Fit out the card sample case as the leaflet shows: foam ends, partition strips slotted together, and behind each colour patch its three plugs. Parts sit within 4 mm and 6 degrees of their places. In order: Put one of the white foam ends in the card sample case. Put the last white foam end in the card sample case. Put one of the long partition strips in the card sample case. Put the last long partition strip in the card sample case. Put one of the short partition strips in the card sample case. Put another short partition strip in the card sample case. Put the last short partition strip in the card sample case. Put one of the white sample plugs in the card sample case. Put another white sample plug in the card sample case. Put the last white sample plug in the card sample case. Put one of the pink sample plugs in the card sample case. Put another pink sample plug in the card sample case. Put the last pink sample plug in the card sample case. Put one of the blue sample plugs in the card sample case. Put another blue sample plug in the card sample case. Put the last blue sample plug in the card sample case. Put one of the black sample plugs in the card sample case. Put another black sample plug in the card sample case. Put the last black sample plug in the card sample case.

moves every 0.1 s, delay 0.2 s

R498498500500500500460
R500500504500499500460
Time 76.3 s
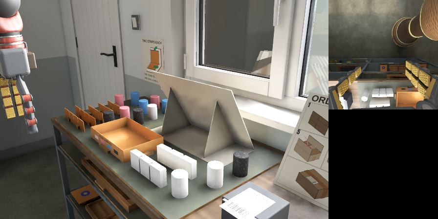C520 R414560410500600500438500578132e349414438

R501502510500497500460
R504507521500489500500
R506511532500477499460
R508515540500469499460
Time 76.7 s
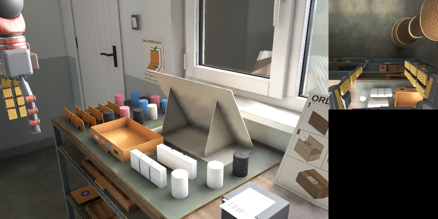C520 R414561411499600500436500577128e350414439

R509516543500465500460
R509516543501464500460
R509516543501464499460
R509518543501464499460
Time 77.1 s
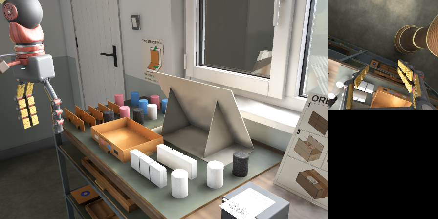C520 R418568428499600499409500541089e355416445

R508521542501464500464
R508524538501464500500
R507526531501464499500
R504529524501465499500
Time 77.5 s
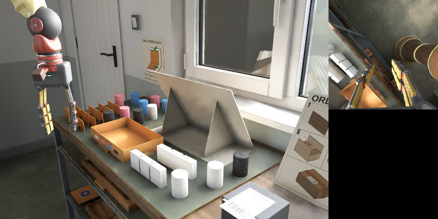C520 R422577445499600499400499491053e362421452

R502531516501467499500
R501528510501475499500
R499522504501486499500
R499512501
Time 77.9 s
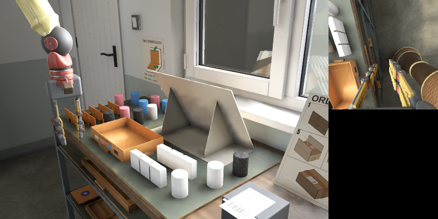C520 R424589455499600500416499445039e370429457

R498504500
hold
hold
hold
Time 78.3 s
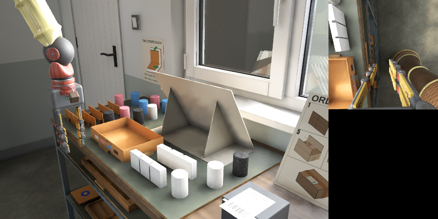C520 R424594455500600500421500439040e374433457

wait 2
R498497500
hold
R498497500
hold
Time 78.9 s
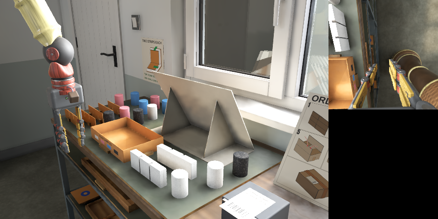C520 R424594455500600501420500439040e374433457

hold
hold
B504497500
B510492500
B518486500
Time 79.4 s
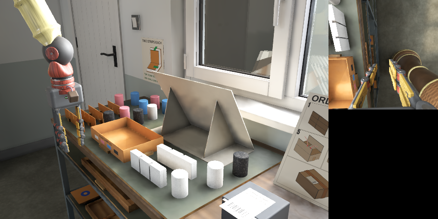C520 R424594455500600501420500439040e374433457

B524481500
B530477500
B535474500
B539471500
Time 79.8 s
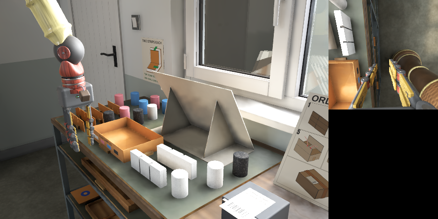C520 R434594455500600500420500439040e382433457

B541469501
B541468501
B540469500
B538471500
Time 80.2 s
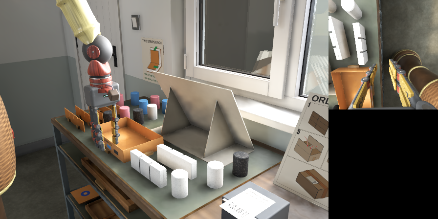C520 R453594456500600500421500439040e401433458

B535473500
B530477500
B525481500
B518486500
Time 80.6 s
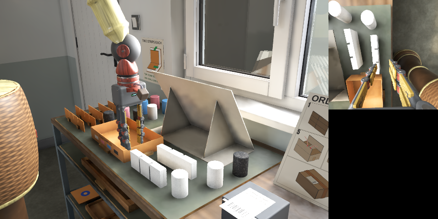C520 R472594456500600500420500439039e420432458

B511492500
hold
hold
hold
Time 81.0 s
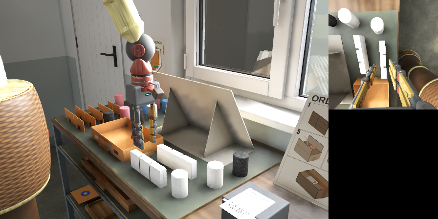C520 R481594456500600501421500439039e430432458

hold
hold
R500504500
R498509500499499499500
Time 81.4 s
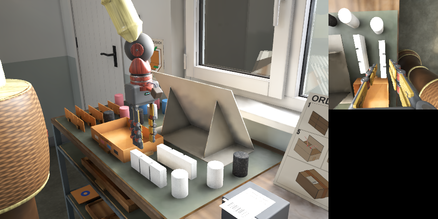C520 R480594456500600501420500439040e430433459

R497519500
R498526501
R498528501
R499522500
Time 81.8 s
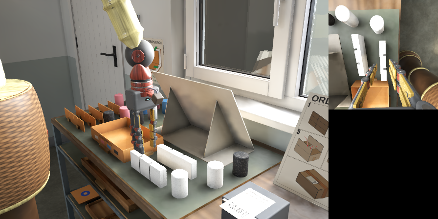C520 R480600456500600500421500439040e432435459

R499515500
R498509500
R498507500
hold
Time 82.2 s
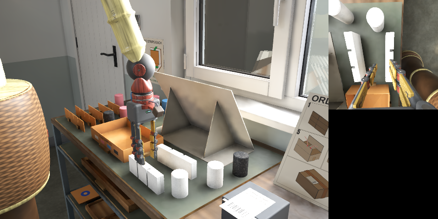C520 R480608457500600500421500439040e437442459

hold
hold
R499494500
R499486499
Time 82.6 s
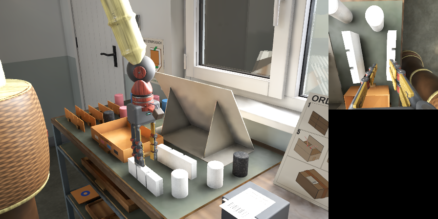C520 R480609456500600500421499439040e439444458

R498479496500501499500
R497478491
R497484484500502500500
R496493480500503500500
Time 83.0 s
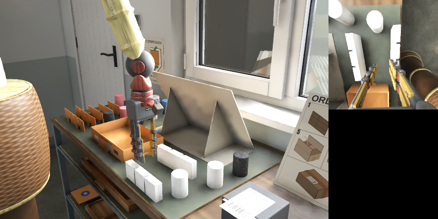C520 R480604455501600500421500439040e436441458

R497498483
R498499489500501500500
hold
hold
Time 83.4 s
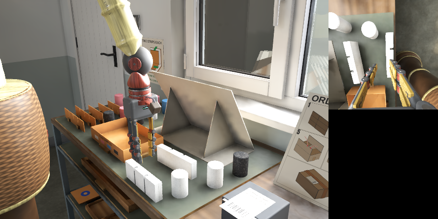C520 R479602448501600500419500441040e434438454

hold
hold
hold
R498498496
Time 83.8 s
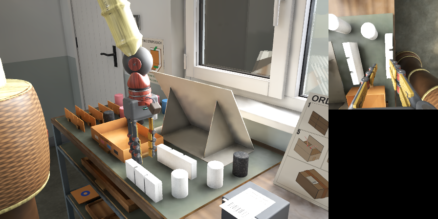C520 R479602448501600500419500442040e434438453

R497498492500501500500
R495499487
R494499484
R494499485
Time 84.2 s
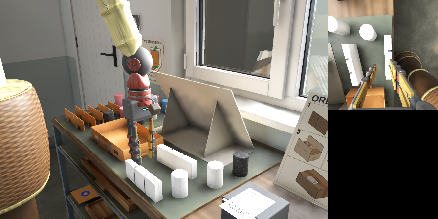C520 R479602446500600500418500442039e434438452

R496498489
hold
hold
hold
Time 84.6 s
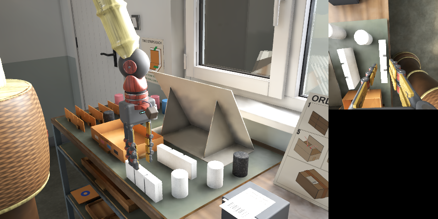C520 R478602440500600500418500442040e433438448

hold
hold
R499503499
R499508499
R499513500
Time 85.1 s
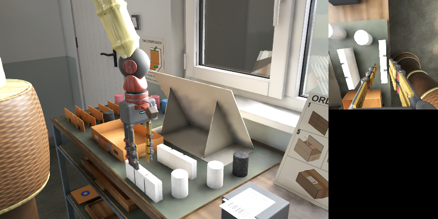C520 R478602441500600500418500442039e433438448

R499515500
R499513501
R499509500
R499503500
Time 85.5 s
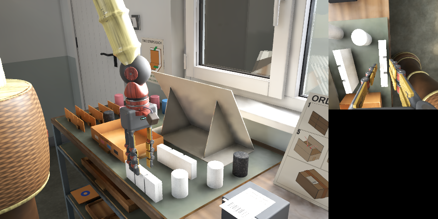C520 R478607440500600500418500442039e436442448

hold
hold
R498498500500500500471
hold
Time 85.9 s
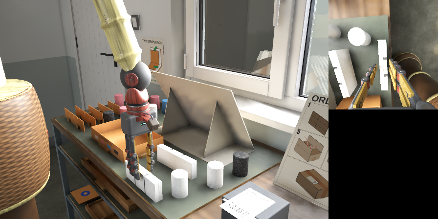C520 R478610440500600500418500442039e437444448

hold
hold
hold
hold
hold
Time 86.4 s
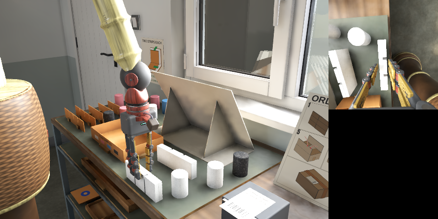C520 R478610440500600500418500442031e437444447

hold
hold
hold
R499498501
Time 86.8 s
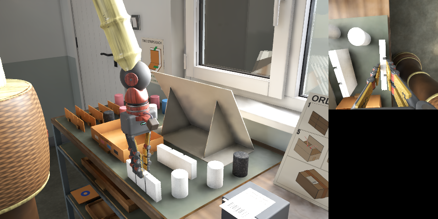C520 R478610440500600500418500442016e437444447

R499492501
R499483502500502500495
R498468506500511499500
R497457514500521499500
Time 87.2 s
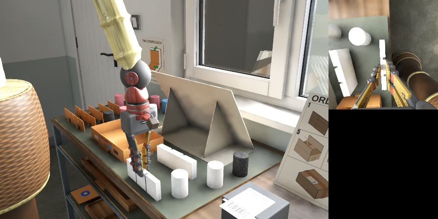C520 R478608440500600500418500442015e437444448

R494457530500530500500
R492466545500534500500
R492480558500534500500
R492491564501532500500
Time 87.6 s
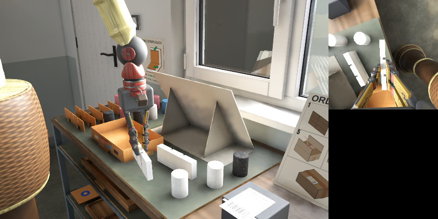C520 R476593449501600499404501471015e428432453

R490497565502530500500
R489499564502529499500
R490498560502527499500
R490499555502525500500
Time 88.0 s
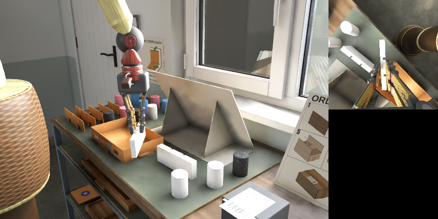C520 R473590474502600498401502515015e424428468

R492501546502520500500
R493504537501515500500
R495507525501510500500
R497509515501506500500
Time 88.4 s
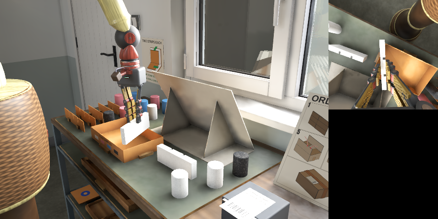C520 R469590492502600498410503544015e421428481

R498508506
hold
hold
hold
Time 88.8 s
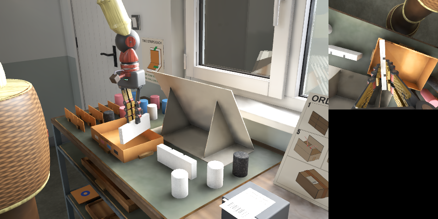C520 R468594500502600499415502552015e422430486

R499499500
hold
hold
hold
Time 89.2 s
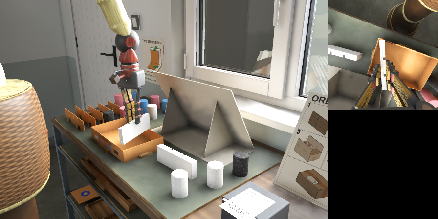C520 R468594500502600499415502552015e423430485

hold
R500503499
R501508499
R501513499
R502515499500501499500
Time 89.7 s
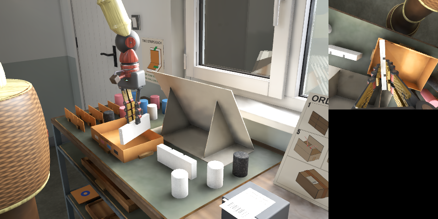C520 R468594500502600499415502552015e423431486

R502515496500506499500
R503513493500512500500
R505510490500516500500
R507509489500518499500
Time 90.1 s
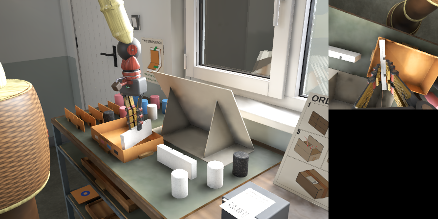C520 R469601499502600499416502555015e427436486

R507509488500518499500
R507509489500516500500
R505508491500511500500
R502507494500506500500
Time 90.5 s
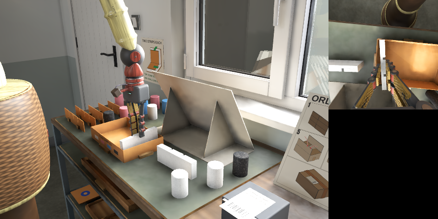C520 R472605495502600498432502573015e431440485

R500504498500503499500
hold
hold
R499499500500500500525
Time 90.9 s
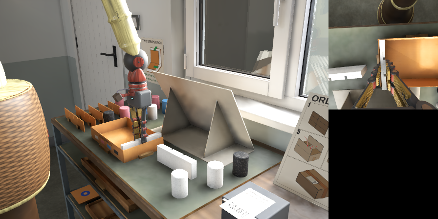C520 R474609493501600498440502580015e434443483

hold
hold
hold
hold
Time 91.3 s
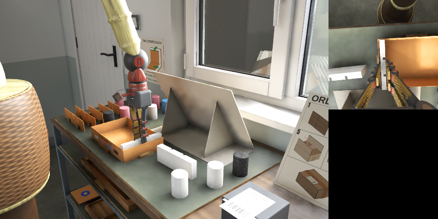C520 R474609493501600498441502581015e434443483

hold
hold
hold
R498497500
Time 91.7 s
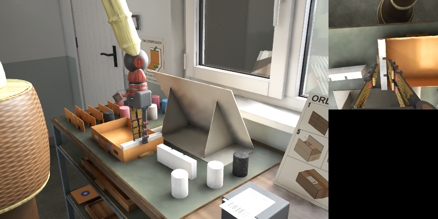C520 R474609493501600498441502581033e434443483

R499491500
R500483500500497500500
R504477497500487500500
R507477492500475500500
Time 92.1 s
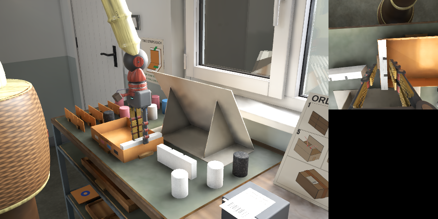C520 R474608493501600498441502581040e433442483

R512481486500467501500
R516487482500463501500
R522492478500461501500
R525495475500461501500
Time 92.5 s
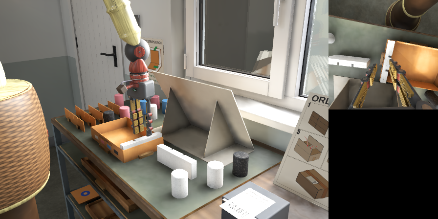C520 R477600490501600499420502560040e431437480

R526496474499462500500
R524498475499462500500
R523498476500462500500
R523498476500462500500
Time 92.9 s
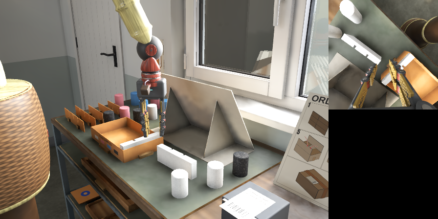C520 R487598480500600499400500509040e434438473

R525499475500463499500
R523502476499465500500
R517506482499474500500
R510509490500484499500
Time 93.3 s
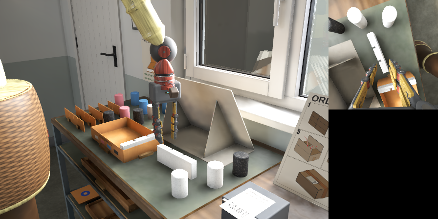C520 R498598471500600500410500457040e439442467

R503507496500493499500
R500502498
hold
hold
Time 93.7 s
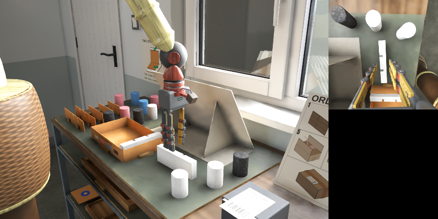C520 R504602465500600500424500435040e443446464

hold
hold
hold
R499503501
R499508502500501500500
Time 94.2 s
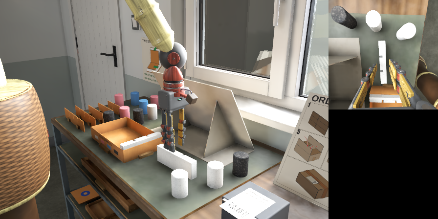C520 R504602465500600500424500435040e443447464

R498513502
R499514501
R498513500
R498509499
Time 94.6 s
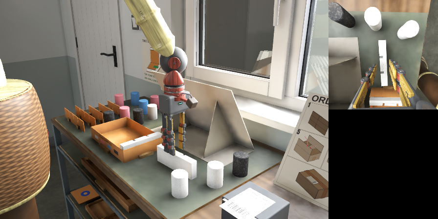C520 R504605466500600500424500435040e444449464

R499503500
hold
hold
hold
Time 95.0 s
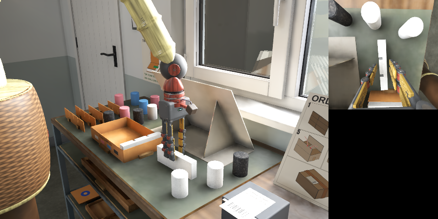C520 R504610466500600500424500435040e446453464

R499498500500500500471
hold
hold
hold
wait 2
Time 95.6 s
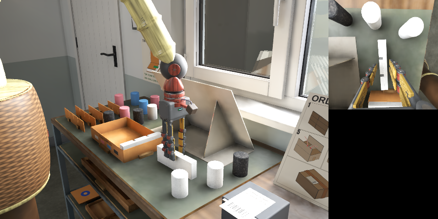C520 R504610466500600500424500435039e446453464

hold
hold
hold
hold
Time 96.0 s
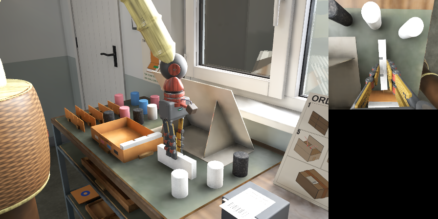C520 R504610466500600500424500435020e446453464

hold
hold
R499495500500500500495
R499488500500500500504
R497476502500504499500
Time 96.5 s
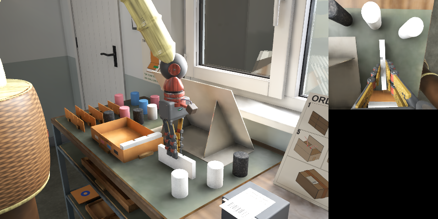C520 R504610466500600500424500435015e446453464

R494461505500510499500
R487453514500517500500
R478453525500523500500
R469464537500526500500
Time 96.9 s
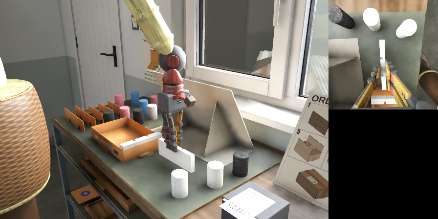C520 R503602467501600500420501440015e442446465

R463479545500524500500
R459492549501522501500
R458498549501521501500
R458499549501521501500
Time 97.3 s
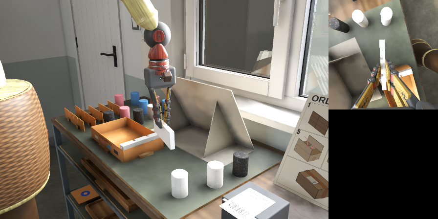C520 R492587479502600499405502470014e430432472

R457498550501520500500
R456499550501520500500
R456499550501520500500
R457499550501520501500
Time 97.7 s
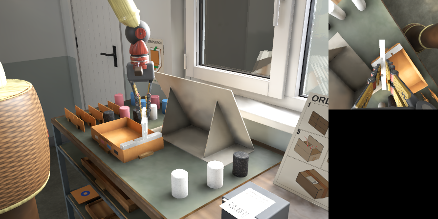C520 R477587496502600499400502495014e421428483

R458499549502520501500
R461500547502519500500
R463501542502516500500
R468504536501514501500
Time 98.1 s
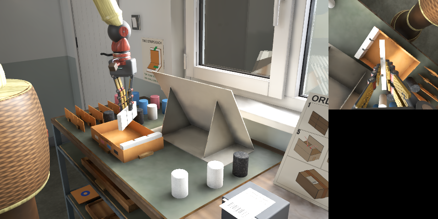C520 R459587516502600498403503523014e412425495

R475508529501513501500
R483513520501511501500
R490515510501507500500
R496512503
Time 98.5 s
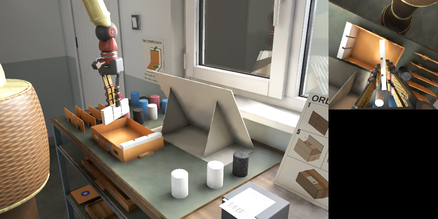C520 R444588534502600498412503547014e406426504

R499506499
R500501499501500500500
hold
hold
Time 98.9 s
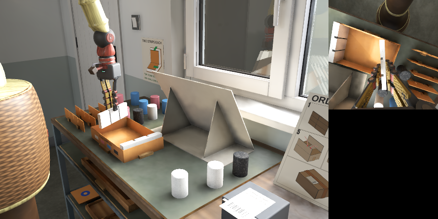C520 R441594537502600499415503552014e407429508

hold
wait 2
R501498498
R501498497
hold
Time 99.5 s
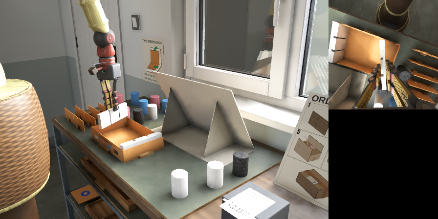C520 R441594537502600499415502552014e407430508

hold
hold
hold
hold
hold
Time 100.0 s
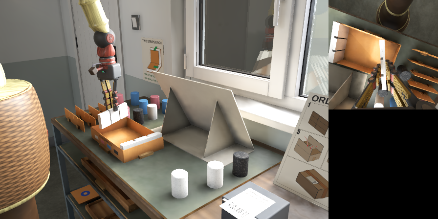C520 R442594536502600499415502552014e407429508

R499504499
R499509498
R498514498
R499515499501501500500
R497514502501506500500
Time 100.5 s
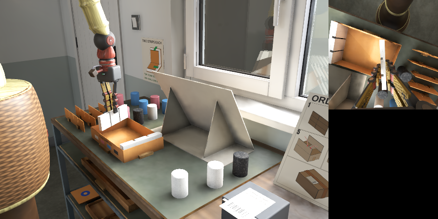C520 R441596536502600499415502552014e408431509

R495513505500512500500
R493511508500516500500
R492510510500517500500
R491509510501517500500
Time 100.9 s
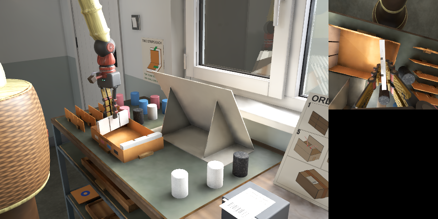C520 R440603538502600499421502561014e410436512

R492509510501516500500
R494508507501511500500
R496507503500506500500
R498504500500503500500
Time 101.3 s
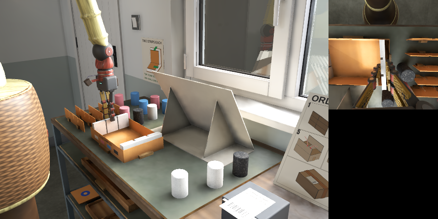C520 R437607542502600499437502578014e410440516

hold
hold
R500499499
hold
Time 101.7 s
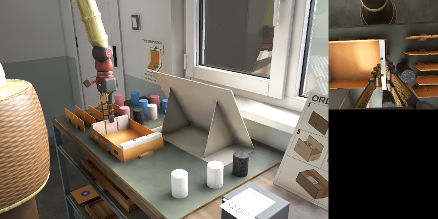C520 R436609543501600498440502580014e410441518

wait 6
R500498499500500500519
hold
hold
hold
hold
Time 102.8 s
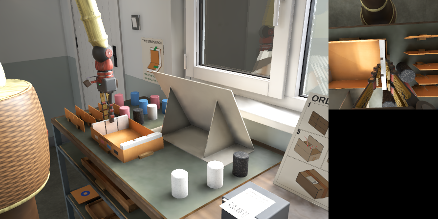C520 R436609543501600498441502580014e410441518

hold
hold
hold
hold
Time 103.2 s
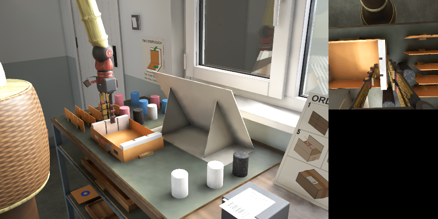C520 R436609543501600498441502580034e410441518

R500495498
R500488499
R496480503501508500500
R490475508501520500500
R481477517501530500500
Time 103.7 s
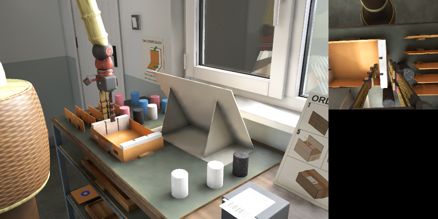C520 R436607543501600498441502580034e409440517

R474484525501536500500
R468492531501538500500
R466496533501538501500
R466497534501538501500
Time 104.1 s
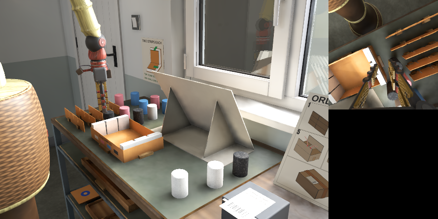C520 R428598551502600499481501598034e401434517

R467498533501539501500
R467498532502539501500
R467499531502539501500
R469500530502536501500
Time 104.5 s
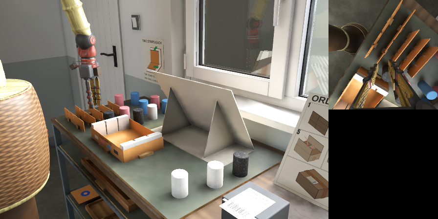C520 R415598563501600499527501596034e392434525

R471501528501532501500
R477504521501524501500
R485508514501515501500
R493509505501508501500
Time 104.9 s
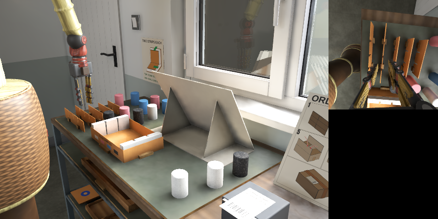C520 R402598576501600500571500571034e384436531

R498505501
hold
hold
hold
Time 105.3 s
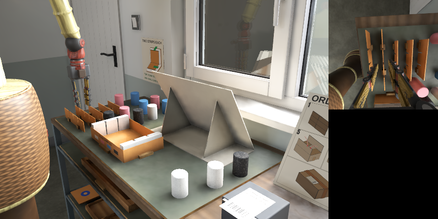C520 R398602580500600500581500559034e382439535

R499499499
hold
hold
hold
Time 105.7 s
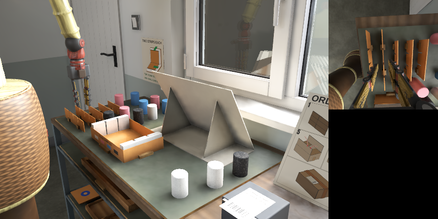C520 R398602580500600500580500559034e382439535

R501505498500500500492
R502513498
R501522498
R500525499
R500522498
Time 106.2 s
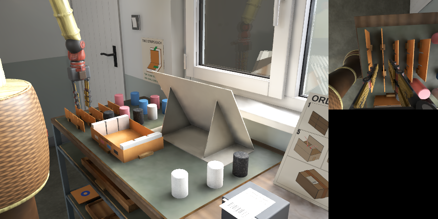C520 R398604580500600500580500559034e383441536

R500514498
R500505499
hold
hold
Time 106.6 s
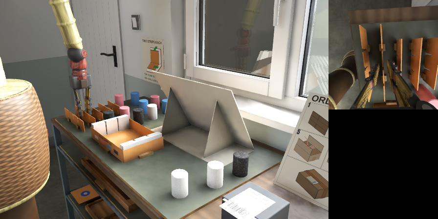C520 R399614580500600500580500559026e384448541

hold
R500499499500500500474
hold
hold
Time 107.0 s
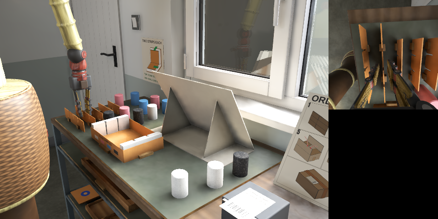C520 R399614580500600500580500559026e384449541

hold
hold
hold
hold
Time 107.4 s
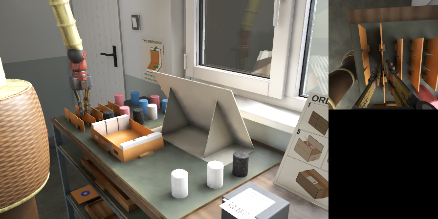C520 R399615580500600500580500559013e384449541

hold
hold
hold
R500497498
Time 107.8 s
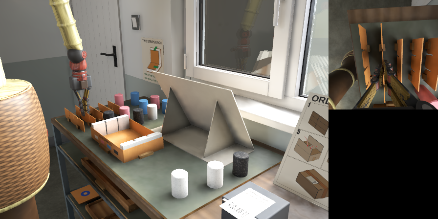C520 R399615580500600500580500559002e384449541

R500490498
R500481499
R500468499
R502457496
R513452486501500500500
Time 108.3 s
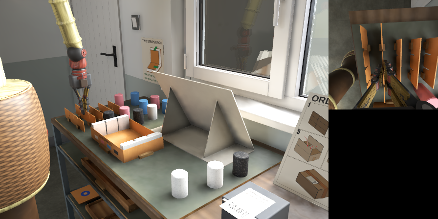C520 R399611580500600500580500559002e384446539

R525455473
R538470461501500501500
R545484455
R548495452500500501500
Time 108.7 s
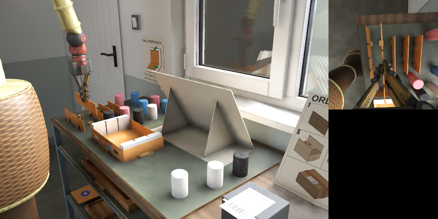C520 R404594575500600502580499559002e384433528

R549498452
R548499450
R547499450500500500500
R547499450
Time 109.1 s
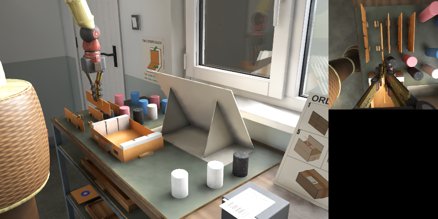C520 R423590557498600503580500560002e395429516

R548499451
R545499454
R541500458500500500500
R534501464
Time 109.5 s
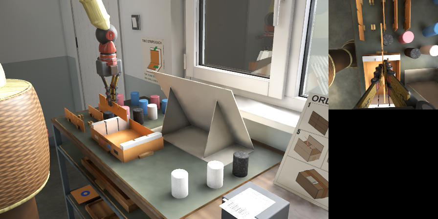C520 R443590539497600504580500560002e406429504

R528503470
R519507479
R511510488
R504508495
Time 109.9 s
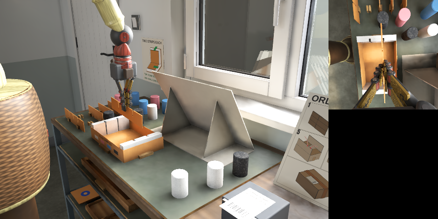C520 R456591526496600505580500560002e415431496

R501504498
hold
hold
hold
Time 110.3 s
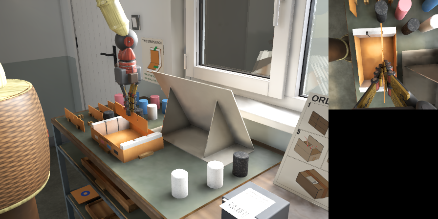C520 R461594522497600504580500560002e418433495

hold
hold
R499499500
R498498500
R498498500
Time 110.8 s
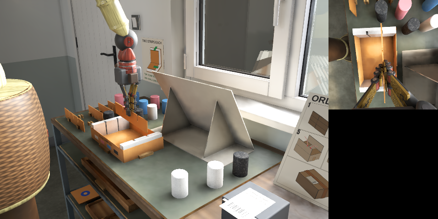C520 R461594522497600504580500560002e418433495

hold
hold
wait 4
R499502500
R499506500
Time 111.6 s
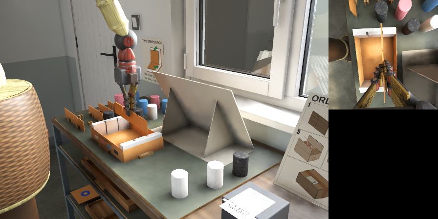C520 R461594522497600504580500560002e418433495

R499509499
R500509499
R500506497
R501504496
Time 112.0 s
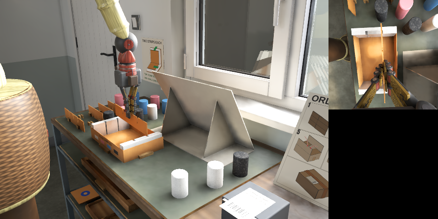C520 R461597522497600504580500560002e420435496

R500504497499500499500
R499508499498500498500
R498516501497500498500
R498524502498500498500
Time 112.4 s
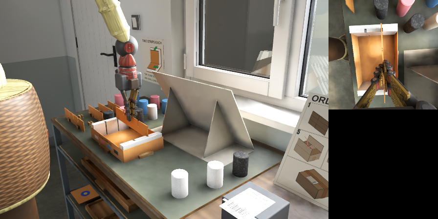C520 R461600521498600503580500560002e421437497

R498525501498500498500
R499522500
R499515500
R499509499
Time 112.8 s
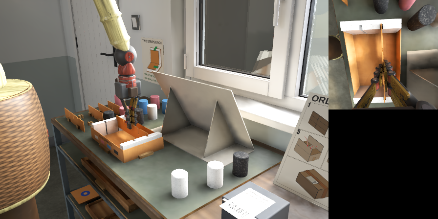C520 R461610522500600500580500560002e424443501

R499503499
hold
hold
R499498499500500500520
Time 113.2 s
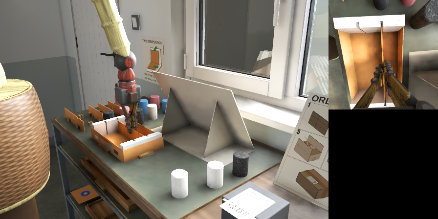C520 R461614522500600500580499560002e426447502

hold
hold
hold
hold
hold
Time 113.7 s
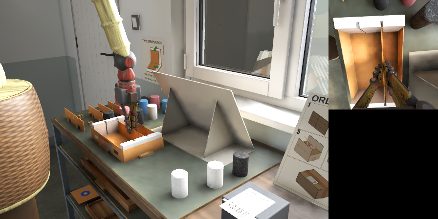C520 R461614522500600500580500560011e426447502

hold
hold
R499497500
R499492500
R499484500
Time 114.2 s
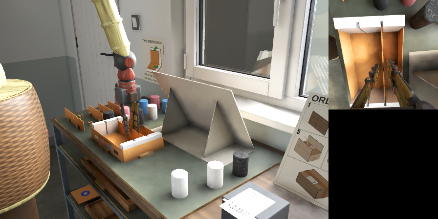C520 R461614522500600500580500560026e426447502

R494471504
R486461510
R470466521
R456478530
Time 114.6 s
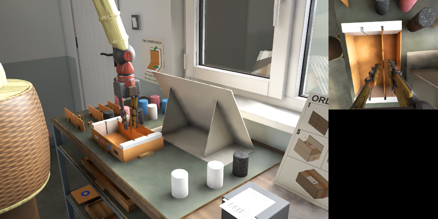C520 R460608523500600500580500560026e423442501

R447491536
R447496539
R446499538
R447499537
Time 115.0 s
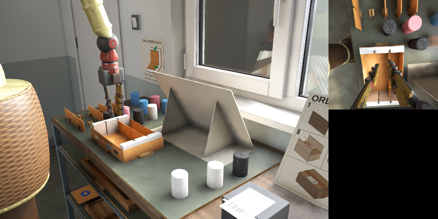C520 R441598535501600500580499560026e410433506

R446499536
R446499536
R446499537
R447500536
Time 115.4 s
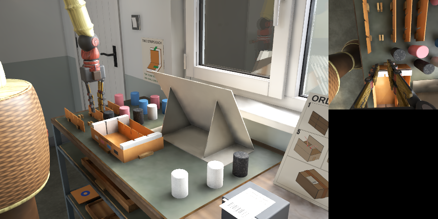C520 R423598548502600500580499560026e397432516

R451500533
R456500529
R463501525
R470503520
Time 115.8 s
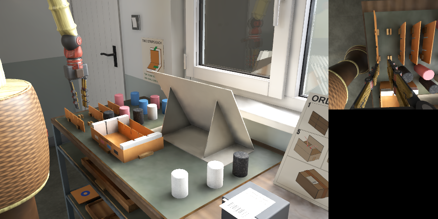C520 R399598564502600499580499560026e383432525

R480507513
R489509507
R495507502
R498503500
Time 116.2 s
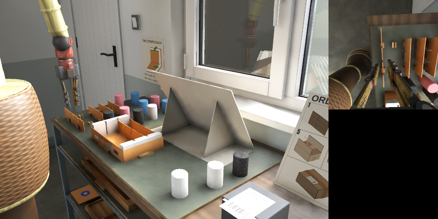C520 R388600571501600500580499560026e376434530

hold
hold
R500499498
hold
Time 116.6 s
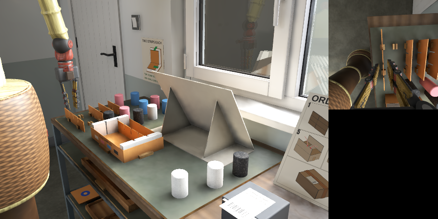C520 R387602572501600500580500560026e376436532

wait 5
R500498498
hold
hold
hold
R500505498
R500513497
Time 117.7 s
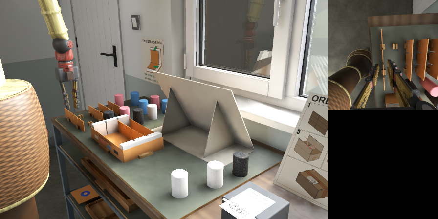C520 R388602571501600500580499560026e376436532

R500522497
R500525499
R500521499
R500514498
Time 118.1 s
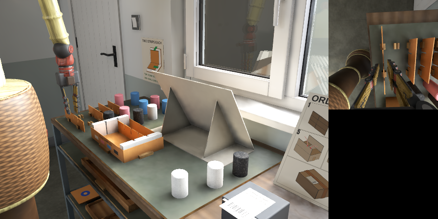C520 R388609571500600500580500560026e377440535

R500506498
hold
hold
R499498499500500500474
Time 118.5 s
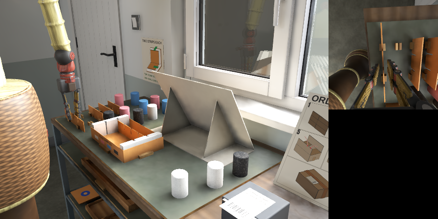C520 R388615571500600500580500560026e378446538

hold
R500498499
hold
hold
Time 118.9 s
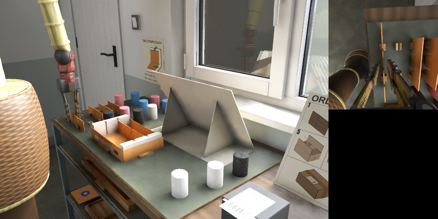C520 R388614571501600500580500560026e378446538

hold
hold
hold
hold
hold
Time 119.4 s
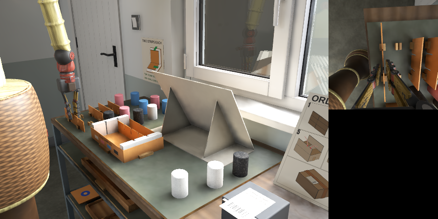C520 R388614571500600500580500560013e378446538

hold
hold
R500497499
R500491499
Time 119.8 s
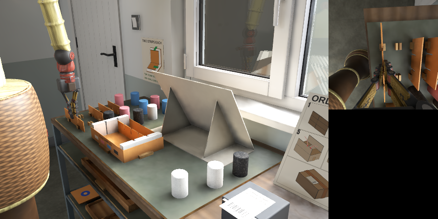C520 R388614571501600500580500560002e378446538

R500482499
R500468498
R502458496
R513452486
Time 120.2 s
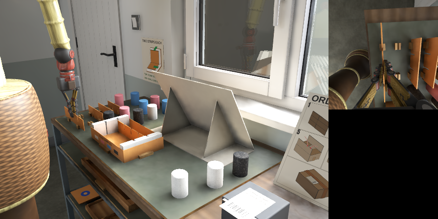C520 R388611571501600500580500560002e377443537

R525455474499500500500
R537469462498500500500
R545484455
R548495452498500499500
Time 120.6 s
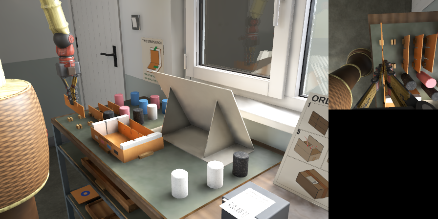C520 R391596568501600501580499560002e378430524

R549498452498500498500
R548499451
R548498451498500498500
R547498450498500498500
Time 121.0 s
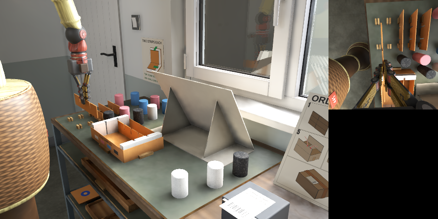C520 R412590548500600499580500560002e388426513

R547499451498500498500
R544499454498500498500
R541499459497500498500
R534500465
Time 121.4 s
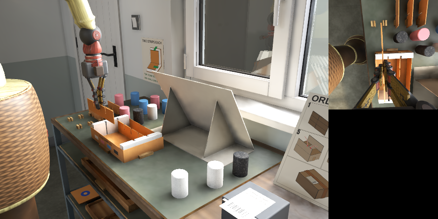C520 R431590530501600498580500560002e400425503

R528503471
R519507480
R511510488
R505508494
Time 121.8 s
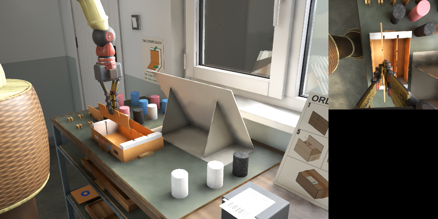C520 R446591516502600496580500560002e408426496

hold
R500499499500500499500
hold
hold
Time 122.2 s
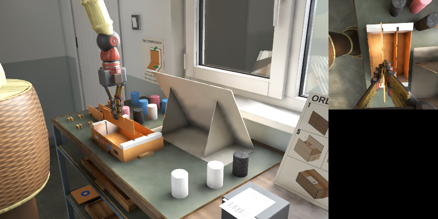C520 R450594513503600496580500560002e411429495

hold
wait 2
R499499500
hold
hold
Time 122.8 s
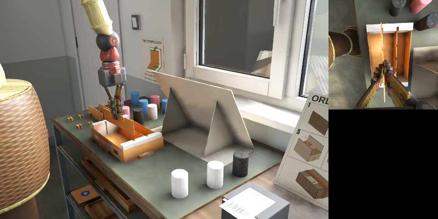C520 R449594513504600496580500560002e411429495

hold
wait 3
R499503499
R499506499500501500500
R499509499
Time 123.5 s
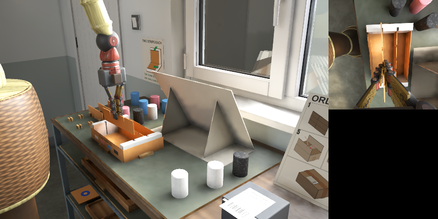C520 R449594513504600496580500560002e411429495

R499509499
R498507501
R498503502
R499504501502500500500
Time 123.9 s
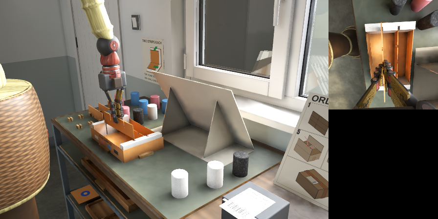C520 R449598513503600495581500559002e413432497

R499508499503500502500
R500517497503500502500
R501523498503500501500
R500526498502500501500
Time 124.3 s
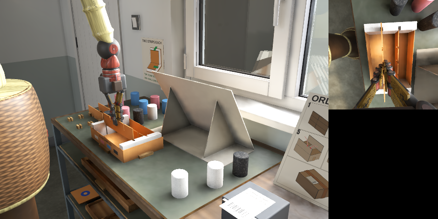C520 R449602514502600498581500559002e415434497

R501521498
R500515498501500500500
R499509499
hold
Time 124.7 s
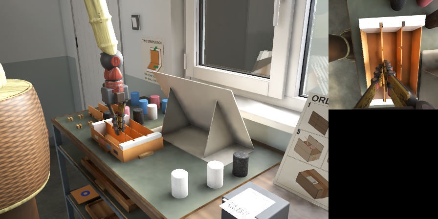C520 R449612513500600500581500559002e422442499

R499500499
hold
hold
R500499499
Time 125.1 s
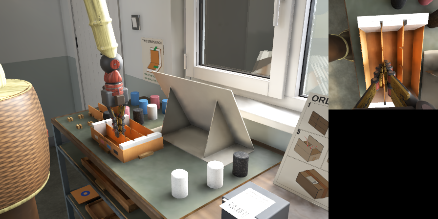C520 R449613513501600500581499559002e423444499

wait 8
R499499499500500500520
hold
hold
hold
hold
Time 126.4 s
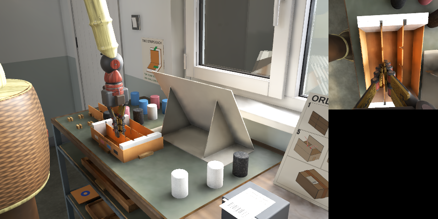C520 R450613513500600500581500559002e424444499

hold
R500498500
hold
hold
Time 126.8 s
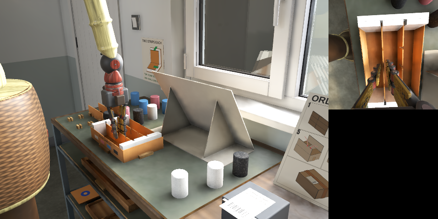C520 R449613513500600500581500559020e424444499

hold
R499495499
R498490499
R497479502
R495466508
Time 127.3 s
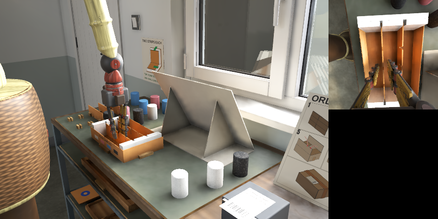C520 R449613513500600500581500559026e423443499

R489463521
R481470538
R474483550
R472492557
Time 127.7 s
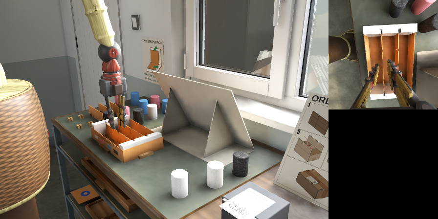C520 R447602517501600500581499559026e416434498

R471498557
R471499556
R471499555
R471498556
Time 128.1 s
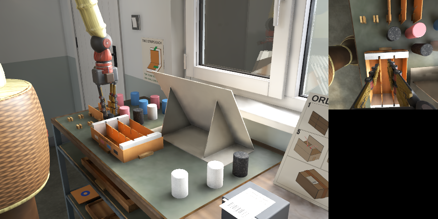C520 R436598538501600499581500559026e406432510

R470499555
R471498555
R473499552
R476499547
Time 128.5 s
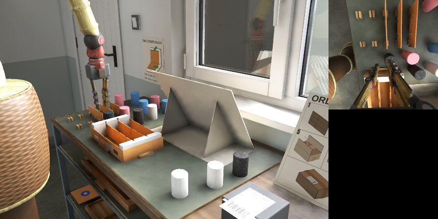C520 R426598558501600499581500559026e397435523

R479500540
R482502533
R487504524
R492508514
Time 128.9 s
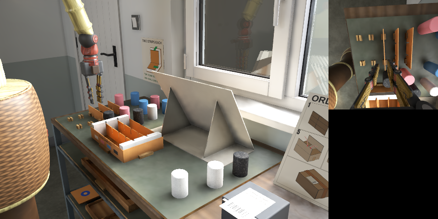C520 R413598580501600499581500559026e389438532

R497508506
R499505501
hold
hold
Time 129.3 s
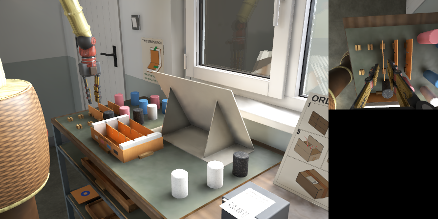C520 R410601587501600499581500559026e388442537

hold
hold
hold
hold
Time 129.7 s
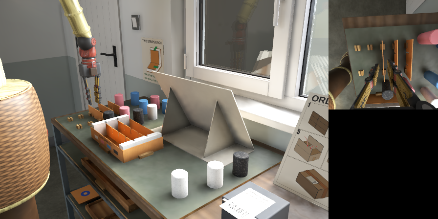C520 R410602588501600500581500559026e388443537

hold
hold
R500498498
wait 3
R500505498500499500500
R500513498
R500522498
R500525500
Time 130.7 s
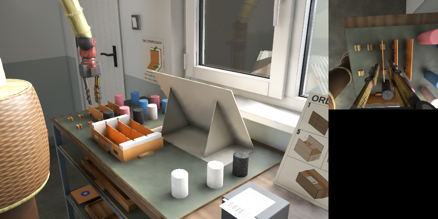C520 R410602588501600500580500559026e388443538

R500522499
R500514498501500500500
R500505498
hold
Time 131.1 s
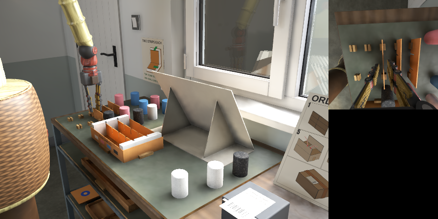C520 R410613588500600499580500560026e390451542

hold
R499498499500500500474
hold
hold
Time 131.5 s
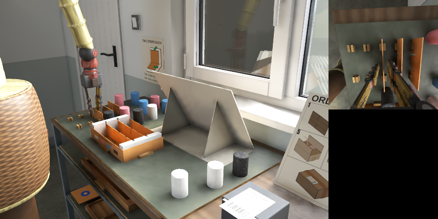C520 R410614587500600500580500560026e390452542

hold
hold
hold
hold
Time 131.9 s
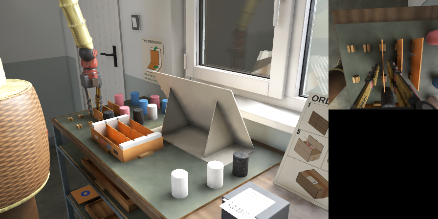C520 R410614588500600500580500560025e390452542

hold
hold
hold
hold
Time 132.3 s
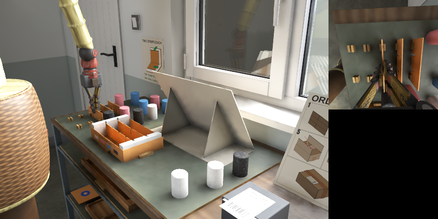C520 R410614587500600500580500560002e390452542

hold
R500497498
R500491499
R500482499
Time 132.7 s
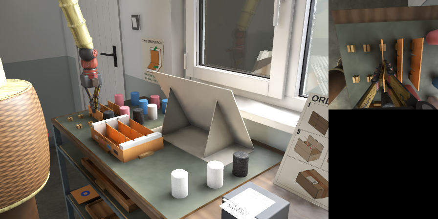C520 R410614587500600500580500560002e390452542

R500468499
R501457496500498500500
R508454486500490501500
R517460472499480501500
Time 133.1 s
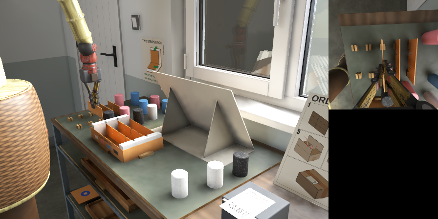C520 R410608587500600500580500560002e389447540

R527474457499474502500
R534488447499473501500
R536497442499471501500
R536499441499470501500
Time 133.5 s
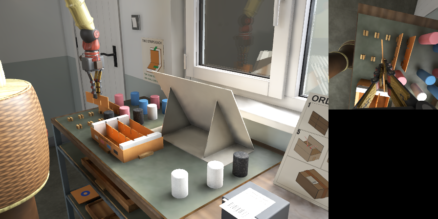C520 R418592575499600500560501580002e390435528

R535499441498469501500
R535499441499469501500
R536499441499468501500
R536499441499468501500
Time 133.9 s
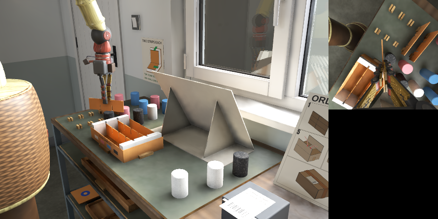C520 R431592555497600499528502596002e401432516

R536499441499469501500
R535499441499469501500
R533499444499471501500
R530499450500474501500
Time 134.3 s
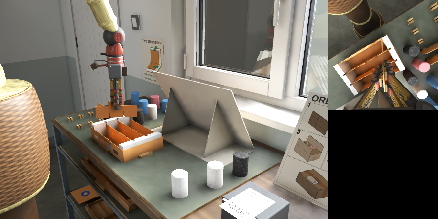C520 R448592530495600498479501598002e410431504

R526501458500479501500
R521503465499483501500
R514507476499489500500
R509509486499493500500
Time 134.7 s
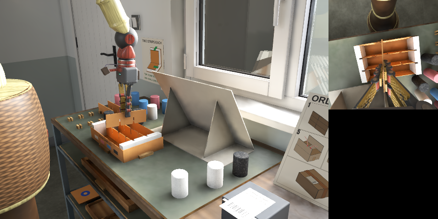C520 R460593511493600497448499585002e418431493

R503508494
R501504498
R499500500500500499500
hold
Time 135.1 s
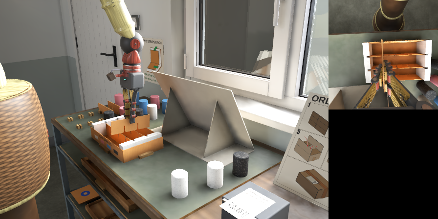C520 R464596506493600495441499581002e423435490

hold
hold
hold
hold
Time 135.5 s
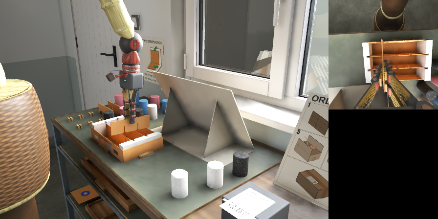C520 R464596506493600495441500581002e423435490

hold
R499499501
hold
hold
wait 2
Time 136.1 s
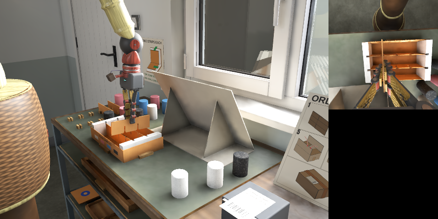C520 R464596507493600495441500581002e423435491

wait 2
R498503500
R498509500
R498513500
R499513500
R501509501
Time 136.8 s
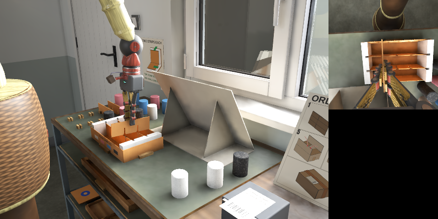C520 R464599507493600495441500581002e424436491

R502505501
R500504500501500497500
R498507499503500495500
R496511498503500495500
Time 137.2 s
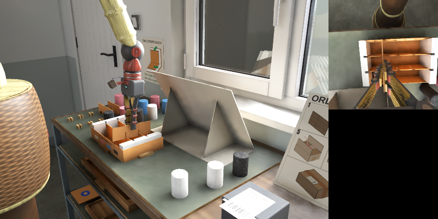C520 R464603507493600495441500581002e427440492

R497515498502500497500
R497517498502500498500
R499515499
R499510499501500498500
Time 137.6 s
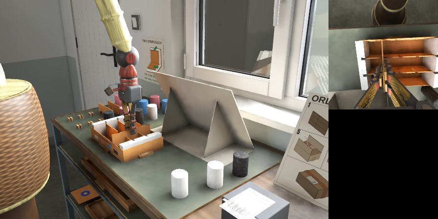C520 R463609507498600499441500581002e427442492

R498507499
R498503499
R499500500
hold
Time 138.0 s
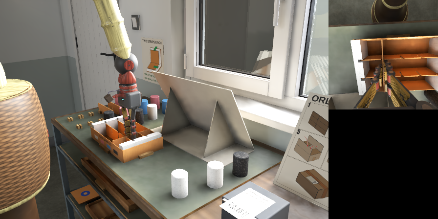C520 R463613506500600500441500581002e429446492

hold
R499499500
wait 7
R499498500500500500520
hold
hold
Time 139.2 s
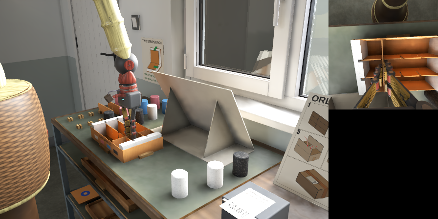C520 R463613506500600500441500581002e429446493

hold
hold
hold
R499497499
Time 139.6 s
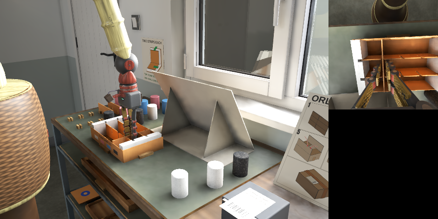C520 R463613507500600500441500581020e429446493

R499492499
R499483500
R498468503500502500500
R495459509500506500500
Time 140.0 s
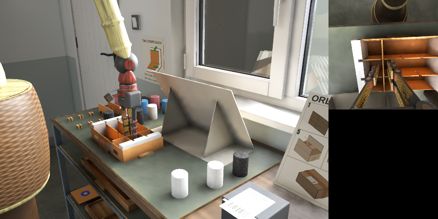C520 R463612506500600500441500580026e429445492

R486466528500514500500
R478481547500523500500
R473493559500528501500
R473498561501530501500
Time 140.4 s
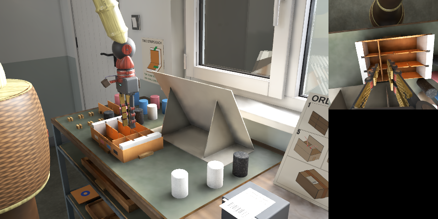C520 R461599511501600500448500586026e421435492

R472499560501530501500
R472499559501530500500
R472498559501530500500
R472499559501530501500
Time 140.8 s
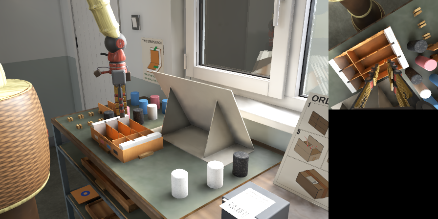C520 R450598535500600499487501599026e413435506

R473498559502530501500
R473499559502530501500
R473499558501530500500
R474499557501529500500
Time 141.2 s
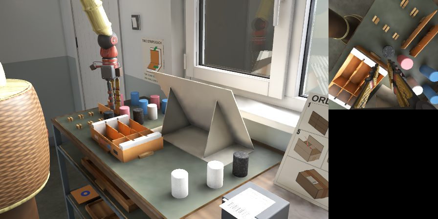C520 R438598558501600499528501596026e404437520

R475499553501527500500
R478498547502524501500
R481501538502519501500
R486503530501515501500
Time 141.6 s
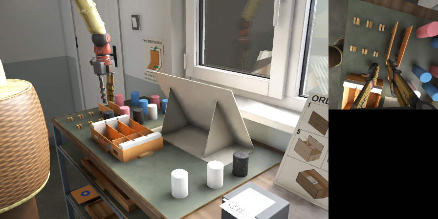C520 R427598581501600499564500577026e397441532

R491507520501509500500
R495509511501505500500
R497506503
R499502500
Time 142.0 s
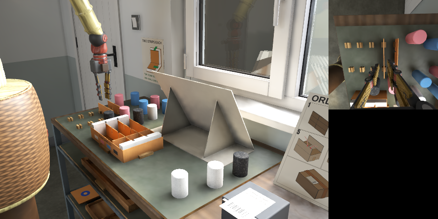C520 R421600595500600499579500561026e393446539

hold
hold
hold
hold
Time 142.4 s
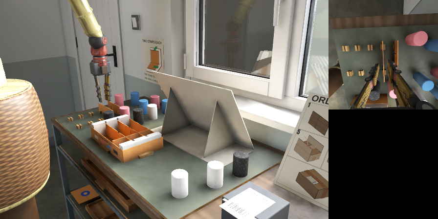C520 R420602596500600500580500560026e393448540

hold
hold
hold
R500497497
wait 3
R500505498
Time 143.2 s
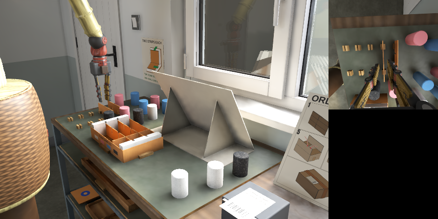C520 R420602596500600500580500560026e393447540

R501513498500501500500
R501522498
R501526499
R499522498
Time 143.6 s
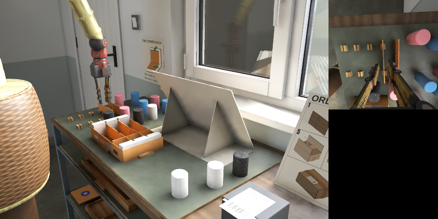C520 R421605595500600500581500559026e394449541

R499514498
R500504499
hold
R500498499
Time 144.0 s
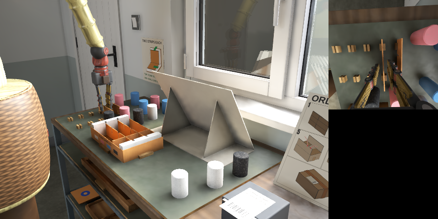C520 R421614596500600499581500559026e395456544

hold
hold
hold
R499498498500500500474
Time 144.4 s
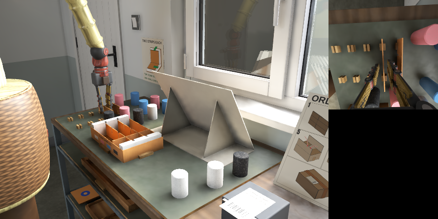C520 R421614595500600500581500559026e396457544

hold
hold
R500498499
hold
hold
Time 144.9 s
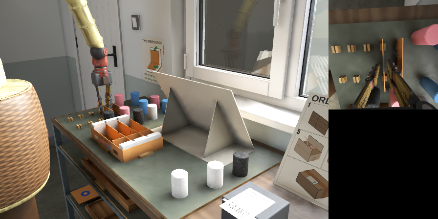C520 R421614595500600500581500559022e395456544

hold
hold
hold
hold
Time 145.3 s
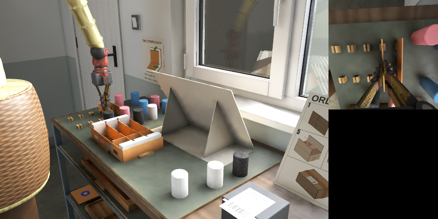C520 R421614595500600500581500559003e395457544

R500494498
R500486499
R500474499
R499460499
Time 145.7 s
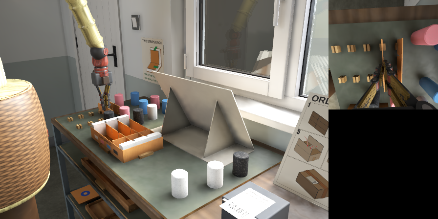C520 R421614595500600500580500559002e395456544

R502454491500494500500
R508457478500483499500
R515470461500474499500
R522483447500470499500
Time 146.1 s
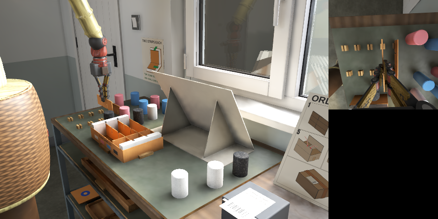C520 R421600595501600500579499561002e393446539

R525493438500468499500
R526498435500466498500
R525499435499464497500
R525499435499463497500
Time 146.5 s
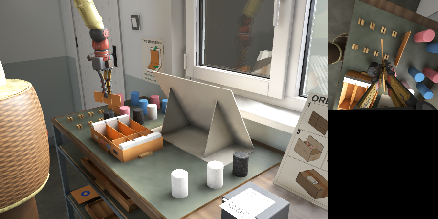C520 R429592576502600502549497587002e397436525

R525498436499464497500
R525499435499464496500
R524499437498465496500
R523499441498467496500
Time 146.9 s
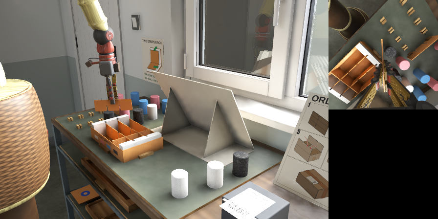C520 R440592550503600504500496600002e403431511

R521499449498472497500
R517502456498478498500
R513504467498484498500
R508509478498490498500
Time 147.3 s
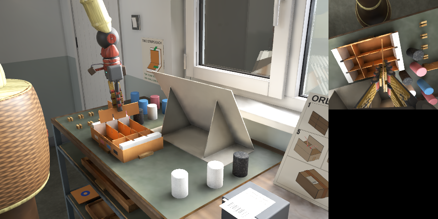C520 R449592529506600506459497591002e409429498

R504509489499495499500
R501506496
R500501499
hold
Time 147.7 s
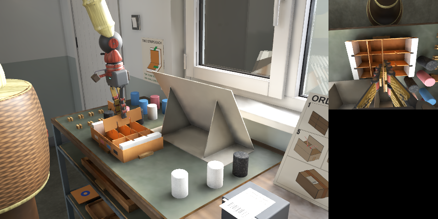C520 R454596517506600505441500581002e413431494

R499499499
hold
hold
hold
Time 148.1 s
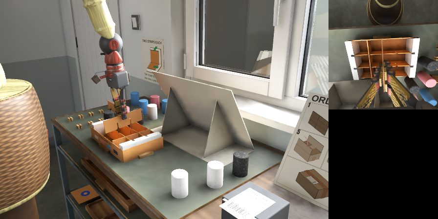C520 R455596517507600505441500581002e414431494

hold
R499499500
hold
hold
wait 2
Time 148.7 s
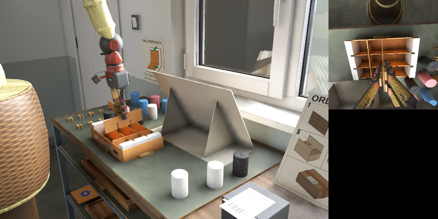C520 R455597518506600505441500581002e414431494

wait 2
R499503499
R500509499
R500513499
R500512499
R498508498
R496505497
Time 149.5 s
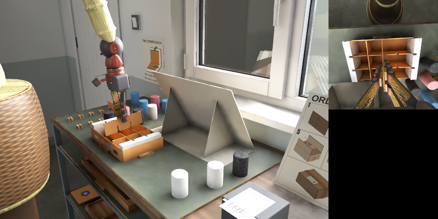C520 R455600518506600505441500581002e416434495

R497504498499500501500
R500507500497500504500
R501513501497500505500
R501517500498500503500
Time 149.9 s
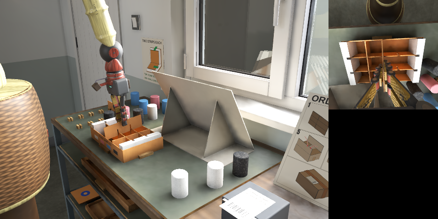C520 R454603517506600505441500581002e417436496

R500517500499500501500
R500514500499500501500
R500510500
R500507499
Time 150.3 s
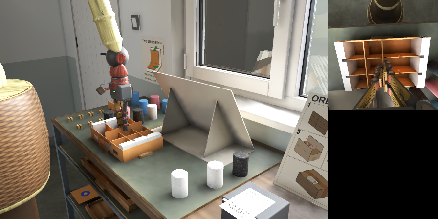C520 R455610518501600501441500581002e422442499

R500503499
hold
hold
R499500499500500500520
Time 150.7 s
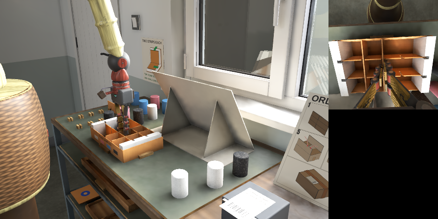C520 R455613518500600500441500581002e424445500

hold
hold
hold
hold
hold
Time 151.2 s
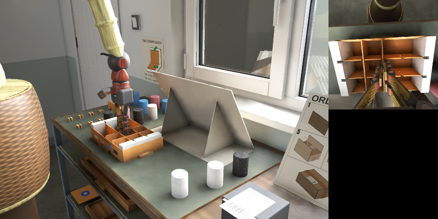C520 R455613518500600500441500581005e425445501

hold
hold
R499494500
R500488500
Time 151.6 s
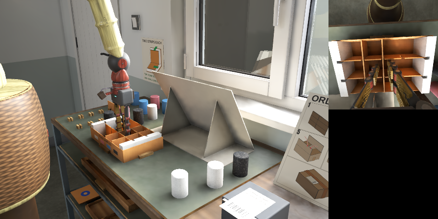C520 R455614518500600500441500581026e425446501

R500475501500498500500
R498461504500496500500
R495459519500489500500
R489472540500479500500
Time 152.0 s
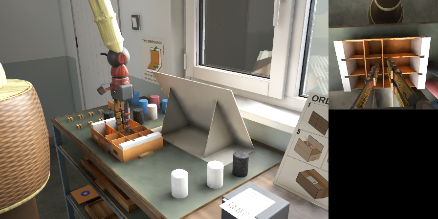C520 R455607518500600500440500580026e422442500

R485488557500471500500
R484496565500467500500
R484498566500466501500
R484498565500466501500
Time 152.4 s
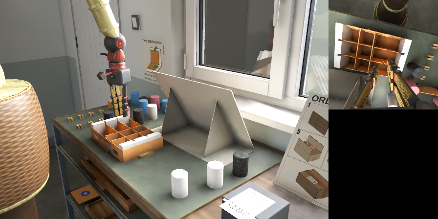C520 R451598531501600500422500562026e414435505

R483498564501466501500
R483499564501465500500
R484499564501465500500
R484499564501466501500
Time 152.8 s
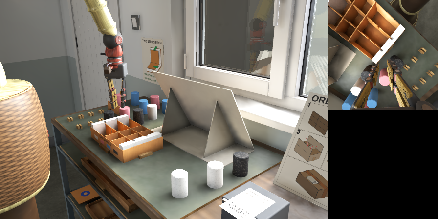C520 R443598561500600499401500513026e408438519

R485498561502467501500
R486498556502470501500
R487499548502474500500
R489501541501479500500
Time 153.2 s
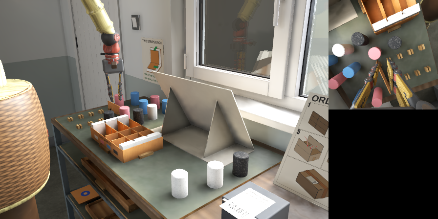C520 R436598587500600499406500466026e402444532

R492504530501485500500
R495508519501491500500
R498508508
R499505501501499500500
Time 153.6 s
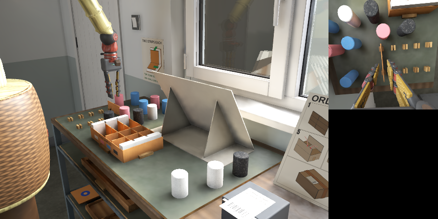C520 R432599603500600499418500442026e399451541

R500500500
hold
hold
hold
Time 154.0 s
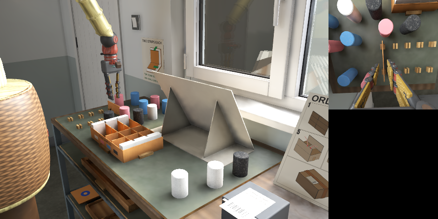C520 R432602604500600500419500441026e399453543

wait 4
R500498497
hold
hold
hold
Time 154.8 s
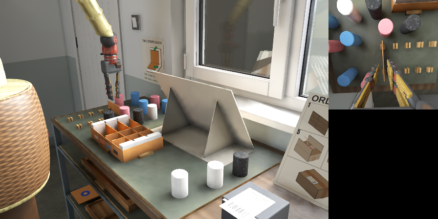C520 R432602604500600500419500441026e399453543

R500504499
R500512498
R499522497
R500526498
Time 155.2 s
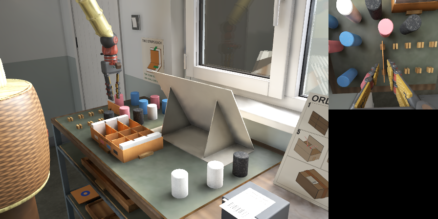C520 R432603604500600500419500441026e399454543

R500522498
R500514499
R499505499
R499500498
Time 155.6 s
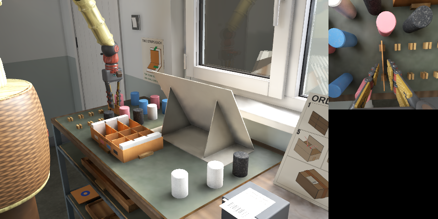C520 R432613604500600499419499441026e401461546

hold
hold
R500498499500499500474
hold
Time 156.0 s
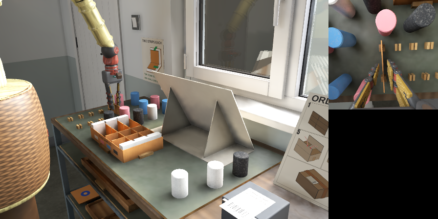C520 R432614604500600500419500441026e401462546

hold
hold
hold
hold
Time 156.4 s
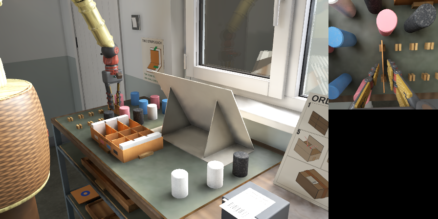C520 R432614604500600500420500440025e401462546

hold
hold
hold
hold
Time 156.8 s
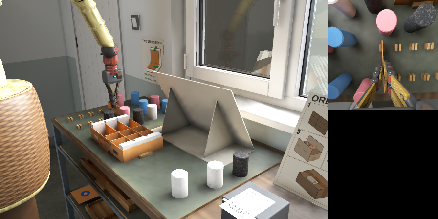C520 R432614604500600500420500440003e401462546

R500497499
R500491499
R500482499
R500469498500501500500
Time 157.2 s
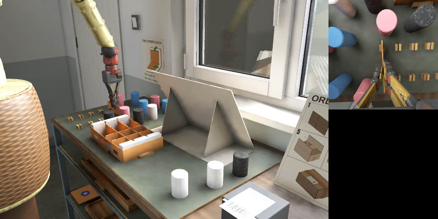C520 R432614604500600500420500440002e401462546

R500459496500504501500
R502453488500516501500
R503456476499528502500
R507467460498534502500
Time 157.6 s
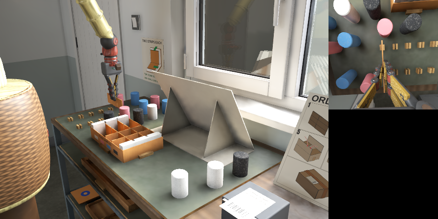C520 R432604604500600500419500442002e399454543

R509479447497535502500
R511490437497535501500
R511495435497534501500
R511498434497533501500
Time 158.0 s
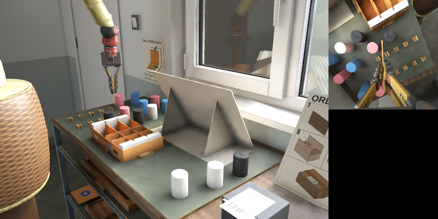C520 R435590590498600499402498481002e399441532

R511499434497533501500
R511500434497534501500
R510499435497533500500
R510500439496529500500
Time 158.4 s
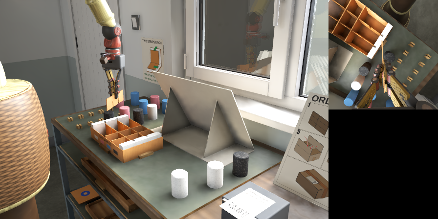C520 R441589560495600498406496534002e404434519

R509501445496525500500
R507507454497523500500
R506511464497521500500
R504514477498515500500
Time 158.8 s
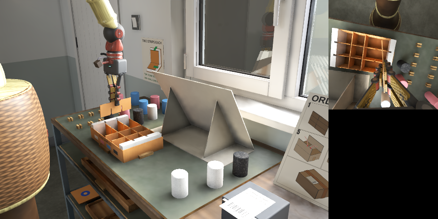C520 R445590537494600496427498568002e408430507

R502513489498508500500
R500509496
R500504498
hold
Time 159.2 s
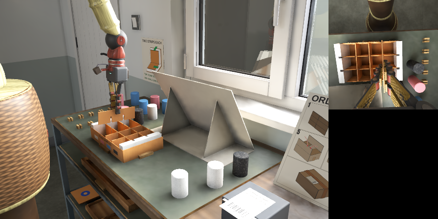C520 R447596529493600495441500581002e413433504

hold
R499498499
hold
hold
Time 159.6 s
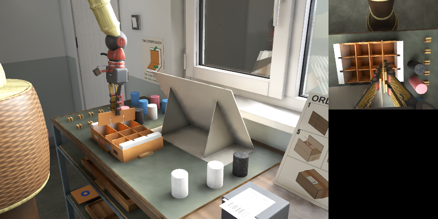C520 R447596529493600495441500581002e413434505

hold
hold
R500499500
hold
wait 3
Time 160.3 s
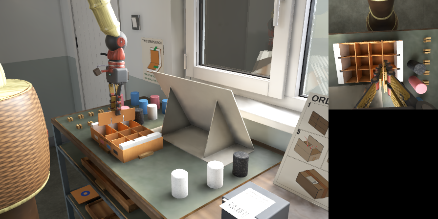C520 R447596529493600495441500581002e413434505

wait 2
R499503498
R498509497501500500500
R498513497
R499512498
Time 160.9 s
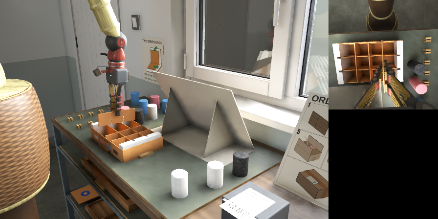C520 R447598529493600495441500580002e414434505

R501508500
R503505501501500499500
R501505500502500497500
R498507498503500495500
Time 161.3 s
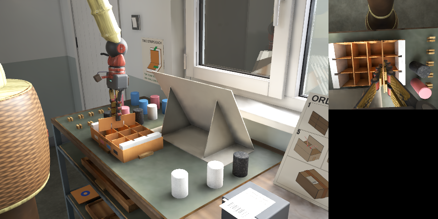C520 R447602529493600495441499581002e416438506

R497512497503500495500
R498515497502500497500
R498517497501500498500
R499514499502500498500
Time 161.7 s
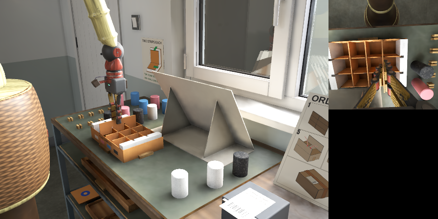C520 R447606529498600499441500581002e416440506

R499511499
R499507498
R499503498
hold
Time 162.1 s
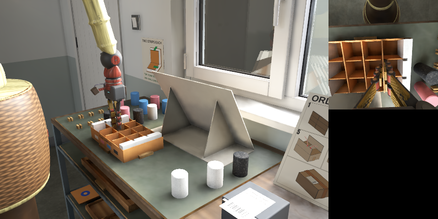C520 R446613529500600501441499581002e418444508

hold
R499501499500500499540
R499501499500500499540
R499500499500500500540
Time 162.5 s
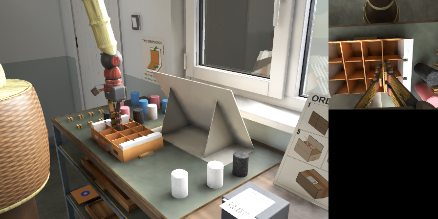C520 R446613529500600501441499581002e419445508

R500500499500500500540
R500501499500500500540
R499501499500500500540
R499500499500500500540
R500500499500500500540
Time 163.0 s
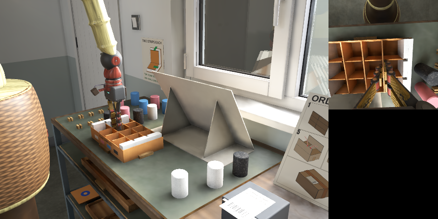C520 R446613529500600500441500581002e419445508

R500499499501500500540
R499498498501500500540
R499498498500500500537
hold
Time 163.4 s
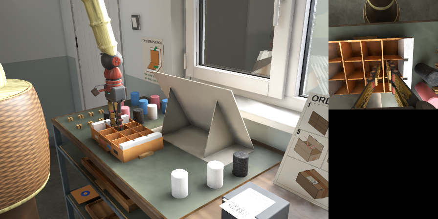C520 R446614529500600500441500581019e419445508

hold
hold
hold
hold
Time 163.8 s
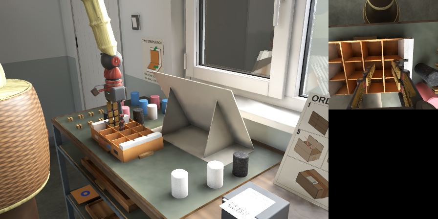C520 R446614529500600500441500581059e419445508

R499494499
R499487499
R500473500500499500500
R501458502500497500500
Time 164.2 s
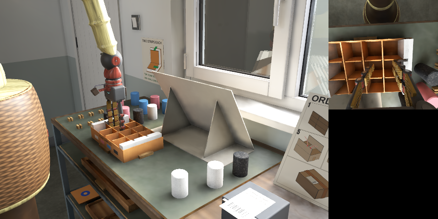C520 R446612529500600500441500581060e419445508

R505454513500492500500
R510463531500485500500
R512479538500483500500
R511491534500487500500
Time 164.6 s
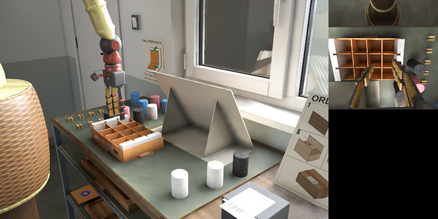C520 R447599531500600501437500578060e412434505

R507497523500492501500
R505497516500495500500
R509497520501492500500
R516498532501487500500
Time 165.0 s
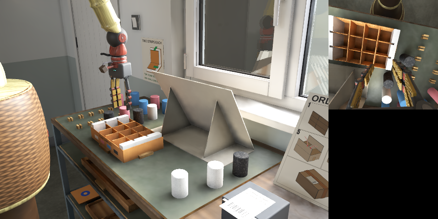C520 R451594545500600500423500564060e411434510

R526499545501483500500
R535499551500480500500
R541499548501480500500
R542499541501482499500
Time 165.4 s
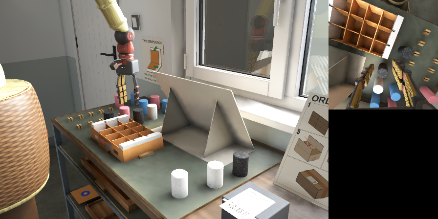C520 R459594560500600500412500548060e413439516

R538502532501485499500
R532505525501486499500
R522511517501488499500
R513514510501492499500
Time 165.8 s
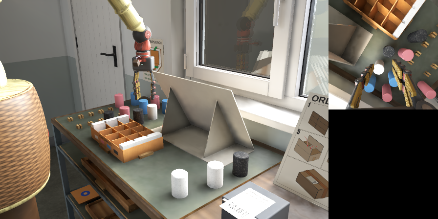C520 R475595577499600499403499525060e420450525

R505512504
R501506500501499499500
hold
R499499498
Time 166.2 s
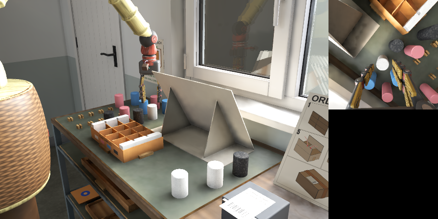C520 R480601582500600500401500515060e424459528

hold
hold
hold
hold
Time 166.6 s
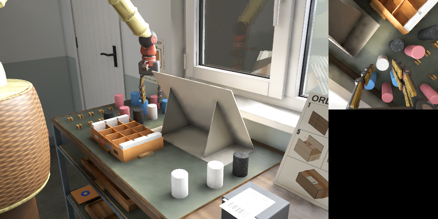C520 R479601582500600500401500515060e424459528

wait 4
R500498498
hold
hold
R499498498
hold
R500501499
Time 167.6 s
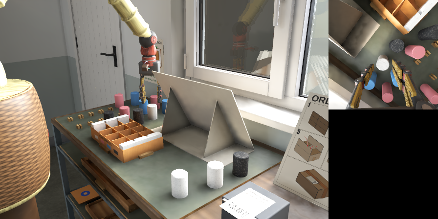C520 R480601582500600500401500515060e424459528

R501506499
R501511499
R501512499
R500508499
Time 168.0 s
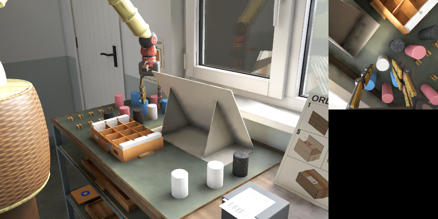C520 R480601582500600500401500515060e425460529

hold
hold
hold
hold
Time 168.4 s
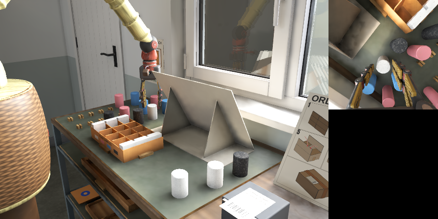C520 R480606582500600500401500515060e426463530

R500499499500500500467
hold
hold
hold
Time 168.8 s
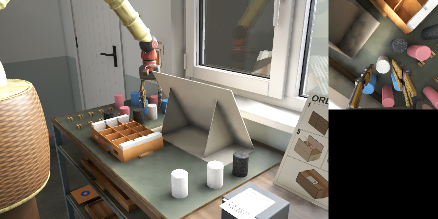C520 R480606582500600500401500515060e426463530

hold
hold
hold
hold
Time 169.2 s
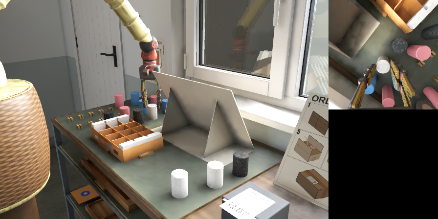C520 R480606582500600500401500515049e426463530

hold
hold
hold
hold
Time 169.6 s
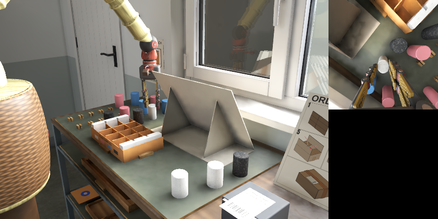C520 R480606582500600500401500515037e426463530

R500495498
R500489498
R499478498500494500494
R497466496500484500500
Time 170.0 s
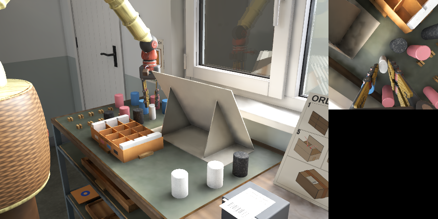C520 R480606582500600500401500515031e426462530

R495458492500474500500
R492458488500468500500
R489464483499465501500
R486471479499464501500
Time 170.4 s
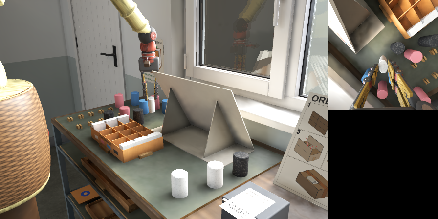C520 R479594581500600500400501495031e422453526

R482479474499465501500
R479485469499465501500
R475491464499465501500
R472495460499464500500
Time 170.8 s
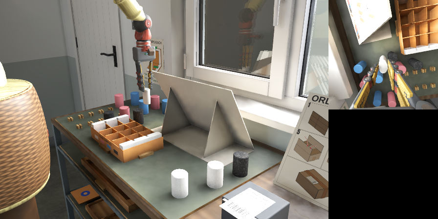C520 R474582573500600500415500448030e417441520

R470498458499466500500
R471499459499468501500
R475500463499472501500
R479502469499477501500
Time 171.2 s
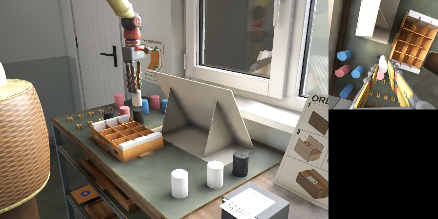C520 R463580557500600499450500413030e411432511

R485505477499484501500
R490508486499491501500
R495508493500496500500
R499504497
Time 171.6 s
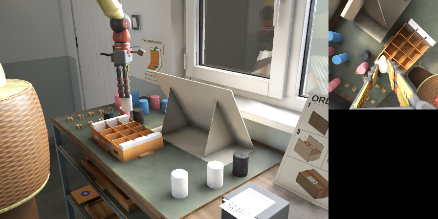C520 R455582544500600499481499402030e407428506

R500501498500500500500
hold
hold
hold
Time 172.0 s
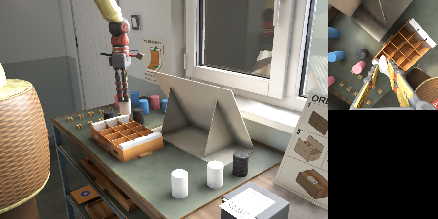C520 R454585543499600498485498401030e408429506

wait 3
R500505499
R501512500
R501518499501500499500
R501519499
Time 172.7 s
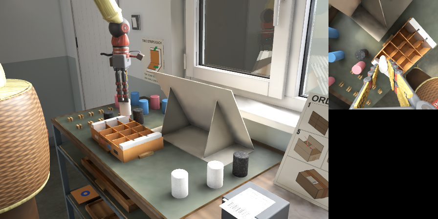C520 R454586543499600498485498401030e408429506

R499522498
R499523498500500500500
R500524499
R500523499
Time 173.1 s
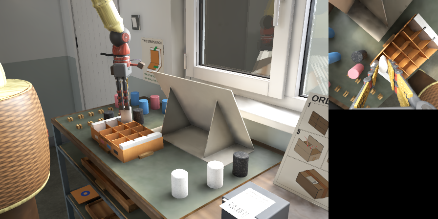C520 R454595543500600499485499401030e412435509

R499518499
R499511499
R499504498
hold
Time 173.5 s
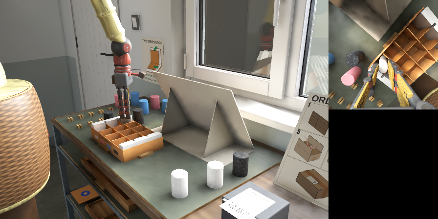C520 R454604543500600498485498401030e416442513

hold
hold
R500499499500500500527
hold
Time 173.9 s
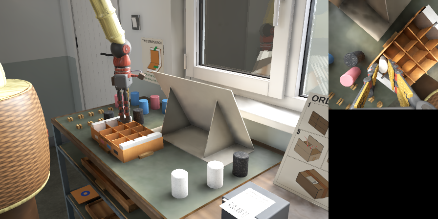C520 R454605543500600499485499401030e416443513

hold
hold
hold
hold
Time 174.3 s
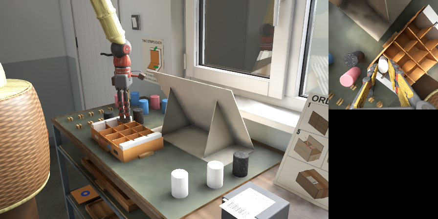C520 R454605543500600498485498401037e417443513

hold
hold
R500494499
R500488499
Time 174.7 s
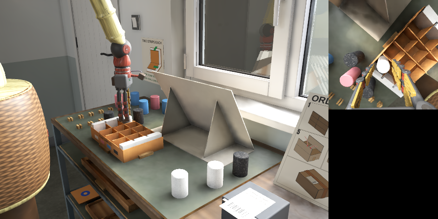C520 R454605543500600499485499401057e417443513

R504481490500502500500
R510479473500506500500
R518482456500510500500
R522490444500512500500
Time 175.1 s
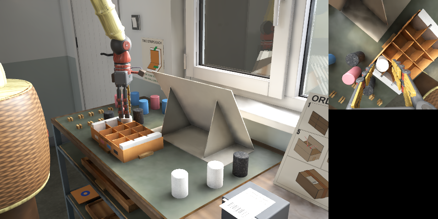C520 R455600541500600498483498402057e415440511

R525497439500512500500
R525500437500513500500
R525499438500514500500
R525498438499514499500
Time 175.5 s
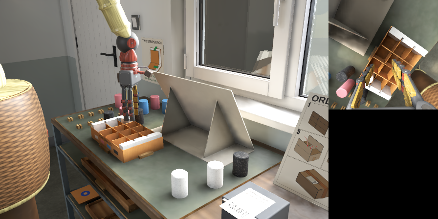C520 R465597519500600499467499406057e420436498

R525498438499513499500
R525499438499513499500
R525499438499513500500
R524499438499514500500
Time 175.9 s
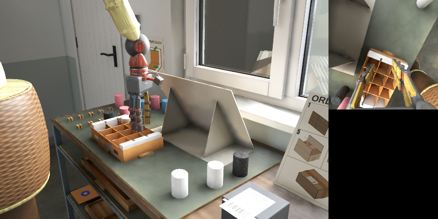C520 R475597498500600500451500413057e426436483

R525499438499514499500
R524499438499514499500
R524498439499513500500
R524498440499513500500
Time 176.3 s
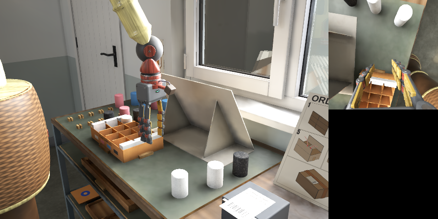C520 R487597470500600501433500425057e432438468

R523499442499513500500
R521499446499512499500
R519499453499510499500
R515501461499508499500
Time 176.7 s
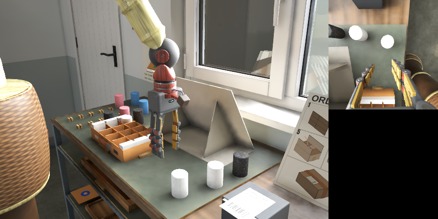C520 R498597446499600501421500439057e436442454

R511504471499506500500
R506508482
R504508491499501499500
R500505498
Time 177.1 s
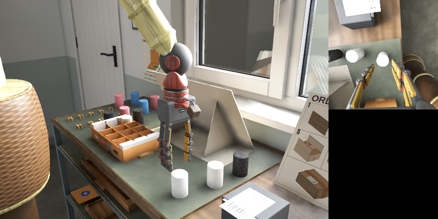C520 R504599431499600501415500448057e440447445

R499500500
hold
hold
hold
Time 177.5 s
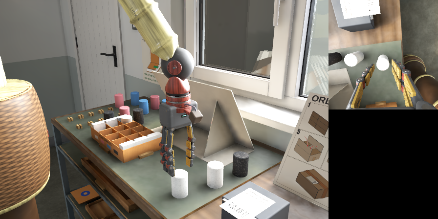C520 R505601430500600501415500448057e441450444

hold
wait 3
R498498502
hold
hold
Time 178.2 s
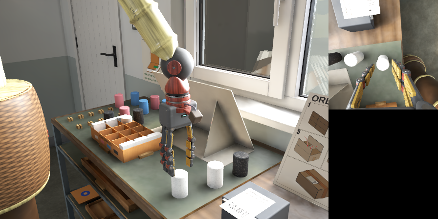C520 R505601430500600500415500448057e441450444

hold
R498504501
R498509502
R498512502
R499510501
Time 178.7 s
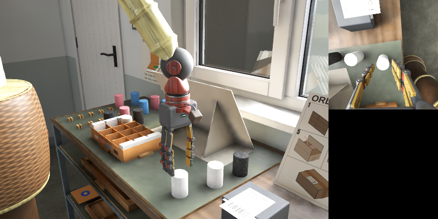C520 R505602431500600500415500448057e441450444

R499506500
hold
hold
hold
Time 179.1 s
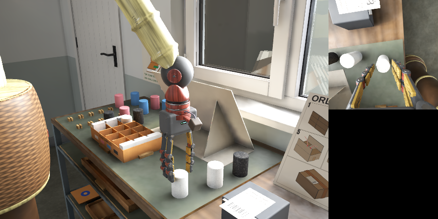C520 R505606431500600500415500448057e443453444

R498498500500500500470
hold
hold
hold
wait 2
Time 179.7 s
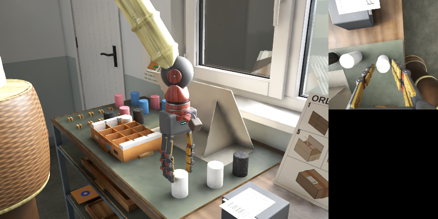C520 R505606431500600500415500448057e443453444

hold
hold
hold
hold
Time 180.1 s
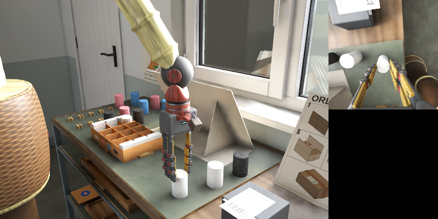C520 R505606431500600500415500448042e443453444

R499495501
R499488501
R498475502500498500500
R496460504500495500495
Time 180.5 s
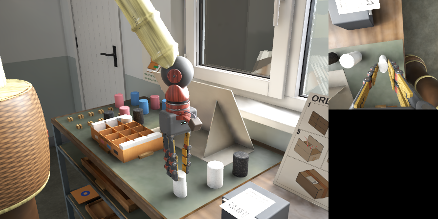C520 R505606431500600500415500448031e443453444

R492450513499491500500
R485448525499487500500
R478458538500485501500
R472473548500485501500
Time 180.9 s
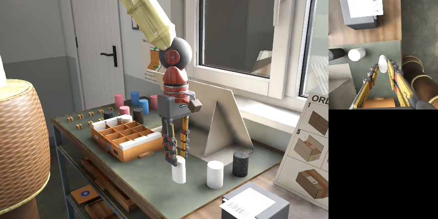C520 R504593433501600500418500442031e437443446

R469488554500487501500
R467496557500488501500
R466499557501488501500
R466499557501488501500
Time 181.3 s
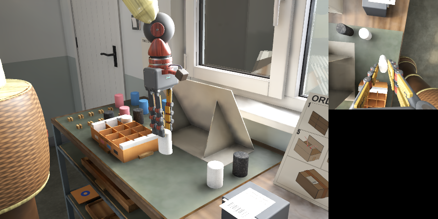C520 R493581451501600498431499427030e426430457

R466499557501488501500
R467498557501488501500
R467499557501489501500
R466499557501489501500
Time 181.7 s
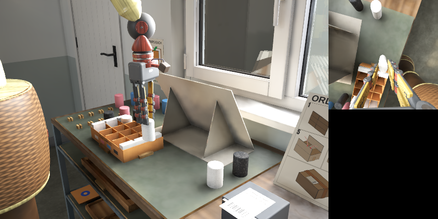C520 R480581473500600498445499417030e419426469

R466499557501488501500
R467498558501488500500
R467499557501489501500
R467499557501489501500
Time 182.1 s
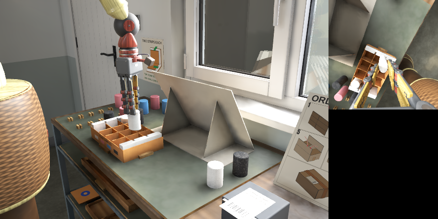C520 R466580496500600498459498409030e412423480

R468500554501489501500
R471500549501490501500
R475500542501492501500
R479502535501493501500
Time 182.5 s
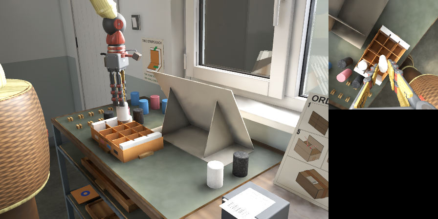C520 R453580518501600497474497403030e405422492

R484505526501495501500
R490509515
R496509507501499501500
R498506501
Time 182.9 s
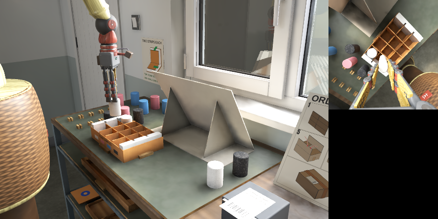C520 R443582533500600497484497401030e401423500

R500501500
hold
hold
hold
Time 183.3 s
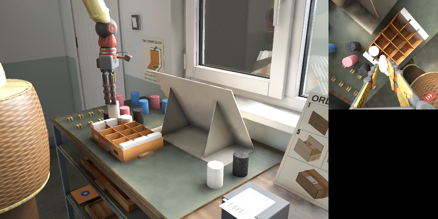C520 R442585535499600498485497401030e402425502

hold
R501499498
R501499497
hold
hold
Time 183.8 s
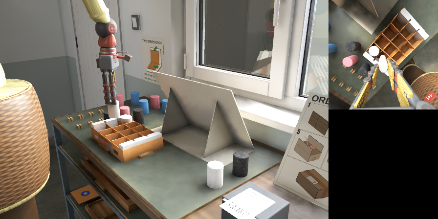C520 R442585535499600498485498401030e402425502

hold
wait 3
R499505499
R498512499501500500500
R498518498
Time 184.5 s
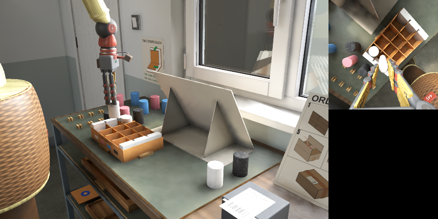C520 R443585535499600498485498401030e402425502

R499519498
R500522498
R500524499
R500525499
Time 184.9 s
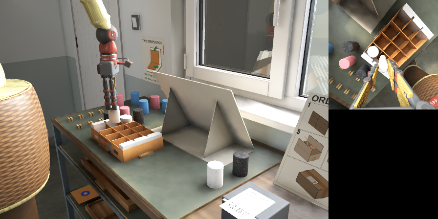C520 R442591535499600498485498401030e406429505

R499523498
R499518498
R500511499
R500504499
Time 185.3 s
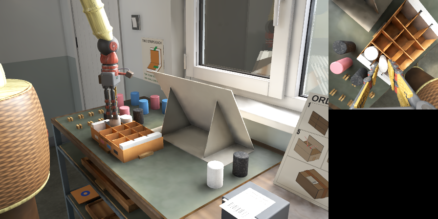C520 R442602535499600498485498401030e411437509

hold
hold
R499498498500500500527
hold
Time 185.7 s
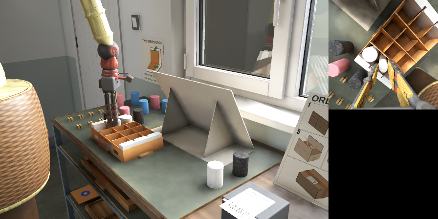C520 R442605535499600498485498401030e412439510

R500499499
R500499499
hold
hold
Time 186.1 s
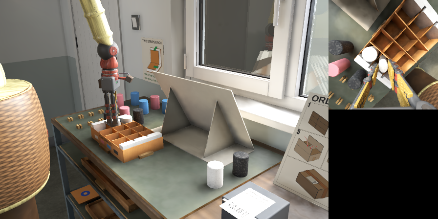C520 R442605535499600498485498401030e412439510

hold
hold
hold
hold
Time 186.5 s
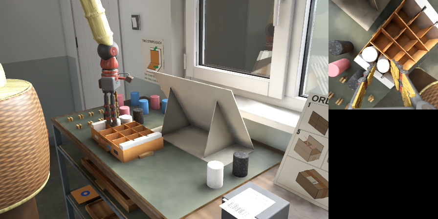C520 R442605535499600498485498401050e412439510

R500494499
R500487499
R507480491500502499500
R519479476500505500500
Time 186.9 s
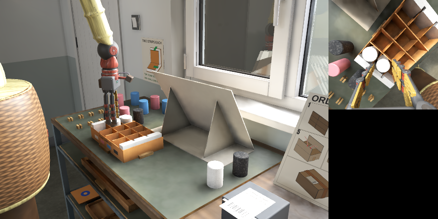C520 R442604535499600498485498401057e412439510

R533483462501508500500
R542491452500510500500
R546497448500510500500
R547498448500511499500
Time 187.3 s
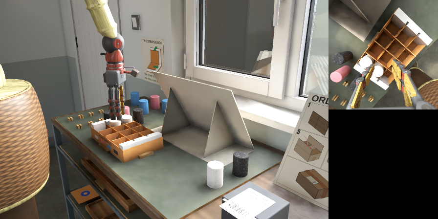C520 R451597525500600499477499403057e413434502

R545499448499511499500
R545498448499511499500
R544499448499510499500
R545498449499510499500
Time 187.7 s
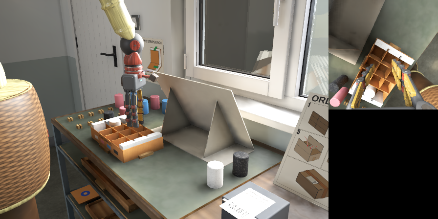C520 R471597505499600500463499407057e423435489

R545499449499511499500
R546499449499511499500
R545499448499511499500
R545498449499511499500
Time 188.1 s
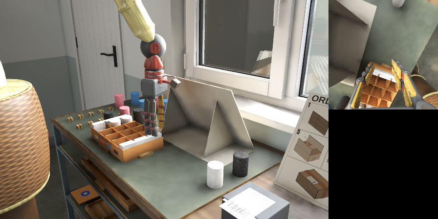C520 R491597484499600500449500414057e432440476

R545498449499511499500
R545498450499510499500
R543499452499510499500
R540498455500510499500
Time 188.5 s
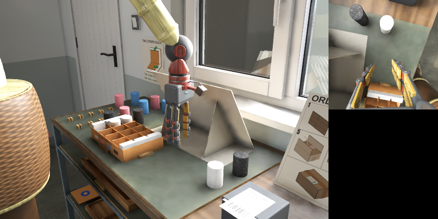C520 R510597464499600500436500423057e441447465

R535499460500508499500
R529500466499506499500
R521504475499505499500
R513508484
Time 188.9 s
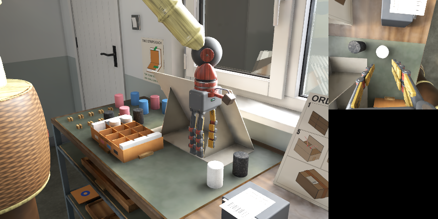C520 R527597447499600501427500431057e449456454

R507508493
R501505498
R499501500
hold
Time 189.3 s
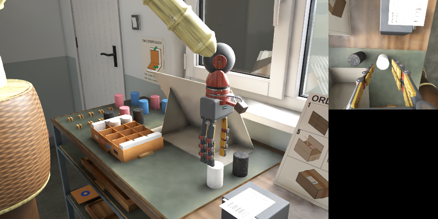C520 R533601441499600501425500434057e452463450

hold
hold
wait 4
R497497501
hold
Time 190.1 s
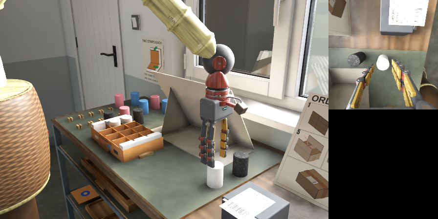C520 R532601441500600500425500434057e453463450

hold
R498498501500501500500
hold
hold
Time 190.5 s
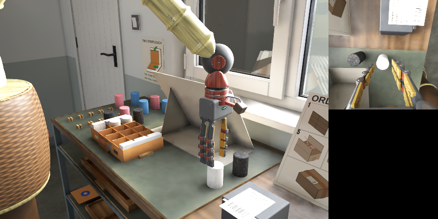C520 R532601441500600500425500434057e452463450

R499502500
R500508500
R500511500
R500510501
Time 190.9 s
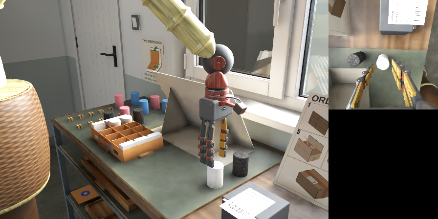C520 R532602441500600500424500434057e453463451

R499505501
hold
R498498500
hold
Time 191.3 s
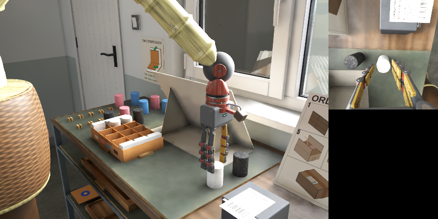C520 R533606441500600500424500434057e454467450

R498499500500500500470
hold
R499498500
hold
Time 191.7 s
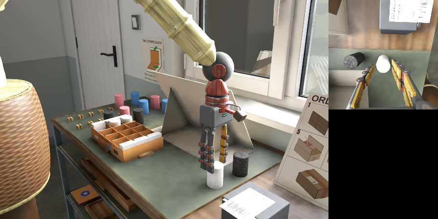C520 R532606441500600500424500434057e454467450

hold
hold
hold
hold
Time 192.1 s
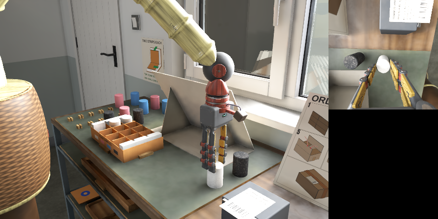C520 R533606441500600500424500434044e454467450

hold
R498492501
R498484501500499499500
R496467503500497499500
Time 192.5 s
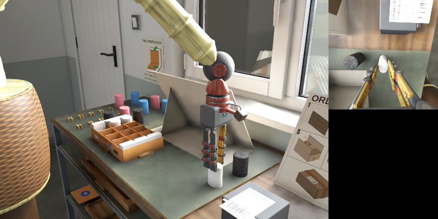C520 R533606441499600500424500434032e454467450

R491453506500494500494
R482445516500491500500
R470450526500489500500
R459465537499489501500
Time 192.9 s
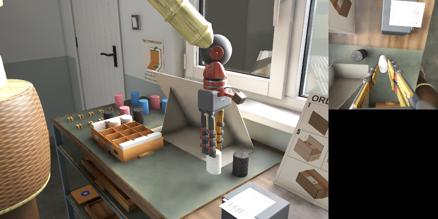C520 R531595442501600500427500431031e450458451

R452482542500489501500
R448494546500490502500
R448498546500491501500
R448498546500491501500
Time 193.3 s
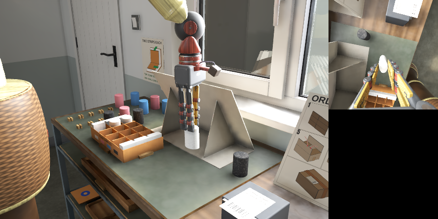C520 R513581457501600499440500420030e438440459

R447499546500491501500
R447498546501491501500
R447499546501491501500
R447498546501491501500
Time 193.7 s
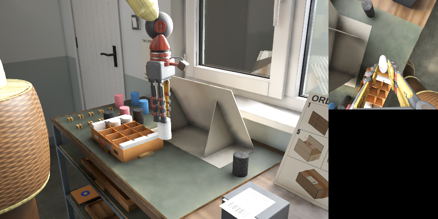C520 R492581475501600498451499413030e427431468

R447499546500491501500
R448499547500491501500
R448499547501491501500
R448498547501490501500
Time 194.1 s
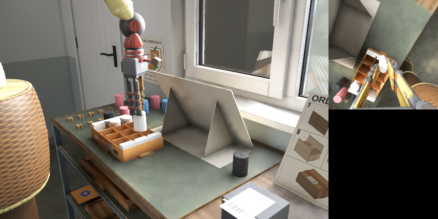C520 R470581493501600498462498407030e415425478

R447498546501490501500
R450498544501491501500
R454499540501493502500
R461500535501494502500
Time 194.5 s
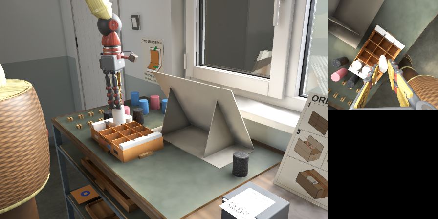C520 R449580511501600498475498403030e404421487

R467502529501495501500
R477506521501496501500
R485509512
R493508505
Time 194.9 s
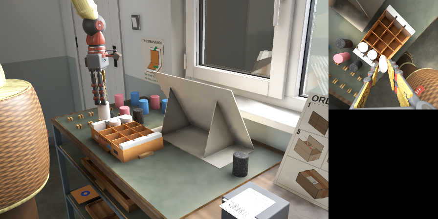C520 R435581523501600497483497402030e396419495

R498504501
R500501499
hold
hold
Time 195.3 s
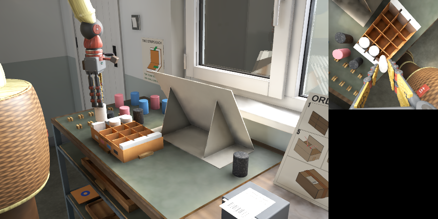C520 R431584527500600498484498401030e396421498

hold
hold
R500499498
R501499497
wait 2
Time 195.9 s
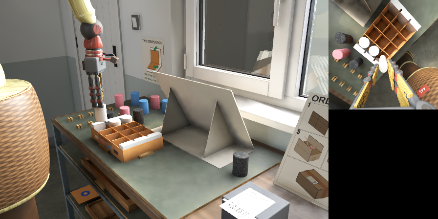C520 R431585527500600498484498401030e396421498

hold
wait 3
R499505499
R499512499500499500500
R499518499
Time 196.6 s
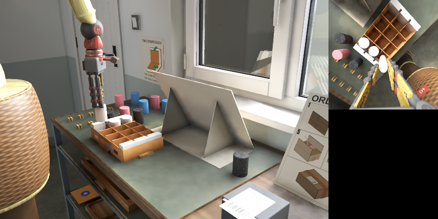C520 R431585527500600498484498401030e396422498

R500519499
R499522498
R500524498
R500525498
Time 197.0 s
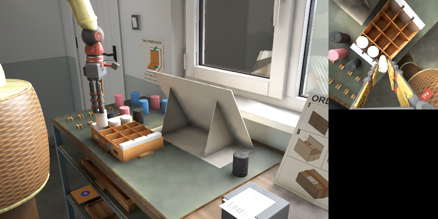C520 R431590527499600498485497401030e400426501

R500523498
R500517499
R499511499
hold
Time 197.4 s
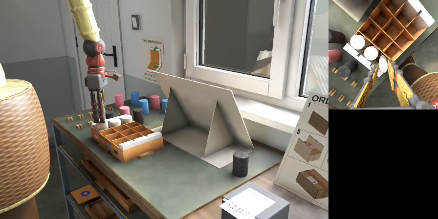C520 R431602527499600498485498401030e406434506

R499500498
hold
hold
R500500499500500500527
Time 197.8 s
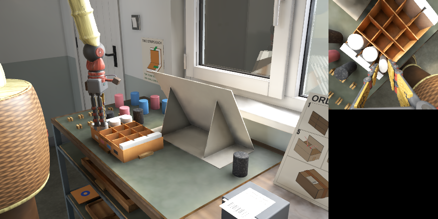C520 R431605527500600498485498401030e407436507

hold
hold
hold
hold
R499499498
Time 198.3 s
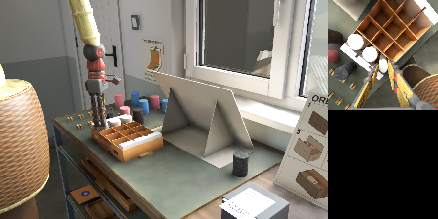C520 R431605527500600498485498401030e407436507

R499498498
hold
hold
hold
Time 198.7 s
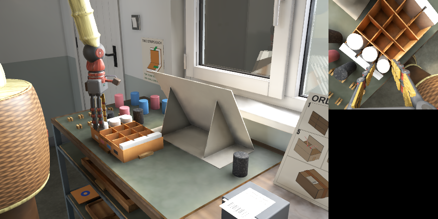C520 R431605526500600498485498401057e407436507

R500495499
R500488499
R503482507
R508479522
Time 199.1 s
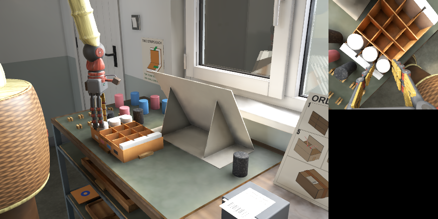C520 R431604527500600498485498401057e407436507

R514482539501500500500
R518489552
R520496558
R521499559501500500500
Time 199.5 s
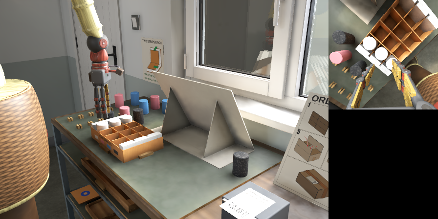C520 R434597538500600499485499401057e404432508

R520499555
R518498549
R515498542502500500500
R512501535
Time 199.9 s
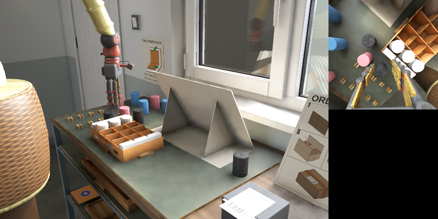C520 R442598562500600498485498401057e406438519

R509504526
R506508515
R503508507
R501505501
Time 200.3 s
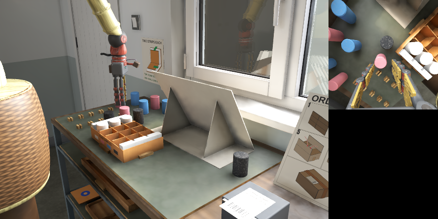C520 R447599576500600499485499401057e407444527

hold
hold
hold
hold
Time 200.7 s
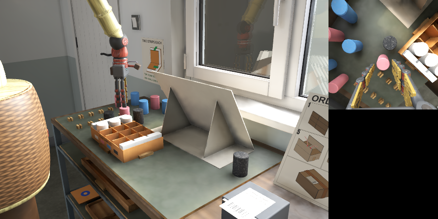C520 R447601577500600500485500401057e408447528

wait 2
R500504499
R500509499
R499512499
R500510499
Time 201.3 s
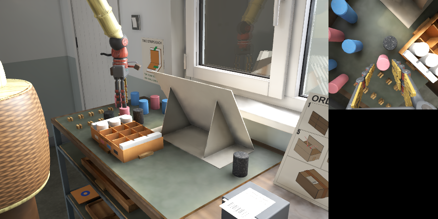C520 R447603577500600500485500401057e409447529

R500505499
hold
hold
R499498498
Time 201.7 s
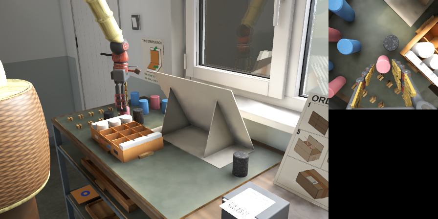C520 R447607577500600500485500401057e410451530

hold
hold
R500498499500500500470
hold
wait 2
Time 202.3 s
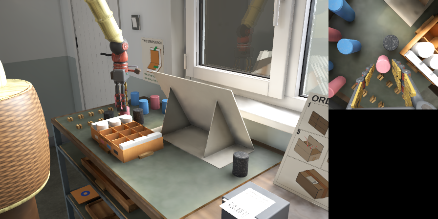C520 R447606577500600500485500401057e410451530

hold
hold
hold
hold
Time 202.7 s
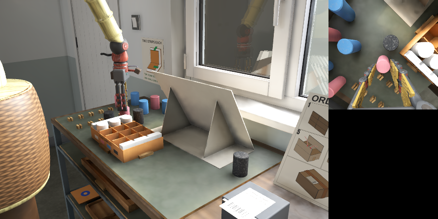C520 R447606577500600500485500401046e410451530

R500495499
R500488498
R500473496
R501456492
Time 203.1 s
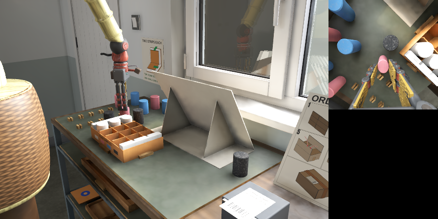C520 R447606577500600499485499401035e410451530

R505447481
R510448466499500500494
R514461451
R518478441
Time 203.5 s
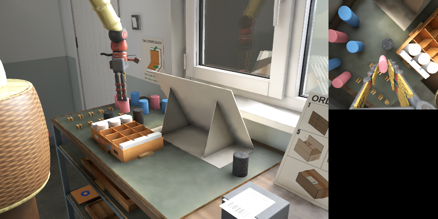C520 R448594576500600500485500401031e406439523

R519492437
R518498439
R515499446498500500500
R512501454
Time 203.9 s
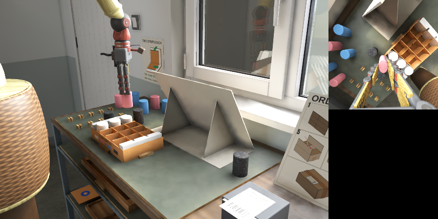C520 R455581553500600500485500401030e407430509

R510504465
R506509476
R503510487
R500507494
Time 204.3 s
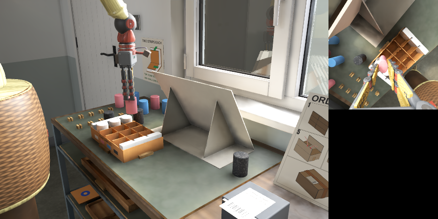C520 R461581535500600499485499401030e410428500

hold
hold
hold
hold
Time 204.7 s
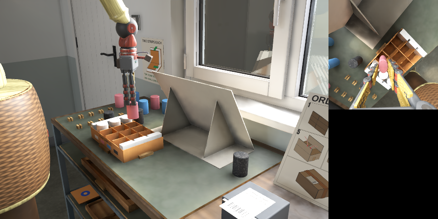C520 R462585532500600498485498401030e412430500

hold
hold
hold
hold
R500505499
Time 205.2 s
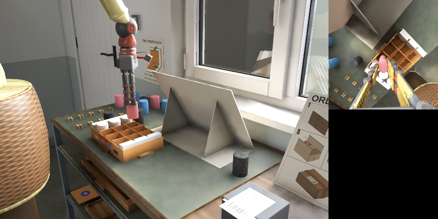C520 R462585532500600498485498401030e412429500

R500512500
R500518499499501500500
R500520500
R499522499500500500500
R499523499
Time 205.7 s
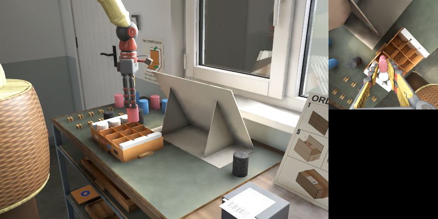C520 R463589532500600498484498401030e415433501

R499524498
R499523499
R499518499
R500511499
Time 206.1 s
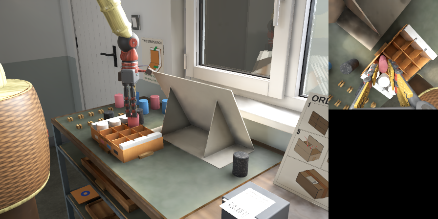C520 R463598532499600497485497401030e419439504

R500504499
hold
hold
hold
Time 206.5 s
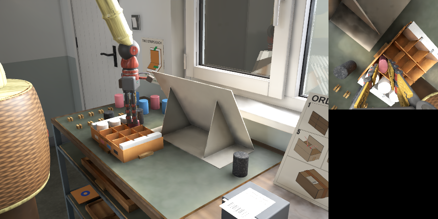C520 R463605532499600498484498401030e422443506

hold
R499499499500500500527
hold
hold
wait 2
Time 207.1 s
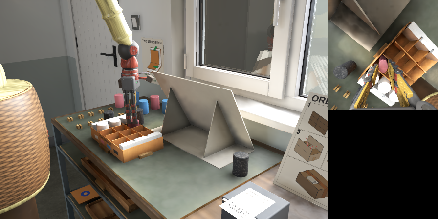C520 R463605532500600498484498401030e421443506

hold
hold
hold
R500495499
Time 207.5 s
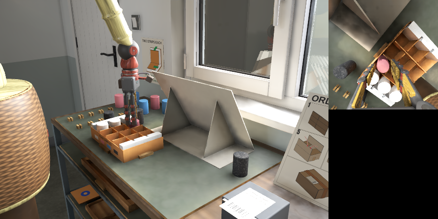C520 R463605532500600498484498401056e421443506

R500489499
R498480504500506500500
R494473512500517500500
R491474523501525499500
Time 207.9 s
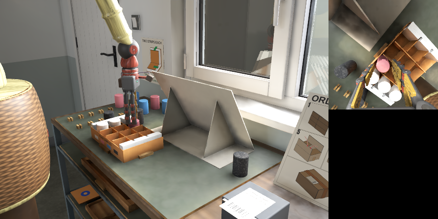C520 R463604532500600498484498401057e421442506

R488482532501527500500
R489491533500523500500
R492496524500516500500
R494499516500512500500
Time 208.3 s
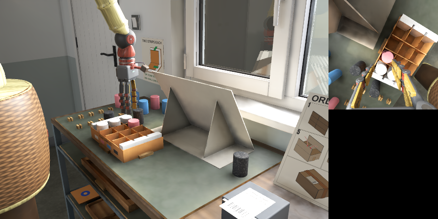C520 R459595540500600499456499410057e415437507

R495498516501514500500
R496498523501521500500
R498498533501529500500
R502499543501534500500
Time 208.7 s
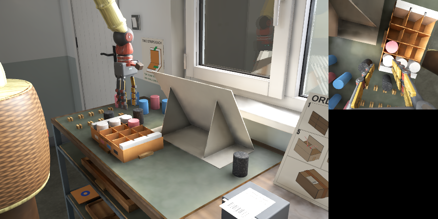C520 R456594549500600498438498422057e412437512

R508499549501536499500
R514499551501536500500
R520497553501536500500
R525498553501536500500
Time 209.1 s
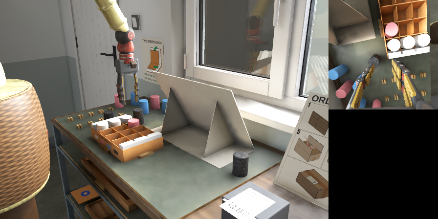C520 R456594563500600498413499451057e412442521

R527498552501535499500
R528498550501535499500
R528497549502535499500
R528499546502534499500
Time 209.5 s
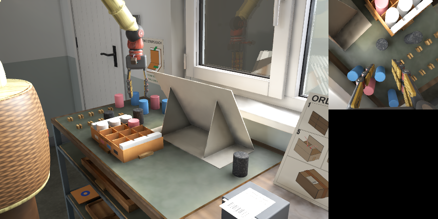C520 R466594588499600498400500506057e415453531

R526500543502531499500
R523503537501528499500
R518507531502526499500
R512512520502521500500
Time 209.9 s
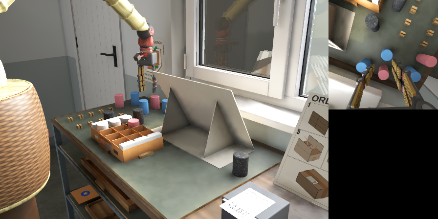C520 R476595609500600499414500552057e420468541

R507513510501513500500
R503510503501506499500
R500505500
R499501498
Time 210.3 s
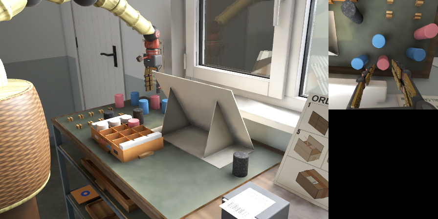C520 R482599619499600500433500574057e423481546

hold
hold
hold
hold
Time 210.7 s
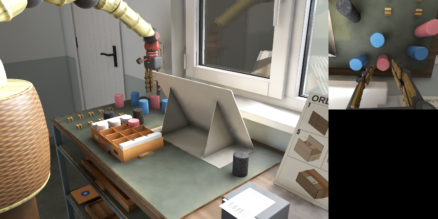C520 R482601619500600500434500575057e423483546

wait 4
R499497498
hold
hold
hold
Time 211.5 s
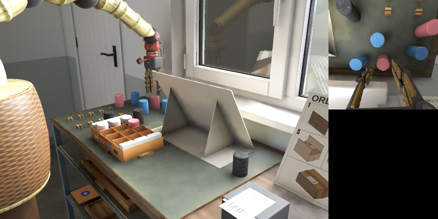C520 R482601619500600500434500575057e423482546

R499504498
R500509498
R500512498
R500508499
R499504498
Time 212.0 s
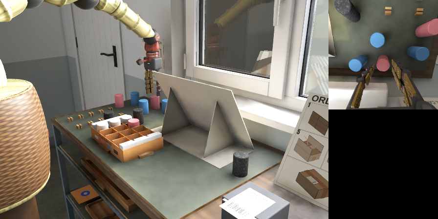C520 R482603619500600500434500575057e423484546

hold
hold
hold
R500498499500500500470
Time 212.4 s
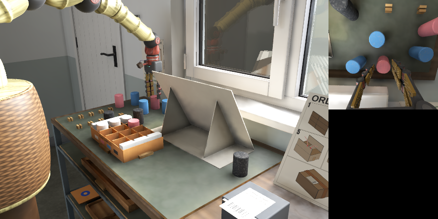C520 R482606619500600500434500575057e423486546

hold
hold
hold
hold
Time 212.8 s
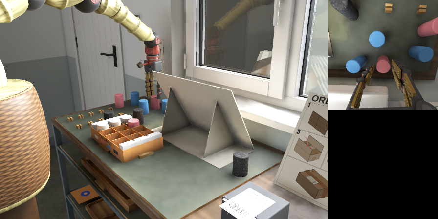C520 R483606619500600500434500575057e423487546

hold
R499498498
hold
hold
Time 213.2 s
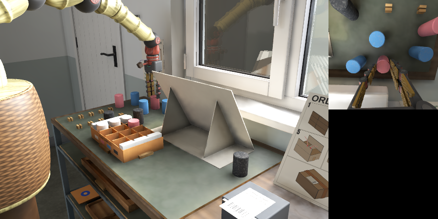C520 R482606619500600500434500575047e423486546

hold
R499498498
R499492498
R499483497500498500500
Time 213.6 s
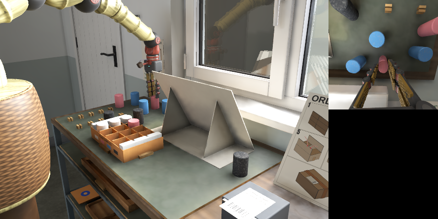C520 R482606619500600501434500575033e423486546

R499467495500489500500
R497455491500479500495
R494451484500471500500
R491456475499466500500
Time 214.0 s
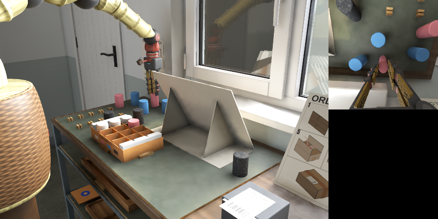C520 R482601619500600500430500571031e423481545

R488467465499463500500
R486476457499463501500
R482487448498464501500
R480494443498465501500
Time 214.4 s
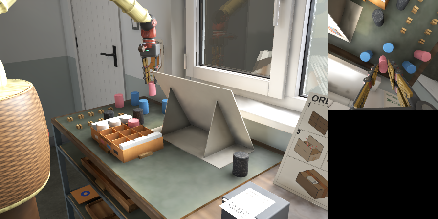C520 R479583610501600501406501533031e419462539

R478498439499465500500
R478498438499465501500
R478498438499465501500
R479499438498465501500
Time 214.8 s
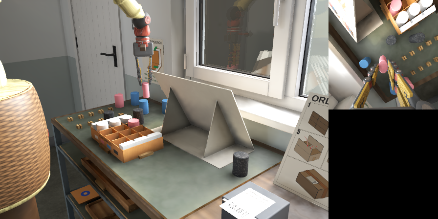C520 R472581588500600500401500483030e415446527

R479499438499465500500
R478499438499465501500
R478498438499466501500
R479498440498466501500
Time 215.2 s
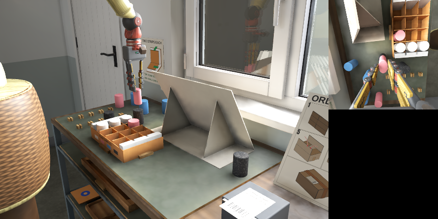C520 R464581563500600500421500438030e411434514

R480499445498469500500
R482500450499473500500
R485501458499478501500
R488503466499483501500
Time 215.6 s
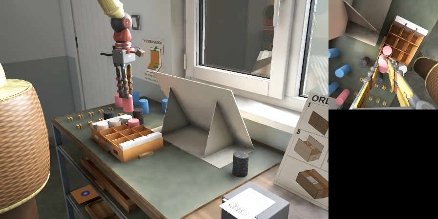C520 R456580539500600499458499409030e407427502

R492507477499489500500
R496509486499494500500
R498506494
R499503498
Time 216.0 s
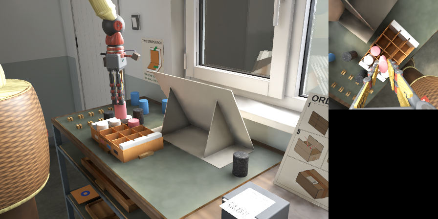C520 R451582525500600499481499402030e405424495

hold
hold
hold
hold
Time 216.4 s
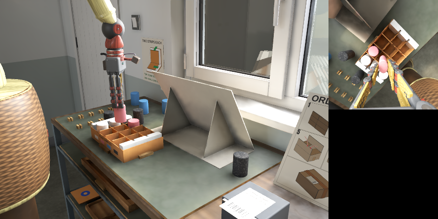C520 R451585523500600498484498401030e406425496

hold
hold
R500499500
hold
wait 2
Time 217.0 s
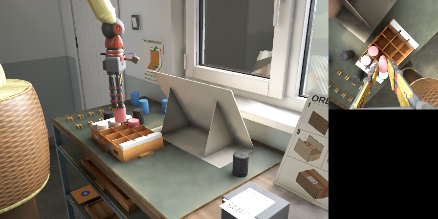C520 R451585523500600498484498401030e406425496

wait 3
R499505499
R499512500500499500500
R499518499
R500519500
R500522499
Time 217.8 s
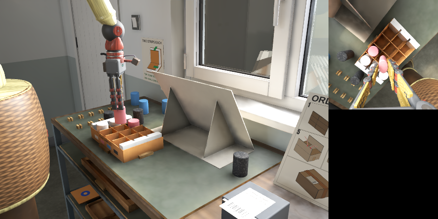C520 R451587523499600497484497401030e408427497

R499523499
R499525498
R500523499
R499518499
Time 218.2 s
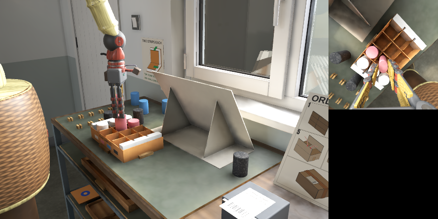C520 R451597524499600497485497401030e413433500

R499511499
R499504499
R499500499
hold
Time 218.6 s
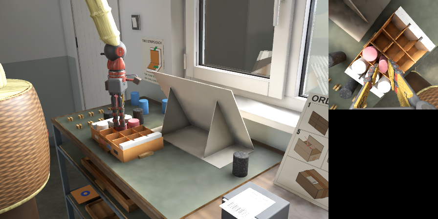C520 R451605524499600498485497401030e417439503

hold
R499500499500500500527
hold
hold
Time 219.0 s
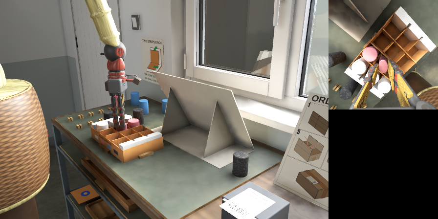C520 R451605524500600498485498401030e417439503

hold
hold
hold
hold
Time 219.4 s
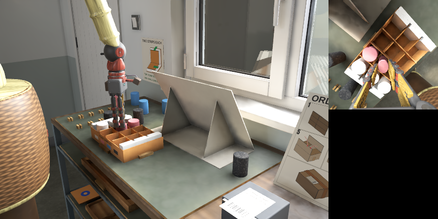C520 R451605524500600498485498401036e417440503

hold
hold
hold
R500495499
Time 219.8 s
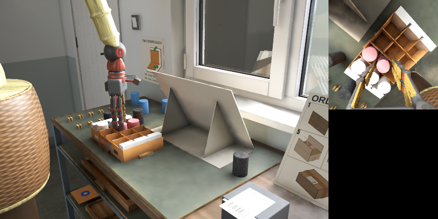C520 R451605524500600498485498401057e417440503

R500488499
R498481509
R496478526
R493482544
R491490557
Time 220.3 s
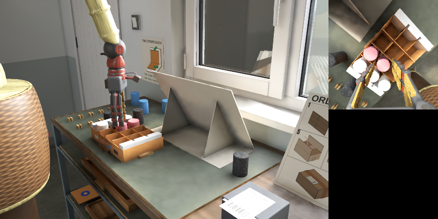C520 R451602525500600498485498401057e415437502

R491497563501500501500
R490499564
R491498564
R490498564502500500500
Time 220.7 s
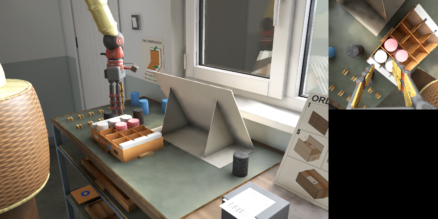C520 R447597546500600497485497401057e409437512

R491498564
R490499563
R491499564
R491499564502500500500
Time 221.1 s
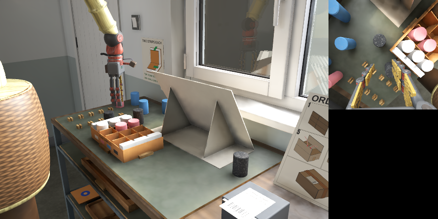C520 R443597572500600498485498401057e405442526

R491498563
R491498562
R491498560502500500500
R492498555
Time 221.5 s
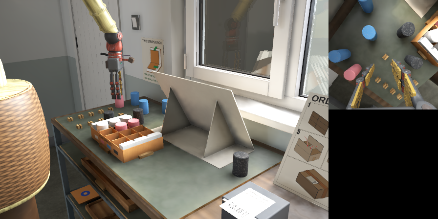C520 R438597599500600498485498401057e401450538

R493499547
R495500539
R496504529
R497507518
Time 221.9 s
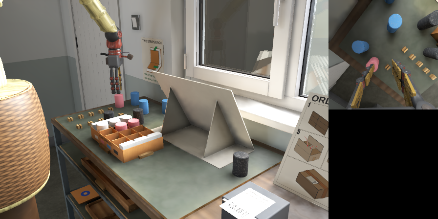C520 R434597622500600499485499401057e398461549

R498508508
R499504501
R500501498
R500499498
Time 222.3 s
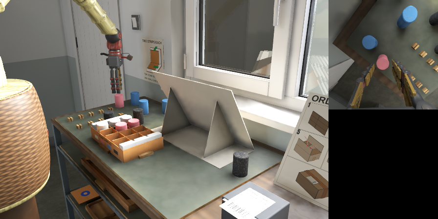C520 R433600631500600499485499401057e397468554

hold
hold
hold
hold
hold
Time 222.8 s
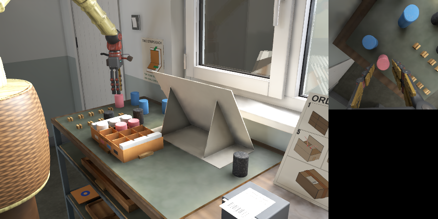C520 R433601632500600500485500401057e397469554

hold
R500497497
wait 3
R499504499
R499509499
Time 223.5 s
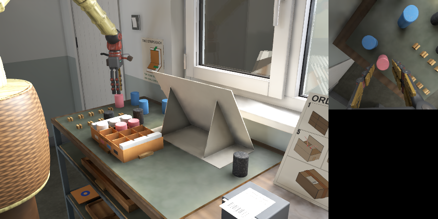C520 R433601631500600500485500401057e398468554

R499512498
R500509498
R500505498
hold
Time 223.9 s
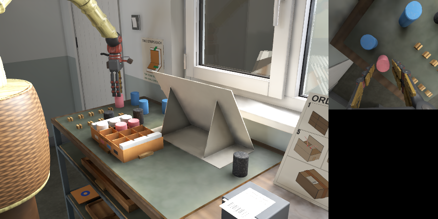C520 R433605631500600500485500401057e398471555

hold
hold
R499498498501500500470
hold
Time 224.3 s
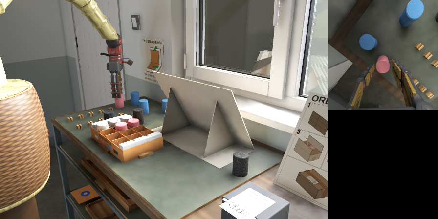C520 R433606631500600500485500401057e398472555

hold
hold
hold
hold
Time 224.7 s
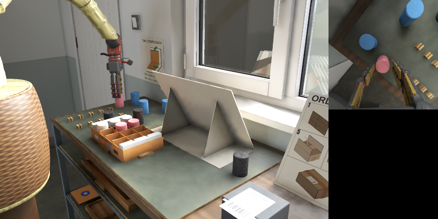C520 R433606631500600501485500401056e398472555

hold
hold
hold
hold
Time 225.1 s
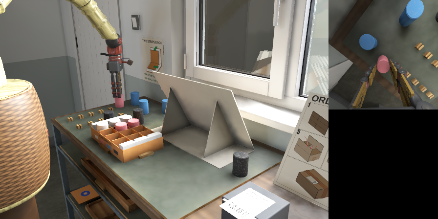C520 R433606631500600500485500401042e398472555

R500497499500500500500
R500491499
R500481498
R500464494
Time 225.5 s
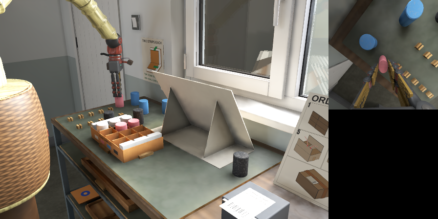C520 R433606631500600500485500401032e398472555

R500451487500500500494
R501445473
R501452457
R502468443
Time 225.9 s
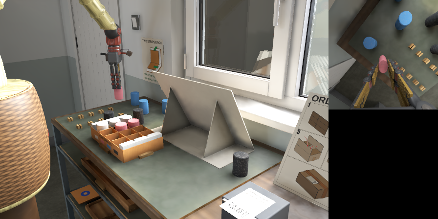C520 R433592628500600501485501401031e397462551

R502484435498500501500
R502495431
R502498432
R501499431
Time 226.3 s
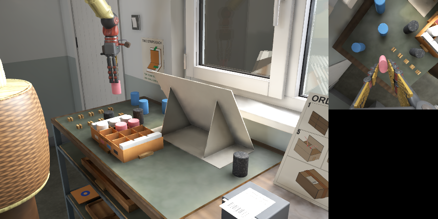C520 R434581609500600501485501401030e396443537

R501499430
R501498430498500500500
R502498430
R502499431
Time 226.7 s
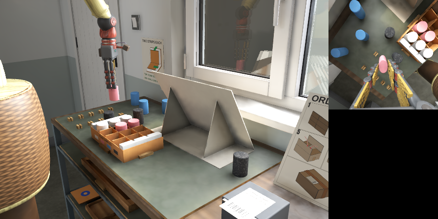C520 R436581578500600500485500401030e396433523

R502499431
R502499430
R502499431
R502499435
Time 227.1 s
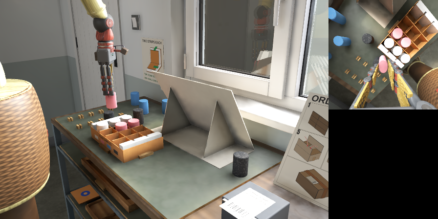C520 R437580550500600500485500401030e397425509

R501499441498500500500
R502500449
R502503458
R501507471
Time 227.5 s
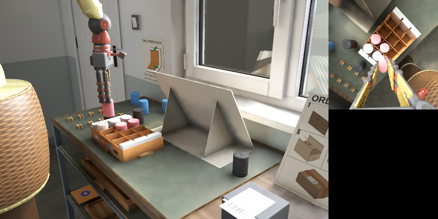C520 R438581528499600500485500401030e397421496

R500510482
R500508492
hold
hold
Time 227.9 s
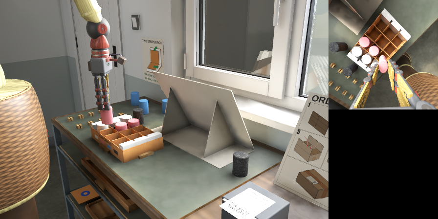C520 R439583515499600499485498401030e400421491

R499499499
hold
hold
hold
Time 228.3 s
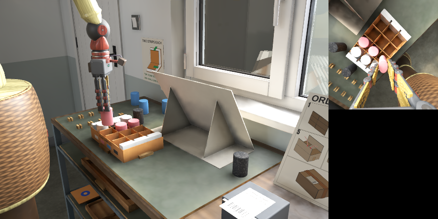C520 R439585515499600498485498401030e400422491

hold
hold
R499499500
hold
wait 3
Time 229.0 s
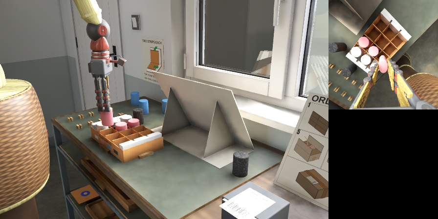C520 R439585515499600498485498401030e400422491

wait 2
R500505498
R500512498499500500500
R500518499
R500520499
R500522499
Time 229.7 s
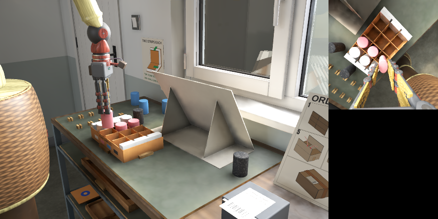C520 R439587515499600498485498401030e402424492

R499523499
R498524499
R499524499
R499518499
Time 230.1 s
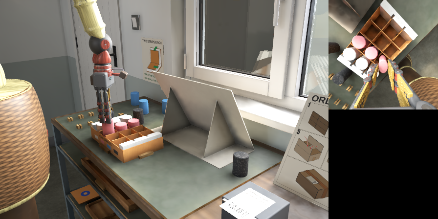C520 R439598515499600497485497401030e408430496

R500511499
R500504499
hold
hold
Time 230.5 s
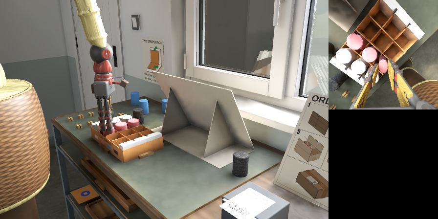C520 R439605515499600497485497401030e412436499

R500499499
hold
hold
hold
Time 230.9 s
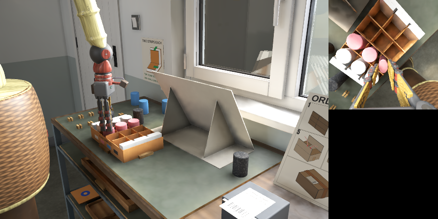C520 R439605515499600497485497401030e413437499

R499499499500500500527
hold
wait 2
R500498499
hold
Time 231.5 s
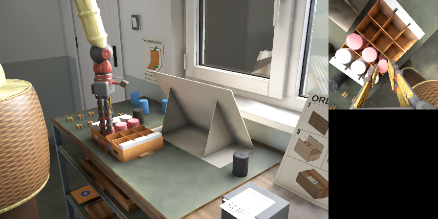C520 R439605515499600497485497401033e413437499

hold
hold
R499496499
R499490499500500499500
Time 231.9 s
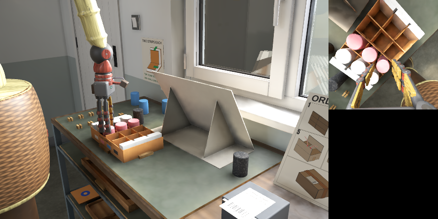C520 R439605515499600497485497401057e413437499

R500482504
R502474518
R506473535501500500500
R509481552
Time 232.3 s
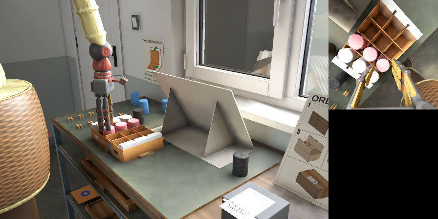C520 R439603515500600497485497401057e410434498

R510491561
R511497565
R513498564
R516498563502500500500
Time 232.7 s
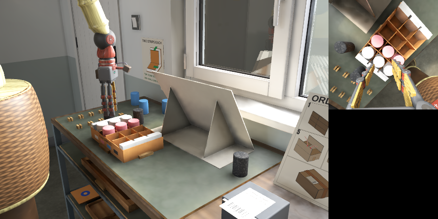C520 R442594534500600497485497401057e406432506

R519498561
R523498559
R527498559502500500500
R530499557
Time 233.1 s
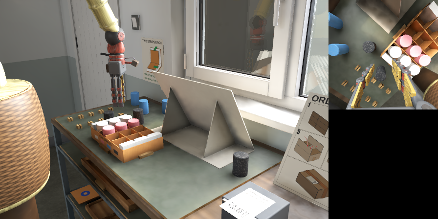C520 R448594561500600497485497401057e407438518

R531499554502500500500
R529500549
R526502542
R521506533502500499500
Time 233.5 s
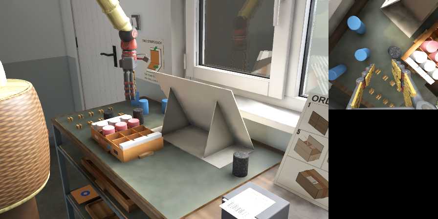C520 R457594582500600498485498401057e412449530

R516510524
R509513514
R504512505
R501507500
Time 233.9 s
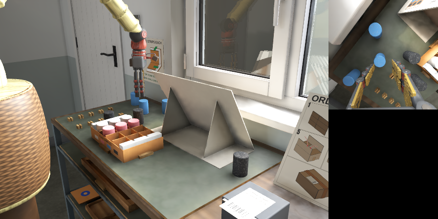C520 R467597599500600499485499401057e416461537

R500501499
hold
hold
hold
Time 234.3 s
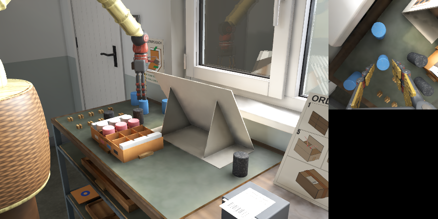C520 R469601602500600500485500401057e417464539

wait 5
R499498498
hold
hold
R500498498
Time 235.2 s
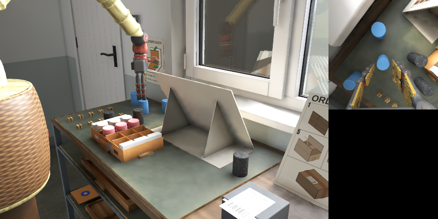C520 R469601602500600500485500401057e417464539

hold
R500500499
R500505499
R499509499
R499511499
R500508499
R500504499
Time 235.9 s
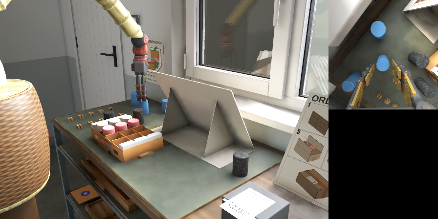C520 R469604602500600500485500401057e418466539

hold
R499498498
hold
R499498498500500500470
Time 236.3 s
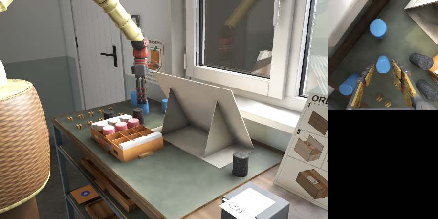C520 R469606602500600500485500401057e418468540

hold
hold
hold
hold
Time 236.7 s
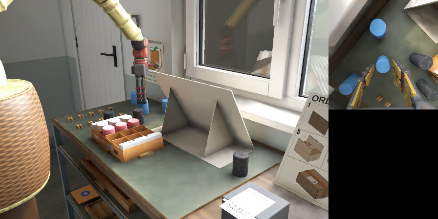C520 R469606602500600500485500401057e418468540

hold
hold
hold
hold
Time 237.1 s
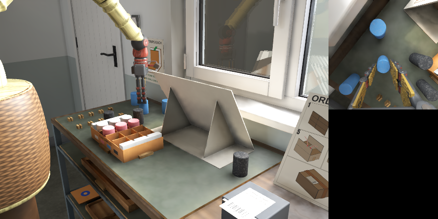C520 R468606602500600500485500401043e418468540

hold
R500496499
R500489499
R500476499
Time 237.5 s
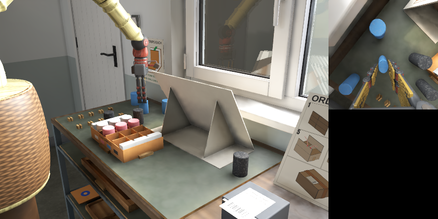C520 R468606602500600499485499401032e418468540

R500458499
R499445494501500500495
R496441481
R492450465
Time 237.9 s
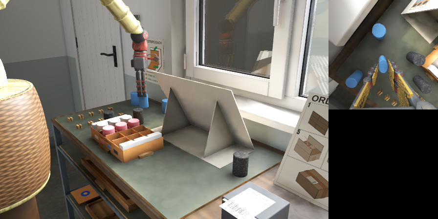C520 R469595602501600500485500401031e416462538

R489467448499500501500
R488484437
R489494432498500501500
R492498431
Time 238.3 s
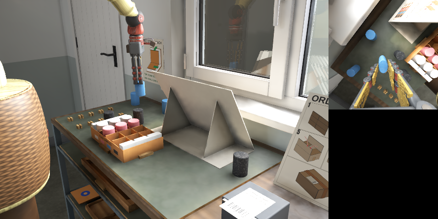C520 R465578587501600501485501401031e412443527

R495499429
R499499429
R505499430498501500500
R509500432
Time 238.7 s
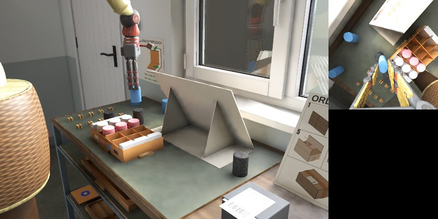C520 R463577559500600500485500401030e409433512

R511500436
R511502443
R509506452498500500500
R507511463
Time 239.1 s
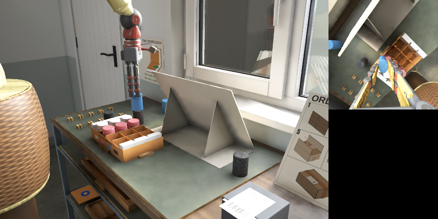C520 R468578533500600500484500401030e411428499

R504514477
R502514489
R501509497
R500503499
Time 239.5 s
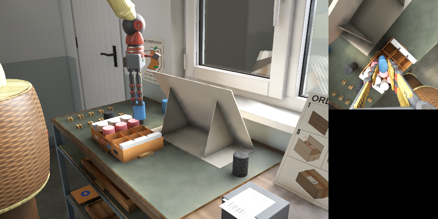C520 R471583520500600498484498401030e415429493

hold
hold
hold
R499499499
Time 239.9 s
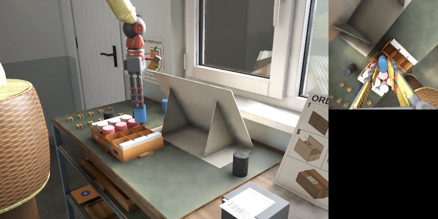C520 R471584520500600498484498401030e416430493

R499500500
hold
hold
hold
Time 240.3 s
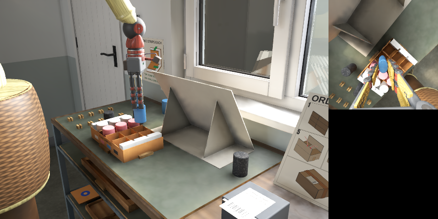C520 R471585520500600498484498401030e416430493

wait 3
R499505500499500501500
R498512501
R498518501499499500500
R499519500
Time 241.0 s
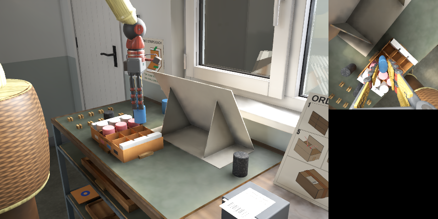C520 R471586520499600497484497401030e417431494

R499521499
R499523499
R499525499
R500524500
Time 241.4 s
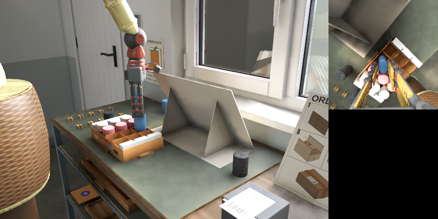C520 R471594520499600496485496401030e421436496

R499518499
R499511499
hold
R499500500
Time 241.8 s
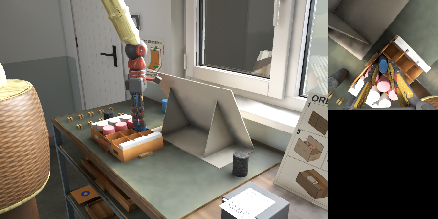C520 R471604520499600496485496401030e425443499

hold
hold
R500499500500500500527
hold
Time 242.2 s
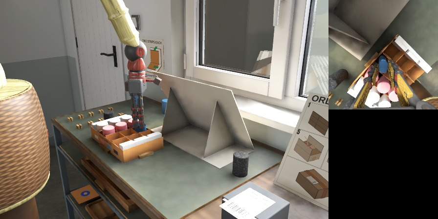C520 R470605520500600496485496401030e426444499

hold
hold
R499499499
hold
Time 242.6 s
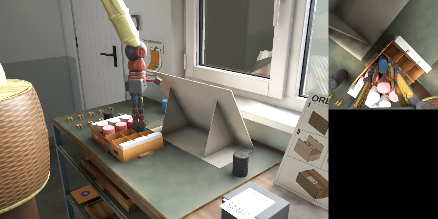C520 R471605520499600496485496401031e426444499

hold
hold
R499497500
R499491500
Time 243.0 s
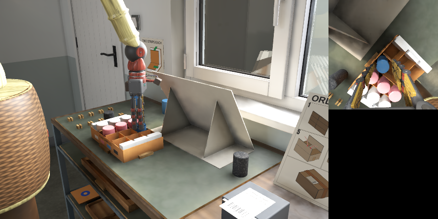C520 R471605520500600496485496401058e426444499

R499483501500502500500
R495472509500512500500
R489465520500523500500
R482465536501529499500
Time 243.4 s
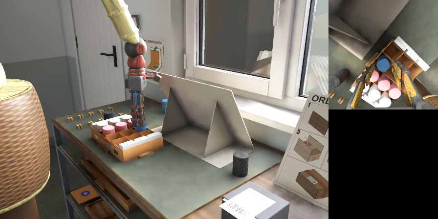C520 R470601521500600496482496402057e424442499

R477470547501531499500
R478477551500533500500
R485483549500535500500
R496490548501537500500
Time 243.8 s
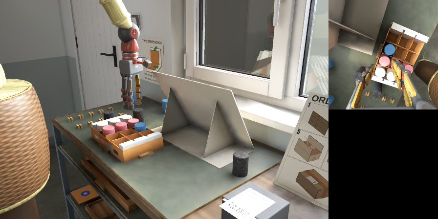C520 R463588536500600497445498417057e415434502

R507494549502538500500
R518499551502538500500
R528502551501537499500
R536507550501536499500
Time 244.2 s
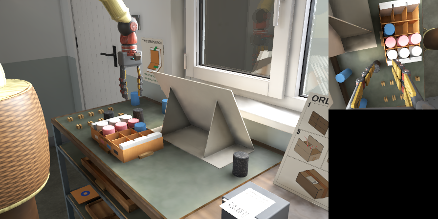C520 R462585556500600498410499456057e411435511

R541509548502535499500
R544511545502535499500
R545511543502534499500
R541511540502531499500
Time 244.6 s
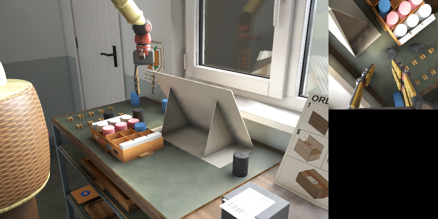C520 R476588578500600498400500505057e418447523

R537512536502527499500
R530514529502525499500
R523517521502522499500
R514517512501516499500
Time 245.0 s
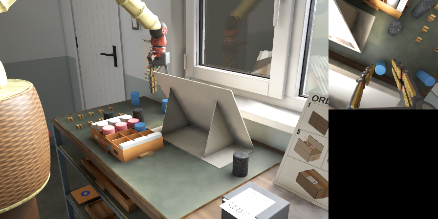C520 R491593593499600499409500542057e427465532

R507515505501509499500
R502509501
R500504498
hold
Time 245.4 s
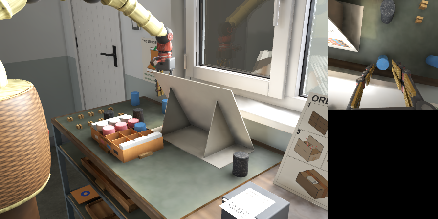C520 R497600600499600500422500563057e431478536

hold
hold
hold
hold
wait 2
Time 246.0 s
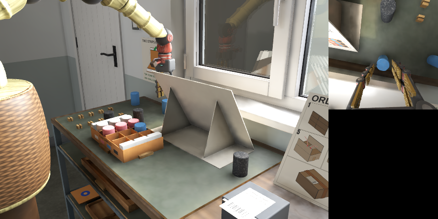C520 R498601600500600500422500563057e431479536

hold
hold
R499497498
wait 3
R501504499
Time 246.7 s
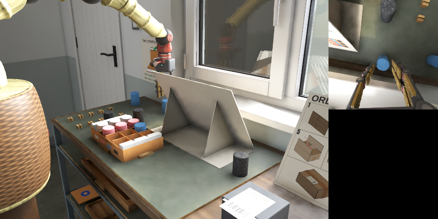C520 R497601600500600500422500563057e431479536

R502509499
R501512499
R500509499
R499505499
R499500498
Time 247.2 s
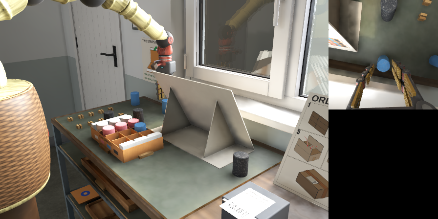C520 R498605600500600500422500563057e432482536

hold
hold
R499498498500500500470
hold
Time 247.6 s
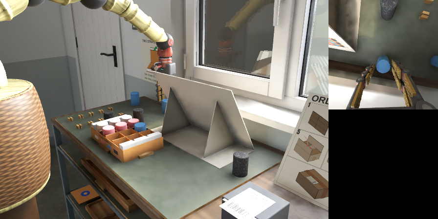C520 R498606600500600500422500563057e432483536

hold
hold
hold
hold
hold
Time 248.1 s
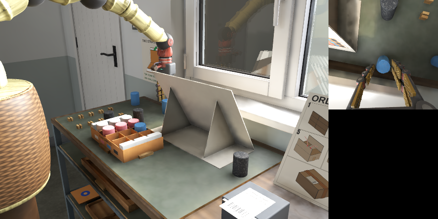C520 R498606600500600500422500563056e432483536

hold
hold
hold
R500498499
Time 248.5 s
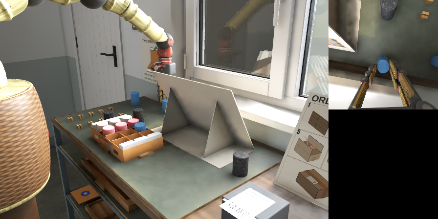C520 R498606600500600500422500563041e432483536

R500492499
R500482499
R499465498
R498452497500498500500
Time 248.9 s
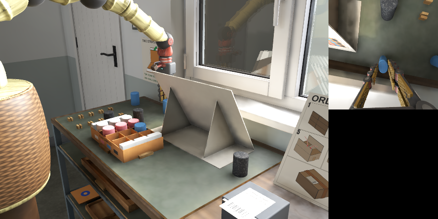C520 R498605600500600500422500563032e432483536

R495446494500490500494
R489450488500481500500
R478462477500472500500
R467473467499466500500
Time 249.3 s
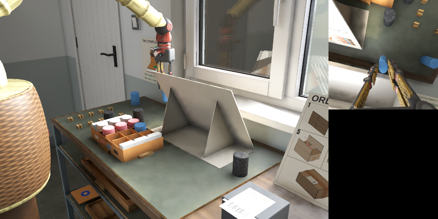C520 R497587599500600501417500555031e430470534

R458486458499465501500
R455492454499466501500
R455498450498465501500
R458499448498463501500
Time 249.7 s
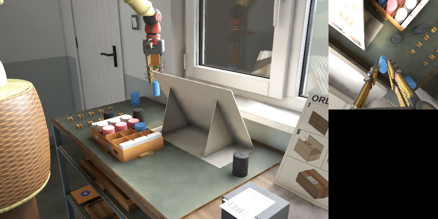C520 R483578585501600501401501513030e421450526

R463499444498463501500
R468499441499463501500
R475499437499462501500
R480499435499462501500
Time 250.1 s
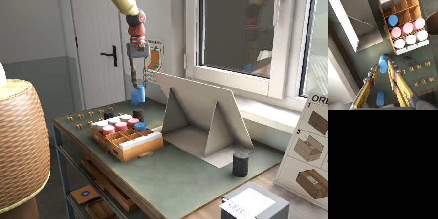C520 R468578563501600500407501462030e412436515

R486498435498463501500
R490499435498465501500
R493500439498469501500
R495501444499473501500
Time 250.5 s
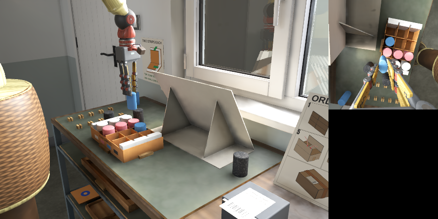C520 R461578541500600500434500425030e408427501

R496505453499476500500
R497510463499478500500
R498513477499484500500
R499514488499491500500
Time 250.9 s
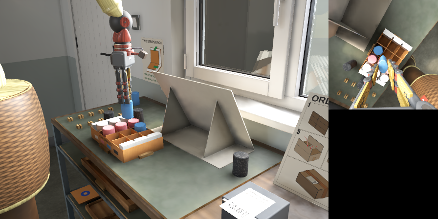C520 R459579518499600499469499405030e407423491

R500510496
R499504499
hold
hold
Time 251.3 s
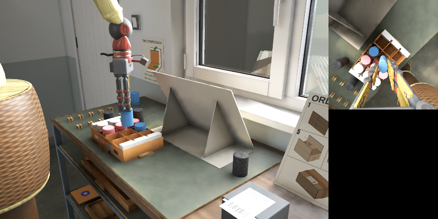C520 R459584512499600498485498401030e410426489

hold
hold
hold
hold
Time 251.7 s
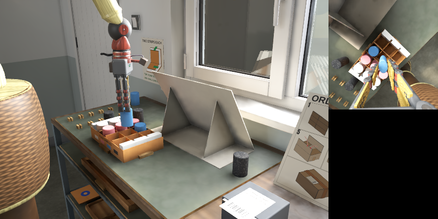C520 R459585512500600498484498401030e410426489

hold
R499499500
hold
hold
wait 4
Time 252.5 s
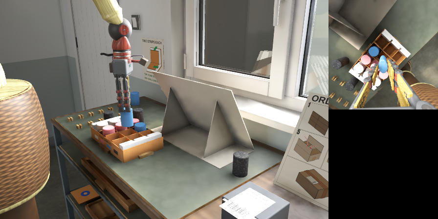C520 R459585512500600498484498401030e410426489

R500505499
R500512499
R500518499
R500519500
R499522499
R499523499
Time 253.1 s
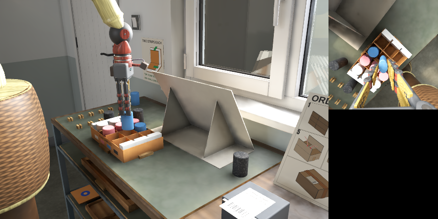C520 R459589512499600498484498401030e413429491

R498525499
R499523500
R499518499
R499511499
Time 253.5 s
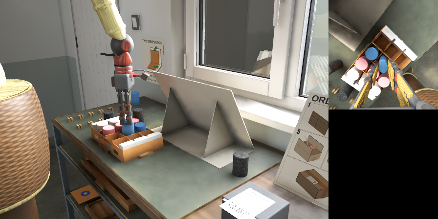C520 R459599512499600498484498401030e419436493

hold
R499500500
hold
hold
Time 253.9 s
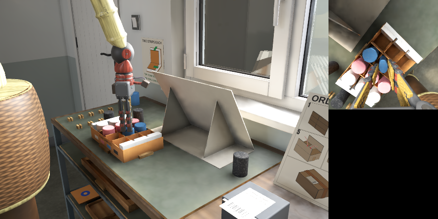C520 R459605512500600498484498401030e421440495

R499499500
hold
hold
R499499499
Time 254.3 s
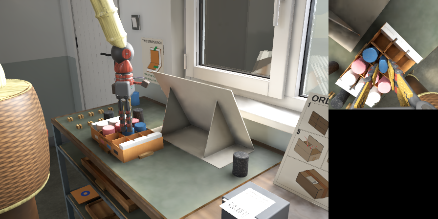C520 R459605512500600498484498401030e421440495

hold
hold
R499498500
hold
R499498500500500500527
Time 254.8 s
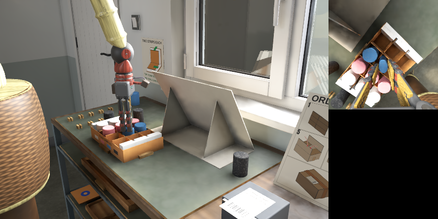C520 R459605512500600498484498401030e421440495

hold
hold
hold
R500499499
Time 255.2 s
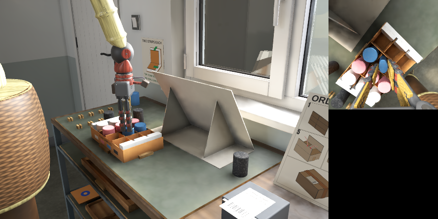C520 R459605512500600498484498401030e421440495

hold
hold
hold
R499497499
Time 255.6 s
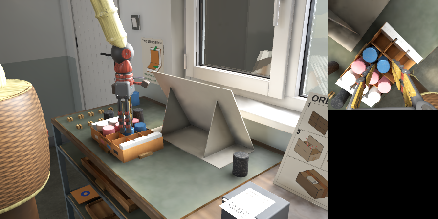C520 R459605512500600498484498401056e421440495

R499492499
R498485503
R495476515
R490472530
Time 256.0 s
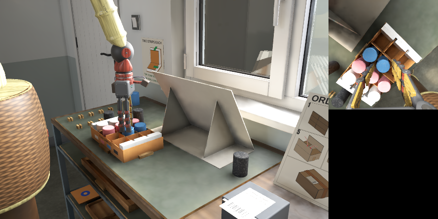C520 R459603512500600498484498401057e421439494

R485479546500499500500
R482489557
R482496562501500500500
R482498562
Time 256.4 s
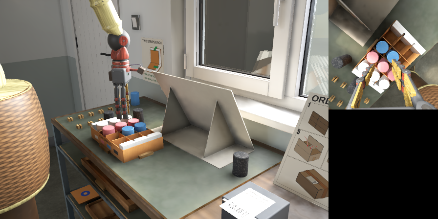C520 R455595526500600498485498401057e414433498

R482499562
R483499562
R486499562
R490499562
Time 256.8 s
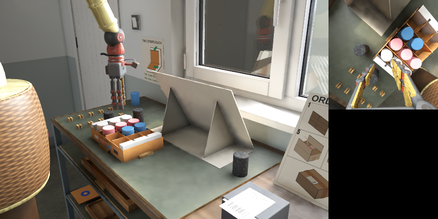C520 R447594551501600498485498401057e408435512

R495499563502500501500
R499499564
R503499564
R507498563
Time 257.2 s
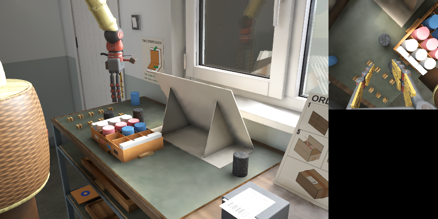C520 R443594574500600498485498401057e404441525

R511498562
R514498561
R515499560
R515499559
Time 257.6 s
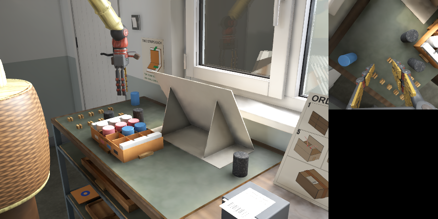C520 R446594604500600498485498401057e404451538

R514500554
R512502547
R510506538
R508509529
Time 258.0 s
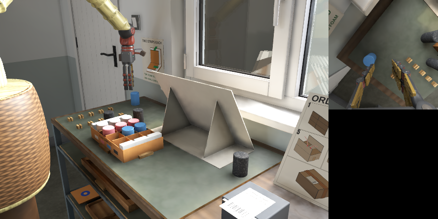C520 R451595628500600498484498401057e406467550

R505512517502500499500
R502513507
R500508500
R500502498
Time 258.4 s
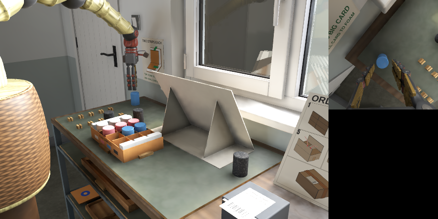C520 R454599639500600499485499401057e407482556

hold
hold
R500499498
hold
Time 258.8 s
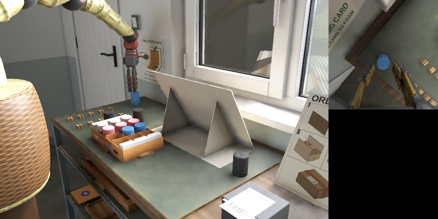C520 R454601639500600499485500401057e408484557

hold
hold
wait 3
R499497497
hold
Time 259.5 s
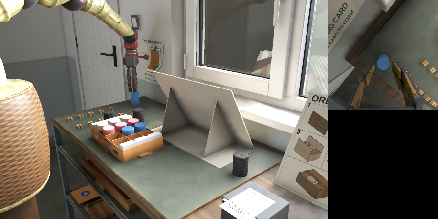C520 R454601639500600500485500401057e408484557

hold
hold
hold
R500503498
R500508498
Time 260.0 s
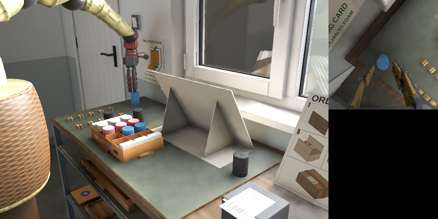C520 R454601639500600500485500401057e408484556

R500511498
R500509498
R500505498
hold
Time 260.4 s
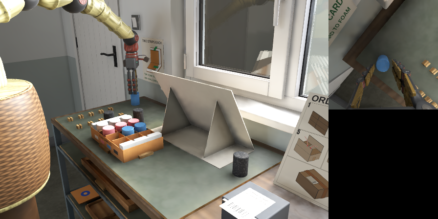C520 R454605639500600499485499401057e408486557

hold
hold
R499498498501500500470
hold
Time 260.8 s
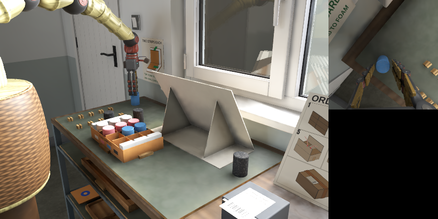C520 R454606639500600500485500401057e408488557

hold
hold
hold
hold
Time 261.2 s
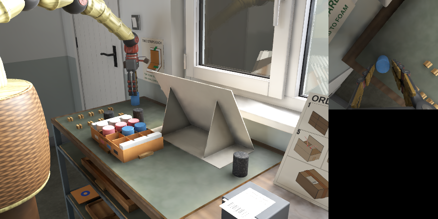C520 R454606639500600500485500401053e408487557

hold
hold
hold
R500498498500500500500
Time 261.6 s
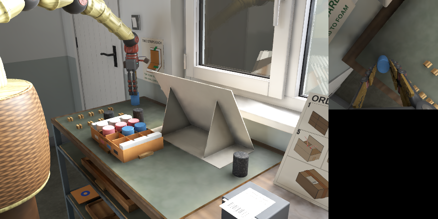C520 R454606639500600500485500401041e408487557

R500498498
R499492498
R499483497
R499466495501500500494
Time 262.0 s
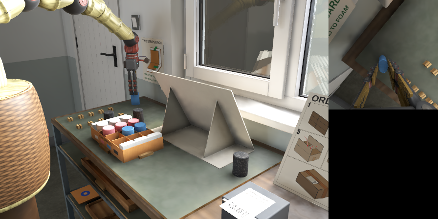C520 R454606639500600499485499401032e408488557

R499453489
R498447477
R497451462
R496465448498500501500
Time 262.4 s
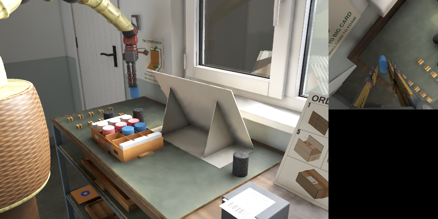C520 R454592637500600501484501401031e407477554

R496481439
R495494435
R495498434
R495499433
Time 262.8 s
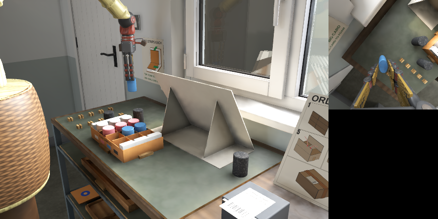C520 R453581615500600500484500401030e406455543

R494499433
R494498433
R495498433
R495499434498500500500
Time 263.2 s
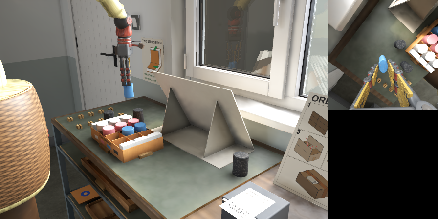C520 R452581589500600500484500401030e405441529

R495499434
R495499434
R495499433
R495499433
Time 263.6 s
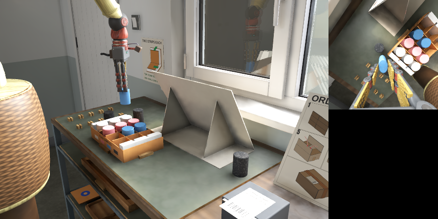C520 R450581563500600499485499401030e404432515

R495499433
R495499434
R495499436498500500500
R495499440
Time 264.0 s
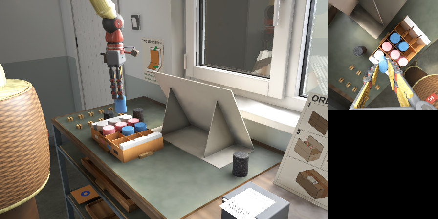C520 R449581536500600500485500401030e403425501

R496499445
R497501454
R497503462
R498507475
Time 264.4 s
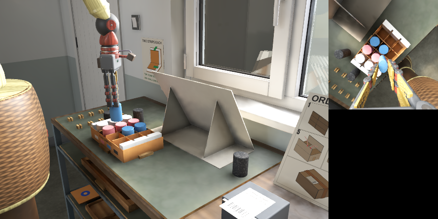C520 R448581513500600499484499401030e402421489

R499509485
R499507494
R500503498
hold
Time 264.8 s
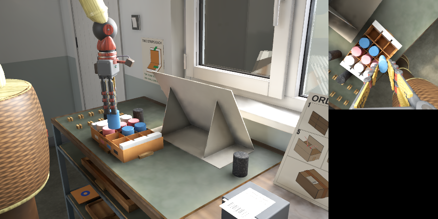C520 R447583504499600498485498401030e404422485

hold
hold
hold
hold
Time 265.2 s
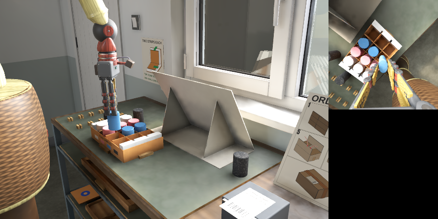C520 R448585503500600498485498401030e404422485

R499500501
hold
hold
hold
hold
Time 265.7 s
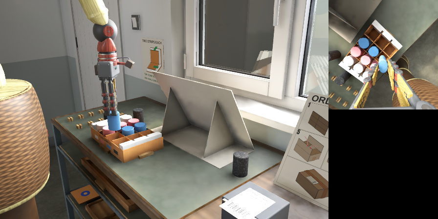C520 R447585504500600498485498401030e405423485

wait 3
R499505499499500500500
R499512499
R499518499499500500500
R499519499
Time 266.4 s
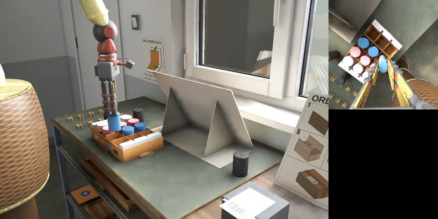C520 R447586504500600497485497401030e405423486

R499521499
R499523499
R499525499500500500500
R500524499
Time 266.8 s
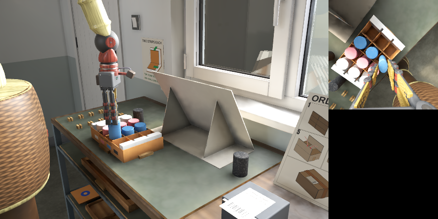C520 R448594504499600496485496401030e410429488

R499518499
R499511499
hold
R499500499
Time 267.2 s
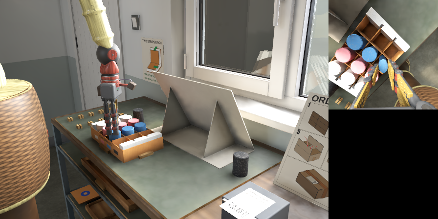C520 R447604503499600496485496401030e417436491

hold
hold
R499500499500500500527
hold
hold
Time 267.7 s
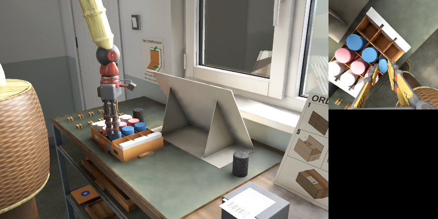C520 R448605504499600496485496401030e417437491

hold
hold
hold
hold
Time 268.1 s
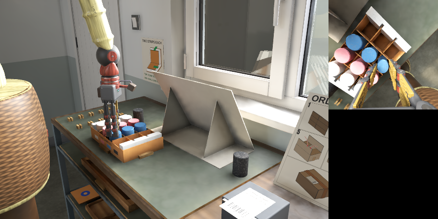C520 R448605503499600496485496401043e417437491

hold
R499494500
R499487500
R501482505500508500500
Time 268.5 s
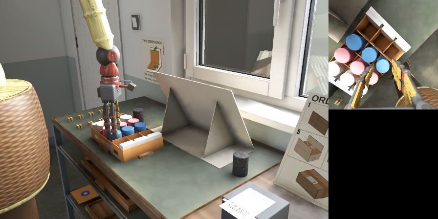C520 R448605503499600496485496401057e417437491

R504481514500521499500
R507484525500531499500
R509490533501535499500
R510495536501536499500
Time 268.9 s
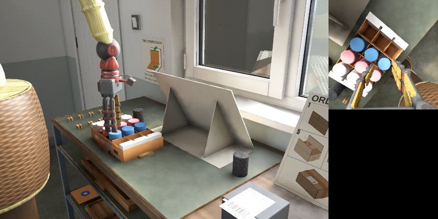C520 R448601505499600496477496403057e414433491

R510498536501537499500
R509498534501538499500
R509498533501539499500
R509498533501539499500
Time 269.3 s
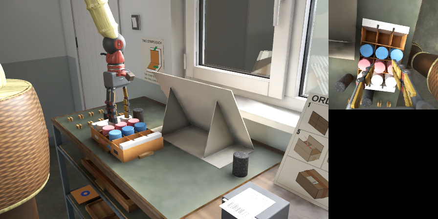C520 R452597520500600497429497430057e413434498

R510498533502538499500
R510499533502538499500
R509499532501539499500
R509498533501539499500
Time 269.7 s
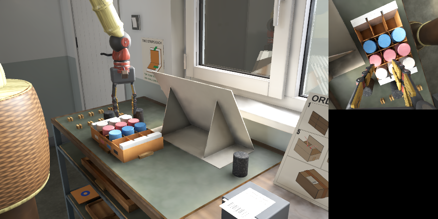C520 R456597534500600498403499477057e413437505

R510498533501538499500
R509498533502538500500
R509498532502538500500
R510499533502537499500
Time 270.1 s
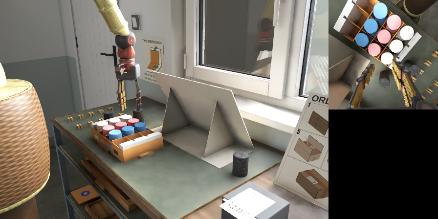C520 R459597548500600498405501531057e414441512

R510501532501535500500
R508504528501528500500
R506508519501519500500
R503509509501510499500
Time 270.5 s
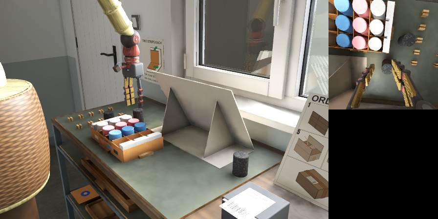C520 R463598562500600500434500575057e415446518

R501504502
R500500499
hold
hold
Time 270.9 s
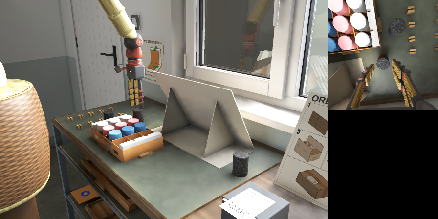C520 R465601568500600500449500586057e417450522

hold
hold
hold
hold
hold
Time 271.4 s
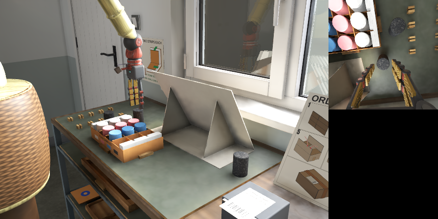C520 R465601568501600500448500586057e417450522

R499498498
hold
R500498498
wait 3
R499503498
R499509499
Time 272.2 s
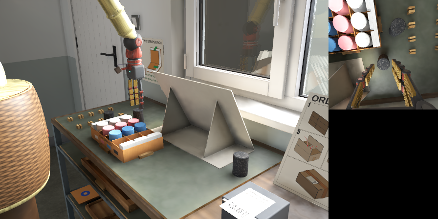C520 R465601568501600500448500586057e417450522

R499512499
R500510499
R500505498
hold
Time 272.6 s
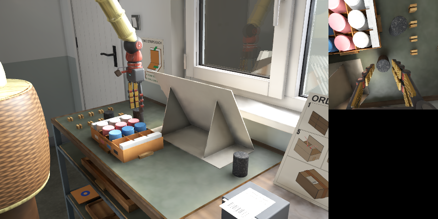C520 R464605568501600500448500586057e418452523

hold
hold
R499498499500500500470
hold
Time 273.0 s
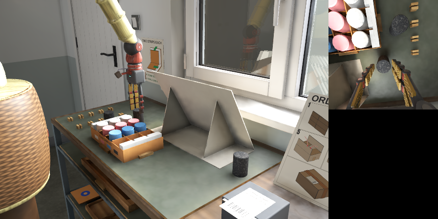C520 R464606568501600500448500586057e418453523

hold
hold
hold
hold
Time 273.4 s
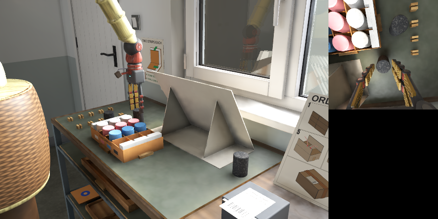C520 R464606568501600500448500586056e418453523

hold
hold
hold
hold
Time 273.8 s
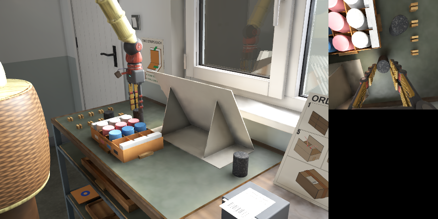C520 R464606568501600500448500586043e418453523

R500498498
R500492498500501500500
R500483498500503500500
R500469496500513500500
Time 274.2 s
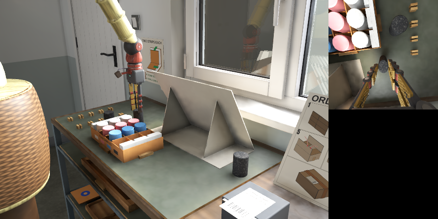C520 R464606568500600500448500586032e418453523

R499458492500524500494
R498456487500533500500
R497460481500536500500
R496469473500538500500
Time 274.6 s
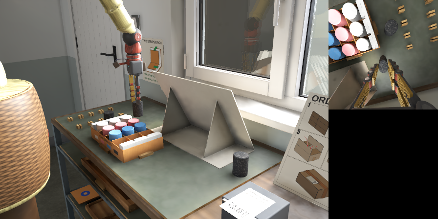C520 R464593566501600501469500595031e415445519

R496476467500538500500
R495485460500538501500
R494491454500537501500
R493496448500537500500
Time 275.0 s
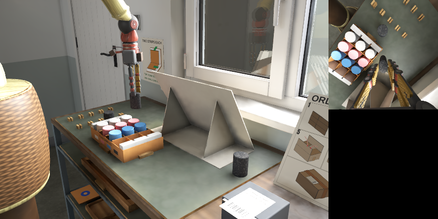C520 R463582555502600501522499598030e410434510

R492498445500538500500
R492498444500538500500
R492499444499538500500
R492498444499537500500
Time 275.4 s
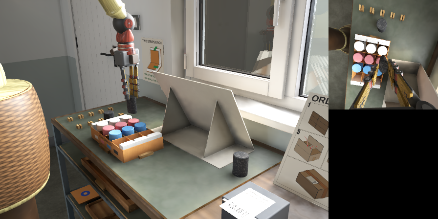C520 R461581534502600501569498572030e408428499

R492499444499537500500
R492499445500536499500
R492499448500534499500
R493500454500529500500
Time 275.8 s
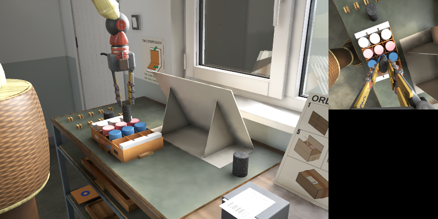C520 R458581512502600500596498527030e406424488

R495503462499523500500
R497507475499515500500
R497509485499508500500
R498507494
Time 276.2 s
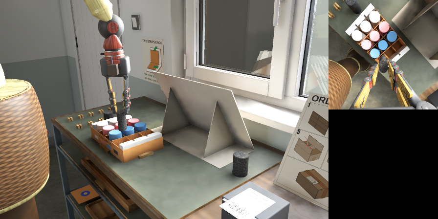C520 R456582494502600500599498489030e405422479

R499503498
R499500500
hold
hold
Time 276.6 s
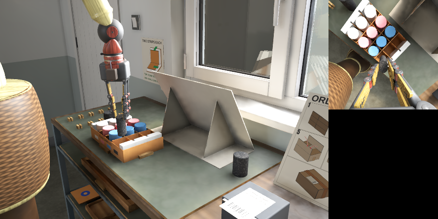C520 R456585492502600499599498485030e407423478

hold
hold
R499499501
hold
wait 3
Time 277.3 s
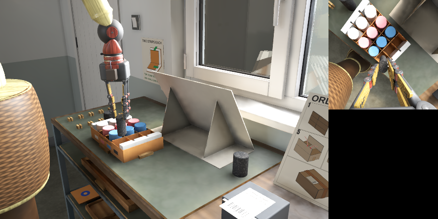C520 R456585492502600499599498485030e407424478

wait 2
R498505500
R498512500
R498518500
R500519500500501500500
R498522499
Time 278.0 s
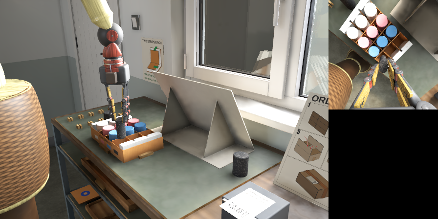C520 R456588492502600499599498485030e408425479

R498524499
R499524500
R499523500
R499518500
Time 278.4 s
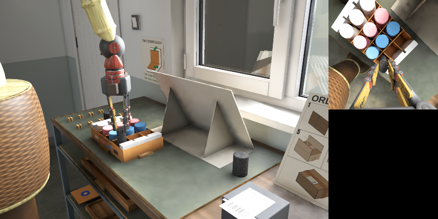C520 R456598492501600499599498484030e415432480

R499511499
R499504499
hold
hold
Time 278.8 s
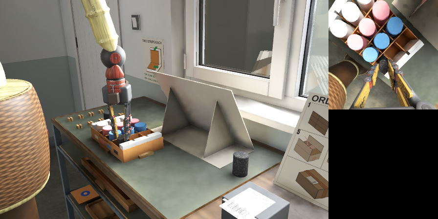C520 R456605492502600499599498484030e420438482

R499500500500500500527
hold
hold
hold
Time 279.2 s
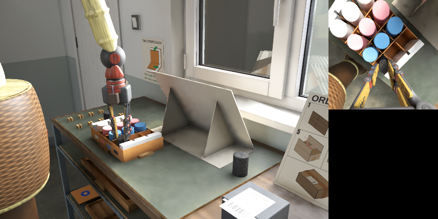C520 R456605492502600499599498484030e420438482

hold
hold
hold
hold
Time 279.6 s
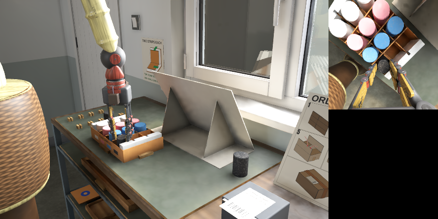C520 R456605492502600499599498484046e420438482

hold
hold
R499495500
R499489500
R496482507500498500500e487491502
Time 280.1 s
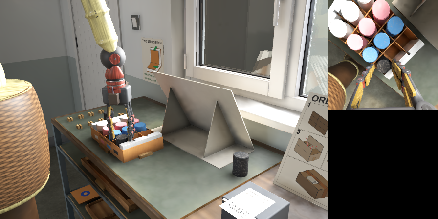C520 R456605492502600499599498484057e420438482

R491479521500496500500
R486481538500494500500
R484488551500493501500
R481496558500492501500
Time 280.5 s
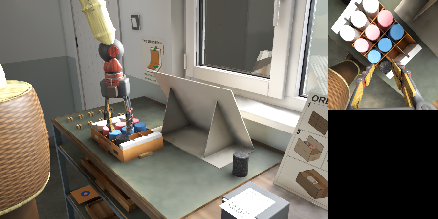C520 R454600496502600499599498487057e415434483

R480500560501492501500
R479500559501492501500
R479499559501492501500
R480498558501491501500
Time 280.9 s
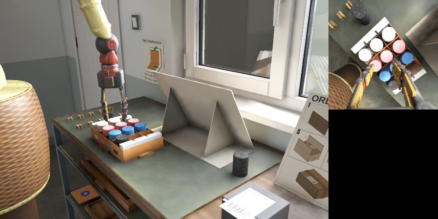C520 R446597521502600499600498498057e408433495

R480499558502491501500
R482499554502492501500
R483499549501493501500
R486500542501495501500
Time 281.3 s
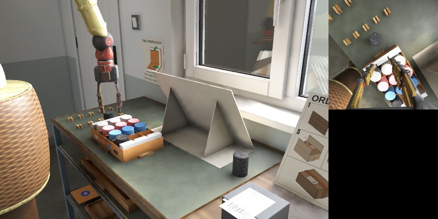C520 R437597544502600499599499510057e403435508

R488502534501496501500
R492505524502497501500
R495509514502498500500
R498508506501499500500
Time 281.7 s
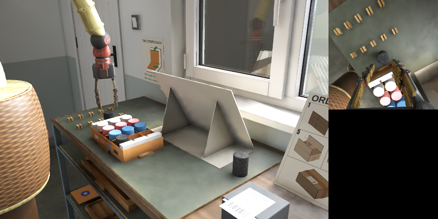C520 R431598560501600499598499518057e399438518

R499505501
hold
hold
hold
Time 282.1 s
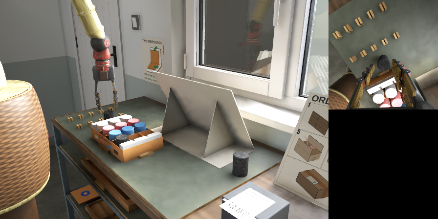C520 R430601564501600500598499519057e399441522

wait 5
R500498498
hold
hold
R500499498
hold
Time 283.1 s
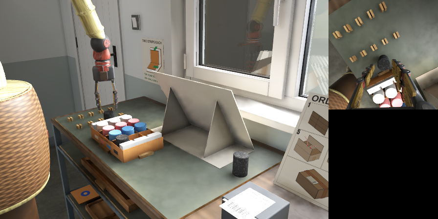C520 R430601563501600500598499519057e399441521

hold
R501503498
R501509497
R501512497
R500510498
R500505499
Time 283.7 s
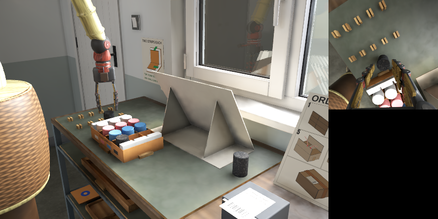C520 R431603563501600500598499519057e400442522

hold
R500498499
hold
hold
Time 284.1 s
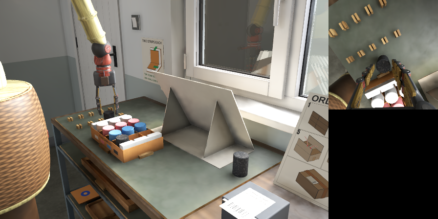C520 R431607563501600500598499519057e401445523

hold
R500498499500500500470
hold
hold
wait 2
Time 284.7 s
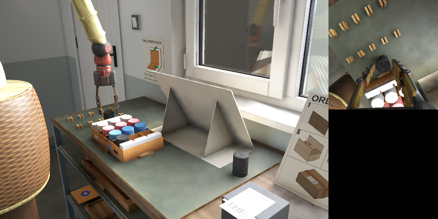C520 R431606563501600500598499519057e401445523

hold
hold
hold
hold
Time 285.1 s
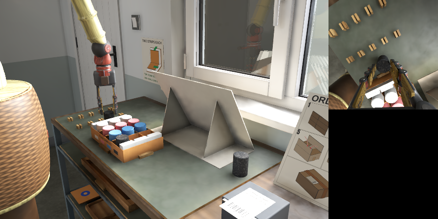C520 R431606563501600500598499519045e401445523

hold
R500496499
R500489499
R501474497501501500500
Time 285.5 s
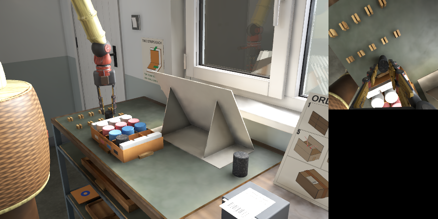C520 R431606563501600500598499519033e401444523

R502458493501504500500
R507449484500506500500
R514448471499508500494
R522459458499509500500
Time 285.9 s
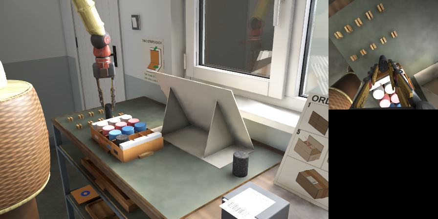C520 R432595561501600501599499516031e398438519

R528476448499510500500
R532490442499509500500
R533496440499508499500
R532498440499507499500
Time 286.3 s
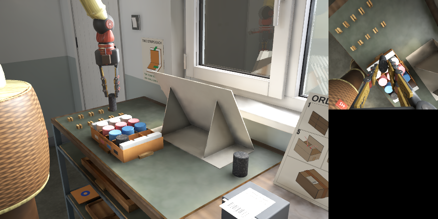C520 R441581545501600501600499503031e397426504

R531499439499507499500
R530499441499507499500
R528499445499507499500
R524500453498506499500
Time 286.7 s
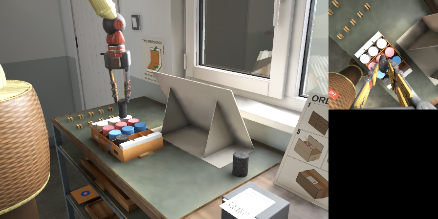C520 R455581521501600501600499493030e403425492

R520502460498505499500
R515505470499503499500
R509509481499502499500
R504509490
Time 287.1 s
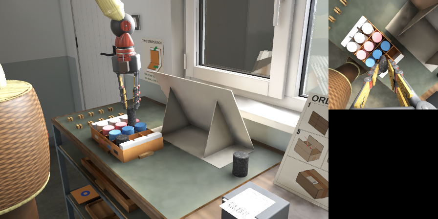C520 R465581504502600500599498485030e408425484

R501505496
R499501499
hold
hold
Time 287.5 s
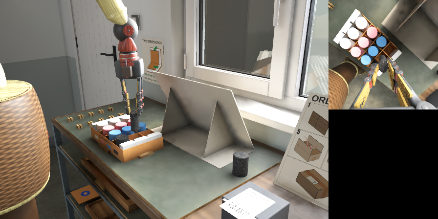C520 R468585500503600499599497484030e412427482

hold
hold
hold
R499499500
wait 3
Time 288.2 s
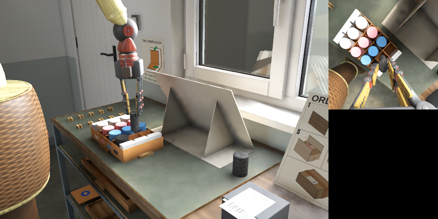C520 R467585500503600499599497484030e412427482

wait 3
R498505500
R498512500
R498518500
R500519500
R499521500
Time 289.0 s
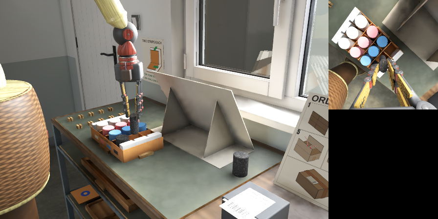C520 R467587500502600499599497484030e413429483

R499523499
R498525499
R499523499
R499518500
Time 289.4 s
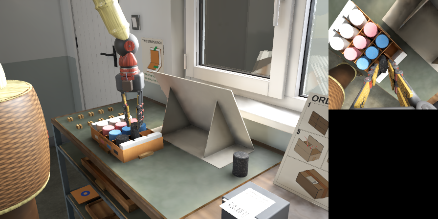C520 R467598501502600499599498484030e419435485

R499511500
R499504500
hold
hold
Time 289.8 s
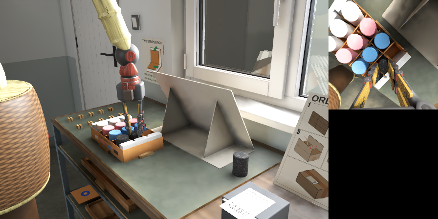C520 R467605501503600499599497484030e423441486

R499499500500500500527
hold
hold
hold
hold
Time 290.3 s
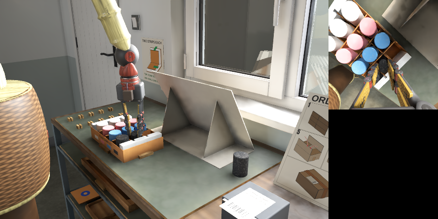C520 R467605501503600499599497484030e423441486

hold
R499498499
hold
hold
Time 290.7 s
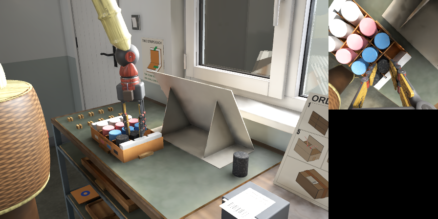C520 R467605501503600499599497484041e423441486

hold
R499494500
R499488500
R504479494
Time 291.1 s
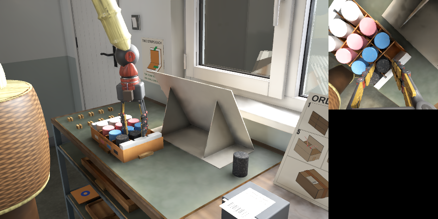C520 R467605501503600499599497484057e423441486

R514472482
R527474468
R537483457
R542493451
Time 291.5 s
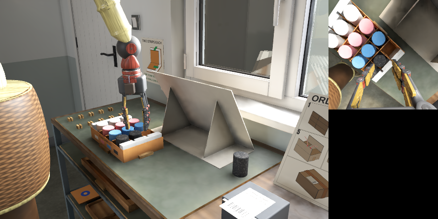C520 R471597496503600499599497484057e421437483

R544497450
R543499449499499500500
R542498450499498499500
R541498450499491499500
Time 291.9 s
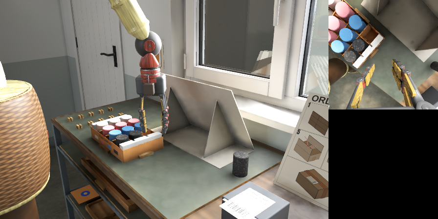C520 R489594478502600500599498485057e427438472

R542498450499479499500
R544499451499471500500
R546499454498468500500
R548498461498466499500
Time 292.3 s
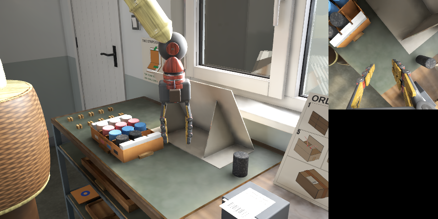C520 R505594460502600500600498498057e436444461

R549498469499464499500
R548497483499463500500
R546498497499462500500
R545498512499465499500
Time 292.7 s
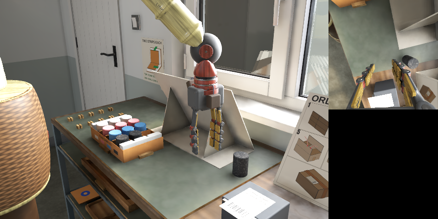C520 R528594443501600501586499550057e446455452

R542500522499470499500
R538502525500474499500
R531507523500476499500
R522511516500481499500
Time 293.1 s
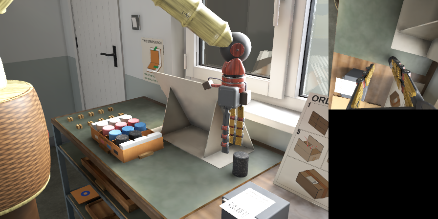C520 R546595449500600500554500584057e455469454

R511514510500488499500
R504511504
R499505501
R499500500500500499500
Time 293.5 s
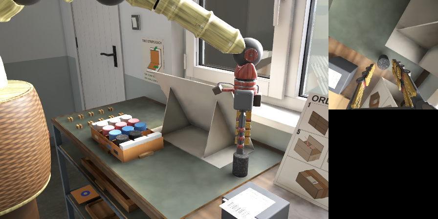C520 R555600455499600500533500594057e461481458

hold
hold
hold
hold
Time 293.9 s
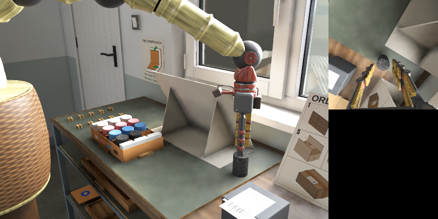C520 R555601455500600500532500595057e461483458

hold
hold
hold
R497497501
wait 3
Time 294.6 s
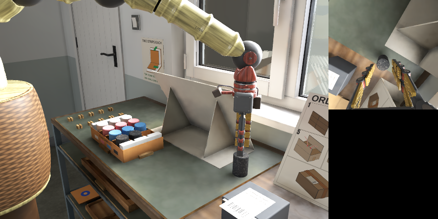C520 R555601455500600500533500595057e461483458

R498503500
R498508499
R498512499
R499509500
R498504500
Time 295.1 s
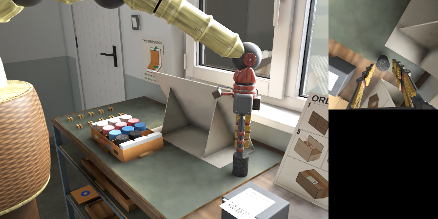C520 R555603455500600500533500595057e462484458

hold
hold
hold
R498499501500500500470
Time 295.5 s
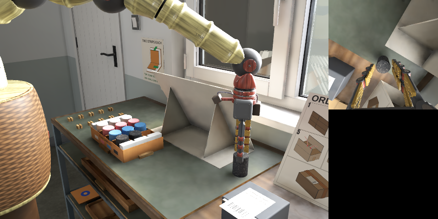C520 R555606455500600500533500595057e462486458

hold
hold
R498497500
hold
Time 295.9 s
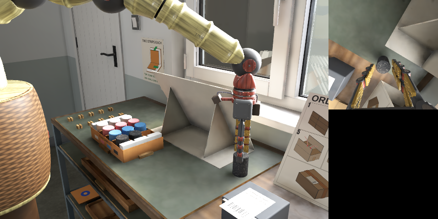C520 R555607455500600500533500595057e462486458

hold
hold
hold
hold
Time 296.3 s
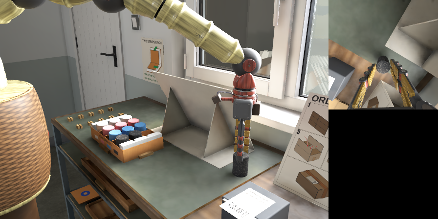C520 R555606455500600500533500595046e462486458

hold
R498497500
R498491500
R499481500
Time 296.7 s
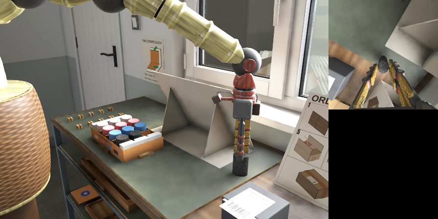C520 R555606455500600500533500595034e462486458

R499463500
R497449499500501499500
R489441495500508499495
R478444490500515500500
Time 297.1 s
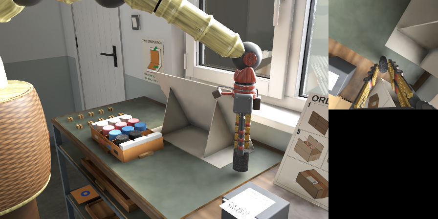C520 R555600455500600500533500595031e461481458

R468459484500518501500
R465478482500516501500
R472493486501511501500
R482497492500507501500
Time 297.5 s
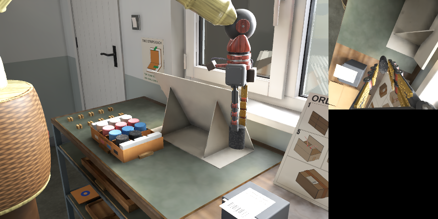C520 R548579451502600500548499588031e453461456

R481499494500509501500
R473499495500513500500
R459496504500519499500
R447496516500524500500
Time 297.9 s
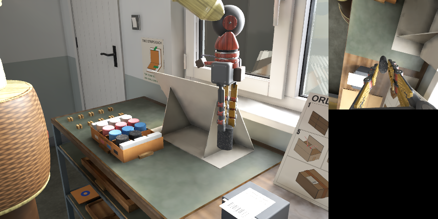C520 R540578446501600500558499582030e448454454

R445496533500524500500
R451498545500522501500
R458499553500521501500
R462500556501520501500
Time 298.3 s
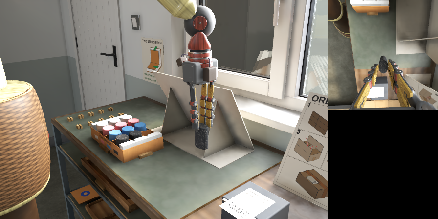C520 R520577451502600500581498559030e437441457

R463499557501520500500
R463498557501521500500
R462498557502521500500
R463498556502520500500
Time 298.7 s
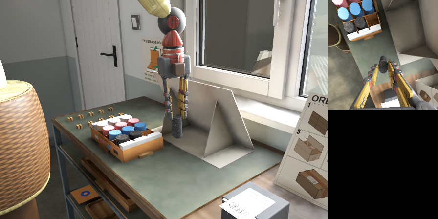C520 R503578473502600499594498533030e428434468

R465499553501518501500
R469500549501516501500
R474505541501515501500
R480509532502514500500
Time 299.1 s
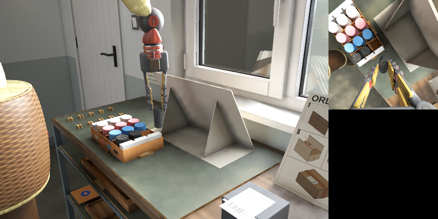C520 R488578495503600499600497505030e419429479

R486513520502510500500
R493514510501505500500
R498510503
R499504500
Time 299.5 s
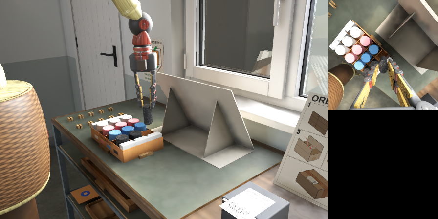C520 R479581508502600499599498486030e417430486

hold
hold
R499498500
hold
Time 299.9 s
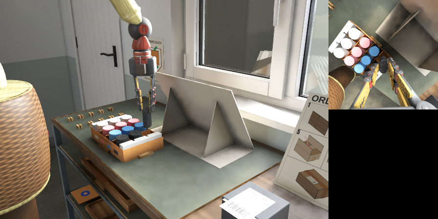C520 R478585509502600499599498485030e418431487

R500499500
hold
R500499499
R500500499
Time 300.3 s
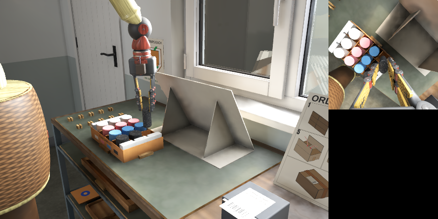C520 R478585509502600499599498485030e418431487

hold
hold
hold
hold
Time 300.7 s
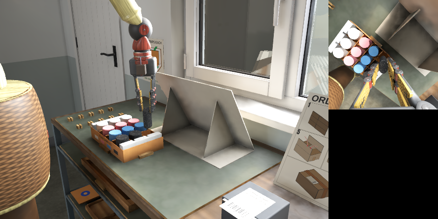C520 R479585509502600499599498485030e419432487

hold
hold
hold
hold
R498498500
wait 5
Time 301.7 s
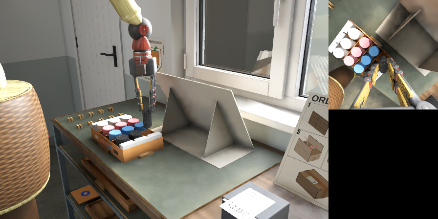C520 R479585509502600499599498485030e418432487

hold
R500504500500501500500
R500511500
R500518500501501501500
R500520500
R499522499
R498523499500500499500
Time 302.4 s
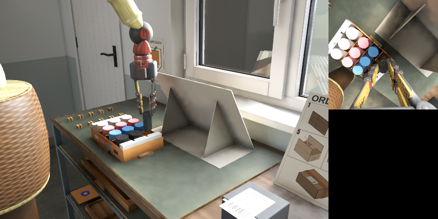C520 R479589509501600500599499484030e421435488

R499524500
R499523500
R498518500
R499511500
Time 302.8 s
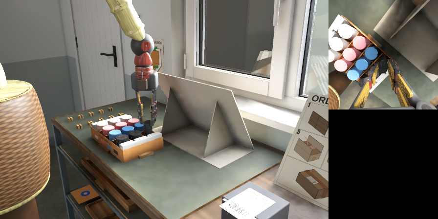C520 R479599509501600500599499484030e426441489

R499503500
hold
hold
R499499500
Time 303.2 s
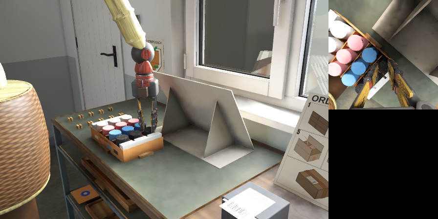C520 R479605509501600500599499484030e429445490

hold
hold
R499499500500500500527
hold
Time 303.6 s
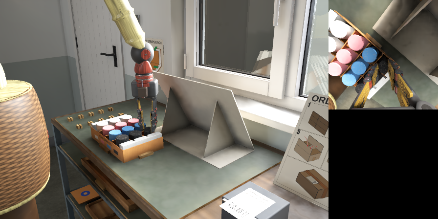C520 R479605509501600500599499484030e429445490

hold
hold
hold
R499498499
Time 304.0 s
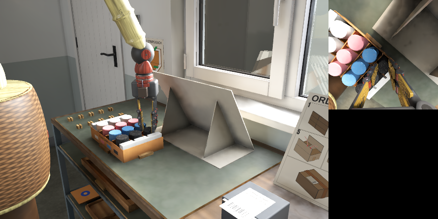C520 R479605509501600500599499484037e429445490

hold
hold
R499494500
R499487500
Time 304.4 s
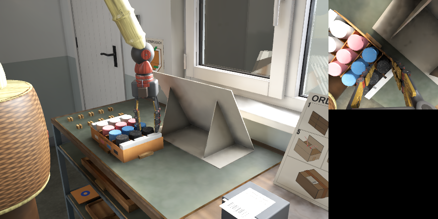C520 R479605509501600500599499484057e429445490

R498475499
R496460498
R488452493
R477452485
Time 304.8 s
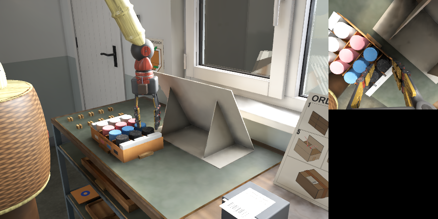C520 R479602509501600500599499484057e426442489

R467459478
R462465475
R463473475
R468479479
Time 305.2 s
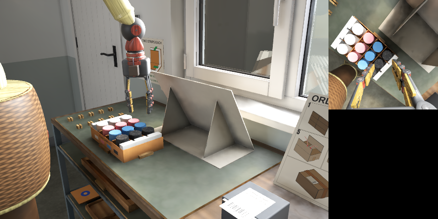C520 R471583504502600500599498484057e413427483

R477485485
R486491491
R493495495
R497497498
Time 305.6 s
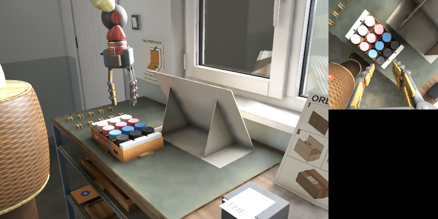C520 R459574495502600500599498484057e401418477

hold
hold
hold
hold
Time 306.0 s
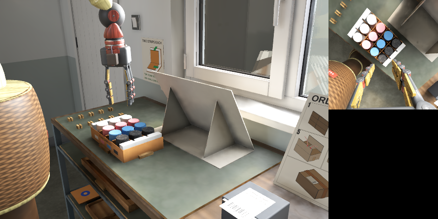C520 R457573494501600500599499484057e399417476

hold
hold
hold
hold
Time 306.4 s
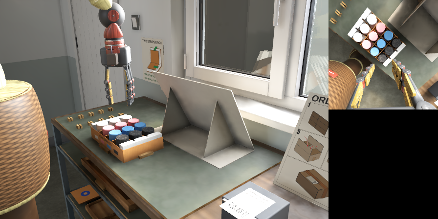C520 R457573494501600500599499484057e399417476

hold
hold
hold
hold
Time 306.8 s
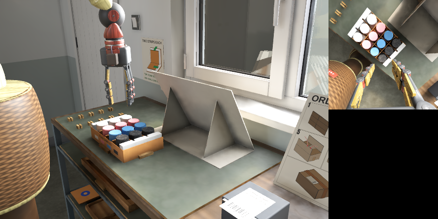C520 R457573494501600500599499484057e399417476

done
